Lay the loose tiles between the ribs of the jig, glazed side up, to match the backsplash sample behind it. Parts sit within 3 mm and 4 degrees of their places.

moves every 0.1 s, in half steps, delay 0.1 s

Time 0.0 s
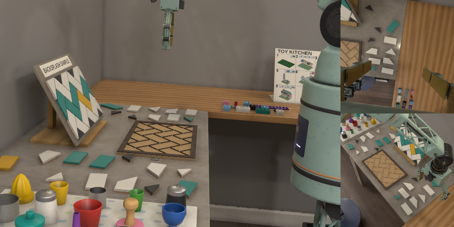C513 R501546757500600500507500600176e561390685

hold
R500504500
R500512500e500512500
R500526500e500526500
R500538500e500538500
R500546500e499544501
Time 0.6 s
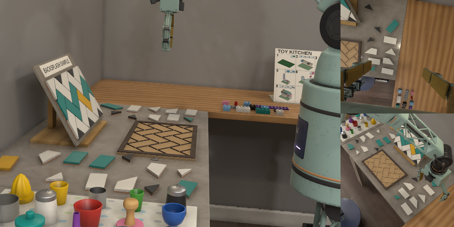C513 R501550757500600500507500600176e561395685

R500552500e497548503
R500552500e497546503
R500544500e500542500
R500538500e501540499
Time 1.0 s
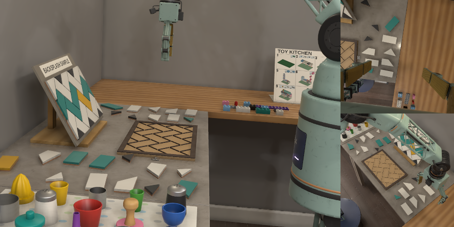C513 R501561757500600500507500600176e561405686

R500540500e501542499
R500544500e500544500
R500544500e500544500
R500542500e500542500
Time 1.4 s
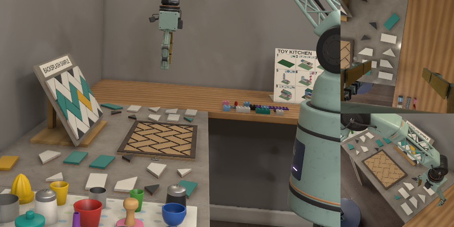C513 R501571757500600500507500600176e561414686

R500542500e500542500
R500544500e500542500
R500540500e501542499
R500542500e500544500
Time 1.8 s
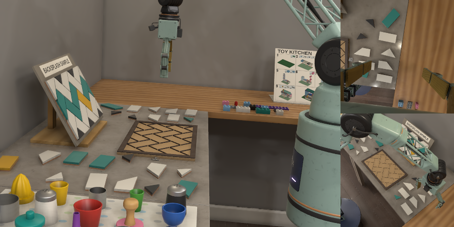C513 R501579757500600500507500600176e561423686

R500544500e500544500
R500542500e500542500
R500532500e503538497
R500518500e504526496
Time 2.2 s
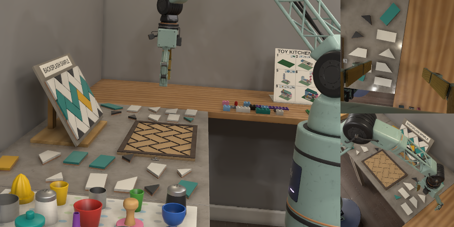C513 R501588757500600500507500600176e561432685

hold
hold
hold
hold
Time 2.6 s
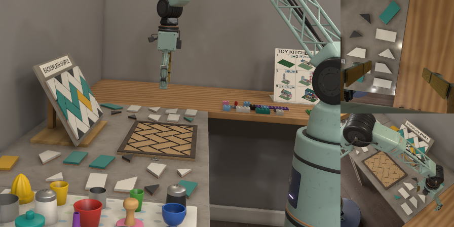C513 R501589757500600500507500600176e561433685

hold
R497502497500488500460
R493506493500476500460
R491508487500462500460
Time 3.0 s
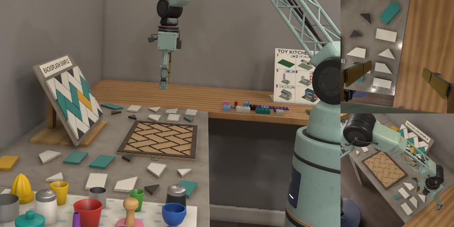C513 R500589757500600500501500600175e561433685

R488510484500452500460
R486510483500444500460
R485512481500442500460
R485512481500442500460
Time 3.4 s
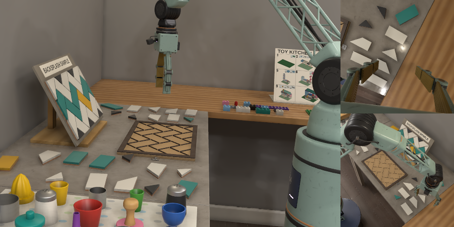C513 R497591753500600500461500592136e558434684

R485512481500442500460
R484512482500440500460
R484512482500440500460
R485512481499440501460
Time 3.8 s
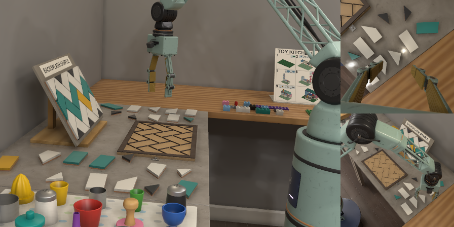C513 R494594750500600500429500570096e556434682

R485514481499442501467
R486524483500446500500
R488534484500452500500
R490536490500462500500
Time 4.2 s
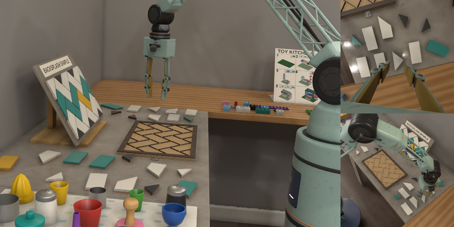C513 R491599745501600500405501531059e553436682

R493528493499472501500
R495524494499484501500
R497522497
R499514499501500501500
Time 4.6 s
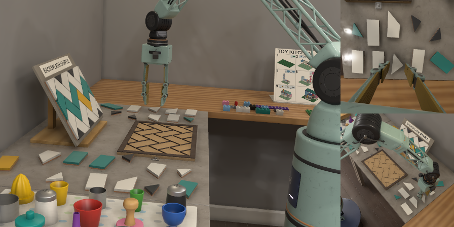C513 R490604744500600499402500518059e550439683

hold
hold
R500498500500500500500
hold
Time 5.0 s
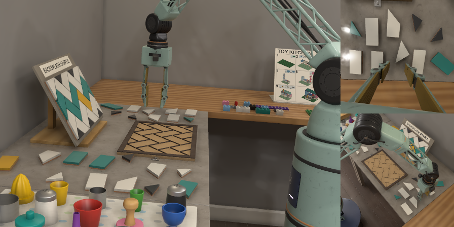C513 R490605744500600500402500518059e550439683

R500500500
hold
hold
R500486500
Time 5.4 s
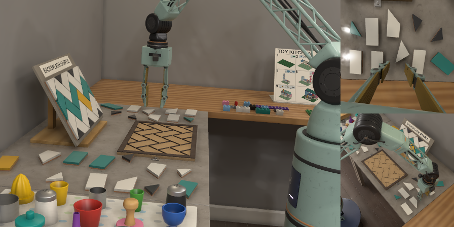C513 R490605744500600500402500518059e550439683

R499472496500498500485
R492462480500494500500
R479464460500490500500
R466476434500484500500
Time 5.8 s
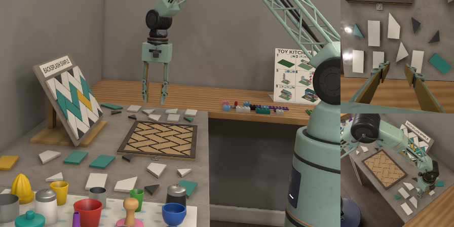C513 R489599742500600500401500515046e551435678

R456488415500478500500
R448498400499474499500
R447502396499472499500
R450510402499474499500
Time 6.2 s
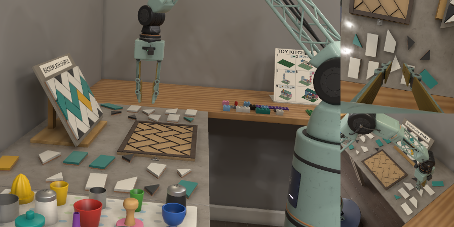C513 R479597723500600501400500499044e546431667

R456524412497478500500
R466530434497482500500
R478528455497486503500
R488524476
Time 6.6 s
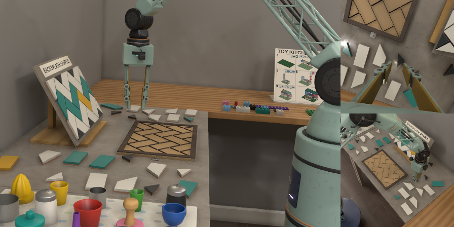C513 R471601707501600501401501483044e539433660

R495522488
R497514494
hold
hold
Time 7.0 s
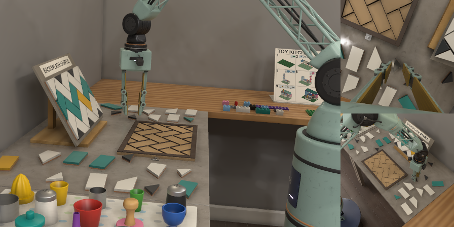C513 R470605704500600500402500482044e537434660

R500498500500500500500
R500500500
hold
hold
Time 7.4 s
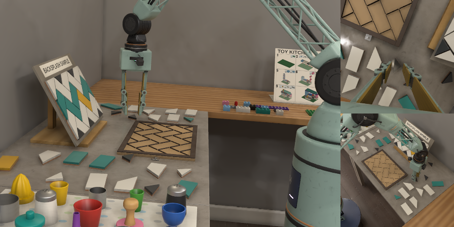C513 R470605704500600500402500482044e537434660

R497508500
R497514500500498500500
R497514500
R499508499
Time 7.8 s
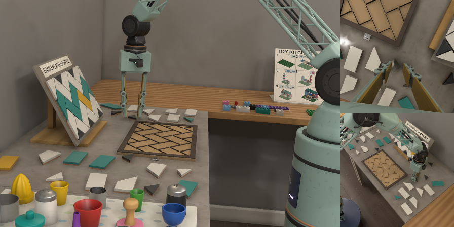C513 R470607704500600500402500481044e536436660

hold
R500502500
hold
R500500500500500500479
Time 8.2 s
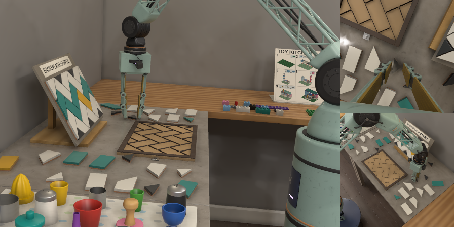C513 R469608704500600500402500481044e536436660

R500500500
hold
hold
hold
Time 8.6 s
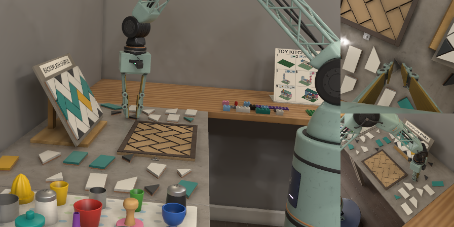C513 R469608704500600500402500481030e536436661

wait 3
R500486500
R503472497
R515462481500502500500
R530462461499504499500
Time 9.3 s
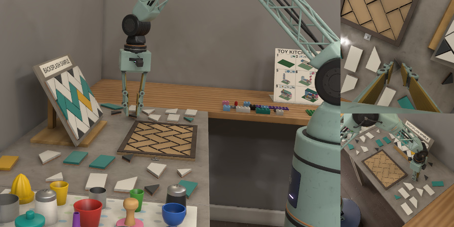C513 R470604703500600500402500481030e539432658

R549464435499508499500
R564468416499510499500
R573482405499510499500
R577492401497510497500
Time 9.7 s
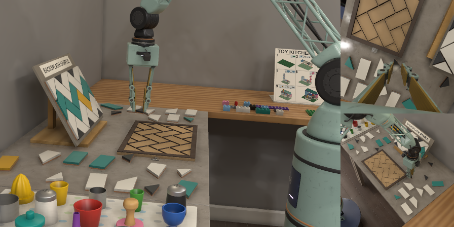C513 R481597689498600501401499487030e548420648

R580500398496510496500
R580500398496510496500
R580502398496512496500
R580502398496512496500
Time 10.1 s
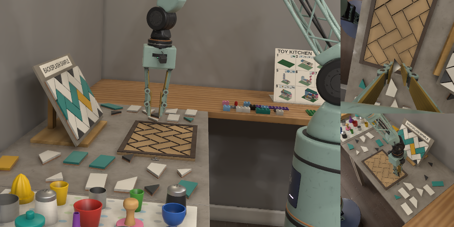C513 R497597668498600502400499495030e555411636

R580500398496510496500
R580500398496510496500
R574502406496510496500
R565506417494508497500
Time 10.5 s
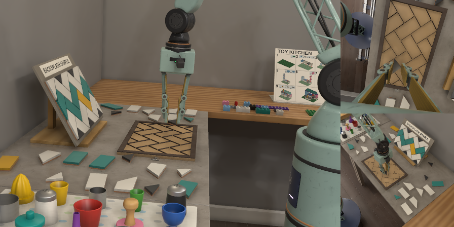C513 R515597644499600502400499504030e562405625

R549516438494506497500
R533524459496506498500
R519528477
R510524488
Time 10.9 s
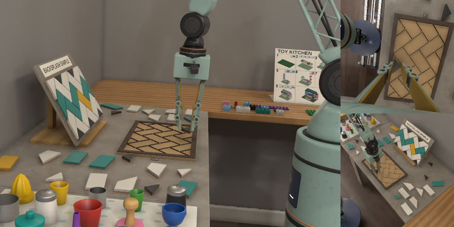C513 R523601634499600501400499508030e560405622

R503518494
R500512497499500499500
R500506500
hold
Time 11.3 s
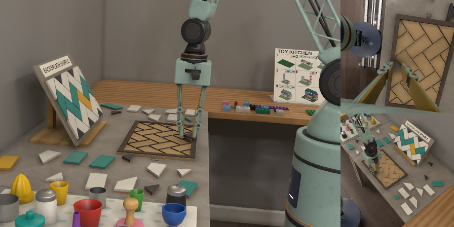C513 R524604634500600500400500508030e557407623

hold
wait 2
R499500501
R497500503
hold
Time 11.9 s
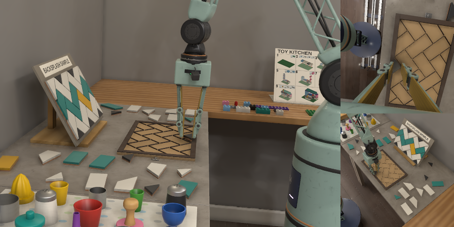C513 R523604634500600500400500508030e557407623

hold
R500500500
hold
R500502500
R500508500
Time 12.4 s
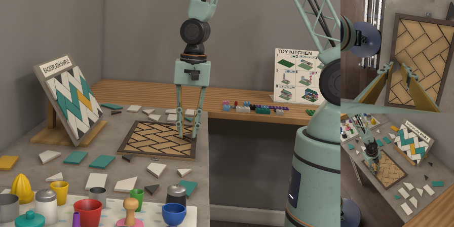C513 R523604634500600500400500508030e557407623

R500514500500500503500
hold
hold
hold
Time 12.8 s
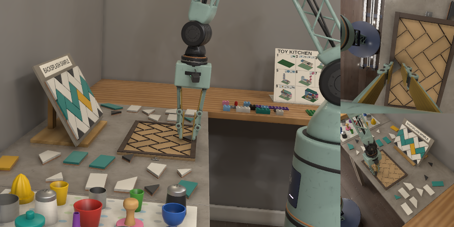C513 R523606634499600500400499508030e556408624

R499502501
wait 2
R500502500500500500510
R500502500500500500508
hold
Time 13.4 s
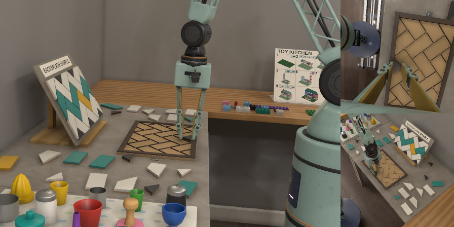C513 R523606634499600500400499507030e556408624

hold
hold
hold
R500494500
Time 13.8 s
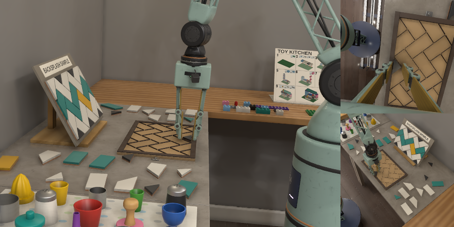C513 R523606634499600500400499508038e555408624

R500480500500500497500
R490468493500500497521
R471462481
R446468463500498500500
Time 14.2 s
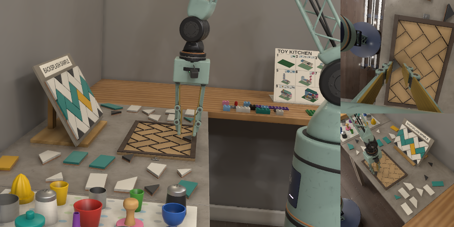C513 R520599632500600500400500507047e560405620

R423478446
R407490436500496500500
R401498428499496501500
R398502426497496503500
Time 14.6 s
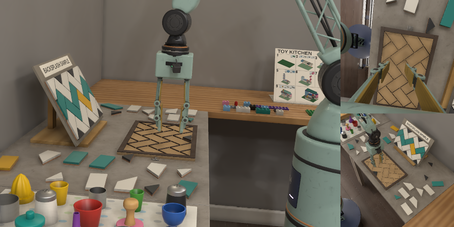C513 R503597620501600501400501505059e554407610

R395502423
R397500424497496506500
R397502424497496506500
R398502423
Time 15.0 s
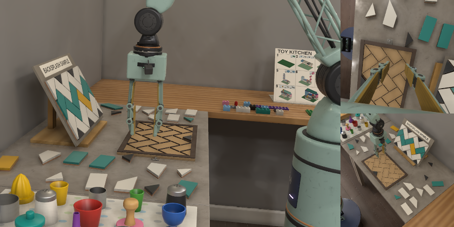C513 R479597602500600501400500503059e544412600

R397502421496496504500
R398502423
R395502425497496506500
R395502425
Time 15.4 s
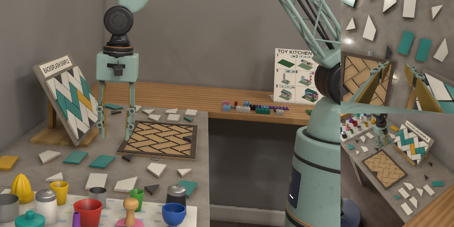C513 R460597588500600501400500501059e533420591

R394502427497496506500
R392502428497496506500
R394504430497496506500
R393502432
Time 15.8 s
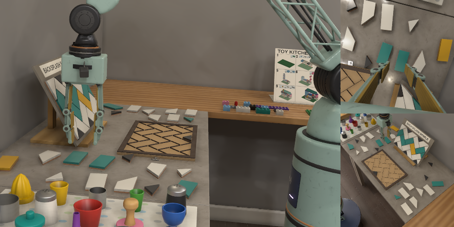C513 R438597573500600501400500498059e523431582

R389502434497496506500
R386502436
R386504439498496507500
R390510444498496507500
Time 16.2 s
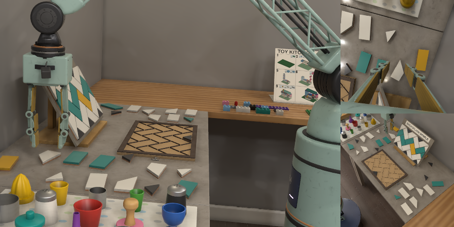C513 R415597559500600501400500496059e511445575

R397520451
R414528463497498506500
R437530477
R461528487498498507500
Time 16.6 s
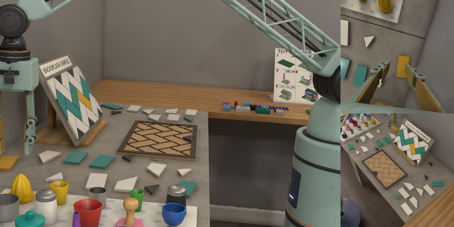C513 R398601551500600501400500494059e500461570

R478526494
R490520498
hold
R499500501
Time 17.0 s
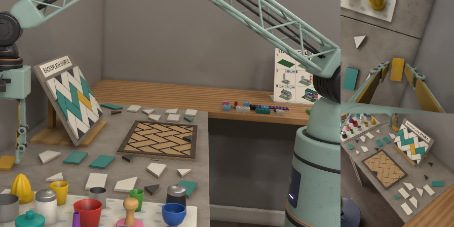C513 R394605550497600500400497494059e498464569

hold
hold
hold
hold
R499510499
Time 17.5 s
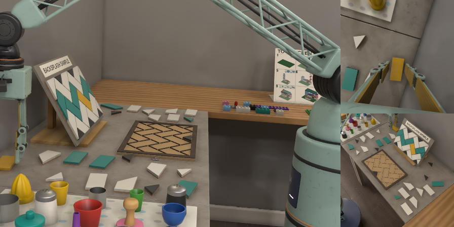C513 R394605550496600500400497494059e499463569

R499518499
R499518499
R500510500
hold
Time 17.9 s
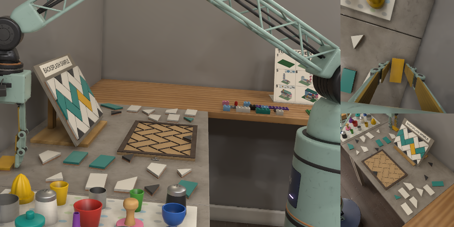C513 R394608550497600500400497494059e498465569

hold
hold
R499500499500500500479
hold
R500500500
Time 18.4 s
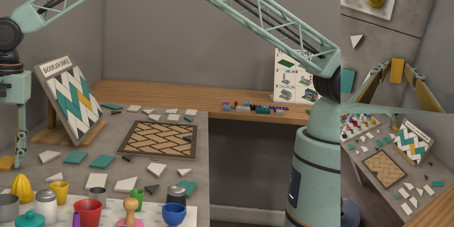C513 R394608550497600500400497494048e498465569

hold
hold
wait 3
R500486500
R503472500
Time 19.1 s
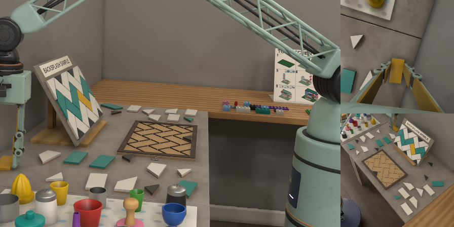C513 R394608550497600500400497494046e498465569

R523460504500508500500
R546460509500516500500
R576462520500526500500
R597466528499532499500
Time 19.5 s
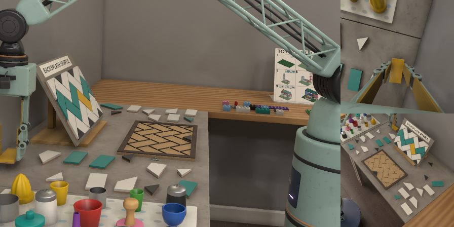C513 R400600551495600500400495502046e506453570

R609480538499536496500
R613492545500536494500
R613500554502534493500
R610500559502532493500
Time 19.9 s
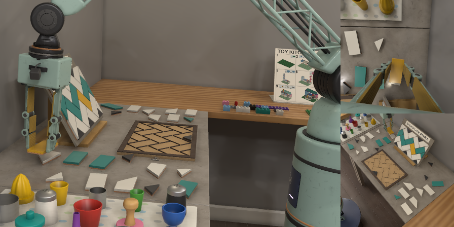C513 R423597559494600500404494527046e519435575

R604500567502532493500
R601500573500530494500
R596500577500528494500
R592500581502526496500
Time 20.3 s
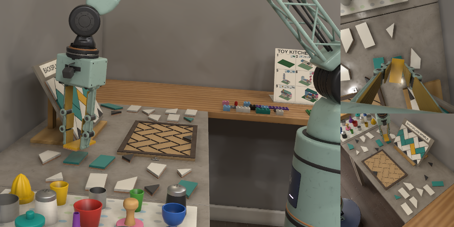C513 R447597576495600501414495550046e529424584

R586500587503524494500
R584500591503522494500
R582500594503520494500
R579500596502518496500
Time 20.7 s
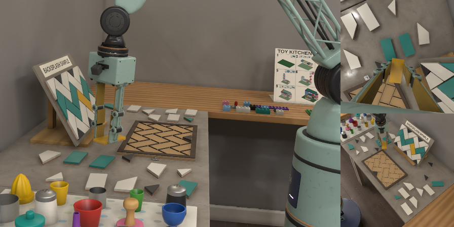C513 R465597594496600501423496563046e538417594

R576498599502516496500
R573500599502516496500
R571500600503514494500
R571500600504510496500
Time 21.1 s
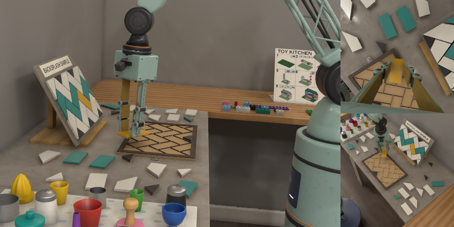C513 R481597615496600501430497572046e545412606

R570500602503508497500
R570502602503508497500
R564504596
R558506583504502496500
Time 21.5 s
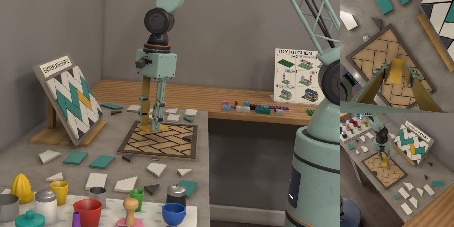C513 R494597633496600500434497575046e552409619

R544516562
R530526544504502496500
R516528526
R507522513
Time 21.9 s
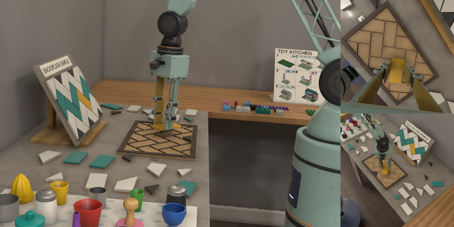C513 R503602645497600502435497576046e552410626

R503516506
R501514501
hold
hold
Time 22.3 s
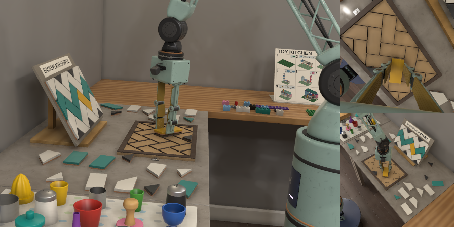C513 R503605646498600502435497576046e550412627

hold
hold
hold
R499506501500500503500
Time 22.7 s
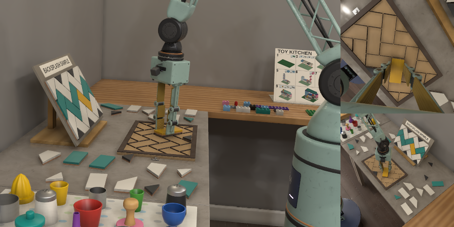C513 R503605646498600503435497576046e550412627

R499512501500500506500
hold
hold
hold
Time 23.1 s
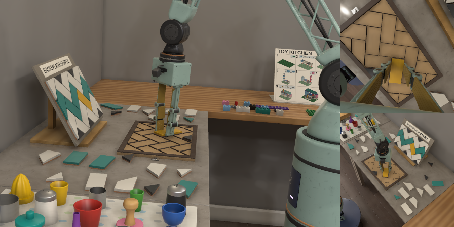C513 R503606646496600502435496576046e550412628

R500500500
hold
hold
hold
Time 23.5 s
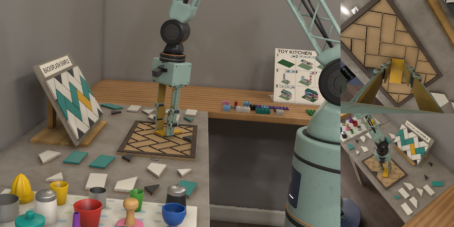C513 R503606646496600503435495576046e550412628

R500500500500500500500
hold
hold
hold
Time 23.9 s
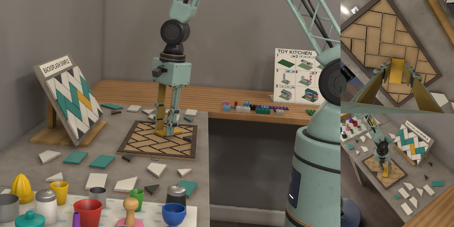C513 R503606646495600503435495576046e550412627

R500500500500500500510
R500500500500500500507
hold
hold
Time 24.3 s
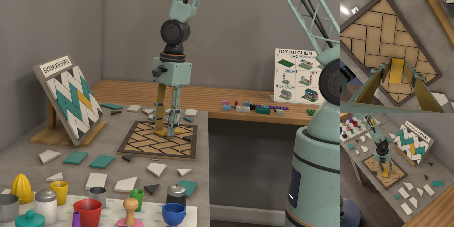C513 R503606646496600503435495576053e550412628

R500498500
R500488500500500497500
R496476496499500496491
R485466478500498497500
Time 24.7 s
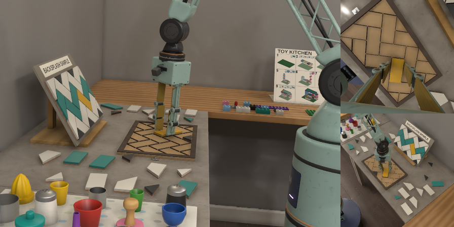C513 R503603645497600502435496576045e551411627

R472464455500494497500
R456472426500492500500
R443482406499490499500
R436494393499490499500
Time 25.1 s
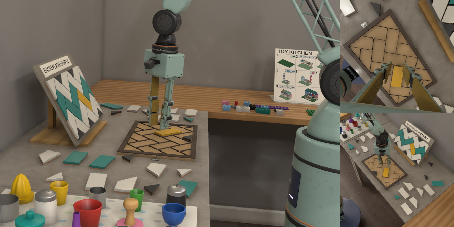C513 R495597632498600503431496572044e551409616

R433500387497488500500
R433502384496488501500
R432502386496488501500
R432502386496488501500
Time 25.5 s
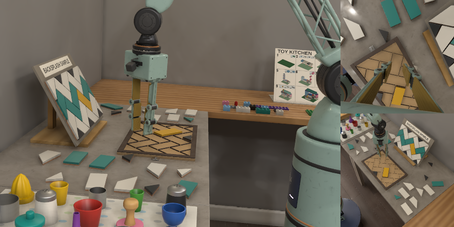C513 R481597608499600504425497567044e544412601

R431502384496488501500
R432500386493488501500
R430502387493488501500
R432502386494488503500
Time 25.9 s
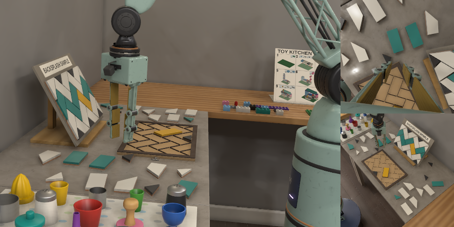C513 R465596582500600502419498559044e537417588

R431504384496488501500
R432502386496488501500
R432502386496488501500
R432502386494488503500
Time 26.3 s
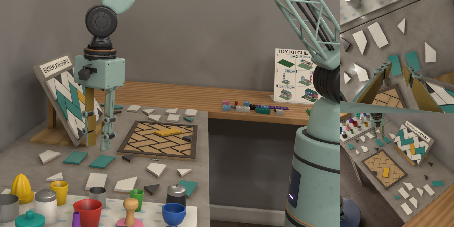C513 R452597561501600502415499553044e530425574

R432506389496488501500
R437516397496490501500
R445528409494492503500
R460532433496494504500
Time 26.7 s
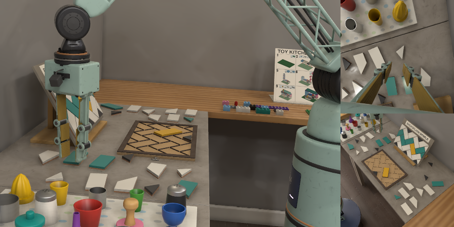C513 R439599539502600502411501546044e522435562

R473528457496494504500
R484526477
R490522490
R499512496
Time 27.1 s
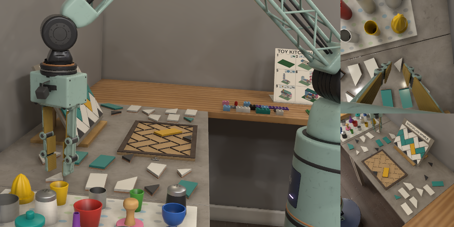C513 R435605533501600501410500544044e518441558

hold
hold
hold
hold
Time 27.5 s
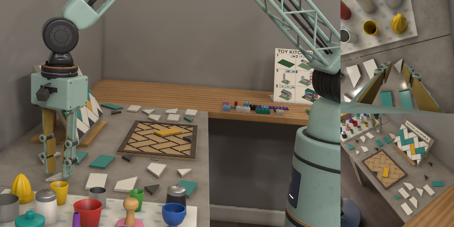C513 R436605533500600500410500544044e518440559

R499508499
R499514499500502500500
R500516500
R501508501
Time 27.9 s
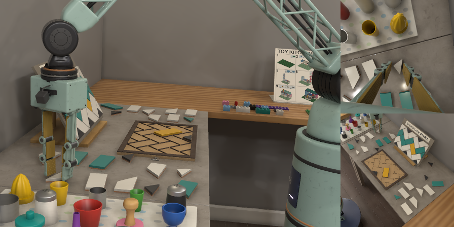C513 R436608533500600500411500545044e517442558

R500504500
hold
R500500500500500500479
hold
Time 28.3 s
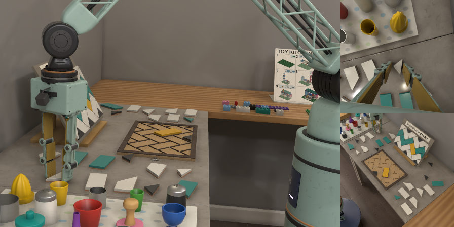C513 R435608532500600500411500545044e517442558

hold
hold
hold
hold
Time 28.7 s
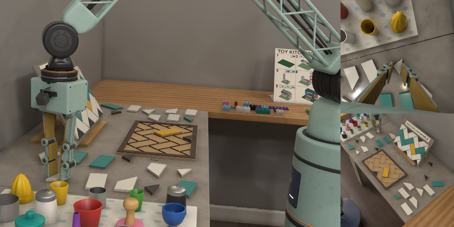C513 R435608533500600500411500545030e517442558

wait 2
R500488500
R501474504
R508462523500504500500
R515460546500510500500
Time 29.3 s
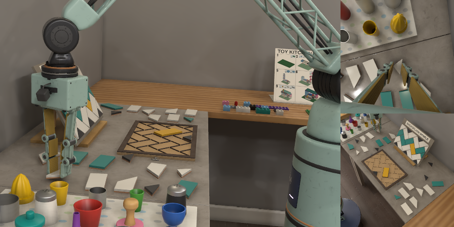C513 R436603534500600500411500546030e519439560

R526462575499518499500
R535470596500524497500
R540482610500526497500
R541492618501526499500
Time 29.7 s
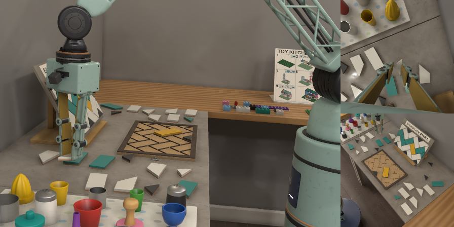C513 R443597553499600499419500559030e525429572

R542500622503528497500
R542500619503528497500
R542502619504528496500
R542500619503528497500
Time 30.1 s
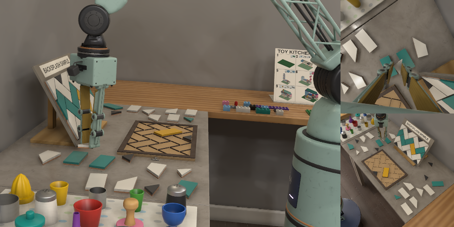C513 R453597581499600498435501576030e530424586

R541500620503528497500
R542500622504528499500
R542500619504528499500
R541500618504528499500
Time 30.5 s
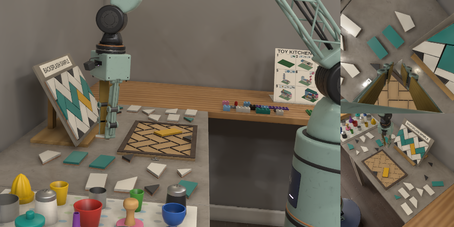C513 R460597603499600498449501586030e534419601

R542500619504528496500
R541500620504528496500
R541500620503528497500
R541500620504528499500
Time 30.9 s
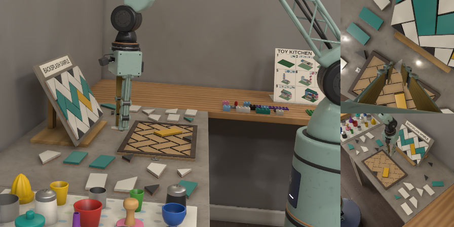C513 R469597628499600498468502595030e539417615

R541502620504528499500
R542502619504528499500
R542502619503528497500
R542500619503526497500
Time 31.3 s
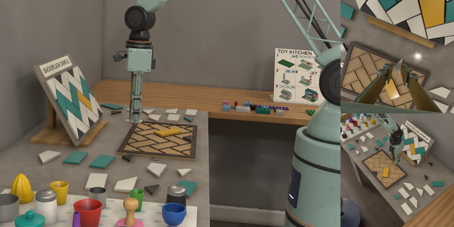C513 R478597652499600498488502599030e544417630

R537504610504524499500
R533508597506522497500
R526516575506518497500
R518524552504512499500
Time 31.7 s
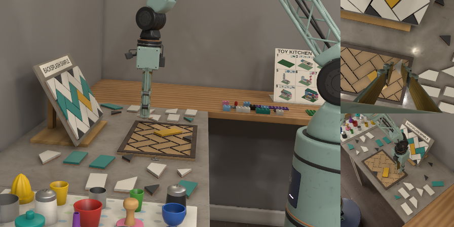C513 R486599674500600498505502600030e547418642

R507526529504506499500
R502524514
R500520506
R500514503
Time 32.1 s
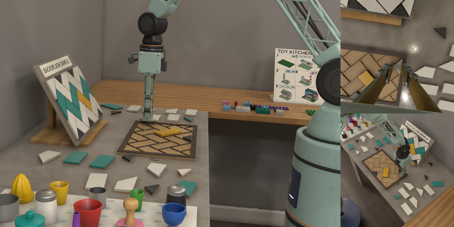C513 R487604677500600500507500600030e545421645

R500506500500502500500
hold
hold
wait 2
R500506500499500499500
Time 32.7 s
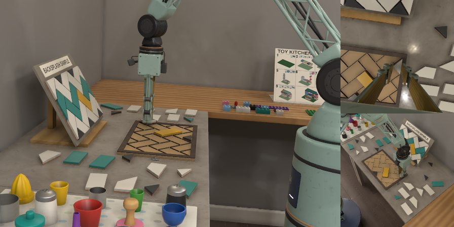C513 R487604677500600500508500600030e544422645

R500512500
R500512500499500499500
R500504500
hold
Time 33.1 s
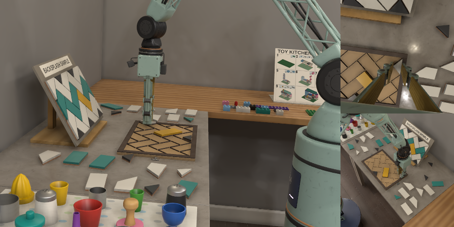C513 R487606677501600499508501600030e543423646

hold
R500500500
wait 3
R500500500500500500510
R500500500500500500508
hold
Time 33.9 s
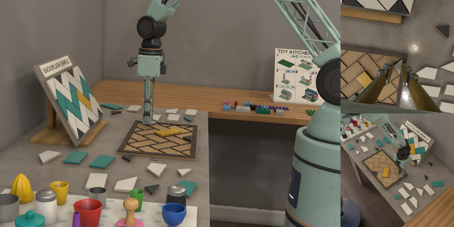C513 R487606677501600499508501600040e543423646

hold
R500496500
R500484500501500501500
R496472504503496503505
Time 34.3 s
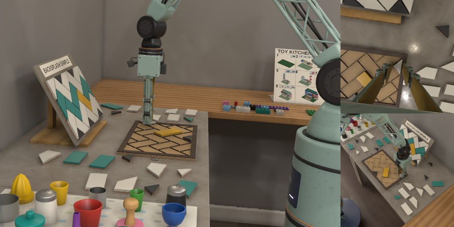C513 R487604677501600499508501600038e544422646

R487464509501484504500
R475466520500470503500
R462476530500456503500
R452486536500446503500
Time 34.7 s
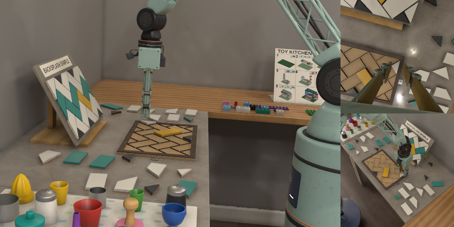C513 R480597682498600500482500598043e547420645

R442496540498440504500
R436500543497438506500
R429502544497436506500
R421502544498436507500
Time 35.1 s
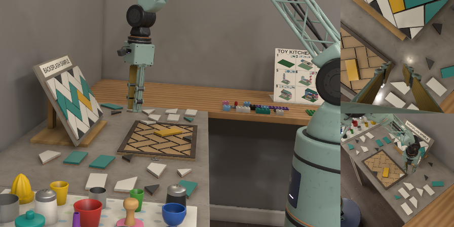C513 R467597691497600496440502580043e541427651

R409500543498436507500
R399500542498438507500
R391502539497442506500
R386504533497450506500
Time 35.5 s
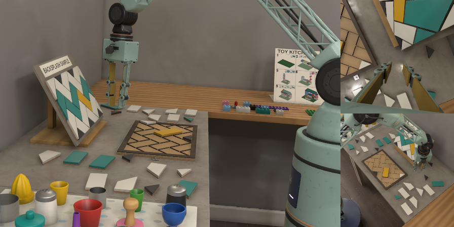C513 R445597699498600491412502547043e530439658

R383504527500458506500
R385506520500468506500
R391516512500478506500
R408528507500488506500
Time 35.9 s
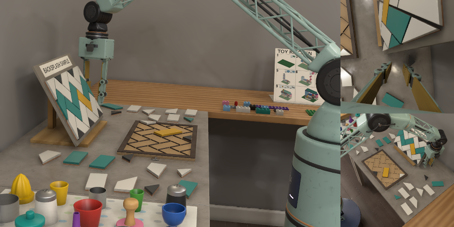C513 R422599703500599489404503526043e516458662

R431530502
R455526501503500506500
R473524500503500506500
R487520498
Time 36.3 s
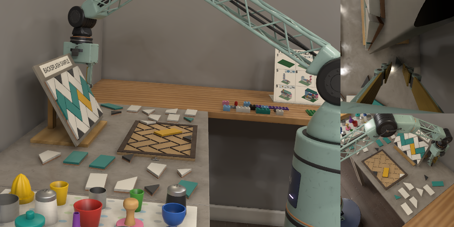C513 R414604703499599489403501525043e509469662

hold
hold
hold
hold
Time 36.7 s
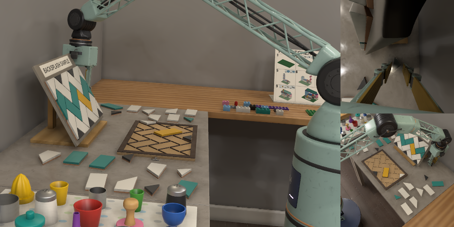C513 R414605703498599490403500525043e510469662

hold
hold
R499510501
R499518501500502500500
R500518500
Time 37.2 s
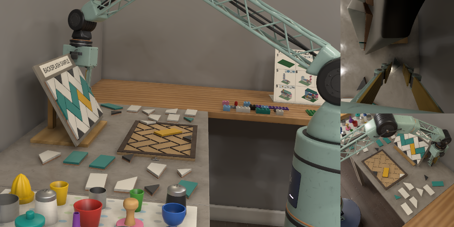C513 R413607703497599490403500525043e509470662

R501508499
R500502500
hold
R500502500500500500479
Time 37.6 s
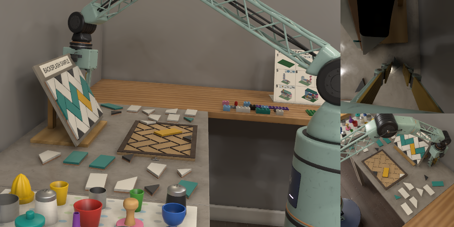C513 R413608703497599490403500526043e509470662

hold
hold
hold
hold
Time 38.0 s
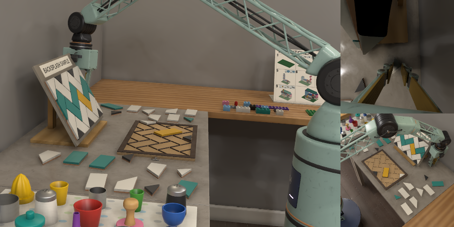C513 R413608703497599490403500526030e509470662

hold
R500486500
R504472502
R519460512
R539460527500498500500
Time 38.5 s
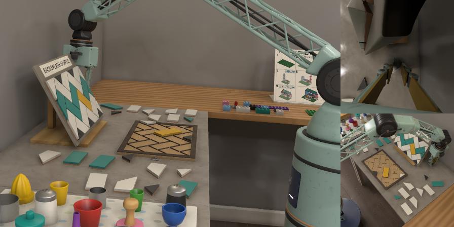C513 R415603704497600490403500526030e511467662

R569464542499496499500
R593470550499496499500
R610480545499496499500
R619490534499494499500
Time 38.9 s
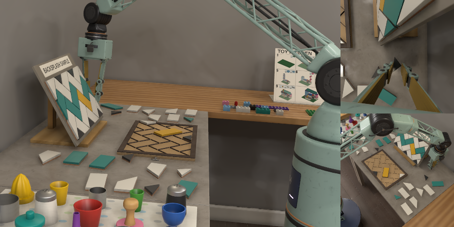C513 R433597713496599490403498523030e523454667

R624500516500494497500
R625500496500494494500
R624498475500494494500
R620498459500494494500
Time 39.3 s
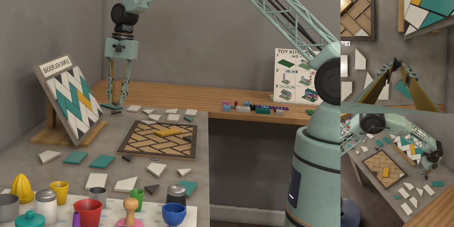C513 R459597713495599490402497519030e537439667

R615500445500494494500
R608500435499494493500
R605500425497494494500
R602498422497494494500
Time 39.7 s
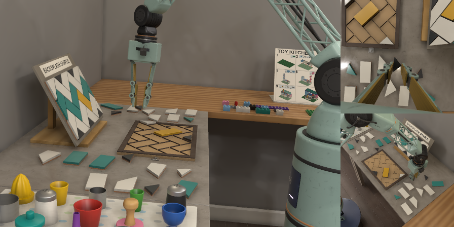C513 R485597698496600491401497515030e549425660

R601500420497494494500
R599500419497494494500
R601500420496494496500
R600500426496494496500
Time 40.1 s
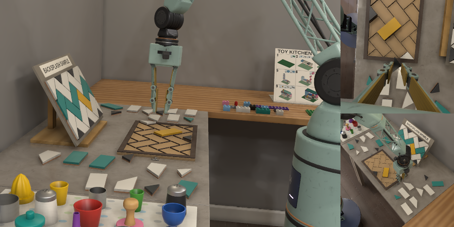C513 R506597682497600491401498511030e559415652

R597504437496494496500
R590508449
R571516464497496494500
R549524479
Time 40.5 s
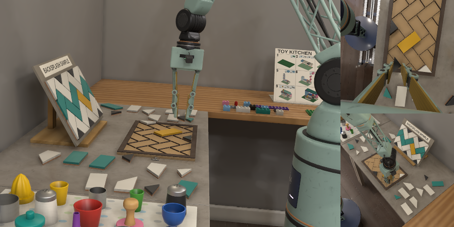C513 R522598673497600491400498509030e567409649

R526528490
R513524496
R504518499499498499500
R501514499
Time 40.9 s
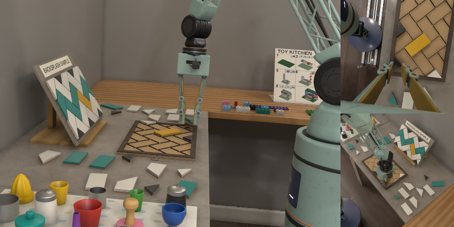C513 R526603672499599490400500507030e564411651

hold
hold
hold
hold
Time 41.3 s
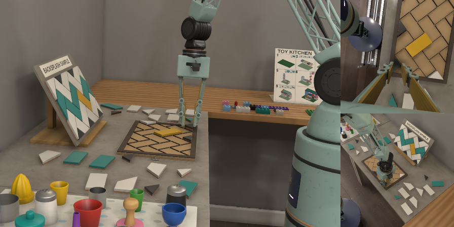C513 R526604671499599490400500507030e564412652

hold
R500506500
R500512500
R500510500
R500504500
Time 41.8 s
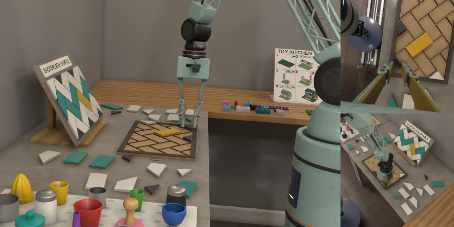C513 R526606671500599490400500507030e563413652

hold
hold
R500500500
hold
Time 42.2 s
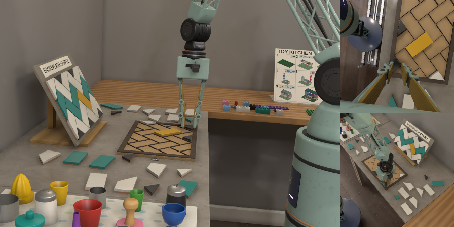C513 R526606672499599490400500507030e563413652

hold
hold
R500500500500500500510
R500500500500500500508
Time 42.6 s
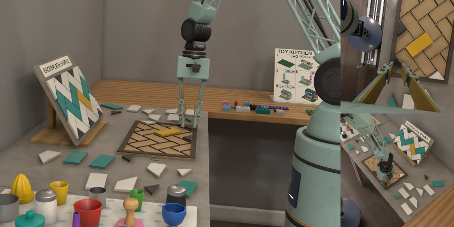C513 R526606672499599490400500507035e563413652

hold
hold
R500496500
R500486500
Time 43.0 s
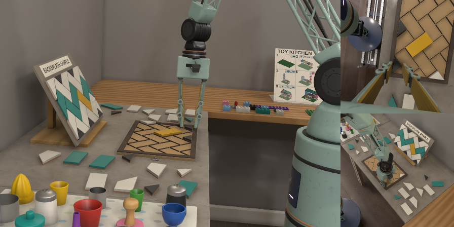C513 R526605672499599490400500507038e563412652

R501474507500498500506
R503464524503492500500
R504466545503482500500
R505474567504472499500
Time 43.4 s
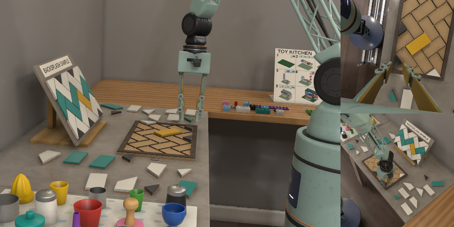C513 R527599676500600491400500501044e568409651

R505486585507466499500
R508494594508464500500
R508504594510462502500
R508518588510464502500
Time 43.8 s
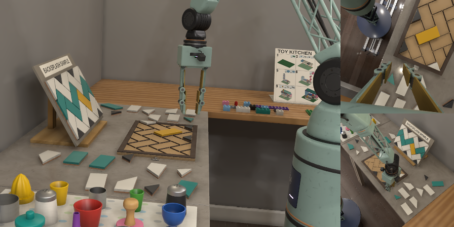C513 R528597695501600495403499475044e571411658

R506528577508470500500
R505530561508476500500
R504528543507482502500
R502524523507490502500
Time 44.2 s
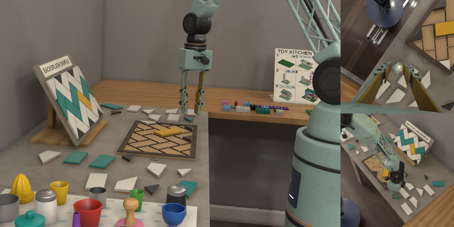C513 R529603709500600498410499456044e570416666

R501520513
R500510503503498500500
hold
hold
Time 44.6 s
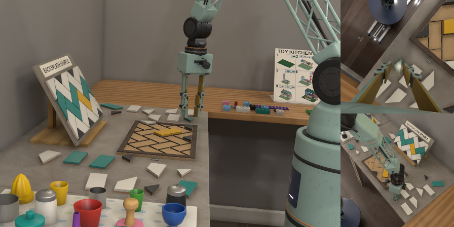C513 R529605709500600500411500455044e569417668

hold
R500502500
hold
hold
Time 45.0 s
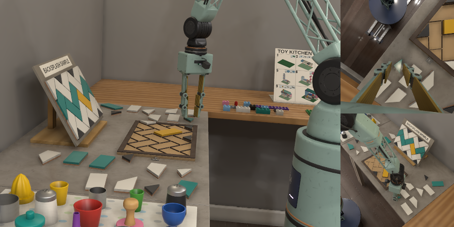C513 R529605709500600500411500455044e568417668

hold
R500506500
R500514500
R500514500
R500508500
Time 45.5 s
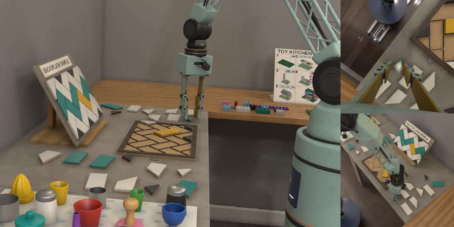C513 R529607709500600500411500455044e567418669

R500502500
R500502500500502500479
hold
R499500501500500500500
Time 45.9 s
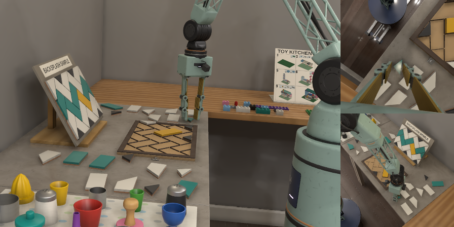C513 R529608709500600500410500456031e567419669

hold
R500500500
R501500499500500500492
hold
hold
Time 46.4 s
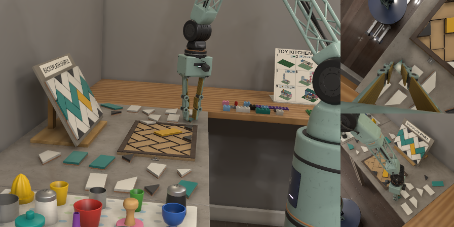C513 R529608709500600500410500456030e567419669

R499486501
R499472499500502500500
R496462493500512500500
R489462485500526500500
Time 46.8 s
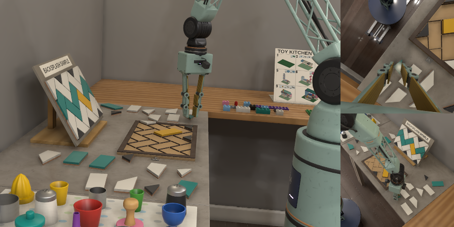C513 R529602708500600500408500461030e569416666

R481466477500542500500
R477470469499554499500
R474484464499560499500
R472494464500564500500
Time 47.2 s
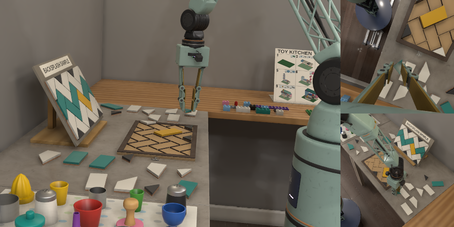C513 R524597702501600501400501500030e569412659

R470500462499566501500
R473500462499568501500
R473500462499566501500
R473500462499566501500
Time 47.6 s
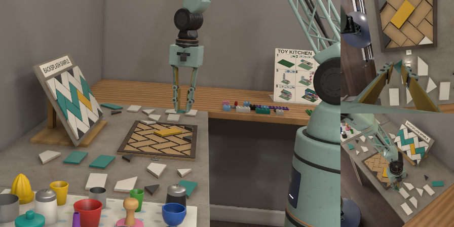C513 R519597695501600501409500542030e566412655

R472500464499566501500
R472500464499566501500
R470500462499568501500
R472500464499568501500
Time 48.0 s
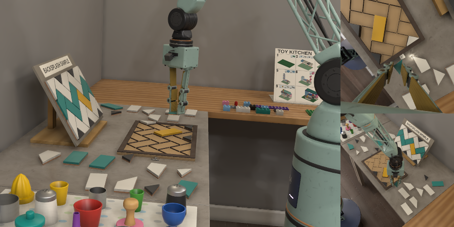C513 R512597686501600501445500584030e562412650

R473500462499566501500
R473500462499564501500
R474502464499560501500
R477508469499554501500
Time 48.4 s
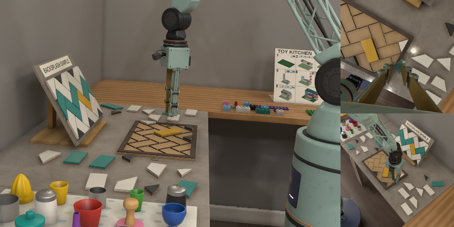C513 R506597679501600501488499599030e559412645

R482516478499542501500
R489524485499530501500
R493524493499518501500
R496522496
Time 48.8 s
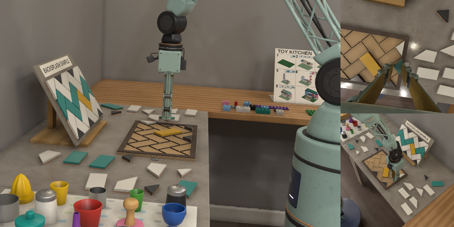C513 R504601676500600500507500600030e554415645

R499518499
R499514499
hold
hold
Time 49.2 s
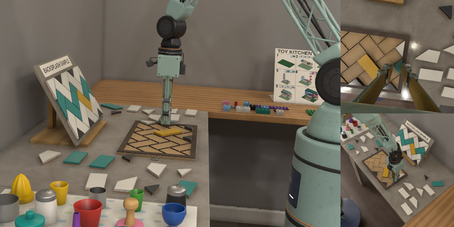C513 R504604676500600500507500600030e552416646

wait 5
R503500500
hold
R500500500
hold
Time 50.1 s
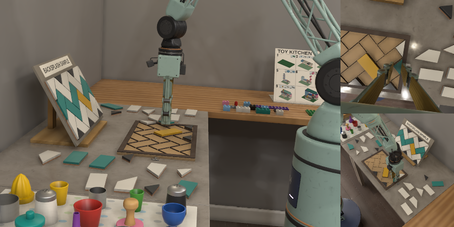C513 R504604676500600500507500600030e553416646

hold
R500506500499500501500
R500512500498500504500
hold
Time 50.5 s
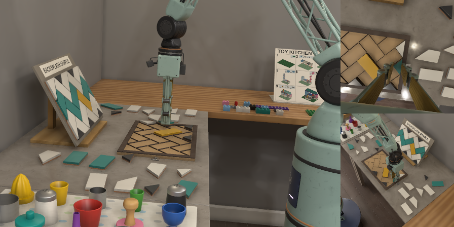C513 R504605676500600500507500600030e552417647

hold
hold
R500502500
R500502500500500500510
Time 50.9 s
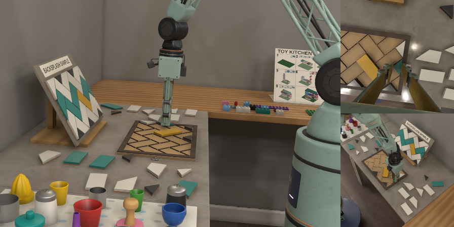C513 R504606676498600499507501600030e552417647

R500502500500500500508
hold
hold
R500498500
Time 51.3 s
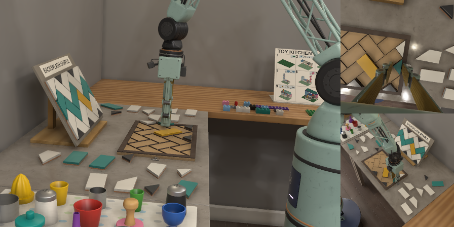C513 R504606676499600499507501600038e552417647

R500488500501500499500
R499474501502500496505
R483464514500492497500
R464462528500482500500
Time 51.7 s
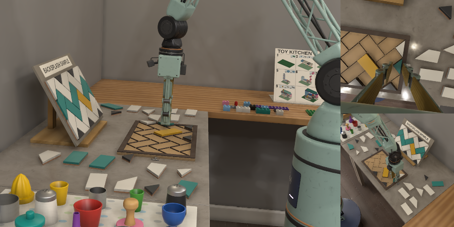C513 R504602676500600500507500600043e554415645

R442472546500470500500
R423482558500460500500
R410496570500454500500
R407500573500452500500
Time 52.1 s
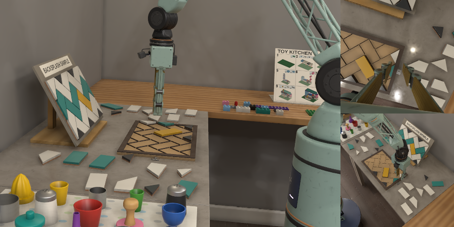C513 R488597688501600499478501598043e550420650

R405502574501452501500
R404502576503452503500
R404502576504452504500
R404504573503452506500
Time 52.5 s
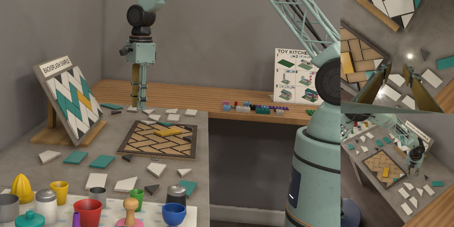C513 R468597703502600499446502584043e539431658

R413514568501456504500
R423526561503460503500
R439534546504468504500
R458530531503478506500
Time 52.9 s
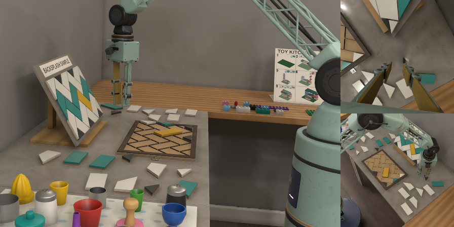C513 R453600715502600498426503567043e529445665

R477526519503488506500
R485522511
R494514503
R499504501503500503500
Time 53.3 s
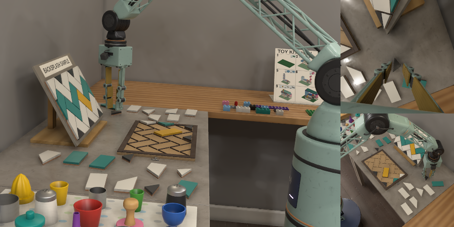C513 R449605718501600499421501561043e527449667

hold
hold
hold
R503508500500498500500
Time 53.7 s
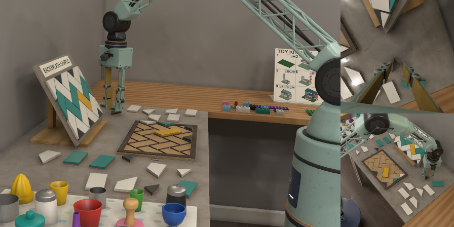C513 R449605718500600500421500561043e527449667

R504514502
R503516503
R501510501
hold
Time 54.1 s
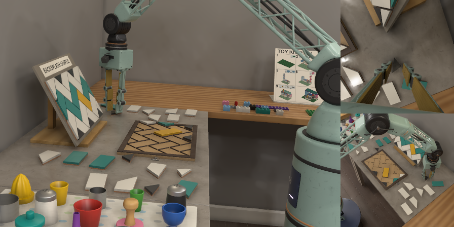C513 R449608719500600500420500560043e527450668

hold
R500498500500500500480
R500500500
hold
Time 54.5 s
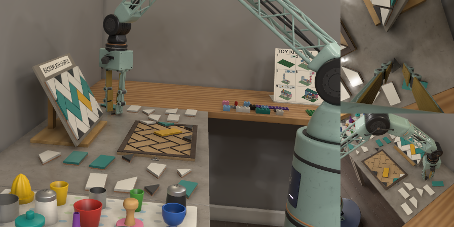C513 R449608719500600500420500560043e527450668

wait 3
R500500500500500500492
hold
hold
R500486500
R502472496
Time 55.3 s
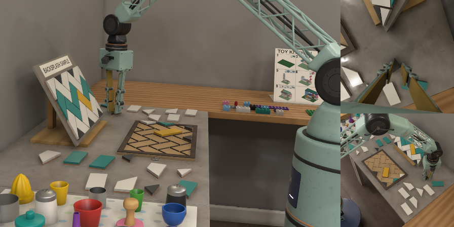C513 R449608719500600500420500560030e527450668

R511462476500502500500
R521462455500506500500
R537462425501520499500
R546468405500538497500
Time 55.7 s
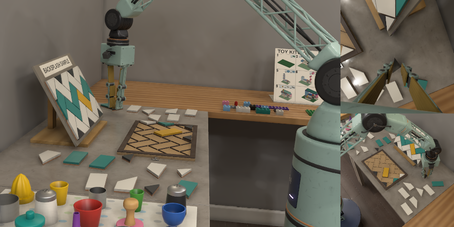C513 R454599710499600501424499565030e532440661

R549482400497554497500
R546494405497564497500
R540500419494570497500
R534500428494572497500
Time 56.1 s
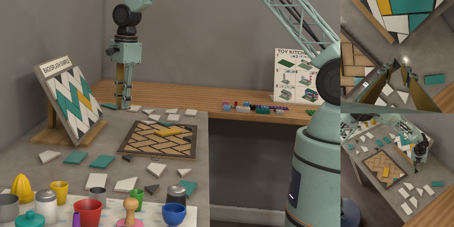C513 R462597692499600502454498589030e537429649

R529500440496570498500
R527500444497570497500
R524500450497570497500
R523502451499572499500
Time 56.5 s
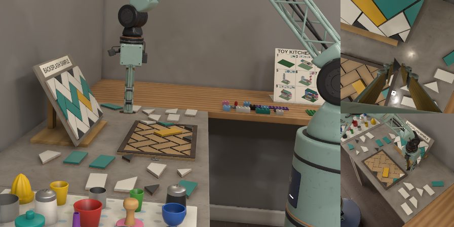C513 R468597679500600501504499600030e540424643

R523500454497570500500
R520500457497570500500
R520500460497570500500
R518500461499570499500
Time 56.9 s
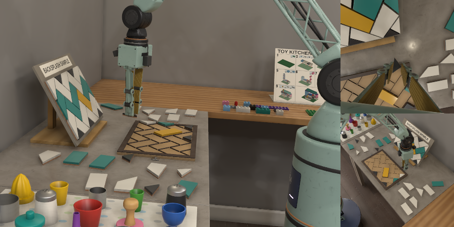C513 R473597669499600501559500581030e542421638

R518500464499570499500
R518500464499570499500
R517500465497570500500
R515500467497570500500
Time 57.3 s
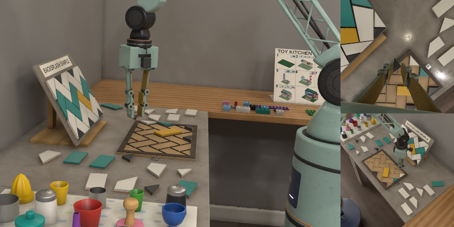C513 R477597661500600501591500541030e543418634

R515502469499566499500
R514506474499558499500
R509516481499544499500
R506524489499530499500
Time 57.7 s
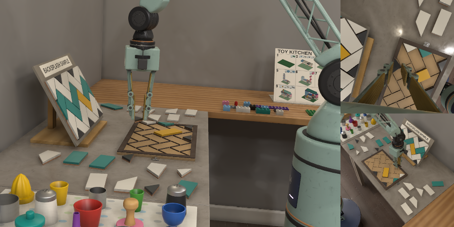C513 R480598656500600500600500503030e543418631

R502526493499516499500
R502522496499506501500
R501516499
R501512499
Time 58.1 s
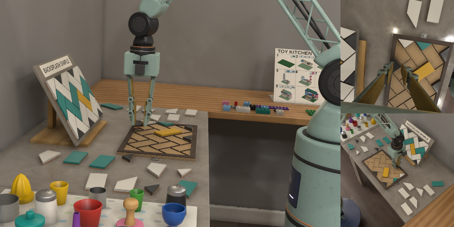C513 R480603655500600500600500493030e540420632

R500506500500500500500
hold
hold
R500500500
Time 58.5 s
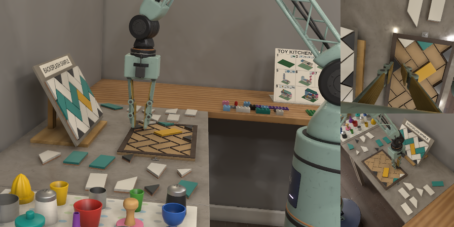C513 R480604655500600499600500493030e540420632

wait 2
R500506500
R500512500497500500500
R500512500
hold
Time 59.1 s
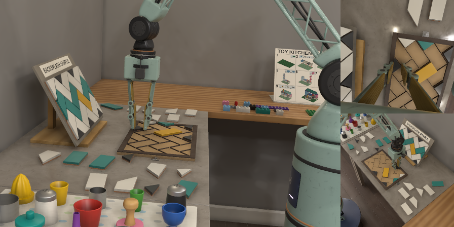C513 R480606655500600498600500493030e539421633

hold
R500500500
hold
hold
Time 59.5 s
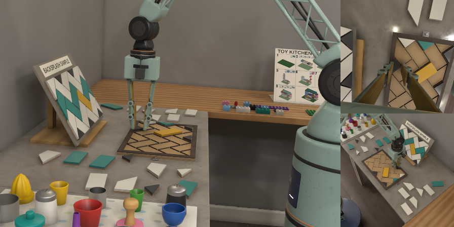C513 R480606655500600498600500493030e539421633

hold
R500500500500500500510
R500500500500500500508
hold
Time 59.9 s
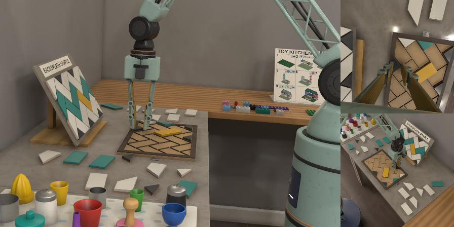C513 R480606655500600498600500493038e539421633

hold
R500496500
R500484500503500500500
R498472510503500500521
R496464531503502500500
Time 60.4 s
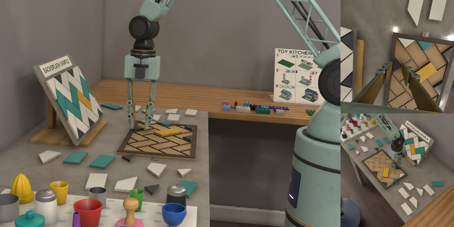C513 R480602655500600500600500493040e541420632

R494466561
R490474592
R486486614
R483498628500502500500
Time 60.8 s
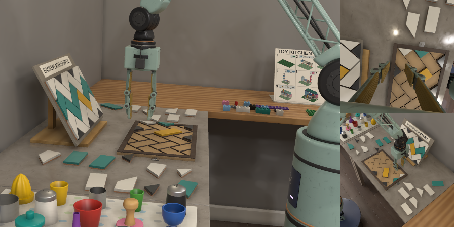C513 R478597669500600500600500492059e544420641

R485502631
R485502634503502500500
R485502634
R482500634504502502500
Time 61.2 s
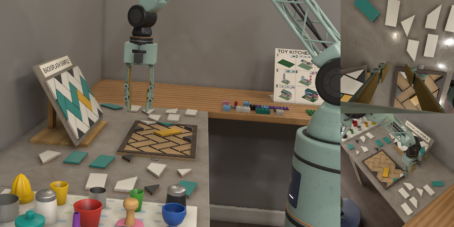C513 R475597700501600498600499491059e543428657

R485502634504504502500
R484502632
R484508630
R486518620
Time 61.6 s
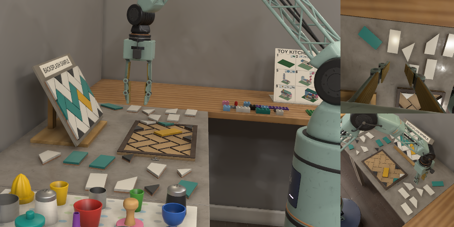C513 R472597728501600498599499489059e542438672

R488528601504502502500
R490530575
R493528548507502502500
R495524524
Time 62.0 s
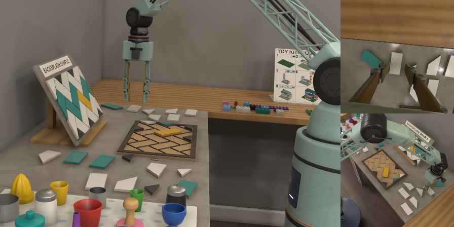C513 R470602744501600497599499488059e540448683

R497520511
R498512504
hold
hold
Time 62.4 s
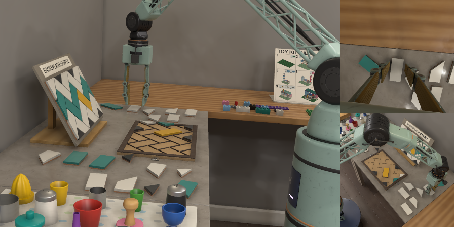C513 R469605746500600500599500488059e539449683

hold
hold
R500508497
R499514496
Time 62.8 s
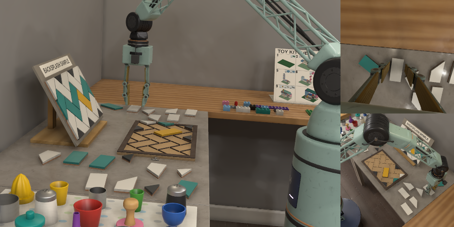C513 R469605746500600500599500488059e539449683

R499516499
R500508500
R500502500
R500500500500500500479
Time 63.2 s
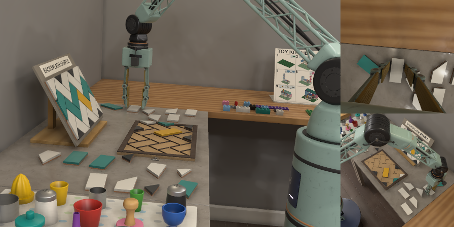C513 R469608746500600500599500488059e538450683

hold
hold
hold
hold
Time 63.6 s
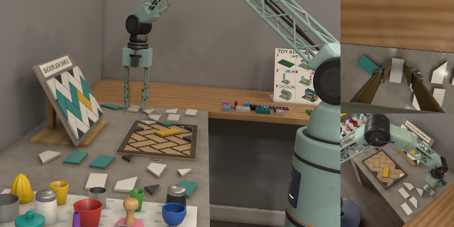C513 R469608746500600500599500488046e538450683

hold
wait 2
R500486500
R502472496
R508462476500496500500
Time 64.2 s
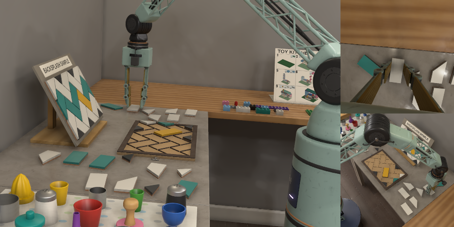C513 R469605745500600500599500488046e539449682

R517462451500490500500
R528462422499482499500
R538466399499478499500
R544482383497476497500
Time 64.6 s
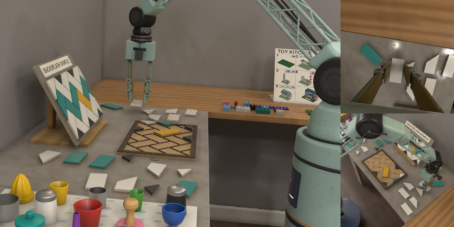C513 R475598731499600501600501499046e544436672

R548492376497474497500
R548500376496474496500
R548500376494472497500
R546500376494472497500
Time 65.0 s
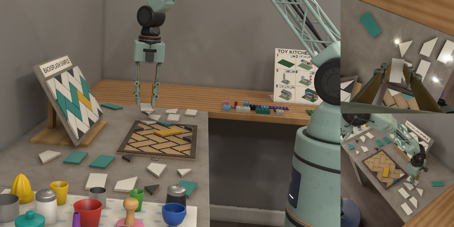C513 R486597701499600502598501521046e549424658

R546500376494474497500
R546500376496474496500
R547500374496474496500
R547500374494474497500
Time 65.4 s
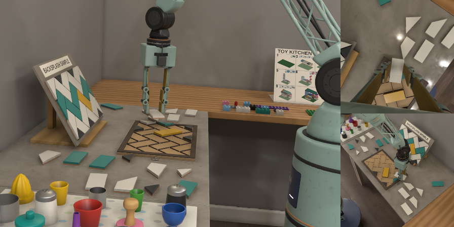C513 R496597675499600502592500539046e553415643

R547500374494472497500
R548500376494472497500
R545500379494474497500
R544502386494476497500
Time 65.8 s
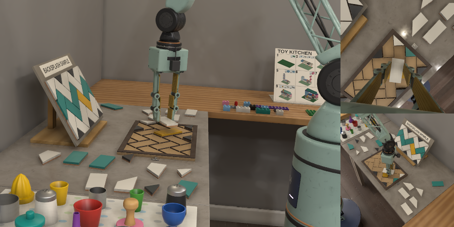C513 R504597652499600502584500554046e557408629

R538506397494478497500
R528516425494484497500
R517524451496488498500
R508526473
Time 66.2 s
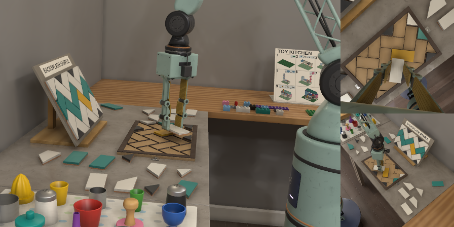C513 R511600636499600501576499564046e556407620

R505522485496498498500
R503518494
R500514500
R500508500
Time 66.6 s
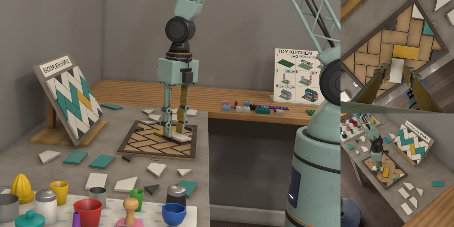C513 R511604634500600500576500565046e552409621

hold
hold
R500498500
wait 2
R500506500501500501500
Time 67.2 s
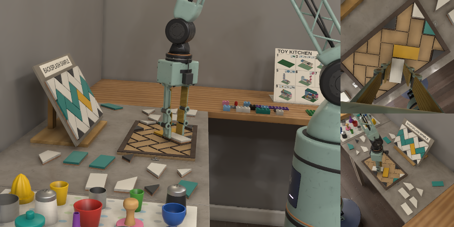C513 R511604634500600500576500565046e552410621

R500512500
hold
hold
hold
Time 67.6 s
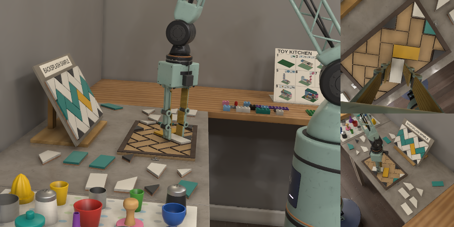C513 R511606634499600500576500565046e551410622

hold
R500500500
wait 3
R500500500500500500510
R500500500500500500507
hold
hold
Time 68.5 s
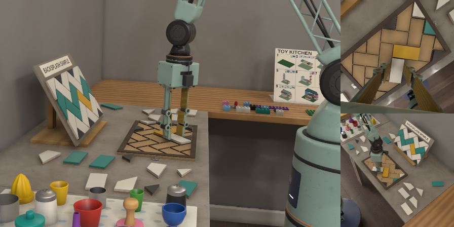C513 R511606634499600500576500565053e551410621

R500496500
R500484500
R500472508499502499506
R499464528499508499500
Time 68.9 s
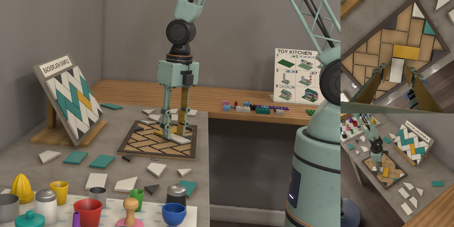C513 R511603634500600500576500565053e554408621

R499466555500514500500
R503476582500522500500
R502486602500528500500
R502496613501532499500
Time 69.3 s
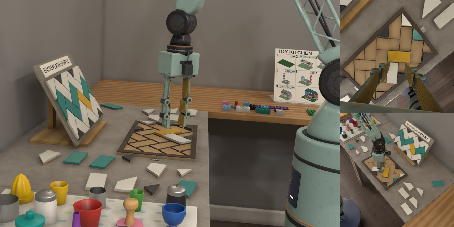C513 R511597650500600499585501553059e560407629

R501498619503534500500
R501502619504532499500
R503502620504532499500
R501502622504534499500
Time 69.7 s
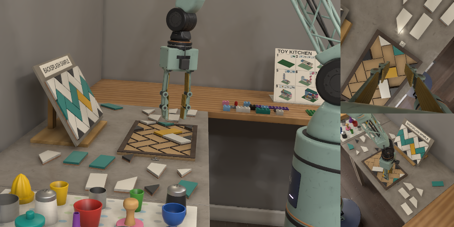C513 R512597671500600498594501534059e562410644

R503502620504534499500
R501502619504532499500
R501506616504532499500
R503516609506530500500
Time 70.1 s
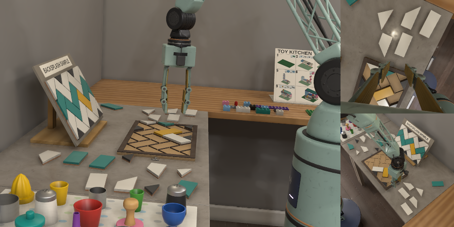C513 R512597696500600497599500511059e563415658

R501528592506526500500
R500530568506520500500
R498528545506512500500
R501526524504506499500
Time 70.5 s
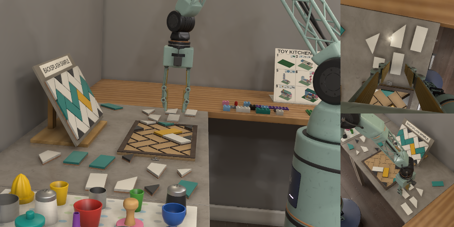C513 R512602714500600498600500493059e561421668

R500520511
hold
hold
R500500500503500500500
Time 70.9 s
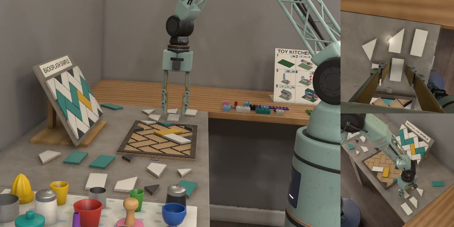C513 R512605716500600499600500492059e560423670

hold
hold
R500508500
R500516500
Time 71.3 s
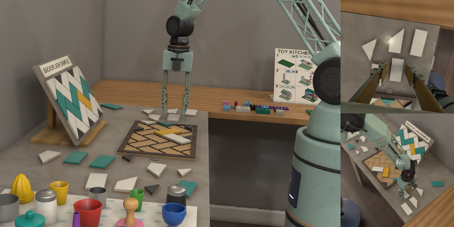C513 R512605716500600500600500492059e560423670

R500516500
R500508500
hold
R500500500500500500479
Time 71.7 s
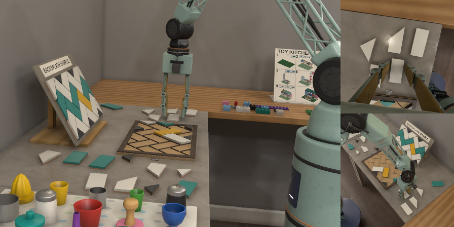C513 R512608716500600500600500492059e559424671

R500500500
hold
hold
hold
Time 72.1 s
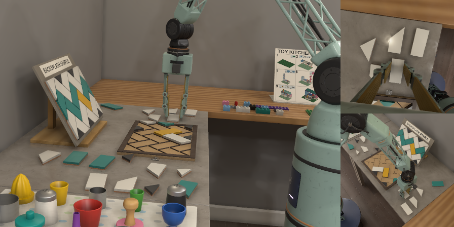C513 R512608716500600500600500492046e559425671

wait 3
R500486500
R499472496500498500500
R499462476500488500500
R502462452500478500500
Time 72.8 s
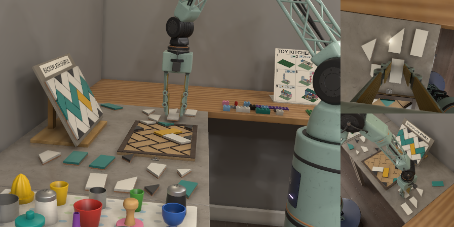C513 R512603714500600500600500495046e561421668

R501464422500464500500
R504470398499452499500
R503482383499444499500
R504494378496442498500
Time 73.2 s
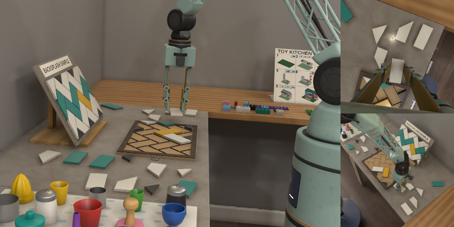C513 R513597695500600502596500527046e563413653

R504502384496444498500
R502508400496450498500
R503516424494460500500
R503524448493472498500
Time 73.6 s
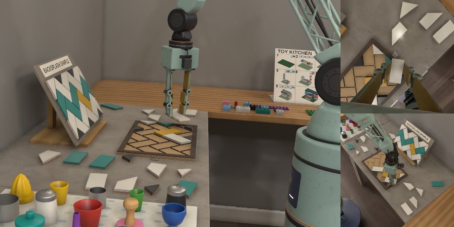C513 R513598673500600502580499560046e561410642

R502526470494486500500
R499524484497494500500
R500518494
R500512500
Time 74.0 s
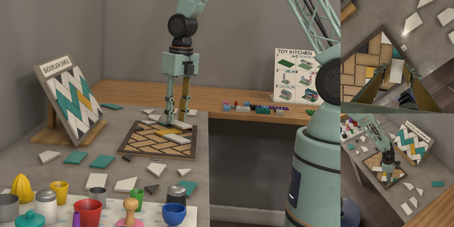C513 R513603669500600500576500565046e557412643

R501506501
hold
hold
hold
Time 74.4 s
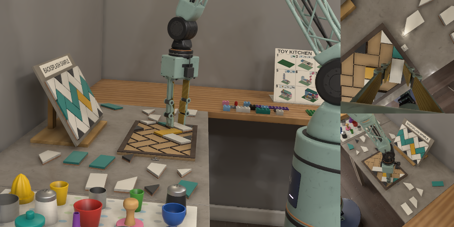C513 R514604669500600500576500565046e557413643

hold
R499506499497500500500
R499512499496500501500
hold
hold
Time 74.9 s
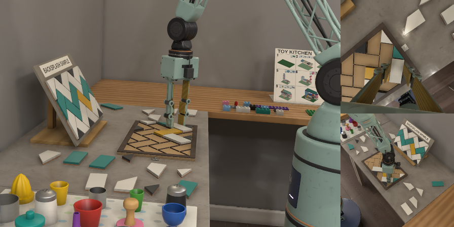C513 R513605669500600498576501565046e556414645

hold
R500500500
hold
hold
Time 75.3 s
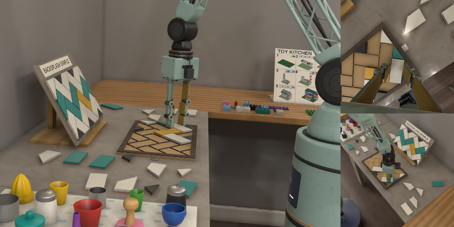C513 R513605669499600498576502565046e556414645

hold
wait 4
R500500500500500500510
R500500500500500500507
hold
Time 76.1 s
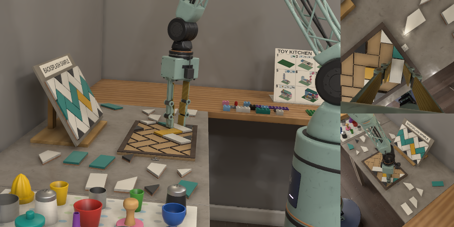C513 R513605669499600498576501565054e556414645

hold
R500498500
R500486500501500499500
R500474506504502499506
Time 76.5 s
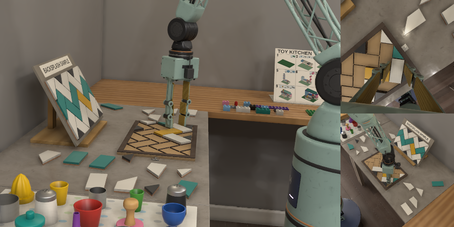C513 R513604669500600499576501565053e557413644

R499464523503508500500
R497464547500516500500
R495474573499526499500
R494488593500534500500
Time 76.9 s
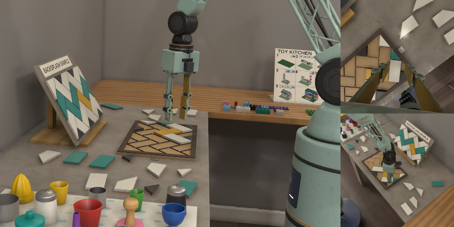C513 R513597678500600500582500557059e562410646

R493496607501538499500
R493500613501540499500
R492502614503540500500
R494502614503540500500
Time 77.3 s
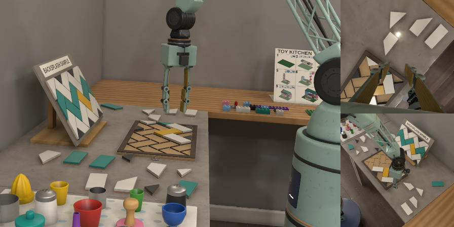C513 R511597701500600498595500531059e563416658

R493500613503540500500
R493504613506538500500
R493514604506536500500
R494524590506532500500
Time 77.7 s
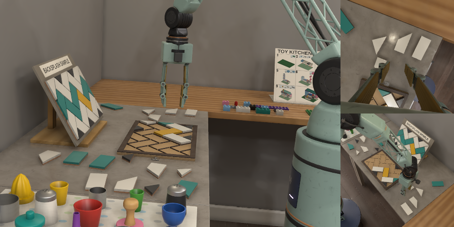C513 R510597721500600498600500507059e563422671

R495530571506526500500
R497528549504518502500
R499524528504510502500
R498522515
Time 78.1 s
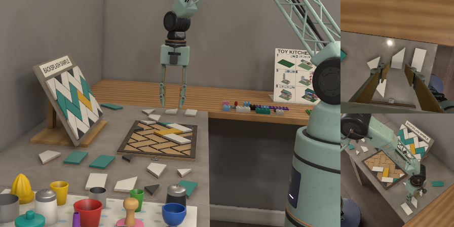C513 R509603735500600498599500489059e561429680

R500512503
hold
hold
hold
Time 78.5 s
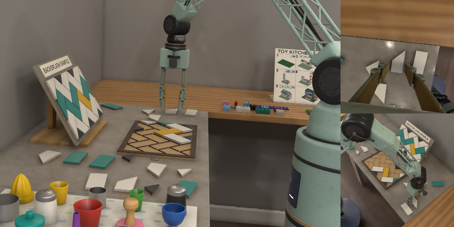C513 R509605736500600500599500489059e560430680

hold
hold
R500508500
R500514500
R500516500
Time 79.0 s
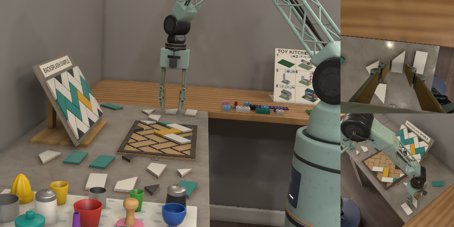C513 R509606736500600500599500489059e560431680

R500508500
hold
hold
R500500500500498500479
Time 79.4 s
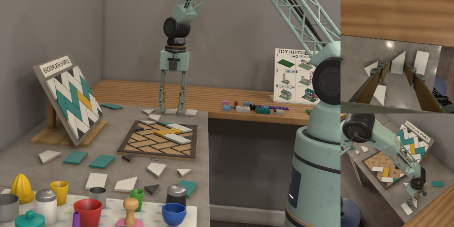C513 R509608736500600500599500489059e559431681

hold
R500502500500500500500
hold
hold
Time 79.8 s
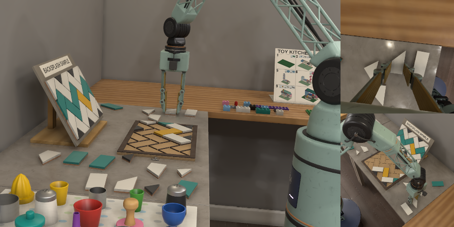C513 R509608736500600500599500490046e559431681

hold
hold
R500500500
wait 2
R500486500
R497472497
R492462477500492500500
R483462453500484500500
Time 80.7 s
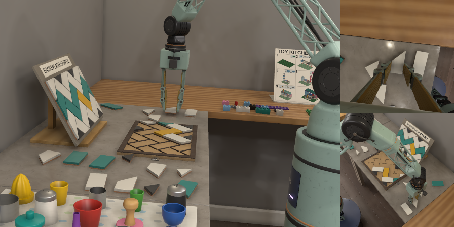C513 R509604735500600500599500490046e561428678

R473464424500474500500
R467468400499468499500
R459484385499464499500
R458494378497462497500
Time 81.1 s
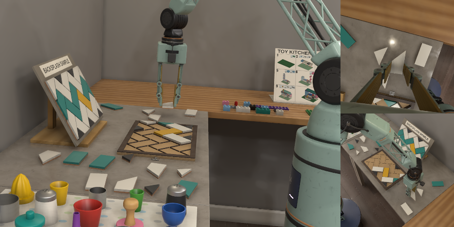C513 R502597715500600502599500513046e558421664

R458500378496460498500
R459500377494460500500
R459500377496460501500
R458502378496460501500
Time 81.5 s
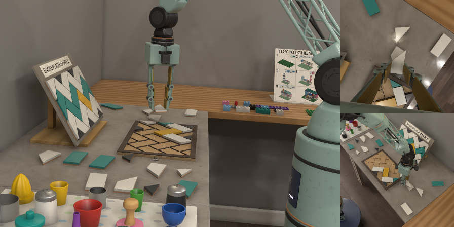C513 R493597689501600502591499541046e552418650

R459504385496462501500
R465508398494466500500
R476516424494474500500
R483524450496484501500
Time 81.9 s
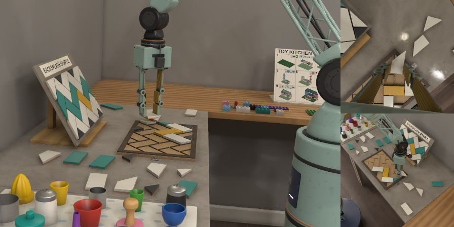C513 R487598670501600502580498561046e547417638

R490528471496492501500
R495522486
R499518496499498501500
R500514500
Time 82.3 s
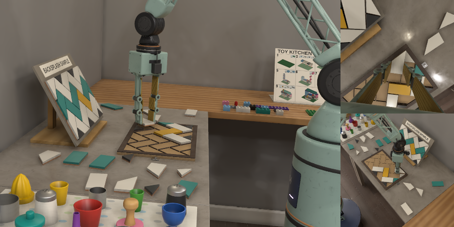C513 R485603664501600500576500565046e543420638

R500508500
hold
hold
hold
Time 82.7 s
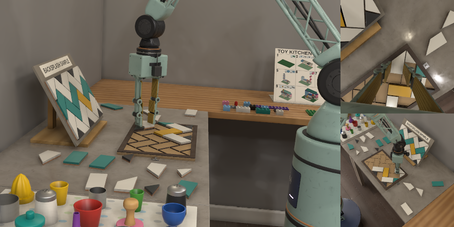C513 R485604664500600500576500565046e543420638

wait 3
R500502500
R500504500
R500504500
hold
hold
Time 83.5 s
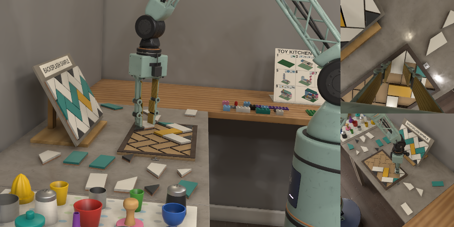C513 R485604664500600500576500565046e543420638

hold
R500502500500500500510
R500502500500500500507
hold
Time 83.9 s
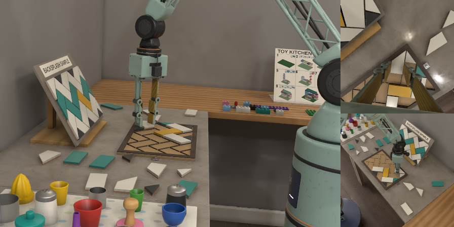C513 R485604664500600500576501565046e543420638

hold
R500500500
R500488500
R500476500
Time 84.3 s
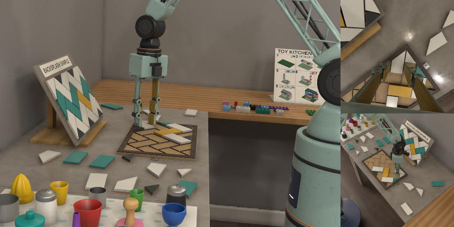C513 R485604664500600500576500565053e543420638

R500480500
R499494501500500500503
hold
R500498500
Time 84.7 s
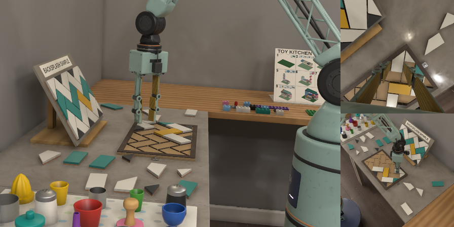C513 R485601665500600500576500565054e544419637

hold
hold
hold
R503484521500512500503
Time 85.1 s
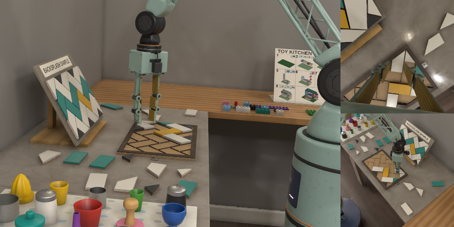C513 R485601664500600500576500565056e545418637

R508472547500526500500
R514476577500540500500
R515492598500552500500
R519502611499558499500
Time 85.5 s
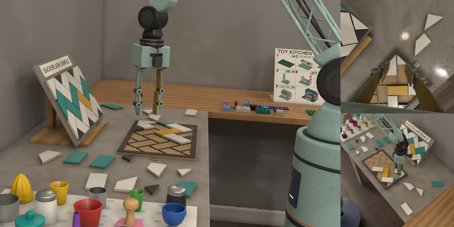C513 R488597682500600499593500538059e549418644

R520504615501560499500
R517514610503558500500
R515524598503552500500
R513528575504540499500
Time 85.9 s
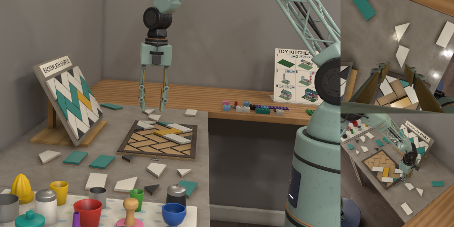C513 R491599701500600498600500502059e551423659

R509528551504528499500
R505524528506516500500
R502522514
R500514503503502500500
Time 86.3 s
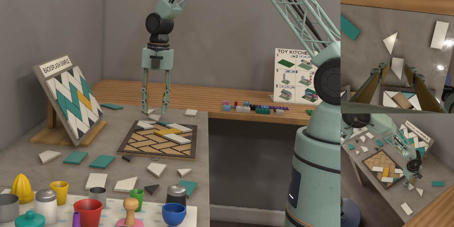C513 R492605709500600499599500488059e549427665

hold
hold
hold
R500500500
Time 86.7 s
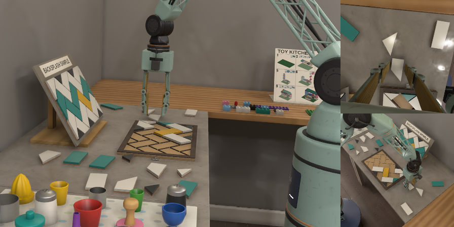C513 R492605709500600500599500488059e549427664

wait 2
R500506500
R500512497500498500500
R500514497
R500508500
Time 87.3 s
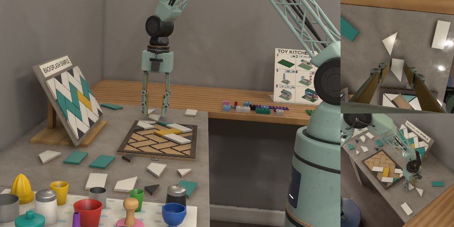C513 R492607709500600500599500489059e548428665

hold
R500500500
R499500499500500500479
hold
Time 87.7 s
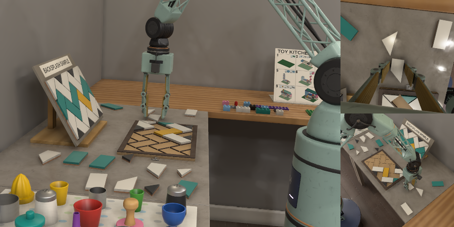C513 R492607709500600500599500489059e548429665

hold
hold
hold
hold
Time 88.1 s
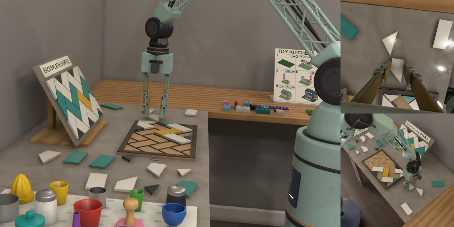C513 R492608709500600500599500489046e548429665

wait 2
R501486501
R501472499500498500500
R508462488500488500500
R511462474500474500500
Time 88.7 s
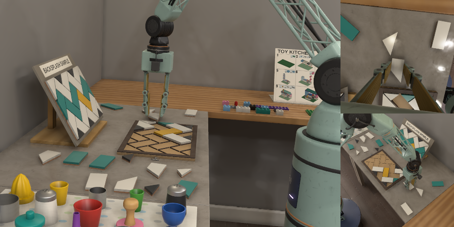C513 R492604709500600500599500490046e550426663

R517466460500458500500
R523470448499446499500
R526484440499438499500
R528494436499434499500
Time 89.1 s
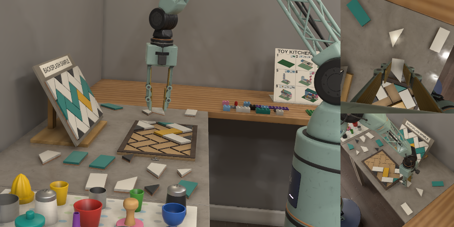C513 R497597698499600501596501529046e555418655

R528500436499432499500
R531500436497432497500
R529500435497432497500
R528500436497432497500
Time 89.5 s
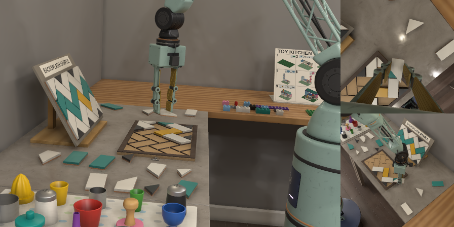C513 R503597684499600501570500571046e557414648

R528500436499432499500
R528500436499432499500
R529498437499434499500
R529500437497434497500
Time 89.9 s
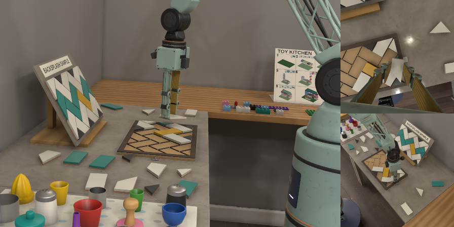C513 R508597672499600502533499594046e560410640

R528500436497432497500
R528500436496432498500
R528498436496432498500
R529500437497434500500
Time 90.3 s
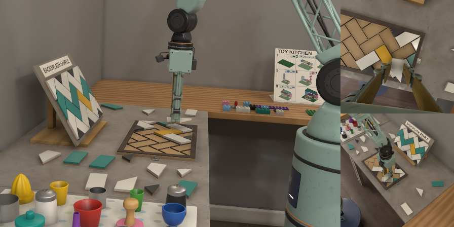C513 R514597659500600501484499599046e562407633

R526500440499438499500
R525504447499444499500
R517514462497458497500
R512522475496472498500
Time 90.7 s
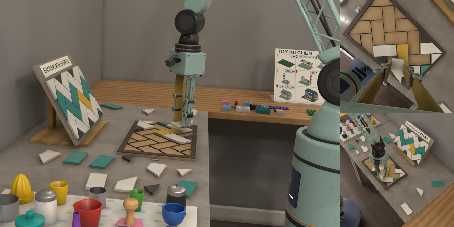C513 R520598646500600501441499580046e562405627

R506526486496484498500
R503522492
R500516497500498500500
R500512500
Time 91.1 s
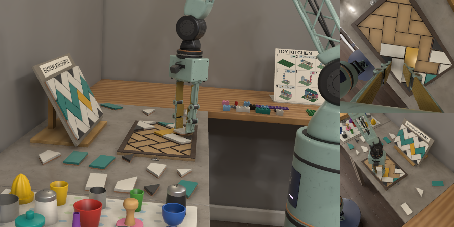C513 R521603644500600500435500576046e558408629

hold
R500502500
hold
R500500500
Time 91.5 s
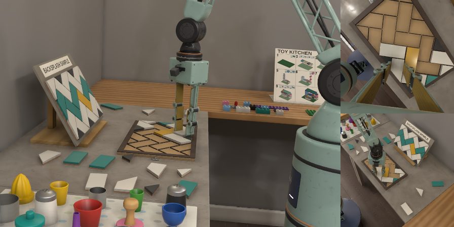C513 R521604644500600500435500576046e557408629

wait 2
R500502500
R500506500501500499510
R500504500501500499507
hold
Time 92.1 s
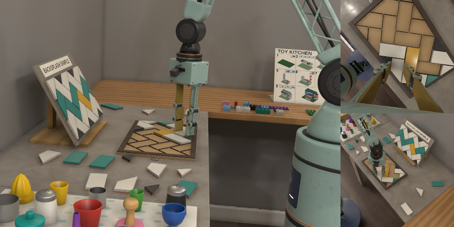C513 R521604644501600501435500576047e556408629

hold
R500500500
R500488500
R500478500
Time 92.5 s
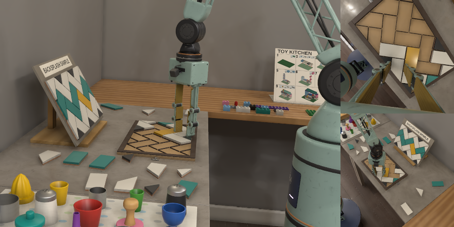C513 R521604644501600501435500576053e557408628

R500480500
R500492500500500500503
R500500500
hold
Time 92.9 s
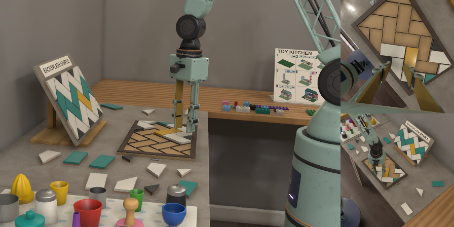C513 R521601644501600501435500576054e559406627

hold
hold
hold
R502484523500494500503
R505470553499488501500
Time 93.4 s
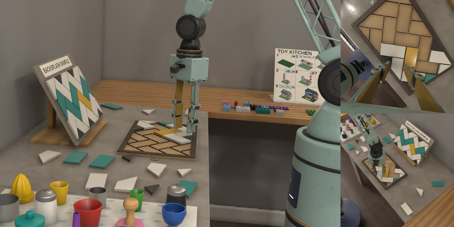C513 R521600646501600501433500575059e561406628

R511476585499482501500
R512494607500476500500
R511502624500472500500
R515500631501472499500
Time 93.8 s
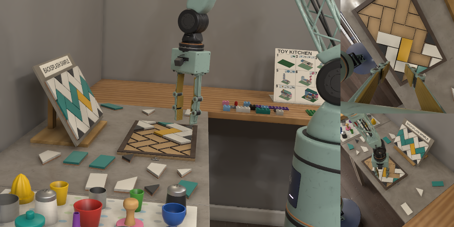C513 R523597663500600499424501565059e567406640

R516502635504470499500
R515502634504470499500
R518502634506470500500
R516502635506470500500
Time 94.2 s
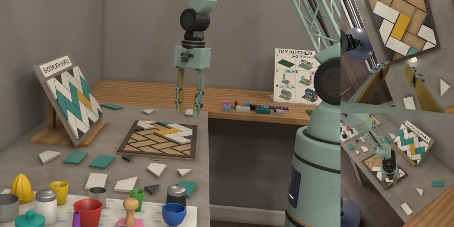C513 R526597691500600497412501547059e570410656

R516500632507470499500
R514504632507472499500
R513514622506474500500
R512526609504476499500
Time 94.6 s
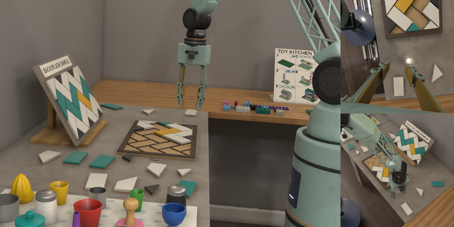C513 R529598721499600498403500525059e573416671

R510530584504480499500
R506528557507486499500
R505526531
R499522514506498500500
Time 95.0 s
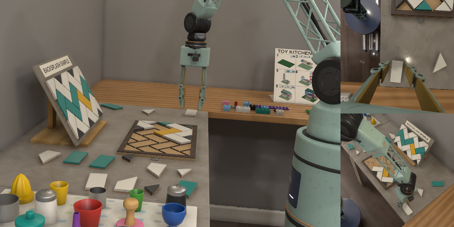C513 R531603733500600498401500515059e572423680

R500514506
hold
hold
hold
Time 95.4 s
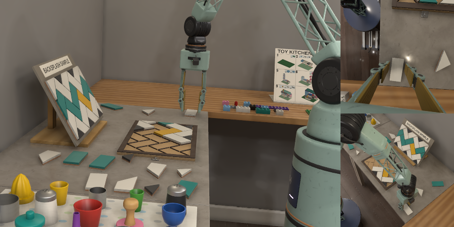C513 R531605735500600500401500514059e572424681

hold
R500508500
R500514500
R500514500
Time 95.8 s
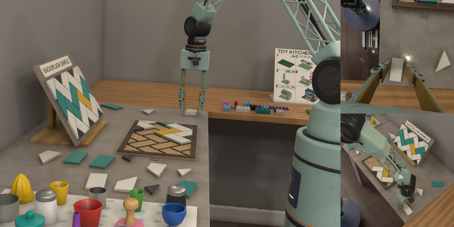C513 R531607735500600500401500514059e571425682

R500506500
R500502500
R500502500500500500479
hold
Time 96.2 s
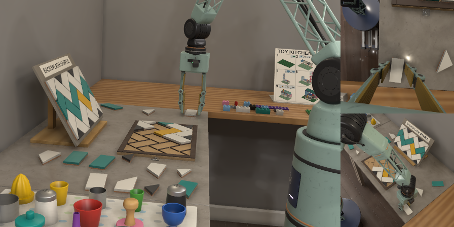C513 R531608735500600500401500514059e571425682

hold
hold
hold
hold
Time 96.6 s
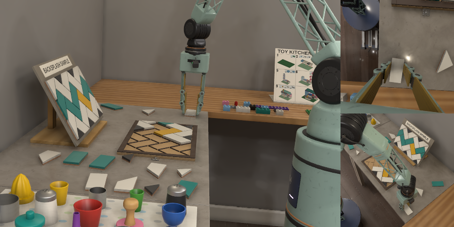C513 R531608735500600500401500514046e571425682

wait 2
R500486500
R499472496
R489462480500504500500
R477462458500510500500
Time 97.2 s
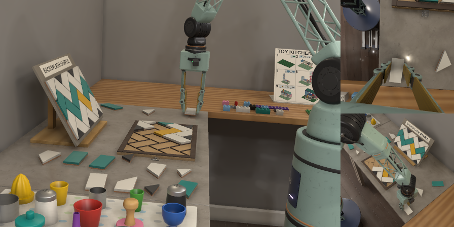C513 R530603733499600500401499516046e572422679

R463466431499516499500
R455470411500520500500
R447484399500524500500
R446494392497526500500
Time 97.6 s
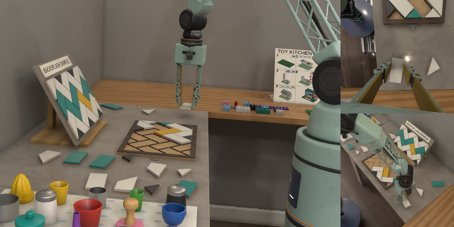C513 R521597716500600502404500529046e568416666

R443500389496526501500
R443500389496524501500
R443498389496524501500
R442500390496526501500
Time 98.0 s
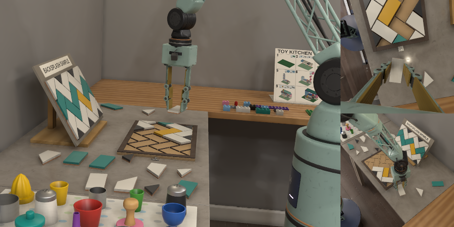C513 R509597693501600502412500547046e561414652

R442502390496526501500
R443502389497526503500
R443502389496526504500
R445500390494524503500
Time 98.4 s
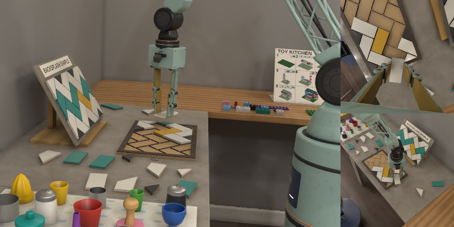C513 R497597670501600502422499563046e553413638

R447502399496522501500
R452506411496520501500
R464514432496516501500
R476524454494512503500
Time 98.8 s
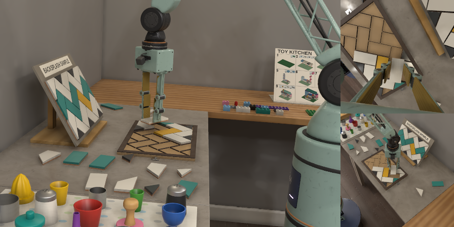C513 R488598651501600502432499574046e547414628

R485526475
R492522488497504503500
R496518496
R499514499
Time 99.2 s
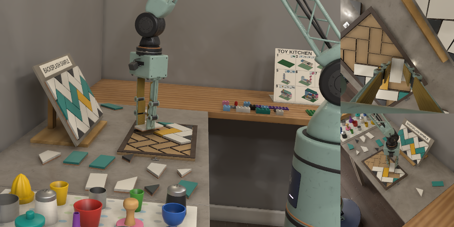C513 R486603647500600500435500576046e543417627

R501508501
hold
hold
hold
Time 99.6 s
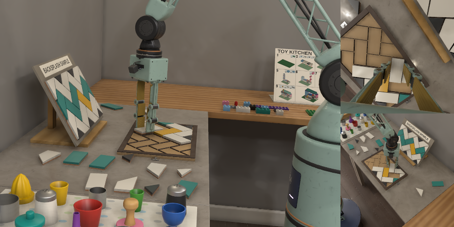C513 R486604647500600500435500576046e542418628

hold
R499502499
R500504500501498499510
R500502500501498499507
R500502500
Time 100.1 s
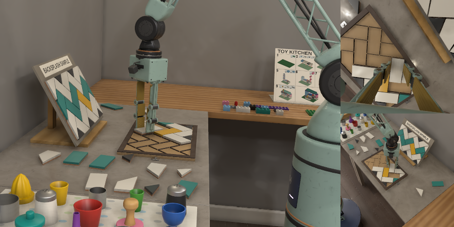C513 R486604647500600501434500576056e542418628

hold
R500500500
R500488500
R500476500
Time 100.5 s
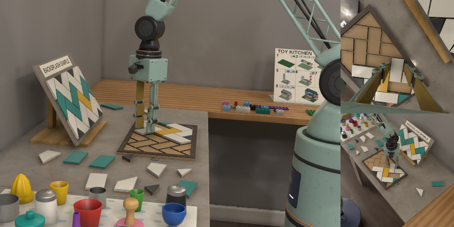C513 R485604647500600501434500575053e542417627

R500480500
R500494500
R500502500500500500503
hold
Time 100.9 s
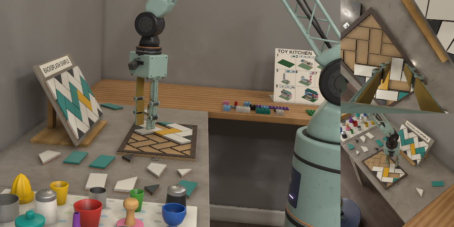C513 R486601647500600501434500575056e544416627

hold
hold
hold
R501484477500498500488
R505472452499494499500
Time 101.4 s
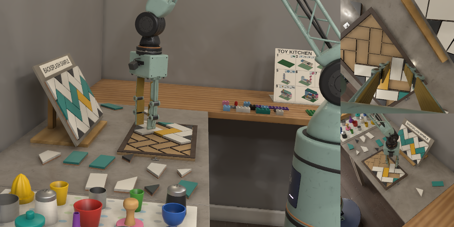C513 R486601647500600501434500575056e545415626

R507474420500490500500
R508492403500486500500
R510500384497484500500
R510500381497484500500
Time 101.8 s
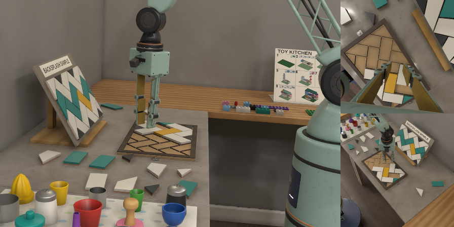C513 R487597626500600501427499569044e547411613

R511500377497484500500
R510502376496482498500
R511500377496482498500
R509500377496484498500
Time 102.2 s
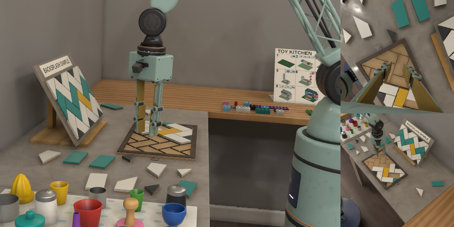C513 R489597604500600502420498560044e548410597

R510500376494484500500
R509500377494484500500
R510500379494482500500
R510500376496482498500
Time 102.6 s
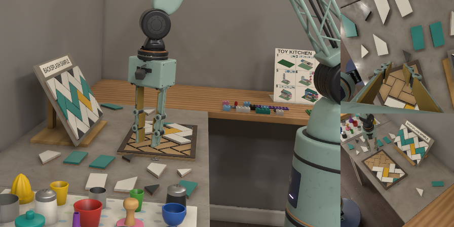C513 R492597575499600502413498549044e549409582

R510500376494482497500
R510500376493484498500
R510500379494484500500
R510504379494484500500
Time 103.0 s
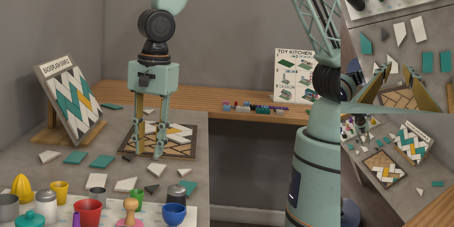C513 R494597550499600502407499538044e551411567

R508514386496484498500
R508524400496486498500
R506530421494490500500
R505528446494492500500
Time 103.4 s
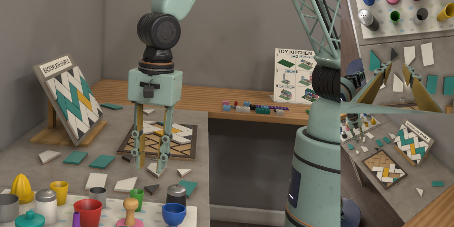C513 R495600530500600503404499529044e550415553

R501526469
R499520484494498500500
R499512496
R500504500
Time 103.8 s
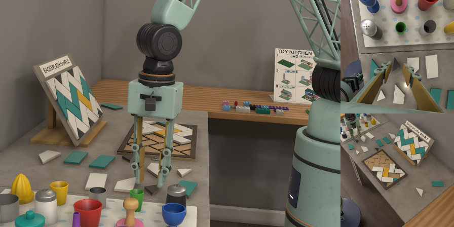C513 R496605524500600501403500526044e548418550

hold
hold
hold
R500508500500502500500
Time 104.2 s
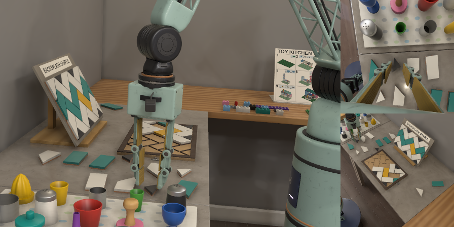C513 R496605524500600500403500526044e548418550

R500514500500504500500
R500514500
R500508500
hold
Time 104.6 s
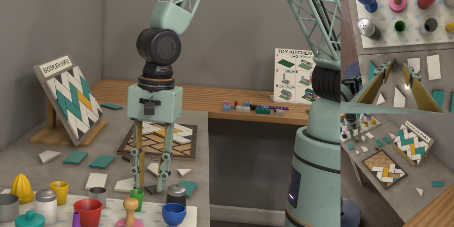C513 R496607524500600500404500528044e546419550

hold
R500500500500500500479
hold
hold
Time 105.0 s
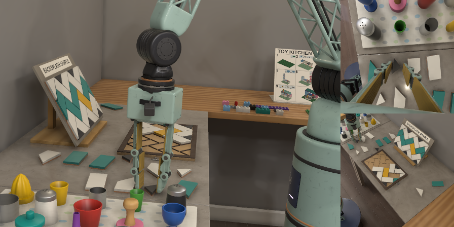C513 R496608524500600500404500528043e546419549

hold
hold
hold
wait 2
R500486500
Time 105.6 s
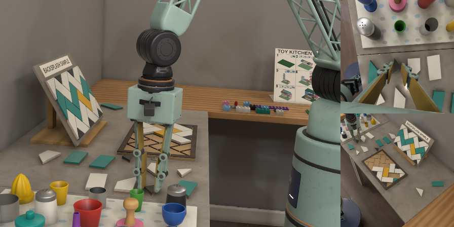C513 R496608524500600500404500528030e546419549

R500472503500502500500
R499462514500512500500
R495462530500526500500
R490466551500542497500
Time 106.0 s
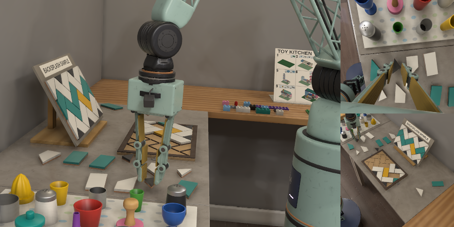C513 R495601527499600500407499537030e550415554

R486470565500556497500
R486484573501564499500
R486494579503568500500
R484500580503568500500
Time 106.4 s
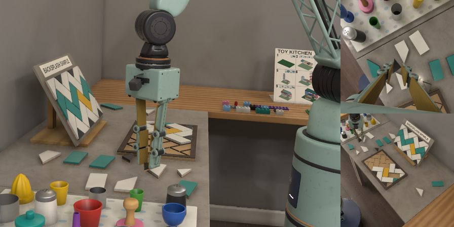C513 R493597542500600499432501573030e550412564

R483500579503568500500
R484500577503568500500
R486502579504570502500
R486502579503570500500
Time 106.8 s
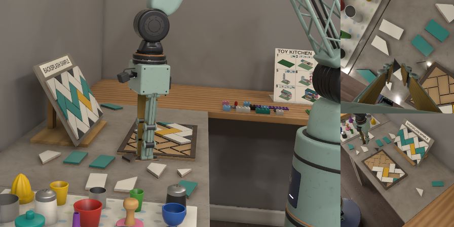C513 R489597561500600499483501599030e548411574

R486500579503568500500
R486500579504568499500
R486500579504568499500
R483502579503568500500
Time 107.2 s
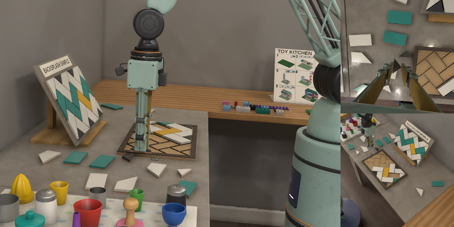C513 R486597575500600499527501596030e546411584

R483500579503568500500
R486500579503568500500
R486500579504568499500
R484500580504568502500
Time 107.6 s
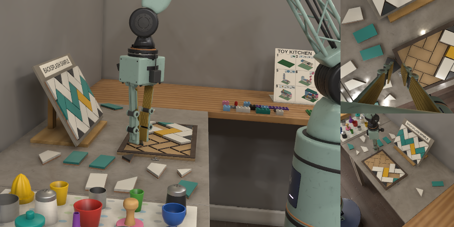C513 R483597592501600498570501571030e544412594

R483500579504568502500
R486500579503570500500
R484500577503568500500
R486502573503562500500
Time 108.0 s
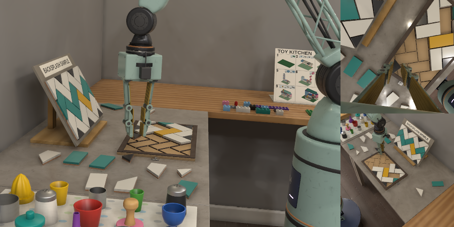C513 R480597608500600498596500528030e543413604

R488506563503556500500
R490516548503544500500
R493524531503530500500
R495526518504514502500
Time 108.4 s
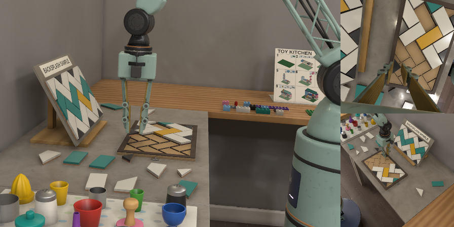C513 R478600619500600498600499495030e540416610

R497522508504506502500
R500518503
R500514500
hold
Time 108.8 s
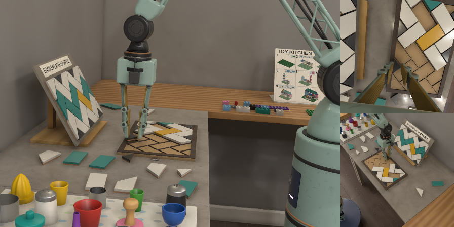C513 R478604620500600500600500492030e537418611

hold
hold
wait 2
R500506500499500499500
R500512500499500496500
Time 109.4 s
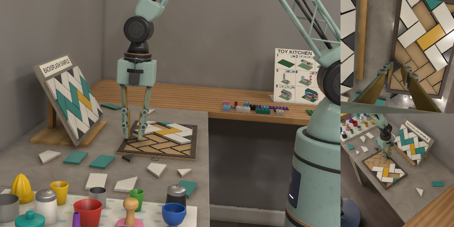C513 R478604620500600500600500493030e537418611

R500512500
R500504500
hold
hold
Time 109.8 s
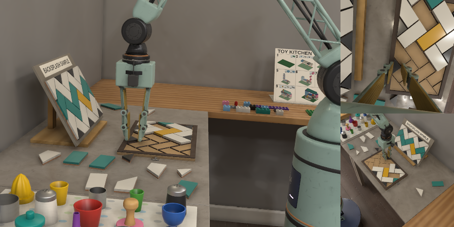C513 R478606620502600500600498493030e536419611

R500502500500500500510
R500502500500500500508
hold
hold
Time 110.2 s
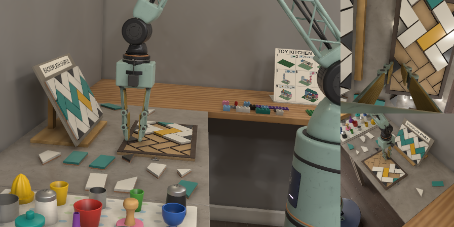C513 R478606620502600500600498493038e535419611

hold
hold
R499494501
R499480501500500503500
R499468490501500504505
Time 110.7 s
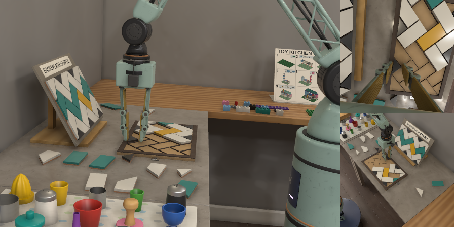C513 R478604620501600500600499492038e537418611

R500460473
R498468450500502500500
R498478431
R496490416
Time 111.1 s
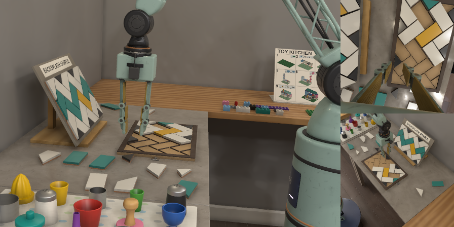C513 R477598613500600500600501492043e542414605

R496498408499502499500
R496508411
R497520418497502500500
R498528431497502500500
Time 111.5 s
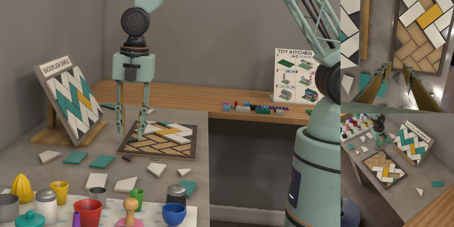C513 R477598594500600501600500490043e540415593

R498528445
R499526460
R499524479
R499518490
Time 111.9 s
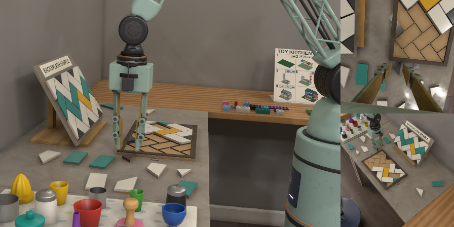C513 R476604584500600501599500490043e536418588

hold
hold
hold
hold
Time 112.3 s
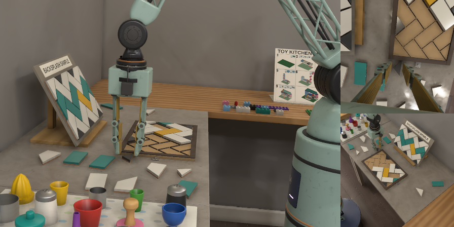C513 R476605583500600500599500490043e535419588

hold
R500508500500502500500
R500514500
R500514500
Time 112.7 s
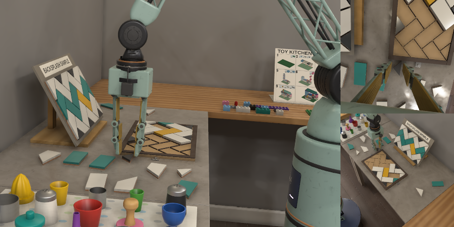C513 R476607583500600500599500489043e534420588

R500508500
R500504500
hold
R500500500500500500480
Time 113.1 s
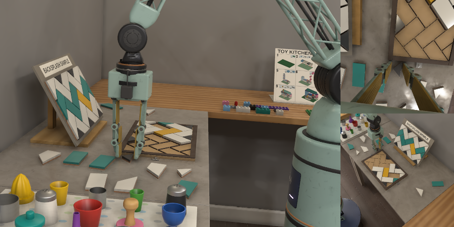C513 R476608583500600500599500489043e533420588

R500500500
hold
hold
hold
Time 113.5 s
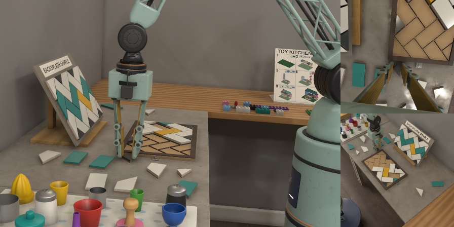C513 R476608583500600500599500489030e533420588

hold
R500500500500500500492
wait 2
R500486500
R504472502
R522462509
R545462519
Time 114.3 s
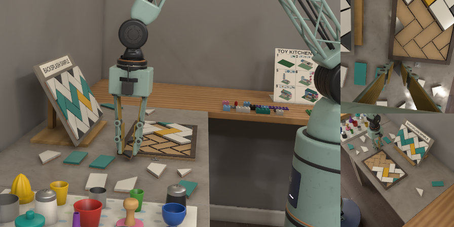C513 R478603584500600500599500489030e538417588

R575464531500498500500
R599470539
R613482545500496497500
R614494547
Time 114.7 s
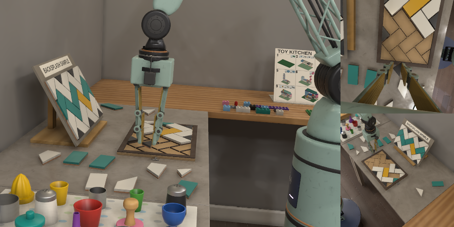C513 R497597591498600499600502490030e552407593

R609504544502498496500
R598508537502498496500
R573516528
R549524520503498494500
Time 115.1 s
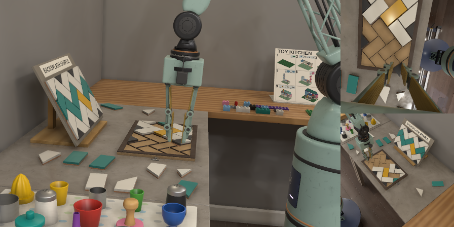C513 R517598600497600499600502492030e559403599

R526528511
R514524506
R504518502
R501512499
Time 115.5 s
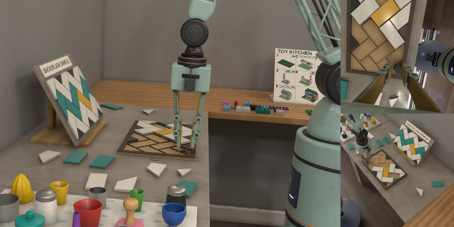C513 R521603601500600500600500492030e554406599

R500506500
hold
R500500500
hold
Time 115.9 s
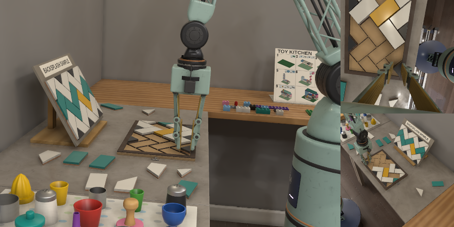C513 R521604601500600500600500492030e554406599

hold
hold
R500508500499500499500
R500512500
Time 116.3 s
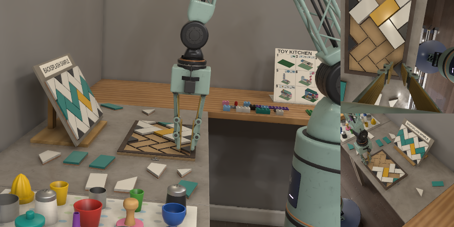C513 R521605601500600500600500493030e553407599

R500510500
hold
hold
hold
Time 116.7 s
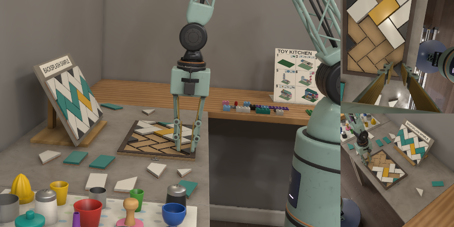C513 R521606601501600500600499492030e552407600

R500502500500500500510
R500502500500500500508
hold
hold
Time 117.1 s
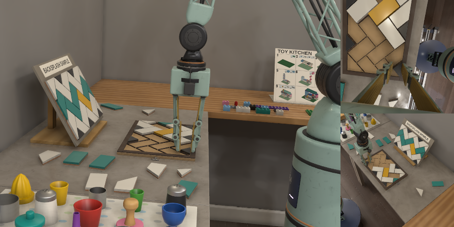C513 R521606601501600500600499493038e551407600

R500494500
R500480500
R499468490501502501506
R497462470501508501500
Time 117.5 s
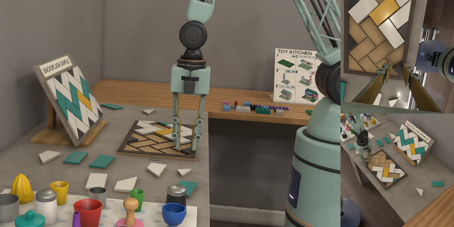C513 R521601600500600500600500491042e556405599

R495468442500516500500
R493476416500524500500
R491490399499528499500
R490498389497530500500
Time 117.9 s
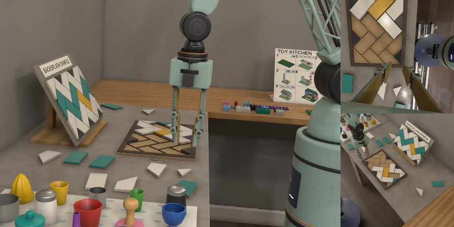C513 R520597585500600501597500476044e561402588

R490506392497528500500
R494518396497526500500
R493528413494524500500
R495530436494518500500
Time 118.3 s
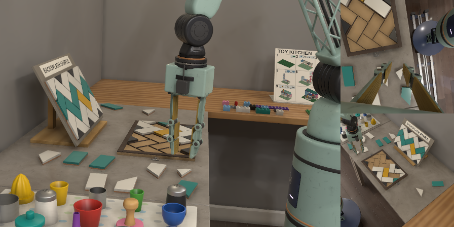C513 R518600564500600503591501458044e558405573

R499526460494512500500
R498526477
R499518490
hold
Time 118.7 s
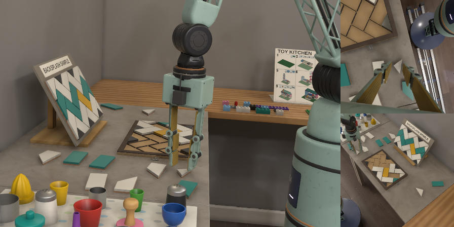C513 R517605558500600501588500453044e553409569

hold
R500500500
hold
hold
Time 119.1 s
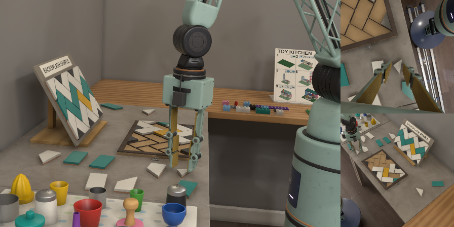C513 R517605558500600500588500453044e553409569

hold
R500506500500502500500
R500514500
R500514500
R500508500
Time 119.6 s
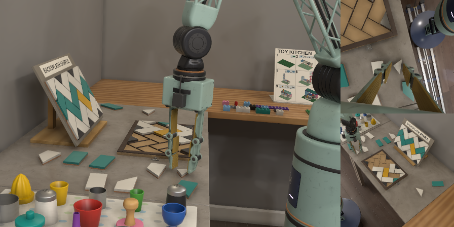C513 R517607558500600500588500453044e551410568

hold
R500502500500500500479
hold
hold
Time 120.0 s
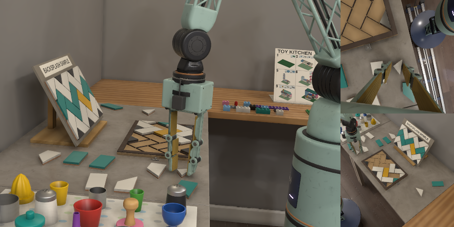C513 R517608558500600500588500453044e551410568

hold
hold
hold
hold
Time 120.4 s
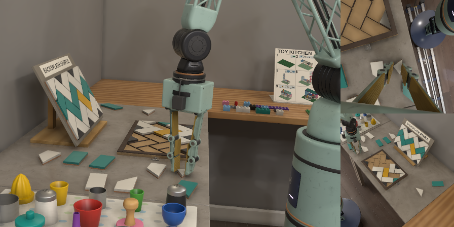C513 R517608558500600500588500453030e551410568

R500500500500500500492
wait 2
R500488500
R500474503
R501462524500490500500
R500460550500476503500
R504464584500460503500
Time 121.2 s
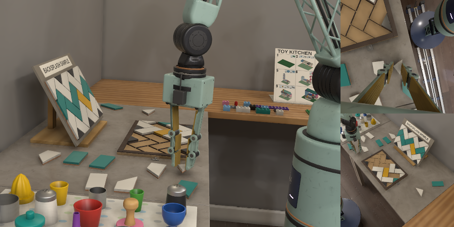C513 R517602561500600500590500457030e557406574

R505470605501450501500
R503484612504446502500
R506496609506448503500
R506502604506452503500
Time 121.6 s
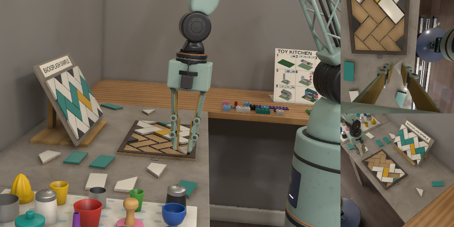C513 R518597585497600498600503496030e561402590

R504500595506454503500
R504500589506456503500
R504500586506458503500
R504502586504458502500
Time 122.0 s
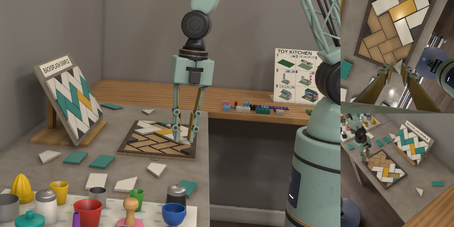C513 R519597602495600497597505524030e563401603

R504502586504460502500
R504502586504460502500
R505502585504458502500
R505502585503458500500
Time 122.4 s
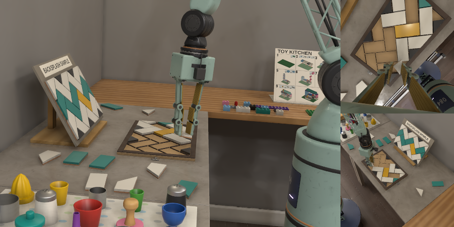C513 R519597619494600495585508552030e564402615

R504502589501458501500
R504502595501456501500
R505504599501452501500
R505504608503448500500
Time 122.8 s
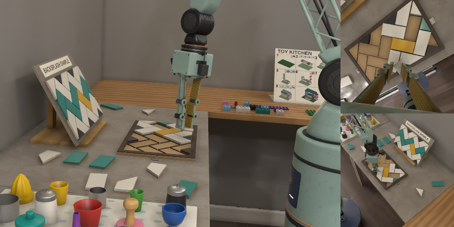C513 R520597641495599491560510579030e566403629

R506504618503444500500
R504502619501444501500
R504502613501446501500
R504510592503456500500
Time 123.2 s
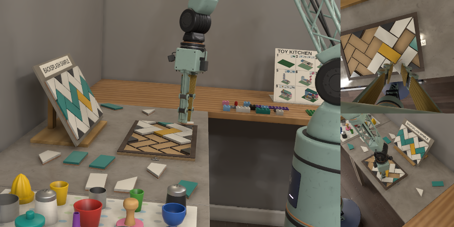C513 R521597662496599487529513595030e567407645

R503522565504466499500
R501528540504480499500
R501524521506490500500
R500520508
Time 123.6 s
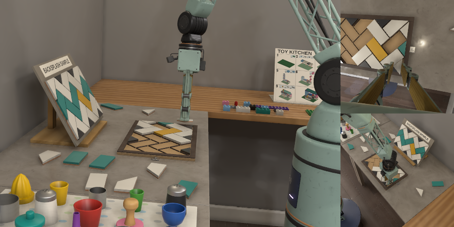C513 R522601675499599487508513599030e564412653

R499516501
R500510500
hold
hold
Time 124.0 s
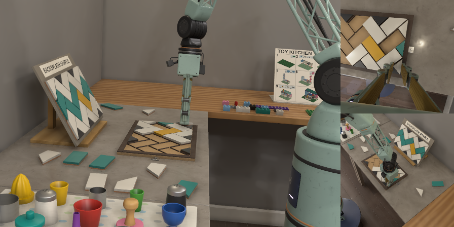C513 R522604675499599489507511599030e563413653

hold
hold
R500506500499500501500
R500512500500500503510
R499510501500500503508
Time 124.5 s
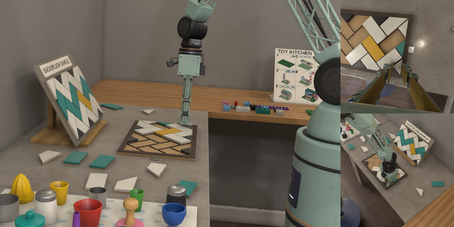C513 R522605675498599488507512599032e562414654

R500504500
hold
R501500499
R501488499
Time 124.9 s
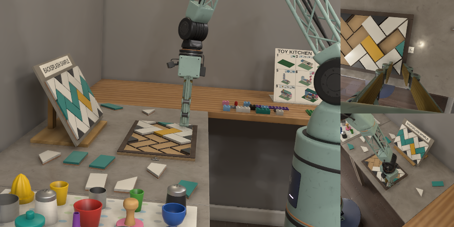C513 R522605675497599488507512599038e562414654

R499478499
R499480499
hold
hold
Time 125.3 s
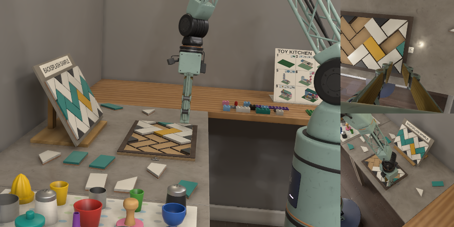C513 R522602675497599488507512599038e564412653

hold
R484480515500504497521
R465466533502508496500
R442472552503512497500
R425492567501516499500
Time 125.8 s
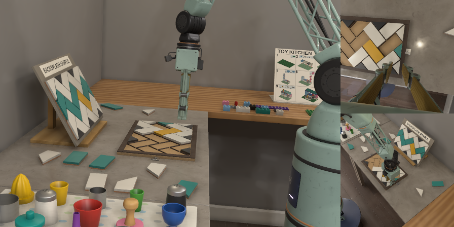C513 R515597681499599490512510599054e564412652

R415502576503520500500
R411502580506520500500
R408500580506520500500
R406502582506520500500
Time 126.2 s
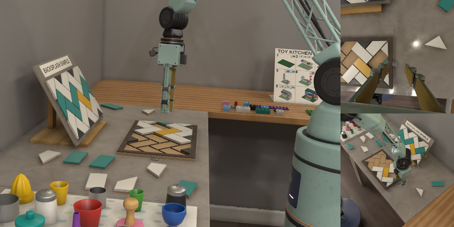C513 R499597695499600491525509597059e555420659

R408502580507522502500
R408502580507520502500
R408502580507520502500
R408502583507520502500
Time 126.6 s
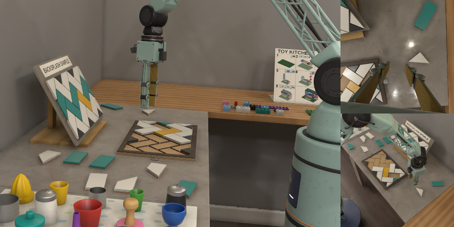C513 R478597714500600494540506591059e545431667

R408502580508522503500
R406502582507522504500
R408502583506520503500
R411504583507520502500
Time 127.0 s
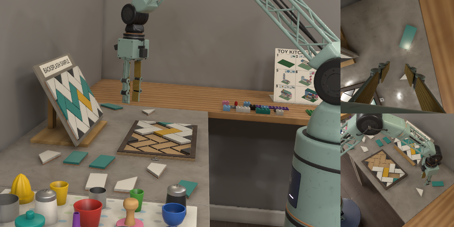C513 R461597729500600496552504585059e535446674

R417516575507518502500
R424526565507516502500
R442532552506514503500
R459530535506510503500
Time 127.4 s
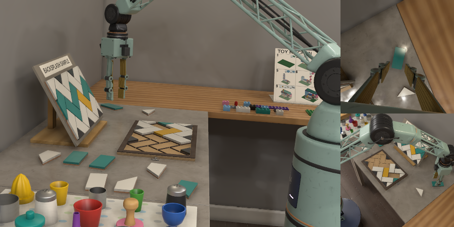C513 R445600744502600498563501578059e526464682

R477526522
R487524512504502504500
R496514504
hold
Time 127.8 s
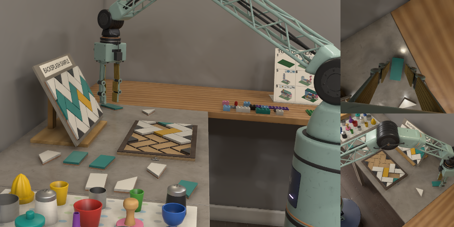C513 R440605748501600499565500576059e523469683

hold
hold
hold
R500508500
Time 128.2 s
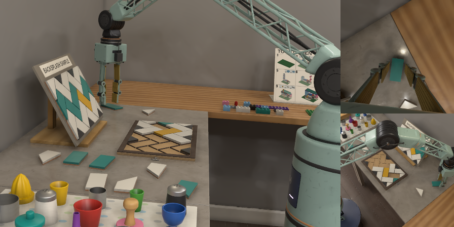C513 R440605748500600500565500576059e524468683

R500514497
R500514497
R500508497
hold
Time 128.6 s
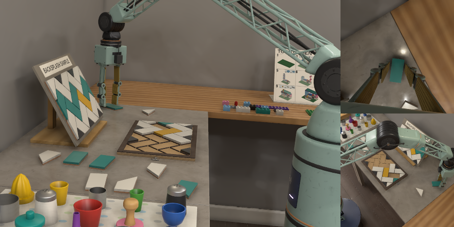C513 R440607747500600500565500576059e523469683

R500502500500500500479
hold
hold
hold
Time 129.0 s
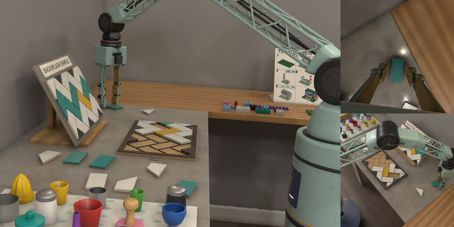C513 R440608747500600500565500576047e523469683

hold
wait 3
R500486500
R501472499
R513460482
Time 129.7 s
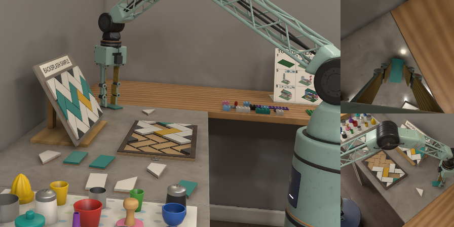C513 R440605747500600500565500576046e524467682

R527462464
R545464439500504500500
R558470421
R566482409497504497500
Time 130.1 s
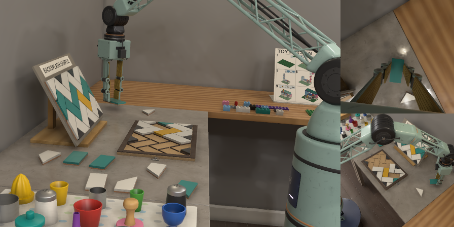C513 R447599738498600501567500575046e530451675

R569492403496506496500
R569498403496506496500
R570498402496506496500
R571500404496506496500
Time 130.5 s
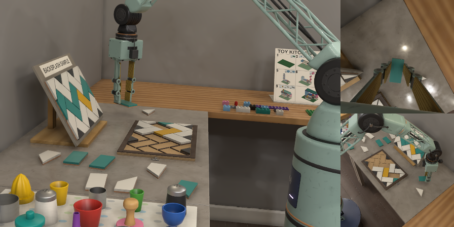C513 R463597716498600502570500572046e538435663

R570500402
R569500403496504496500
R569500403496506496500
R569500403496506496500
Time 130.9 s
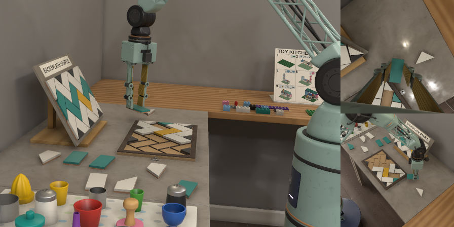C513 R478597695498600502573500569046e545424653

R568498406496506496500
R565500412
R558506421496504496500
R543514441
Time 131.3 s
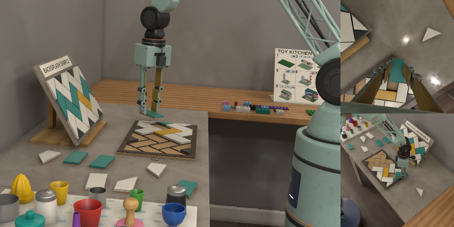C513 R492597677498600502575500566046e551416643

R528524457496502496500
R516526477
R508524488
R502518496
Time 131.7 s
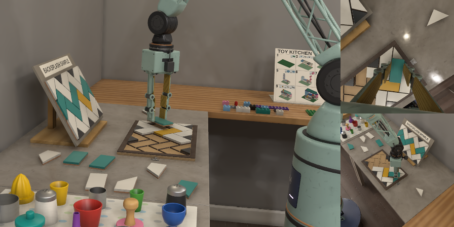C513 R496602671500600500576500565046e550417642

R500512500
R500506500
R500502500
hold
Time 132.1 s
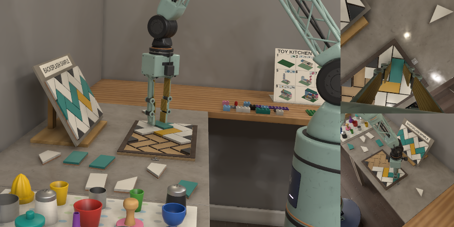C513 R496604670500600500576500566046e548418642

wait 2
R500502500
R500504500500500500510
R500504500500500500507
hold
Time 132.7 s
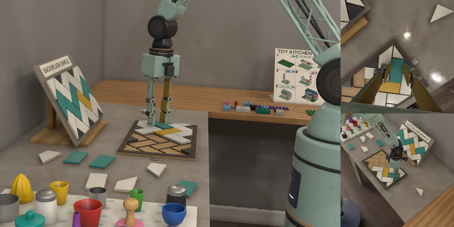C513 R496604670500600500576500566055e548418643

hold
R500500500
R500488500
R500478500
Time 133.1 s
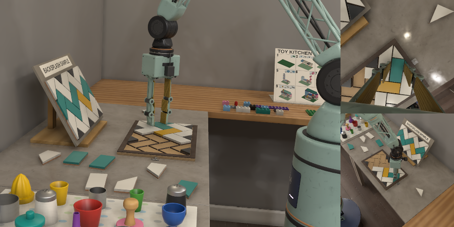C513 R496604670500600500576500566053e549417642

R500480500
R500494500500500500503
R500500500499500499503
R500500500500500500503
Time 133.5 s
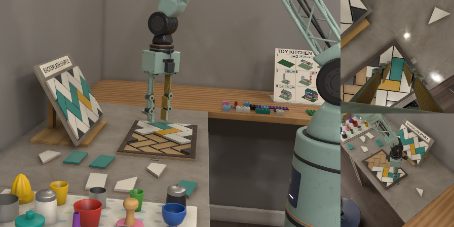C513 R496601670500600500576500566053e550416641

hold
hold
hold
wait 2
R495484524500512500503
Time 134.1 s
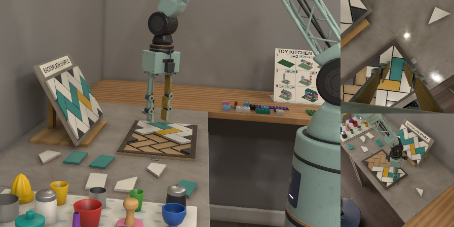C513 R496601670500600500576500566056e550416641

R488472552500524500500
R483476584500538500500
R476492607500548500500
R473500621500556500500
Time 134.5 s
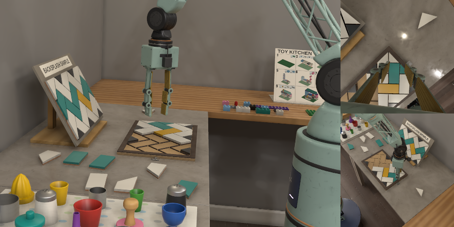C513 R493597686500600499590500544059e552418649

R473502626501560501500
R471502631503560500500
R471504631504558502500
R473514621504554502500
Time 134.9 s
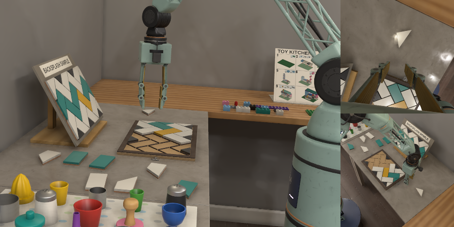C513 R487597713501600498600499503059e550427664

R479524607506550500500
R483530581506538500500
R487528553504526502500
R492524529506514503500
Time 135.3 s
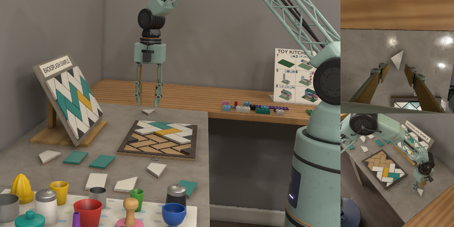C513 R483602729501600498597498476059e546436675

R495522515
R498512504
hold
R500500500
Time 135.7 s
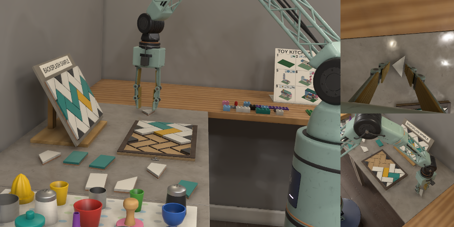C513 R483605732500600499596500472059e545438676

hold
hold
hold
R501508499500502500500
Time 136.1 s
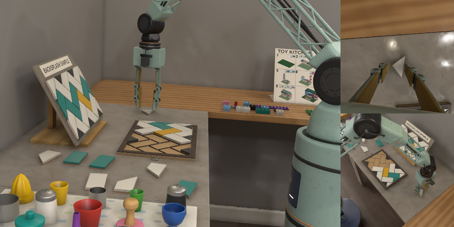C513 R482605732500600500596500472059e546438676

R503514497
R501514499
R501508499
hold
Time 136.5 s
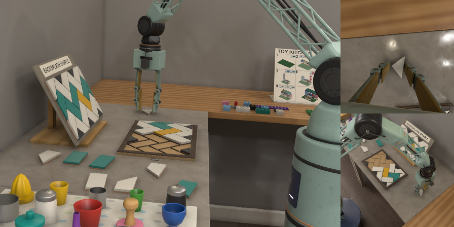C513 R483608732500600500596500471059e545439677

hold
hold
R499500501500500500479
hold
hold
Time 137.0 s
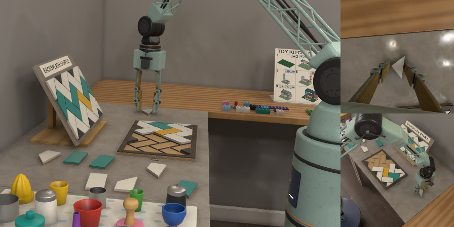C513 R483608732500600500596500471050e545439677

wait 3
R500500500500500500493
hold
hold
R500486500
R502472496
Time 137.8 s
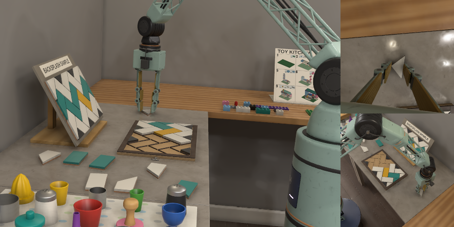C513 R483608732500600500596500471045e545439677

R501460477500494500500
R497462453500490500500
R496464425501484499500
R496470402500478497500
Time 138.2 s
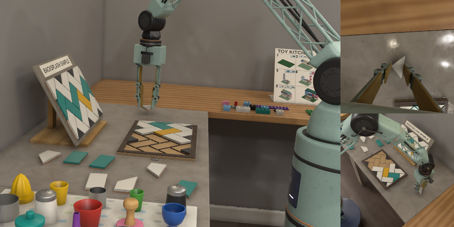C513 R483600725499600501597501476045e547431669

R493484387499476499500
R493494381496476498500
R494500380496474498500
R494500380496474498500
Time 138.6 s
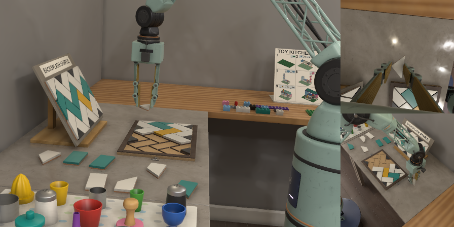C513 R481597702500600502600500493045e547424654

R494500380496474498500
R494502380496474498500
R493500378496474498500
R493500378496474498500
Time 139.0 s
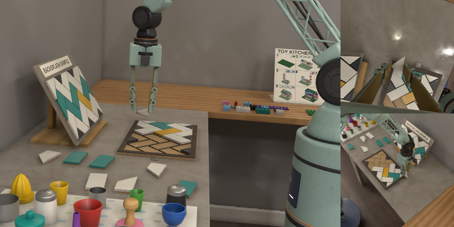C513 R480597677500600502599500512045e545419640

R493500378496474498500
R494500380494474500500
R494500380494474500500
R493502378494474500500
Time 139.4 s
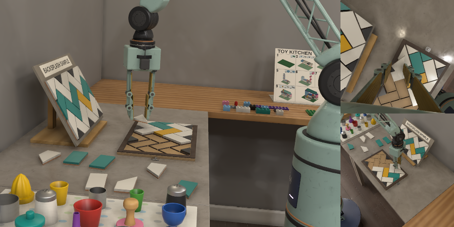C513 R479597648500600502594500533045e544416626

R493502378496474498500
R493500378497476500500
R493500378497476500500
R493500381494474500500
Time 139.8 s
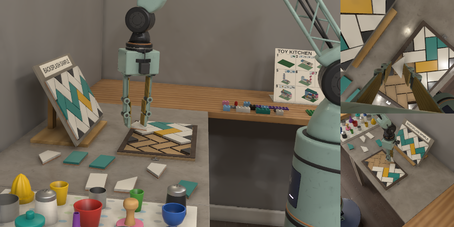C513 R478597626500600502588499548045e542414610

R493504389494476500500
R494508402494478500500
R494516423496484498500
R496524446496488498500
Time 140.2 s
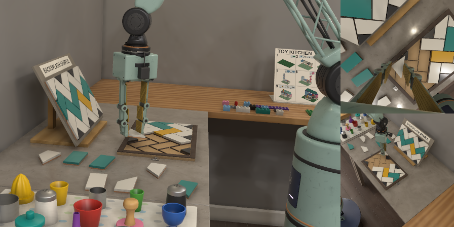C513 R477598604500600502578499562045e540415599

R497528470
R498524486
R500518494
R500514497
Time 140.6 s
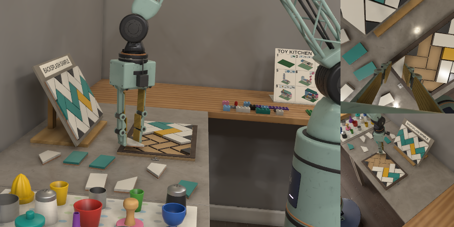C513 R476603598501600500576499565045e537418597

hold
hold
hold
hold
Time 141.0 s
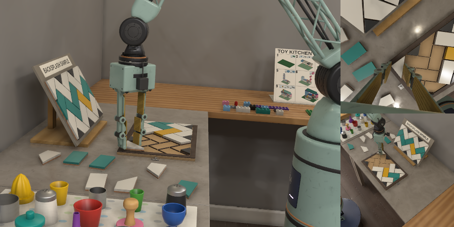C513 R476604598500600500576500565045e536418597

hold
R500506500
R500512500
R500510500501498499500
R500504500
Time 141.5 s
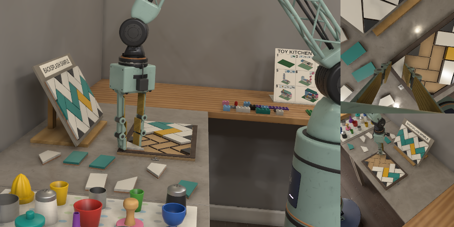C513 R476606598501600500576499565045e535419597

R500502500501500501500
hold
R500502500500500500500
hold
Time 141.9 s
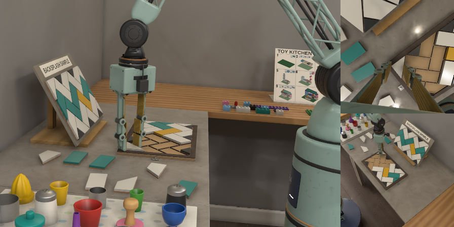C513 R476606598500600501576499565045e535419597

hold
R500502500500500500510
R500502500500500500507
hold
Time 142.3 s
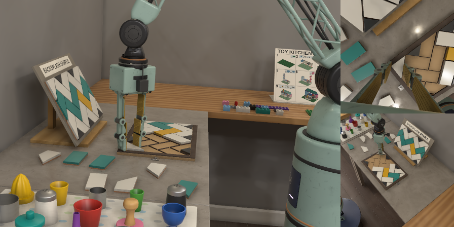C513 R476606598500600500576500565047e535419597

hold
R500498500
R500488500
R499474499500502500507
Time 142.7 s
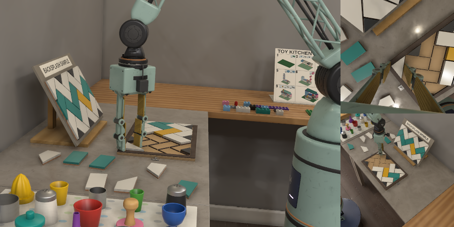C513 R476605598500600500576500565052e536418597

R496464481500506500500
R490462460500512500500
R483472431500520500500
R478484414500526500500
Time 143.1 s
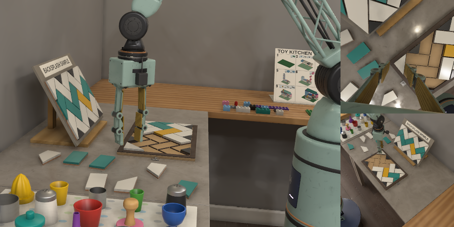C513 R475598592500600500580500560059e540415592

R475494400500530500500
R474500396499532501500
R473500394497532500500
R473502394497532500500
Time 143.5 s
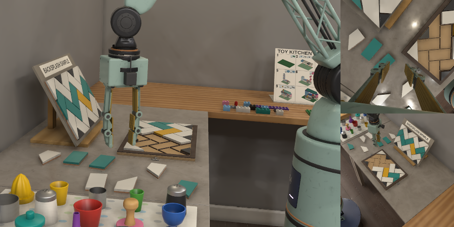C513 R470597571500600502591499541059e538418579

R473502394496532501500
R475502394496532501500
R475512403496530501500
R479524413496526501500
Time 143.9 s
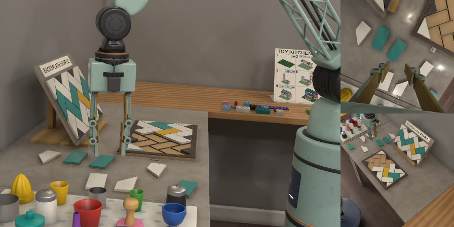C513 R464598547501600502599499516059e535422566

R484530433496520501500
R488528451496516501500
R491526473497510503500
R495522486
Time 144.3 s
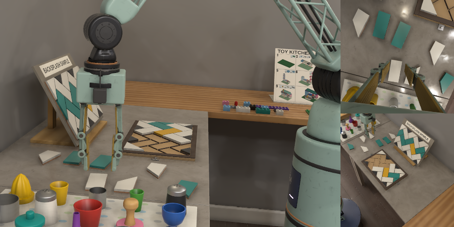C513 R461603536501600501600499504059e531428559

R499512496
R500504500
hold
hold
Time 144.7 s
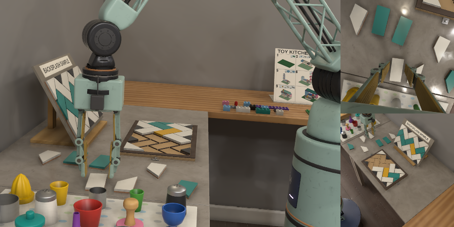C513 R461605535500600500600500504059e530428559

hold
R499506499
R499514499
R500514500
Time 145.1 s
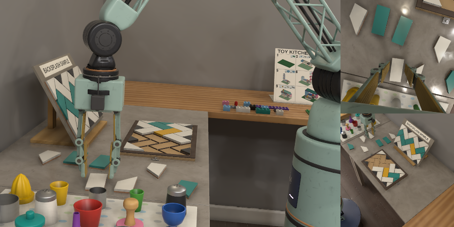C513 R461607535500600500600500504059e530429559

R501508501
hold
R500502500
hold
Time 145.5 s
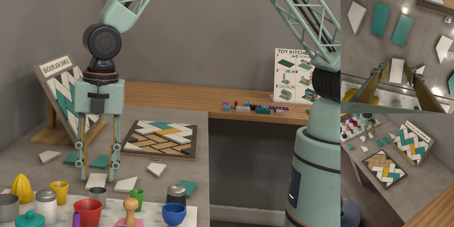C513 R461608535500600500600500504059e529430558

R500502500500500500479
hold
hold
hold
hold
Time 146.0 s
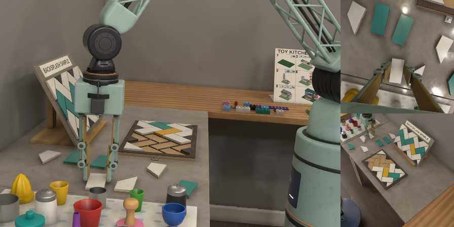C513 R461608535500600500600500504046e529430558

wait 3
R500486500
R503472503
R509460522500506500500
R514460544500514500500
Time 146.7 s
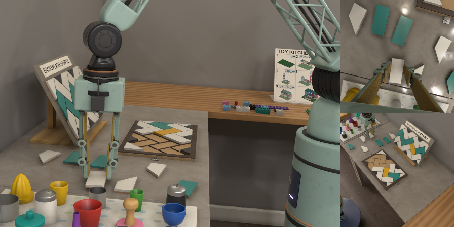C513 R461603537499600500600501502046e532426560

R526464575499524499500
R535470599499532499500
R540482613500536497500
R541494618503536497500
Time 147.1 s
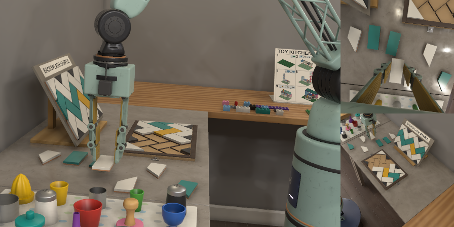C513 R467597552499600499599501484046e538418573

R541502620503536497500
R544500620503536497500
R542498622504538499500
R541500620506538497500
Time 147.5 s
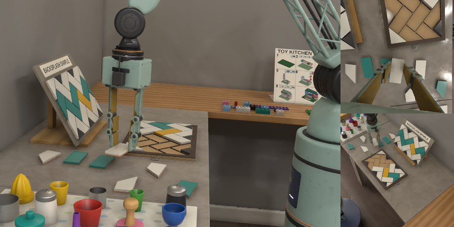C513 R477597581499600498590500456046e542414588

R542500622504538496500
R542502619503536497500
R540502610504534499500
R533506597504530499500
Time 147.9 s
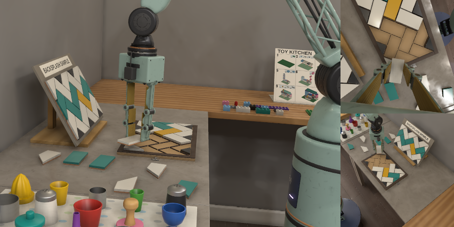C513 R484597603499600498577499436046e546411602

R526516575506524497500
R518524552506516497500
R509526527504508499500
R505524514
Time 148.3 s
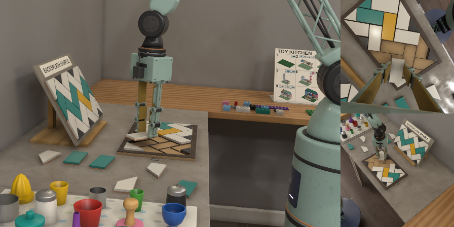C513 R489601617500600499566500425046e545412609

R501518504
R500514500501500499500
R500506500
hold
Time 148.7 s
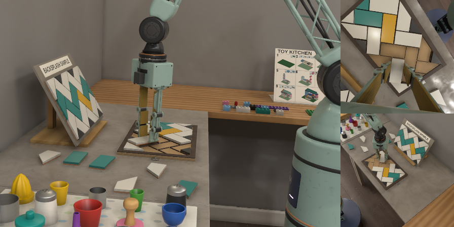C513 R490604618500600500565500424046e542414610

hold
hold
hold
R500506500
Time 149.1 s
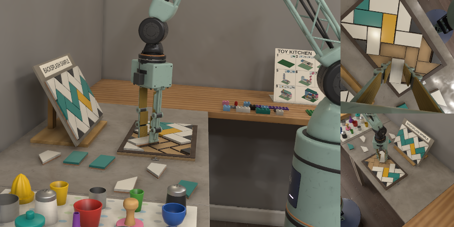C513 R490604618500600500565500424046e542414610

R500512500
R500510500
hold
hold
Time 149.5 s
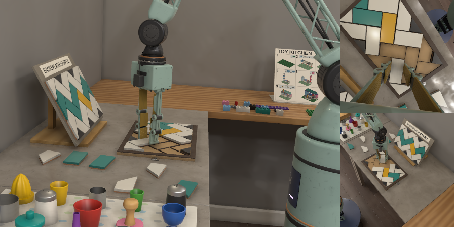C513 R490606618500600500565500424046e541415610

hold
R500502500501500501510
R500502500501500501507
hold
hold
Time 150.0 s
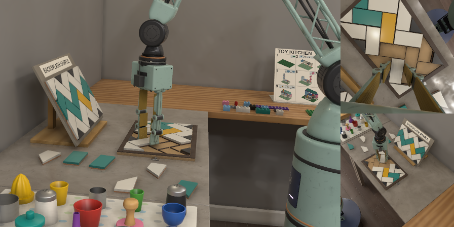C513 R490606618500600501565501424053e541415610

R500498500
R499486499
R497472497499500499506
R489464483499494499500
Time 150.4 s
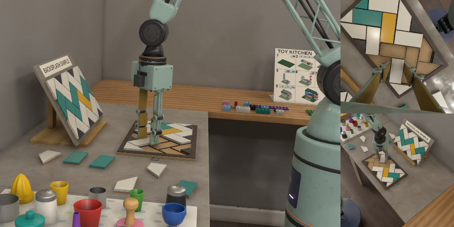C513 R490603617500600501565501424053e543413609

R477464467499486499500
R461474441500476500500
R449484425500468500500
R442496412500464500500
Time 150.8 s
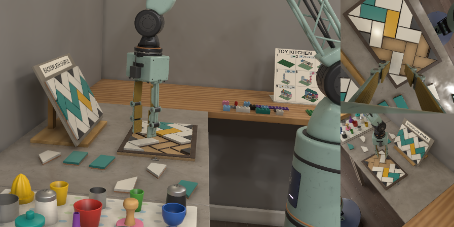C513 R484597609500600500574500433059e544412602

R440498409499462501500
R440500406499462501500
R440504409497462500500
R444514413496464501500
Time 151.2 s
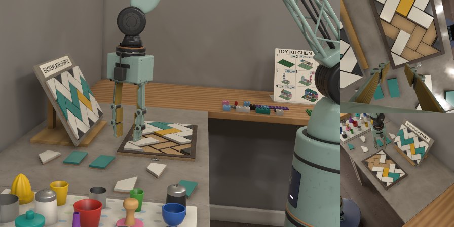C513 R470597587501600502591500459059e538417590

R450524423496468501500
R461530441497476503500
R473528459497482503500
R482524475
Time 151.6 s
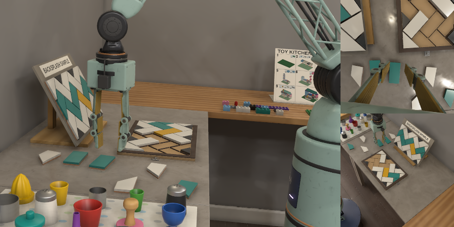C513 R462602575501600502597499476059e531423582

R492522488496496501500
R497514497
hold
R500500500
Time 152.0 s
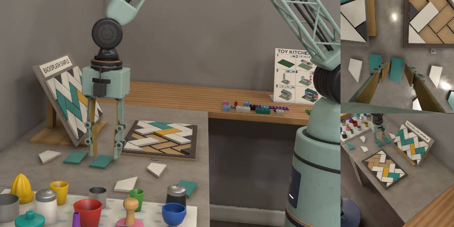C513 R460605573501600500598499479059e528425581

hold
hold
R500506500
R501514499
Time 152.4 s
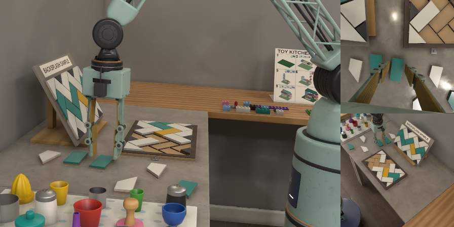C513 R460606573500600500598500479059e528425581

R501514499
R500508500
R500504500
R500502500500500500479
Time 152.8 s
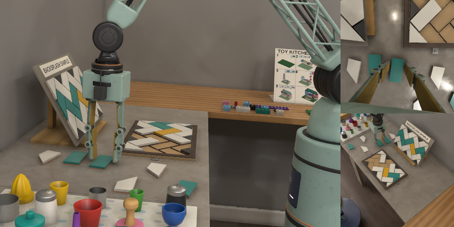C513 R460608572501600500598499479059e527427581

hold
R500500500
hold
hold
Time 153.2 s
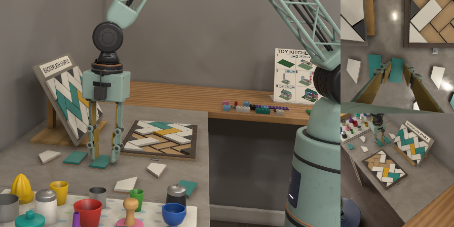C513 R460608572500600500598500479046e527426581

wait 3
R500488500
R503474503
R515462513500506500500
R530460529500512500500
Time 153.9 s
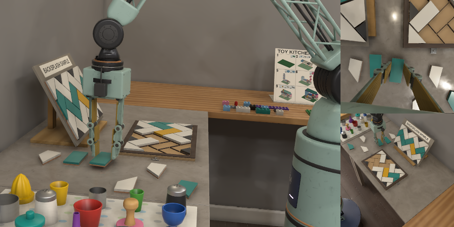C513 R462602574500600500597500477046e530423582

R549462547500520500500
R564470560500526500500
R575484569500528497500
R578494572500530497500
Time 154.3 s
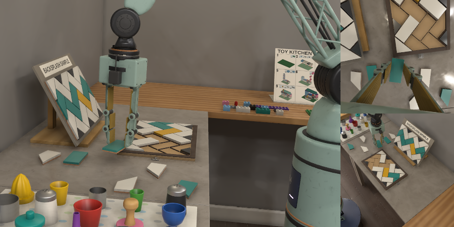C513 R476597587499600499591501459046e541415590

R579500574502532496500
R581500575503532497500
R579500574503530497500
R578500572502530496500
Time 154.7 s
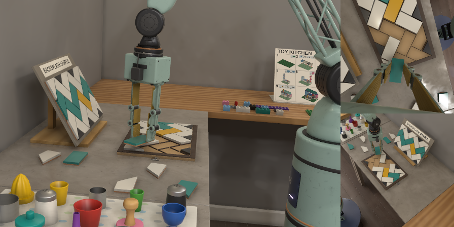C513 R491597601498600499581501441046e549409599

R571500568502530496500
R564504560502526496500
R549514547504520496500
R537522534504516496500
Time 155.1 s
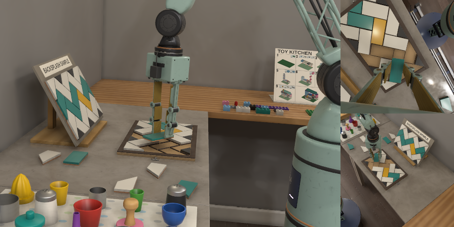C513 R504598613499600498568500427046e554406608

R521526519
R511522512
R504518504501500499500
R501512501
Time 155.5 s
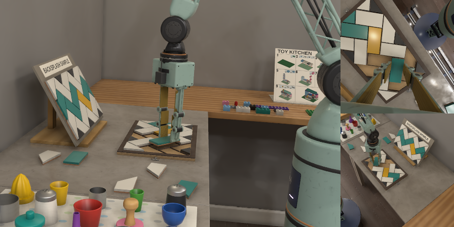C513 R507603616501600500565500424046e550409609

R499506499
hold
R500500500
hold
hold
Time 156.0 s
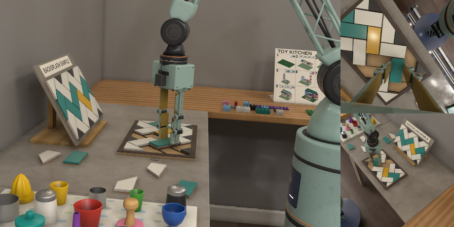C513 R507604616500600500565500424046e549409609

hold
R500506500
R500512500
hold
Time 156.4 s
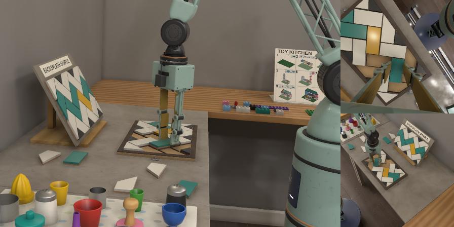C513 R507605616500600500565500424046e548410610

hold
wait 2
R500500500
hold
hold
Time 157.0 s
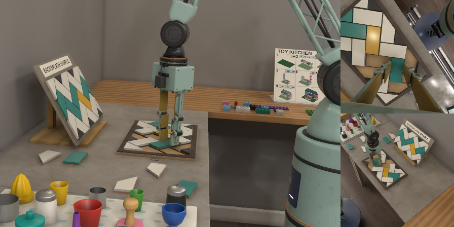C513 R507605616501600500565500424046e548410610

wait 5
R500500500500500500510
R500500500500500500507
hold
hold
R500498500
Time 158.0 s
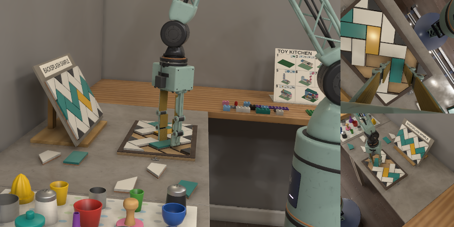C513 R507605616501600500565500424053e548410610

R500486500
R499474496500500500506
R498464477500494500500
R493464454500484500500
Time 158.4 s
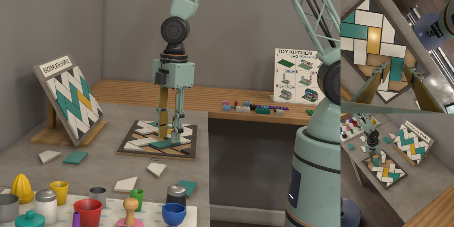C513 R507600613500600500568500426059e552407608

R489474426500476500500
R485488407500470500500
R484498395500464500500
R483500390497462500500
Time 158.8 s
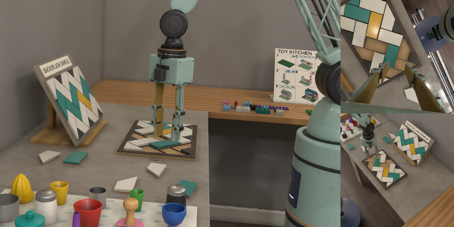C513 R504597597500600502581501441059e554406595

R481500386496462498500
R483504388494464500500
R485514396494466500500
R488524410494470500500
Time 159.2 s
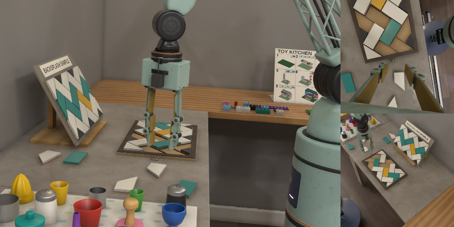C513 R501598574500600502593501464059e552408581

R488530432494476500500
R493528452496484501500
R495524472496490501500
R498522486
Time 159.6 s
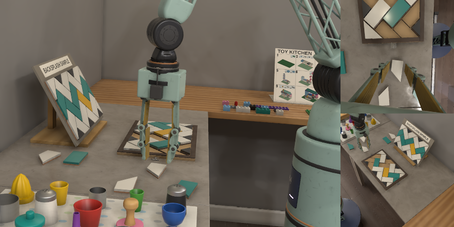C513 R499604563500600502597500477059e547412573

R499512496
hold
R500500500
hold
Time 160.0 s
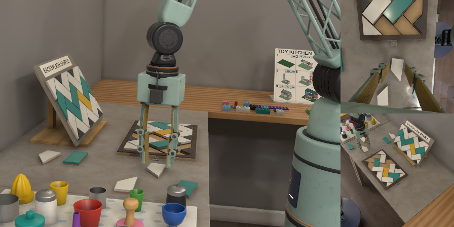C513 R499605562500600500597500477059e546413573

hold
hold
R499506499
R499514499
R499514499
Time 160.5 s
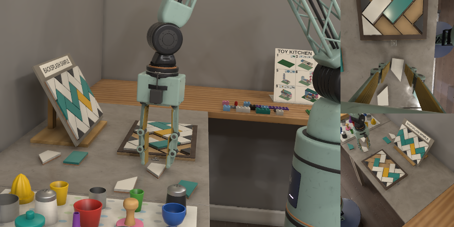C513 R499606562500600500597500477059e545414573

R500510500
hold
hold
hold
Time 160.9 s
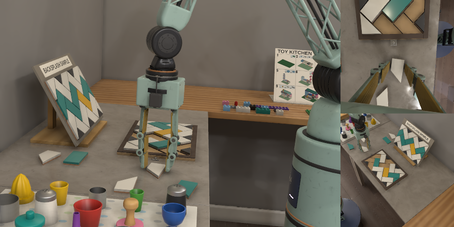C513 R499608562500600500597500477059e543415573

R500500500500500500479
hold
hold
hold
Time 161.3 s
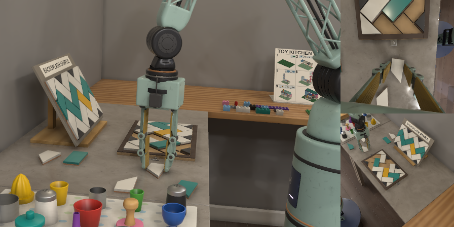C513 R499608562500600500597500477046e543415573

hold
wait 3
R500486500
R501472501500498500500
R504462513500490500500
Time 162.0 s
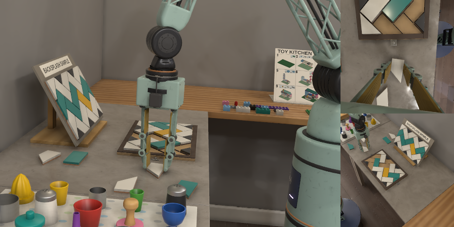C513 R499605562500600500597500478046e546413573

R506462527500480500500
R512464549500466500500
R516470561500456500500
R517484571500450500500
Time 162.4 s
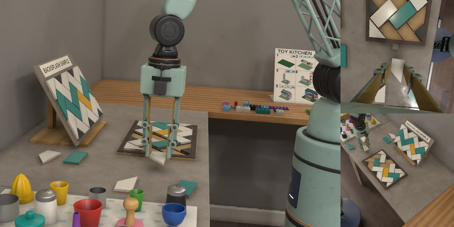C513 R501598571499600499600501501046e553407581

R520494574501446499500
R519500576504444499500
R520500574504446499500
R519504570504450499500
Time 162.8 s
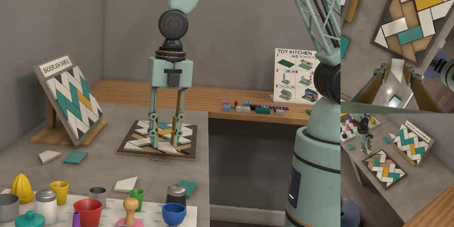C513 R505597585499600498594501535046e555405591

R516508561504456499500
R514516547504464499500
R511524536504472499500
R506526521503482500500
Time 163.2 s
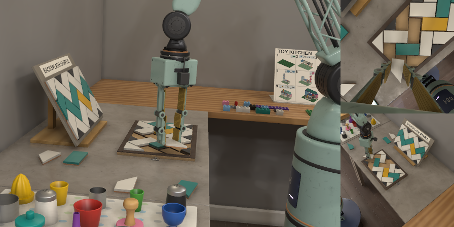C513 R508599596500600499579501561046e553406597

R502522511
R501516504
R499514501
R500508500
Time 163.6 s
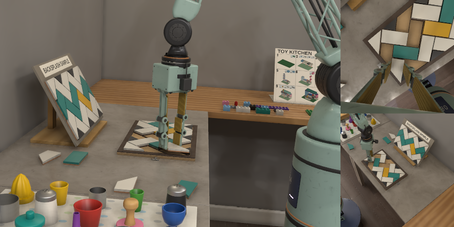C513 R508604599500600500576500565046e549409598

R500502500
hold
hold
hold
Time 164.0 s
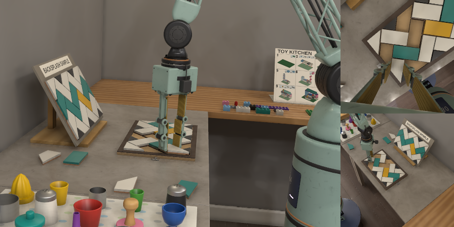C513 R508604599500600500576500565046e549409598

R500506500
R500512500500498497500
R500510500
hold
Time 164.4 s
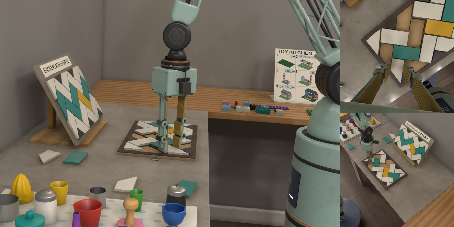C513 R508606599501600500576499565046e547410598

hold
R500502500500500500510
R500502500500502500507
hold
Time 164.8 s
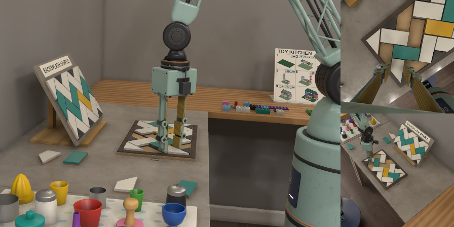C513 R508606599501600500576500565051e547410598

hold
R500494500
R500480500
R502466490501504501506
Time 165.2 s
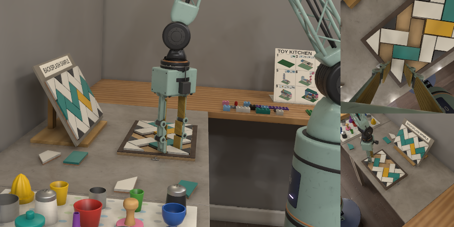C513 R508603599501600500576500565053e549409598

R504462469501512501500
R511468441500524500500
R514478416500536500500
R518490399500542500500
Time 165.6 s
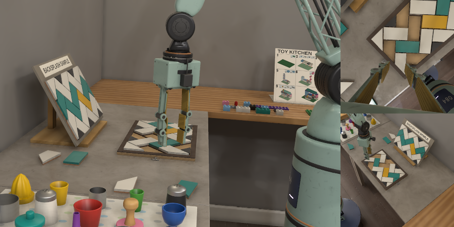C513 R510597588500600501586500551059e557404590

R520498389497546500500
R521500388496548498500
R520500386496550498500
R520502383496548498500
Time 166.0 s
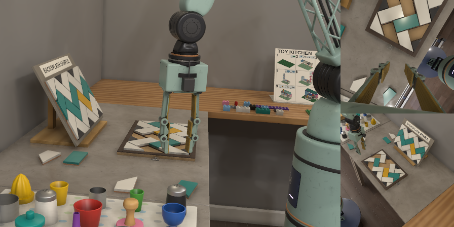C513 R514597562500600502599500514059e560404575

R521500385494548500500
R520506389494546500500
R518518399494544500500
R514530416494536500500
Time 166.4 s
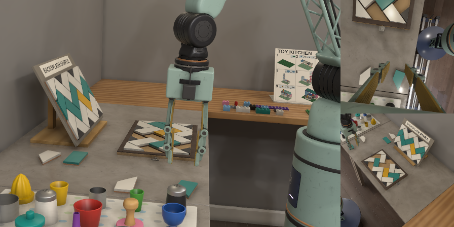C513 R518598542499600503599501485059e562406560

R512530437493526498500
R509526459493518498500
R505524479
R502518490
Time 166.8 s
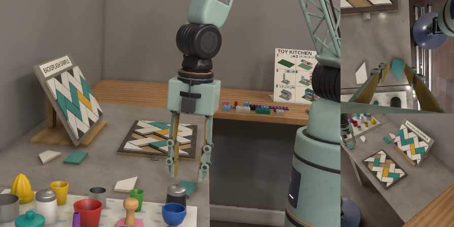C513 R520604532500600501596501471059e559410552

R500508497497500500500
hold
R500500500
hold
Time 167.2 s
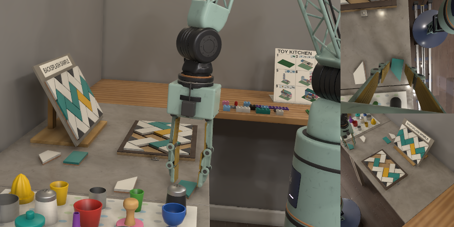C513 R520605532500600500596500471059e558410552

hold
R499506499500502500500
R499512499
R499514499
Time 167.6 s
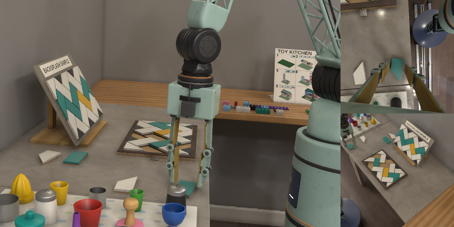C513 R520606532500600500595500470059e556411552

R500508500
R499504499
hold
R500500500500500500479
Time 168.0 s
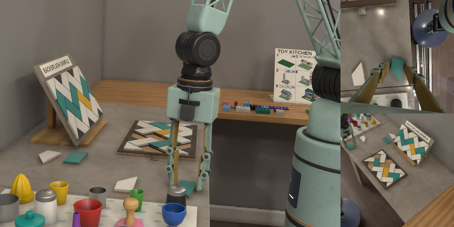C513 R520608531500600500595500470059e555412551

hold
hold
hold
hold
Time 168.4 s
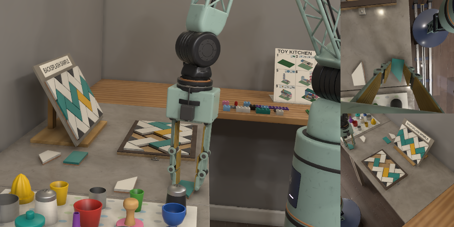C513 R520608532500600500595500470046e555412551

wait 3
R500486500
R498472504500498500500
R491462522500492500500
R481462545500482500500
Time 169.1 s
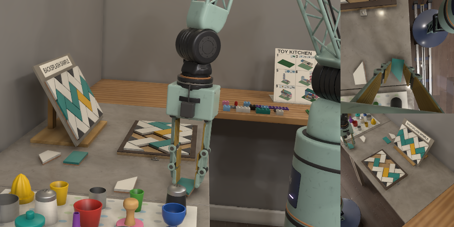C513 R519603533499600500596501473046e559409554

R469466572499470499500
R460472595501460499500
R452486610503454500500
R452494616504452502500
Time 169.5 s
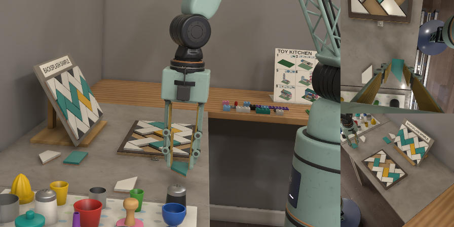C513 R512597548501600498600499495046e558406569

R449502618506452503500
R450502620506450503500
R450502620506450503500
R451500617506450503500
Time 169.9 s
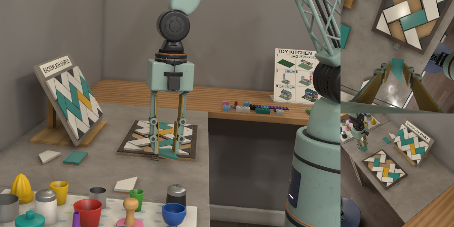C513 R502597573500600497595500531046e553407585

R455502607507454502500
R461506596507460502500
R470516574506470500500
R478524550504478502500
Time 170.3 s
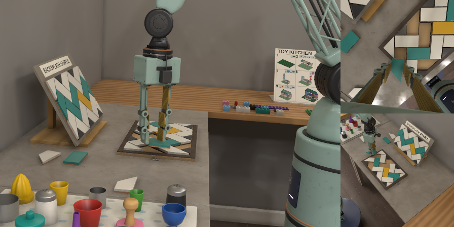C513 R493598594501600498581501559046e548410597

R488526528504486502500
R497524514
R498518504
R500514500
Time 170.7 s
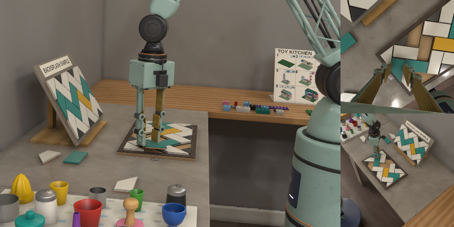C513 R491603600500600499576500565046e543413599

hold
hold
hold
hold
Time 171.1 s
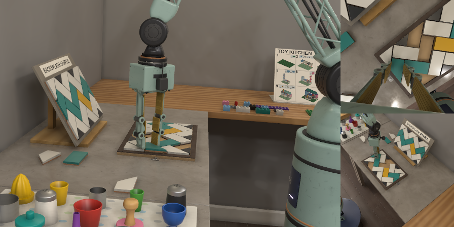C513 R491604600500600500576500565046e543413599

hold
R500502500501500501500
R500506500500500503510
R500504500500500503507
hold
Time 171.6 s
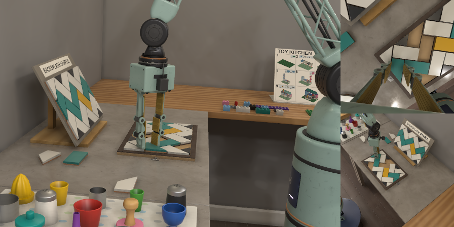C513 R491604600499600500576501565053e542413598

hold
R500500500
R500488500
R500478500
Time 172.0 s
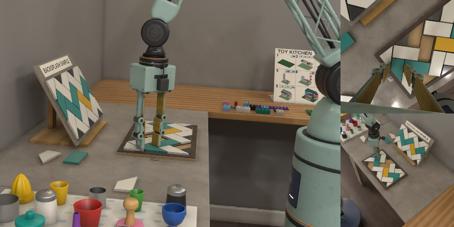C513 R491604600499600500576501565053e543413598

R500480500
hold
R500500500499500499503
R500500500
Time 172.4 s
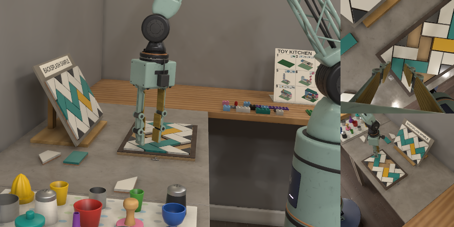C513 R491601600499600500576501565053e545411598

R500500500500500500500
hold
R500500500
hold
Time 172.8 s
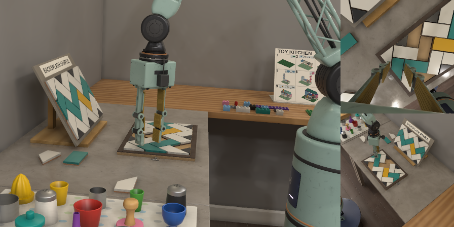C513 R491601600499600500576501565056e545411598

hold
hold
R497484476501506499503
R493472449500514497500
R489476418500524497500
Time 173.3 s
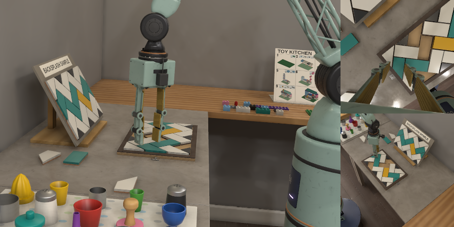C513 R490597593500600500580500560059e547410595

R484492398500532500500
R482500380500536500500
R483500376497536500500
R481502373497538500500
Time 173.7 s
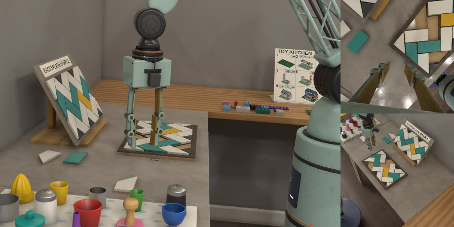C513 R486597569500600502593499537059e547411581

R482502372496538501500
R481500371496536501500
R482502375496536501500
R483512382496534501500
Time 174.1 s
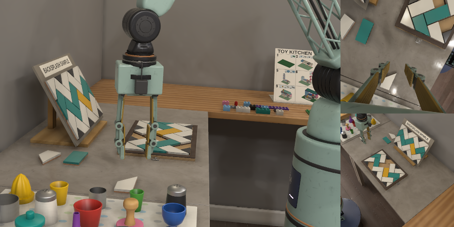C513 R483597545500600502599499514059e545415565

R484524395496532501500
R489528420494524500500
R492528447494516500500
R495524472494508503500
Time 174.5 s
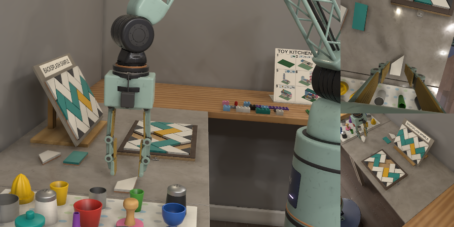C513 R480603527501600502600499495059e541421553

R496522484494504503500
R500514494
hold
hold
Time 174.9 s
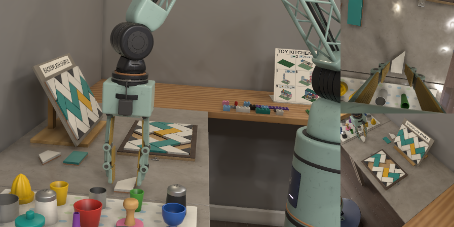C513 R480605526500600500600500494059e540422552

hold
hold
R500506500
R499512499500502500500
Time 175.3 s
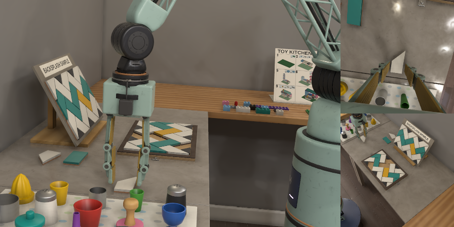C513 R480606526500600500600500494059e540423553

R499514499
R500508500
R500502500
hold
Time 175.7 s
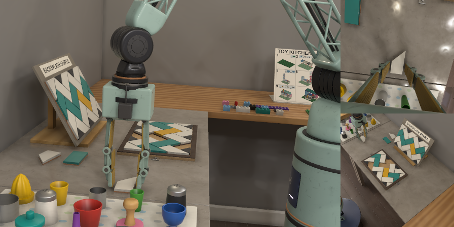C513 R480607526500600500600500493059e538424552

R500500500500500500479
hold
R500502500
hold
hold
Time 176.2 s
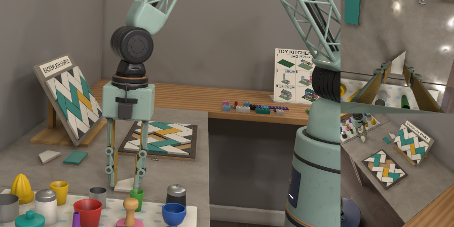C513 R480607526500600500600500493046e538424552

hold
R500488500
R500474503500498500500
R501462524500494500500
R501460551500490500500
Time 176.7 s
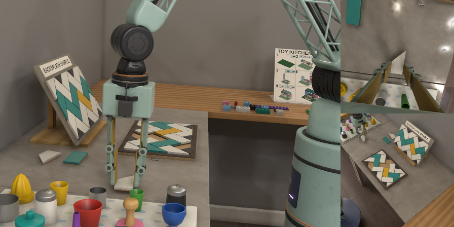C513 R480604526500600500600500494046e541421554

R501464584499482499500
R503472606501478499500
R501484622501474499500
R502494629504474499500
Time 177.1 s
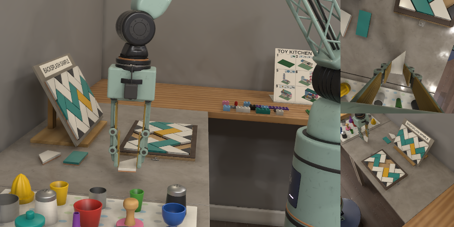C513 R480597545500600499600501508046e544415568

R502500632504472499500
R501502630504472499500
R504500630506472500500
R502500632506472500500
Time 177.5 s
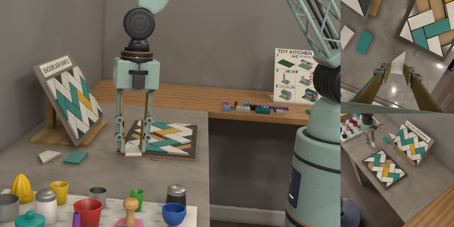C513 R481597575500600498595501530046e544413585

R502500632506472500500
R502502632504472499500
R502500632506472500500
R504500630506472500500
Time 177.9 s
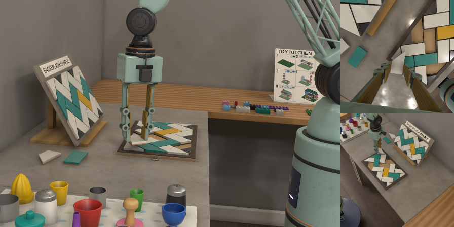C513 R481597599500600498588501547046e544412601

R503500620506474500500
R502504608506478500500
R501514581506484500500
R501524554506488500500
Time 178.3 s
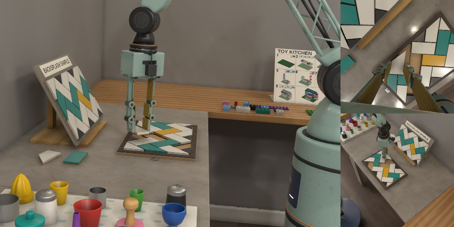C513 R482597623499600498579502562046e544414614

R499526528
R498522515504496499500
R497518506
R499514501
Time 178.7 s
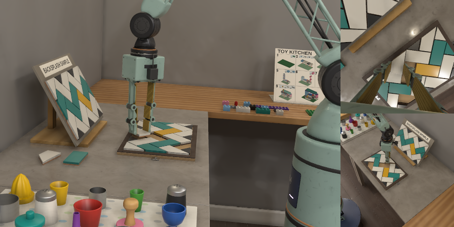C513 R482602629500600500576500565046e540417617

hold
R500502500
hold
hold
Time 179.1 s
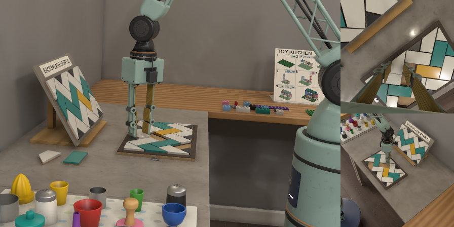C513 R482604629500600500576500566046e540417617

hold
R500502500
R500506500500500497510
R500504500500500497507
R500502500
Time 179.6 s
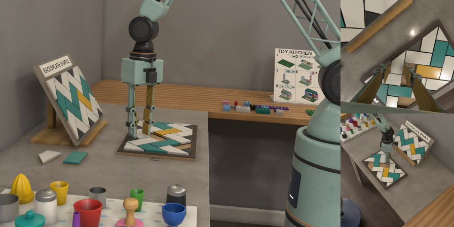C513 R482604629501600500576499566055e539418617

hold
R500500500
R500488500
R500478500
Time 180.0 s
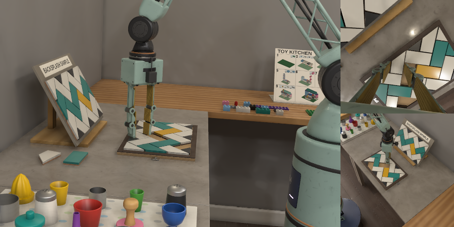C513 R482603629501600500576499566053e539417617

R500480500
hold
R500500500499500499503
hold
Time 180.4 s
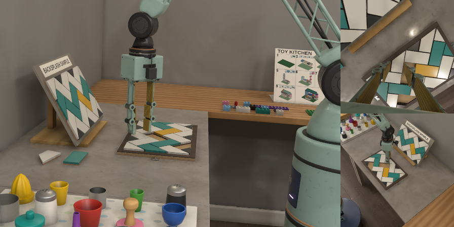C513 R482601629501600500576499566053e541416616

hold
hold
hold
hold
R486486483501508501503
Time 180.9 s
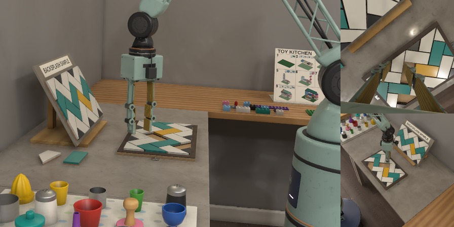C513 R482601629502600499576499565058e541416617

R473472462501516504500
R458476438501526501500
R448490423500532500500
R438502410500536500500
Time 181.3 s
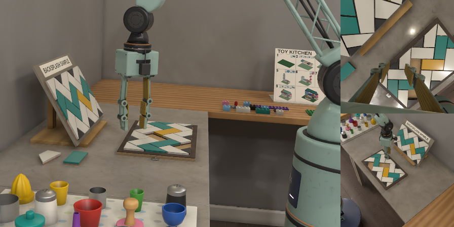C513 R474597618501600500586499551059e540415609

R440500403499538501500
R438502402499540501500
R434502403497540503500
R430500407497540503500
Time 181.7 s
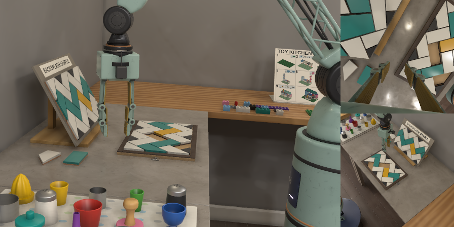C513 R459597596501600501598499521059e534420596

R427502412497540503500
R425514425497536503500
R429524438497532503500
R439530455497526503500
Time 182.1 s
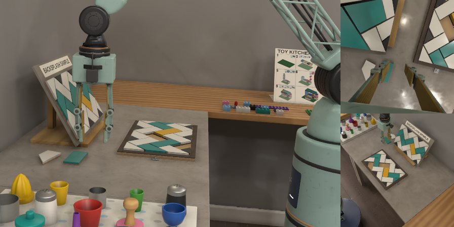C513 R444600581502600501600498496059e525428587

R456530473497518503500
R474526486497510506500
R485522495
R496512498
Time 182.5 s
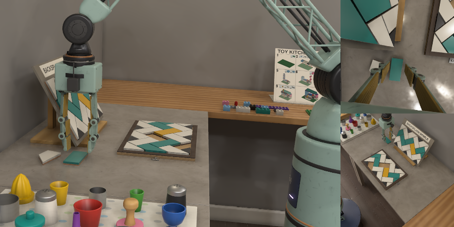C513 R439605578500600501599500489059e519434585

R497504500499500501500
R500502500
hold
hold
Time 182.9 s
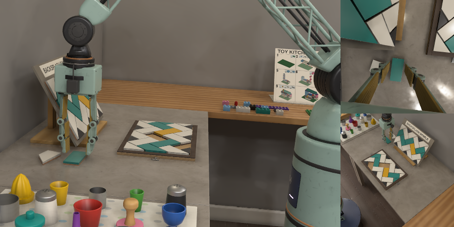C513 R439605578500600500599500489059e519434585

hold
R501506499
R501512499
R501512499
R500508500
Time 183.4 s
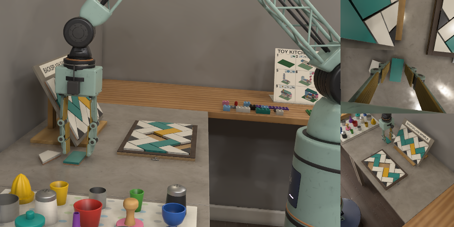C513 R439607578500600500599500489059e518435585

hold
hold
R500500500500500500479
hold
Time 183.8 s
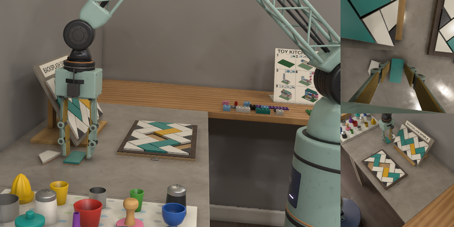C513 R439608578500600500599500489058e518435585

hold
hold
hold
hold
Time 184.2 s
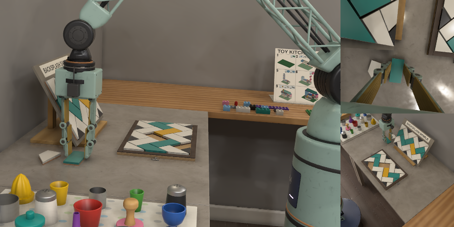C513 R439608578500600500599500489046e518435585

R500486500
R503472500500498500500
R521460505500494500500
R543460511500488500500
R571464524500480500500
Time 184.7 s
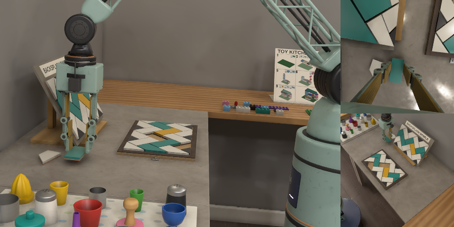C513 R443601579500600500600500494046e524429586

R588470539499472499500
R594484554500468497500
R591494571502466496500
R583500584502466496500
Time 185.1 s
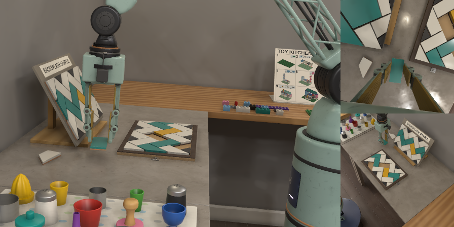C513 R460597587498600500599502513046e536418592

R576502593500468494500
R567500599502468496500
R561502601503466494500
R560500603504466496500
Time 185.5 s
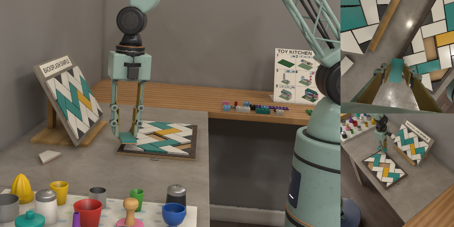C513 R475597607498600498593502537046e542414604

R559500604503468497500
R556502595503470497500
R552504583503472497500
R543516561506478497500
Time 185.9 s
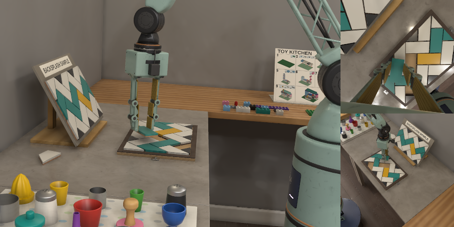C513 R488597629499600498581502559046e548411617

R532524541506484497500
R518526525
R509522513
R504518504501498499500
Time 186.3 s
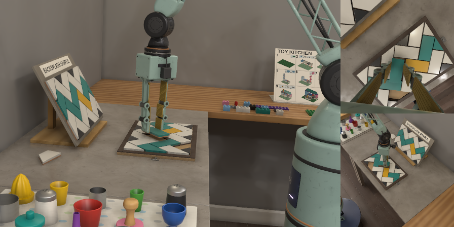C513 R493602635500600500576500565046e546413620

R500514500
R500508500500500500500
hold
hold
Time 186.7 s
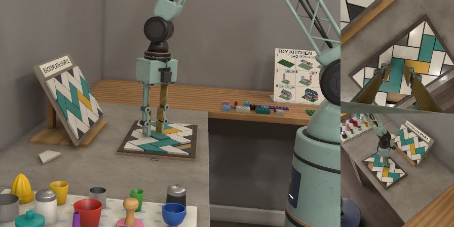C513 R493604635500600500576500565046e545414621

hold
hold
R500502500
R500504500499500499510
R500502500499500499507
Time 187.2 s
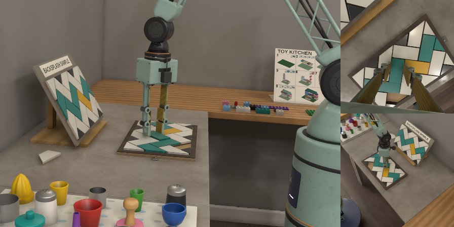C513 R493604635500600500576500565046e544414621

R500502500
hold
hold
hold
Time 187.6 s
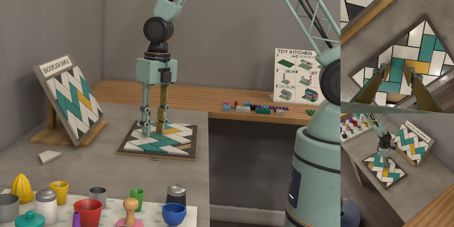C513 R494604635500600500576500565053e544414621

R500500500
R500488500
R500478500
R500480500
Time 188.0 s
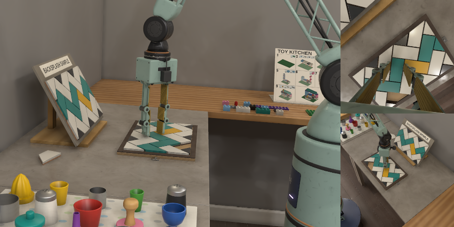C513 R494601635500600500576500565053e546413621

R500494500500500500503
R500500500500500500503
R500500500500500500503
hold
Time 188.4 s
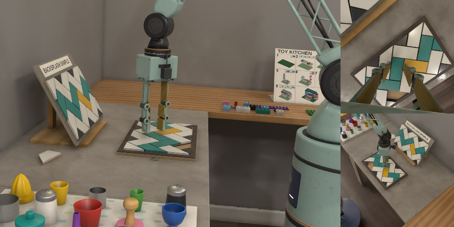C513 R493601635500600500576500565056e547413620

R500500500
hold
hold
hold
R487484480500500500503
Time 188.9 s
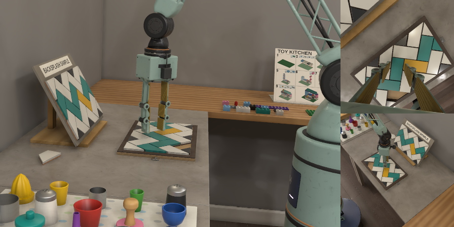C513 R493601635500600500576500565056e547413620

R472472458
R453476432501504501500
R439492417500508500500
R430502404500512500500
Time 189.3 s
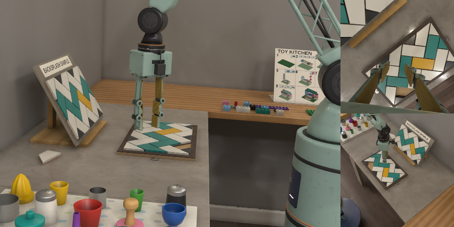C513 R485597623500600501578499563059e546412611

R424500401499516501500
R421500401497522503500
R417502402497528503500
R410502406497534503500
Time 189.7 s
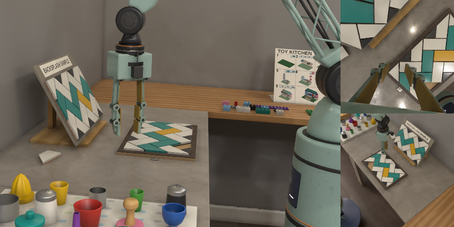C513 R466597600501600502588498547059e537417599

R405500413497538503500
R400502421496542504500
R396502427496548504500
R389502437496554504500
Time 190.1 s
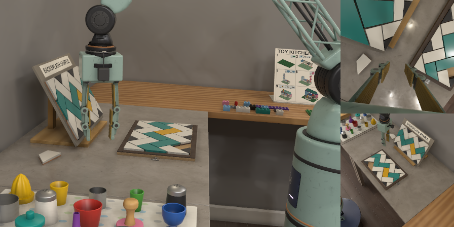C513 R448597585502600502598498521059e527426589

R384504446497558503500
R390514461498556504500
R401526472497554506500
R426530485497544506500
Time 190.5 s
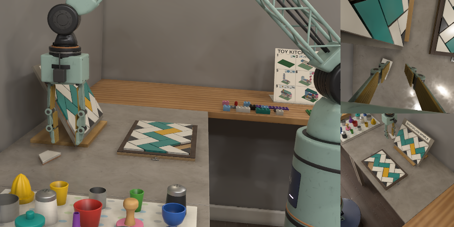C513 R426599576503600501598498481059e514439584

R448528494498530507500
R470526498500516506500
R484522501500508506500
R494516503
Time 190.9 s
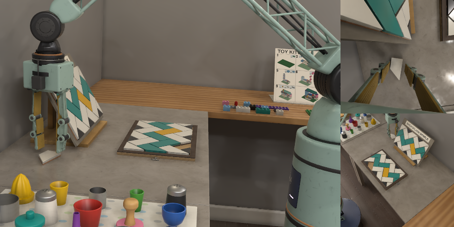C513 R418605575501600501594499466059e509446583

hold
hold
hold
R500500500
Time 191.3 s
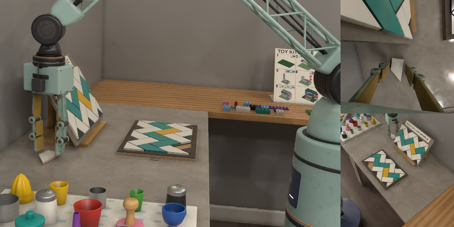C513 R418605575500600500594500466059e509446583

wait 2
R500506500
R500512500500498500500
R500514500
R500508500
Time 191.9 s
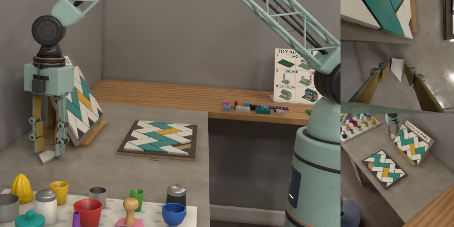C513 R418607575500600500594500467059e508447583

hold
R500500500500500500479
hold
hold
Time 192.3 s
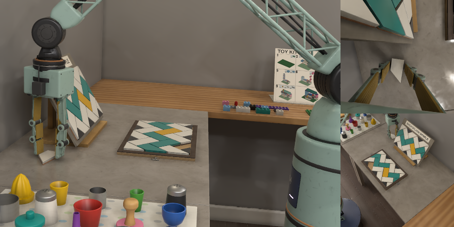C513 R418608575500600500594500467050e508447583

hold
hold
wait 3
R500486500
R503472500500498500500
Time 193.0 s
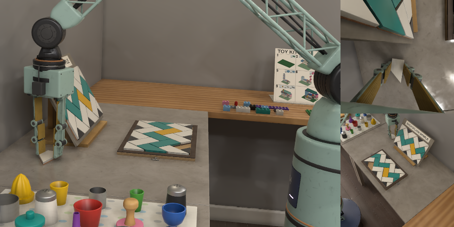C513 R418607575500600500594500467046e508446583

R517462501500488500500
R535462503499476499500
R559464508499458499500
R579470511499446499500
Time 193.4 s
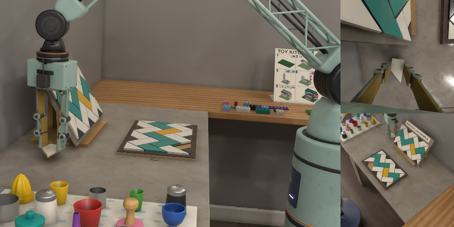C513 R423600575499600500598501479046e515438584

R589484516501438499500
R591494519502434496500
R591500522502432496500
R591500527500434494500
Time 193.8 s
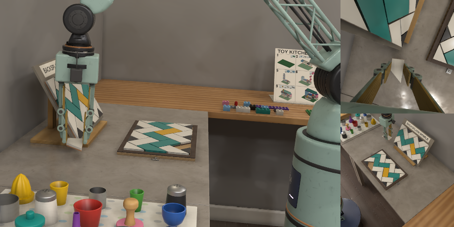C513 R442597579498600500597502525046e526427586

R591500530502434496500
R589500532502432496500
R591500533502432496500
R588498536502434496500
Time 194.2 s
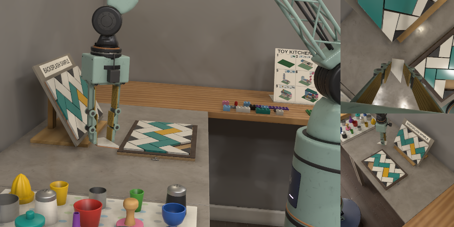C513 R461597585498600500573501568046e536418590

R588500536500434494500
R586500537502434496500
R586500540502432496500
R589498540502432496500
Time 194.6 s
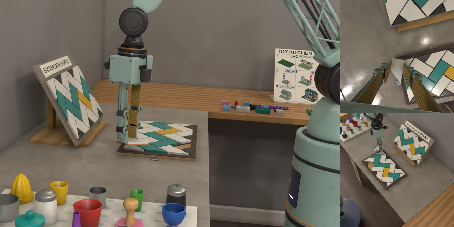C513 R482597594498600500526501597046e544412595

R586500540502434496500
R586500540502434496500
R586500537503432497500
R586500537503434497500
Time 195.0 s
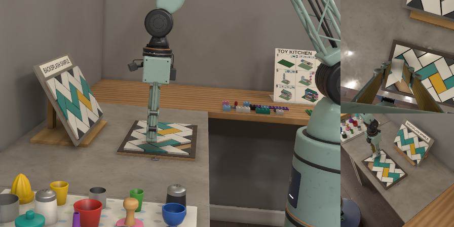C513 R500597602499600499477500597046e553407600

R579500533503438497500
R571504529502444496500
R554514520502458496500
R536522513502470496500
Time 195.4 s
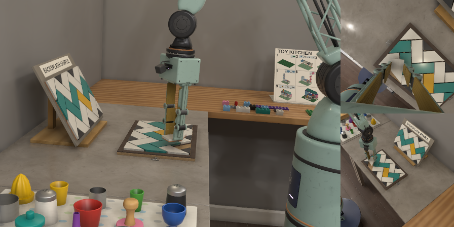C513 R514598608499600500443500582046e558404604

R520524506500484497500
R510522505501494499500
R504518502
R501514499
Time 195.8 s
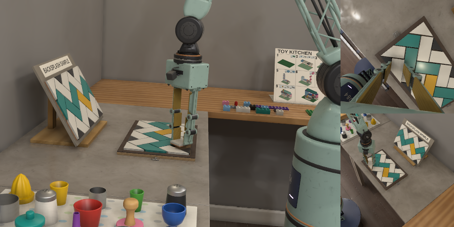C513 R518603609500600500435500576046e554406605

R500506500
hold
hold
hold
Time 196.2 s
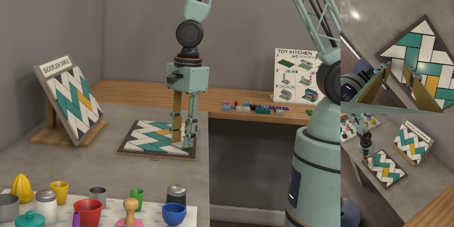C513 R518604609500600500435500576046e553407605

hold
R500502500
R500504500501498499510
R500504500501498499507
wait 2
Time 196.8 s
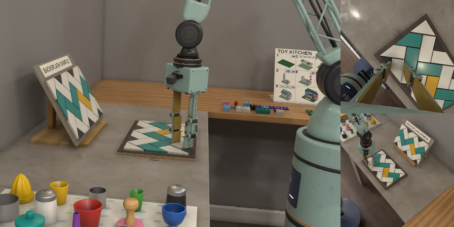C513 R518604609500600501434500575053e552407605

R501500499
R501488499
R500478500
R501480501
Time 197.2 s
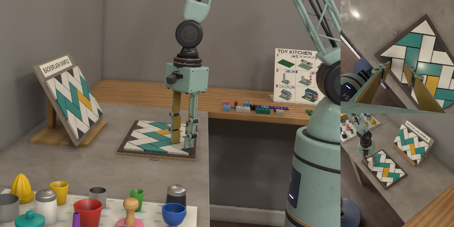C513 R518603609500600501434500576053e555406604

R500494500500500500503
hold
R500500500
hold
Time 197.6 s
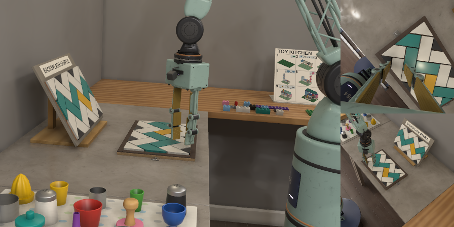C513 R518601609500600501434500576056e556405604

hold
hold
R500482489499500501508
R502462473499500501532
R507446449
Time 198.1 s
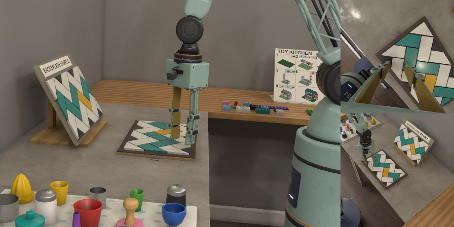C513 R518597607500600500434500576074e560402602

R507444431499500499536
R509444413499500499500
R509448404
R509456404
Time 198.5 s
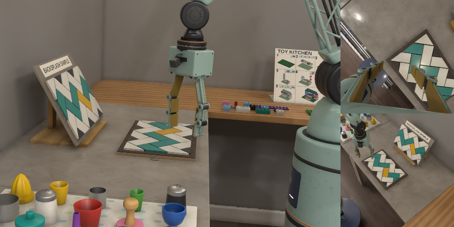C513 R520587593500600501435499576110e574396592

R507462411
R507472428
R506482445
R503492465
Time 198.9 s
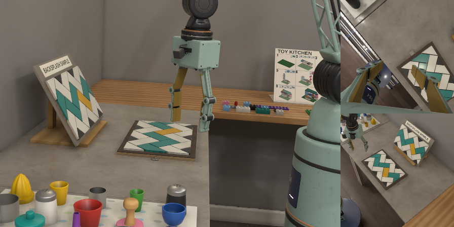C513 R521579575499600502435498576110e581393585

R502498479
hold
R500500497
hold
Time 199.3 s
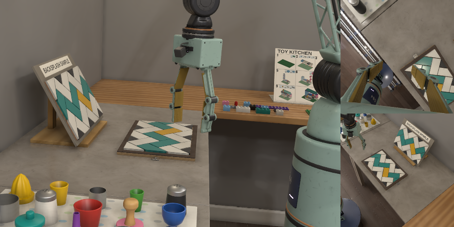C513 R522579572500600501435499576110e582393584

hold
hold
R487506518500500500460
R473514539500500500460
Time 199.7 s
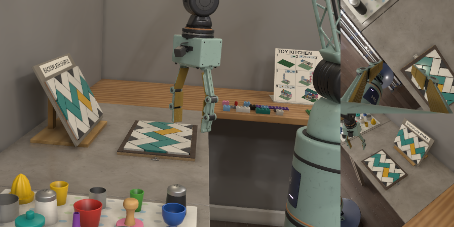C513 R521579573500600500434500576110e581394585

R458526564500500500460
R449532580
R440536594501502501460
R437536600504502502460
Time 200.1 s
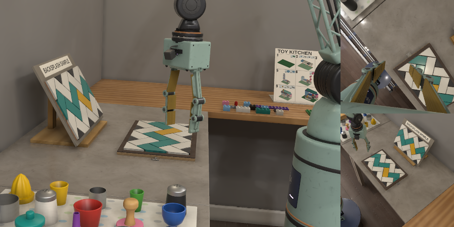C513 R510585589501600498435502576071e568398593

R437538600504500502460
R436540598506500503460
R441546593506500503472
R448550582
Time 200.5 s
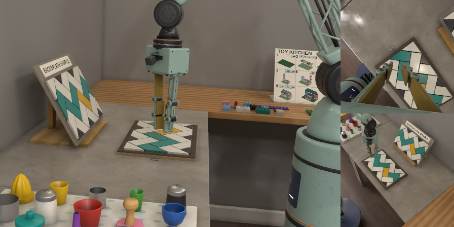C513 R497594609501600498435503576015e554406604

R461544564
R473532544
R485524525
R490520512
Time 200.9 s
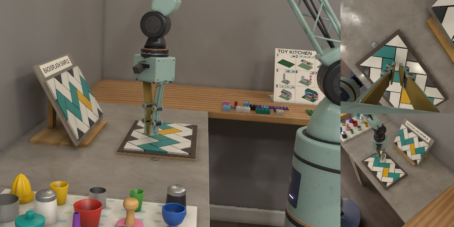C513 R491602619501600498435502576014e545413611

R497512503
hold
hold
hold
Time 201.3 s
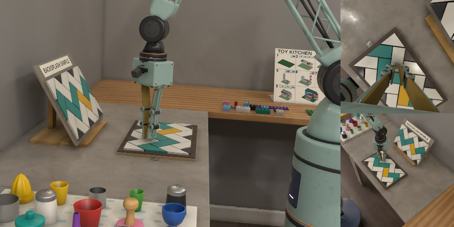C513 R491603619500600500435500576014e543413611

hold
R500504500
R500506500
R500508500
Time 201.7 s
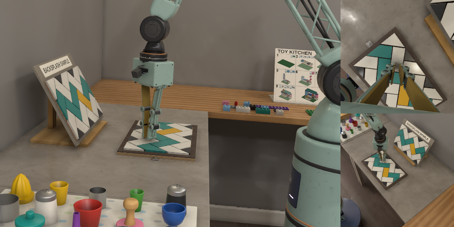C513 R491604619500600500435500576014e543414611

R500506500
R499504501
R498500504
R497498506
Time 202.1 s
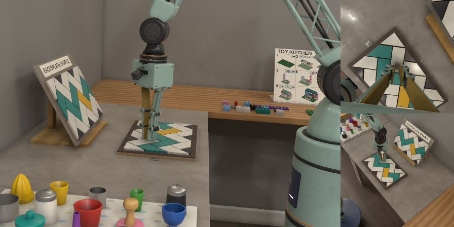C513 R490605620500600500435500576014e542414611

R496500504
R496500504
R496500504
hold
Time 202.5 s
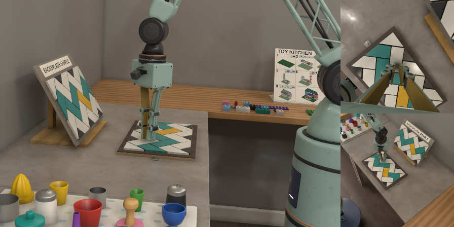C513 R490604621500600500435500576014e542415612

R497502503
hold
R499498501
R500494500
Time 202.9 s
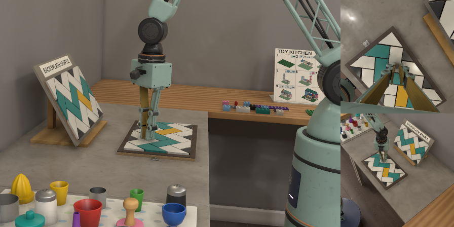C513 R489605621500600500435500576014e542415612

R498490504
R485492519
R470494536
R460500545
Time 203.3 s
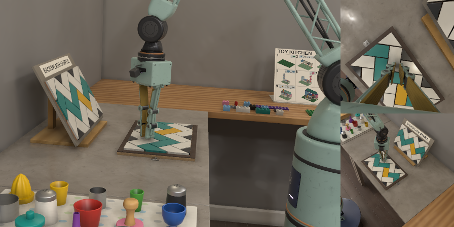C513 R486603625500600500435500576014e542415614

R462502544
R474504527
R491506511
R500506500
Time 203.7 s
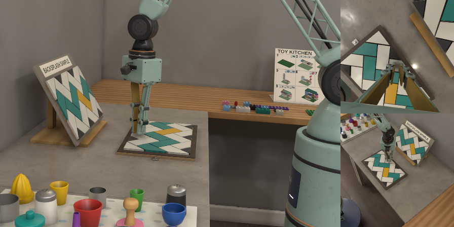C513 R481604631501600499435501576014e539418618

R501506499
R500506500
R500506500
R500504500
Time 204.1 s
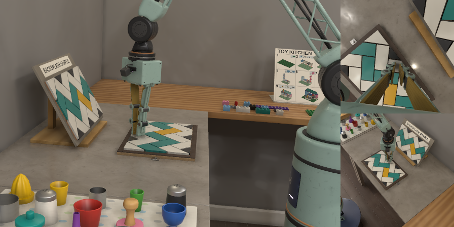C513 R481605631500600500435500576014e538418618

hold
hold
R500488500
R501474501500500500515
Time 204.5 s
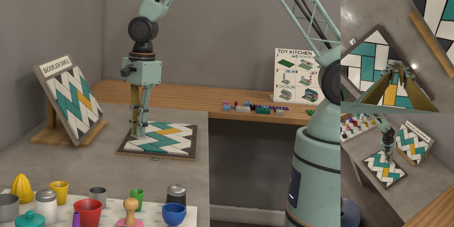C513 R481604631500600500435500576014e539418617

R500460511
R498456527500500500540
R494448549499500499540
R493442569499500499540
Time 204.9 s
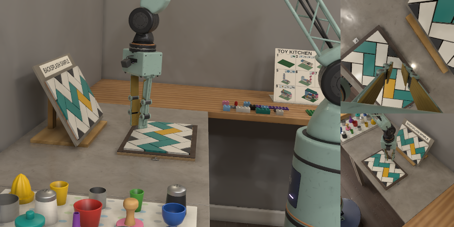C513 R480593638500600500435500576056e546413619

R490444586500500500540
R490448594501500499540
R491454596501500499533
R491464590
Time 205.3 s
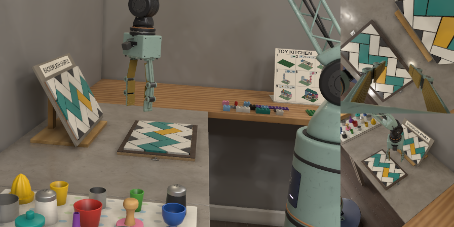C513 R478583655500600499435501576106e552411628

R493474572
R495482554
R496492534
R496498520
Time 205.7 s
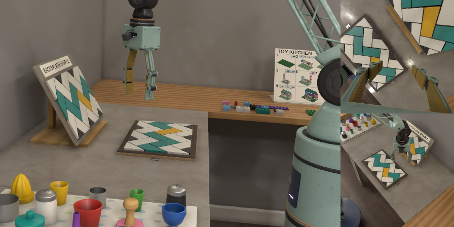C513 R477579667500600499435501576110e553411633

R497502508
hold
hold
hold
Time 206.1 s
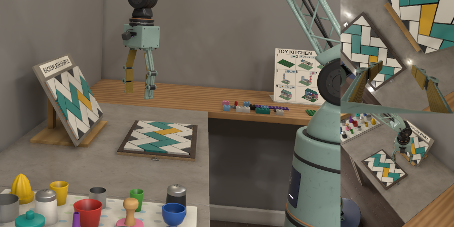C513 R477579668500600500435501576110e553412633

hold
hold
hold
hold
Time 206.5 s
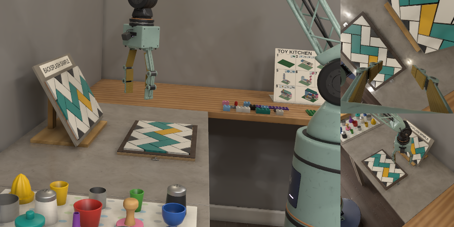C513 R477579668500600500435500576110e553412633

hold
hold
hold
hold
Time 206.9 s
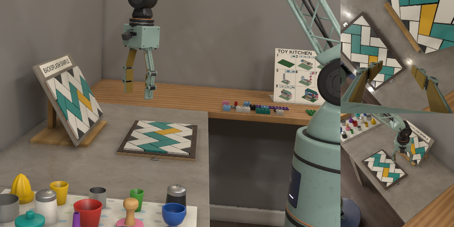C513 R477579668500600500435500576110e553412633

done
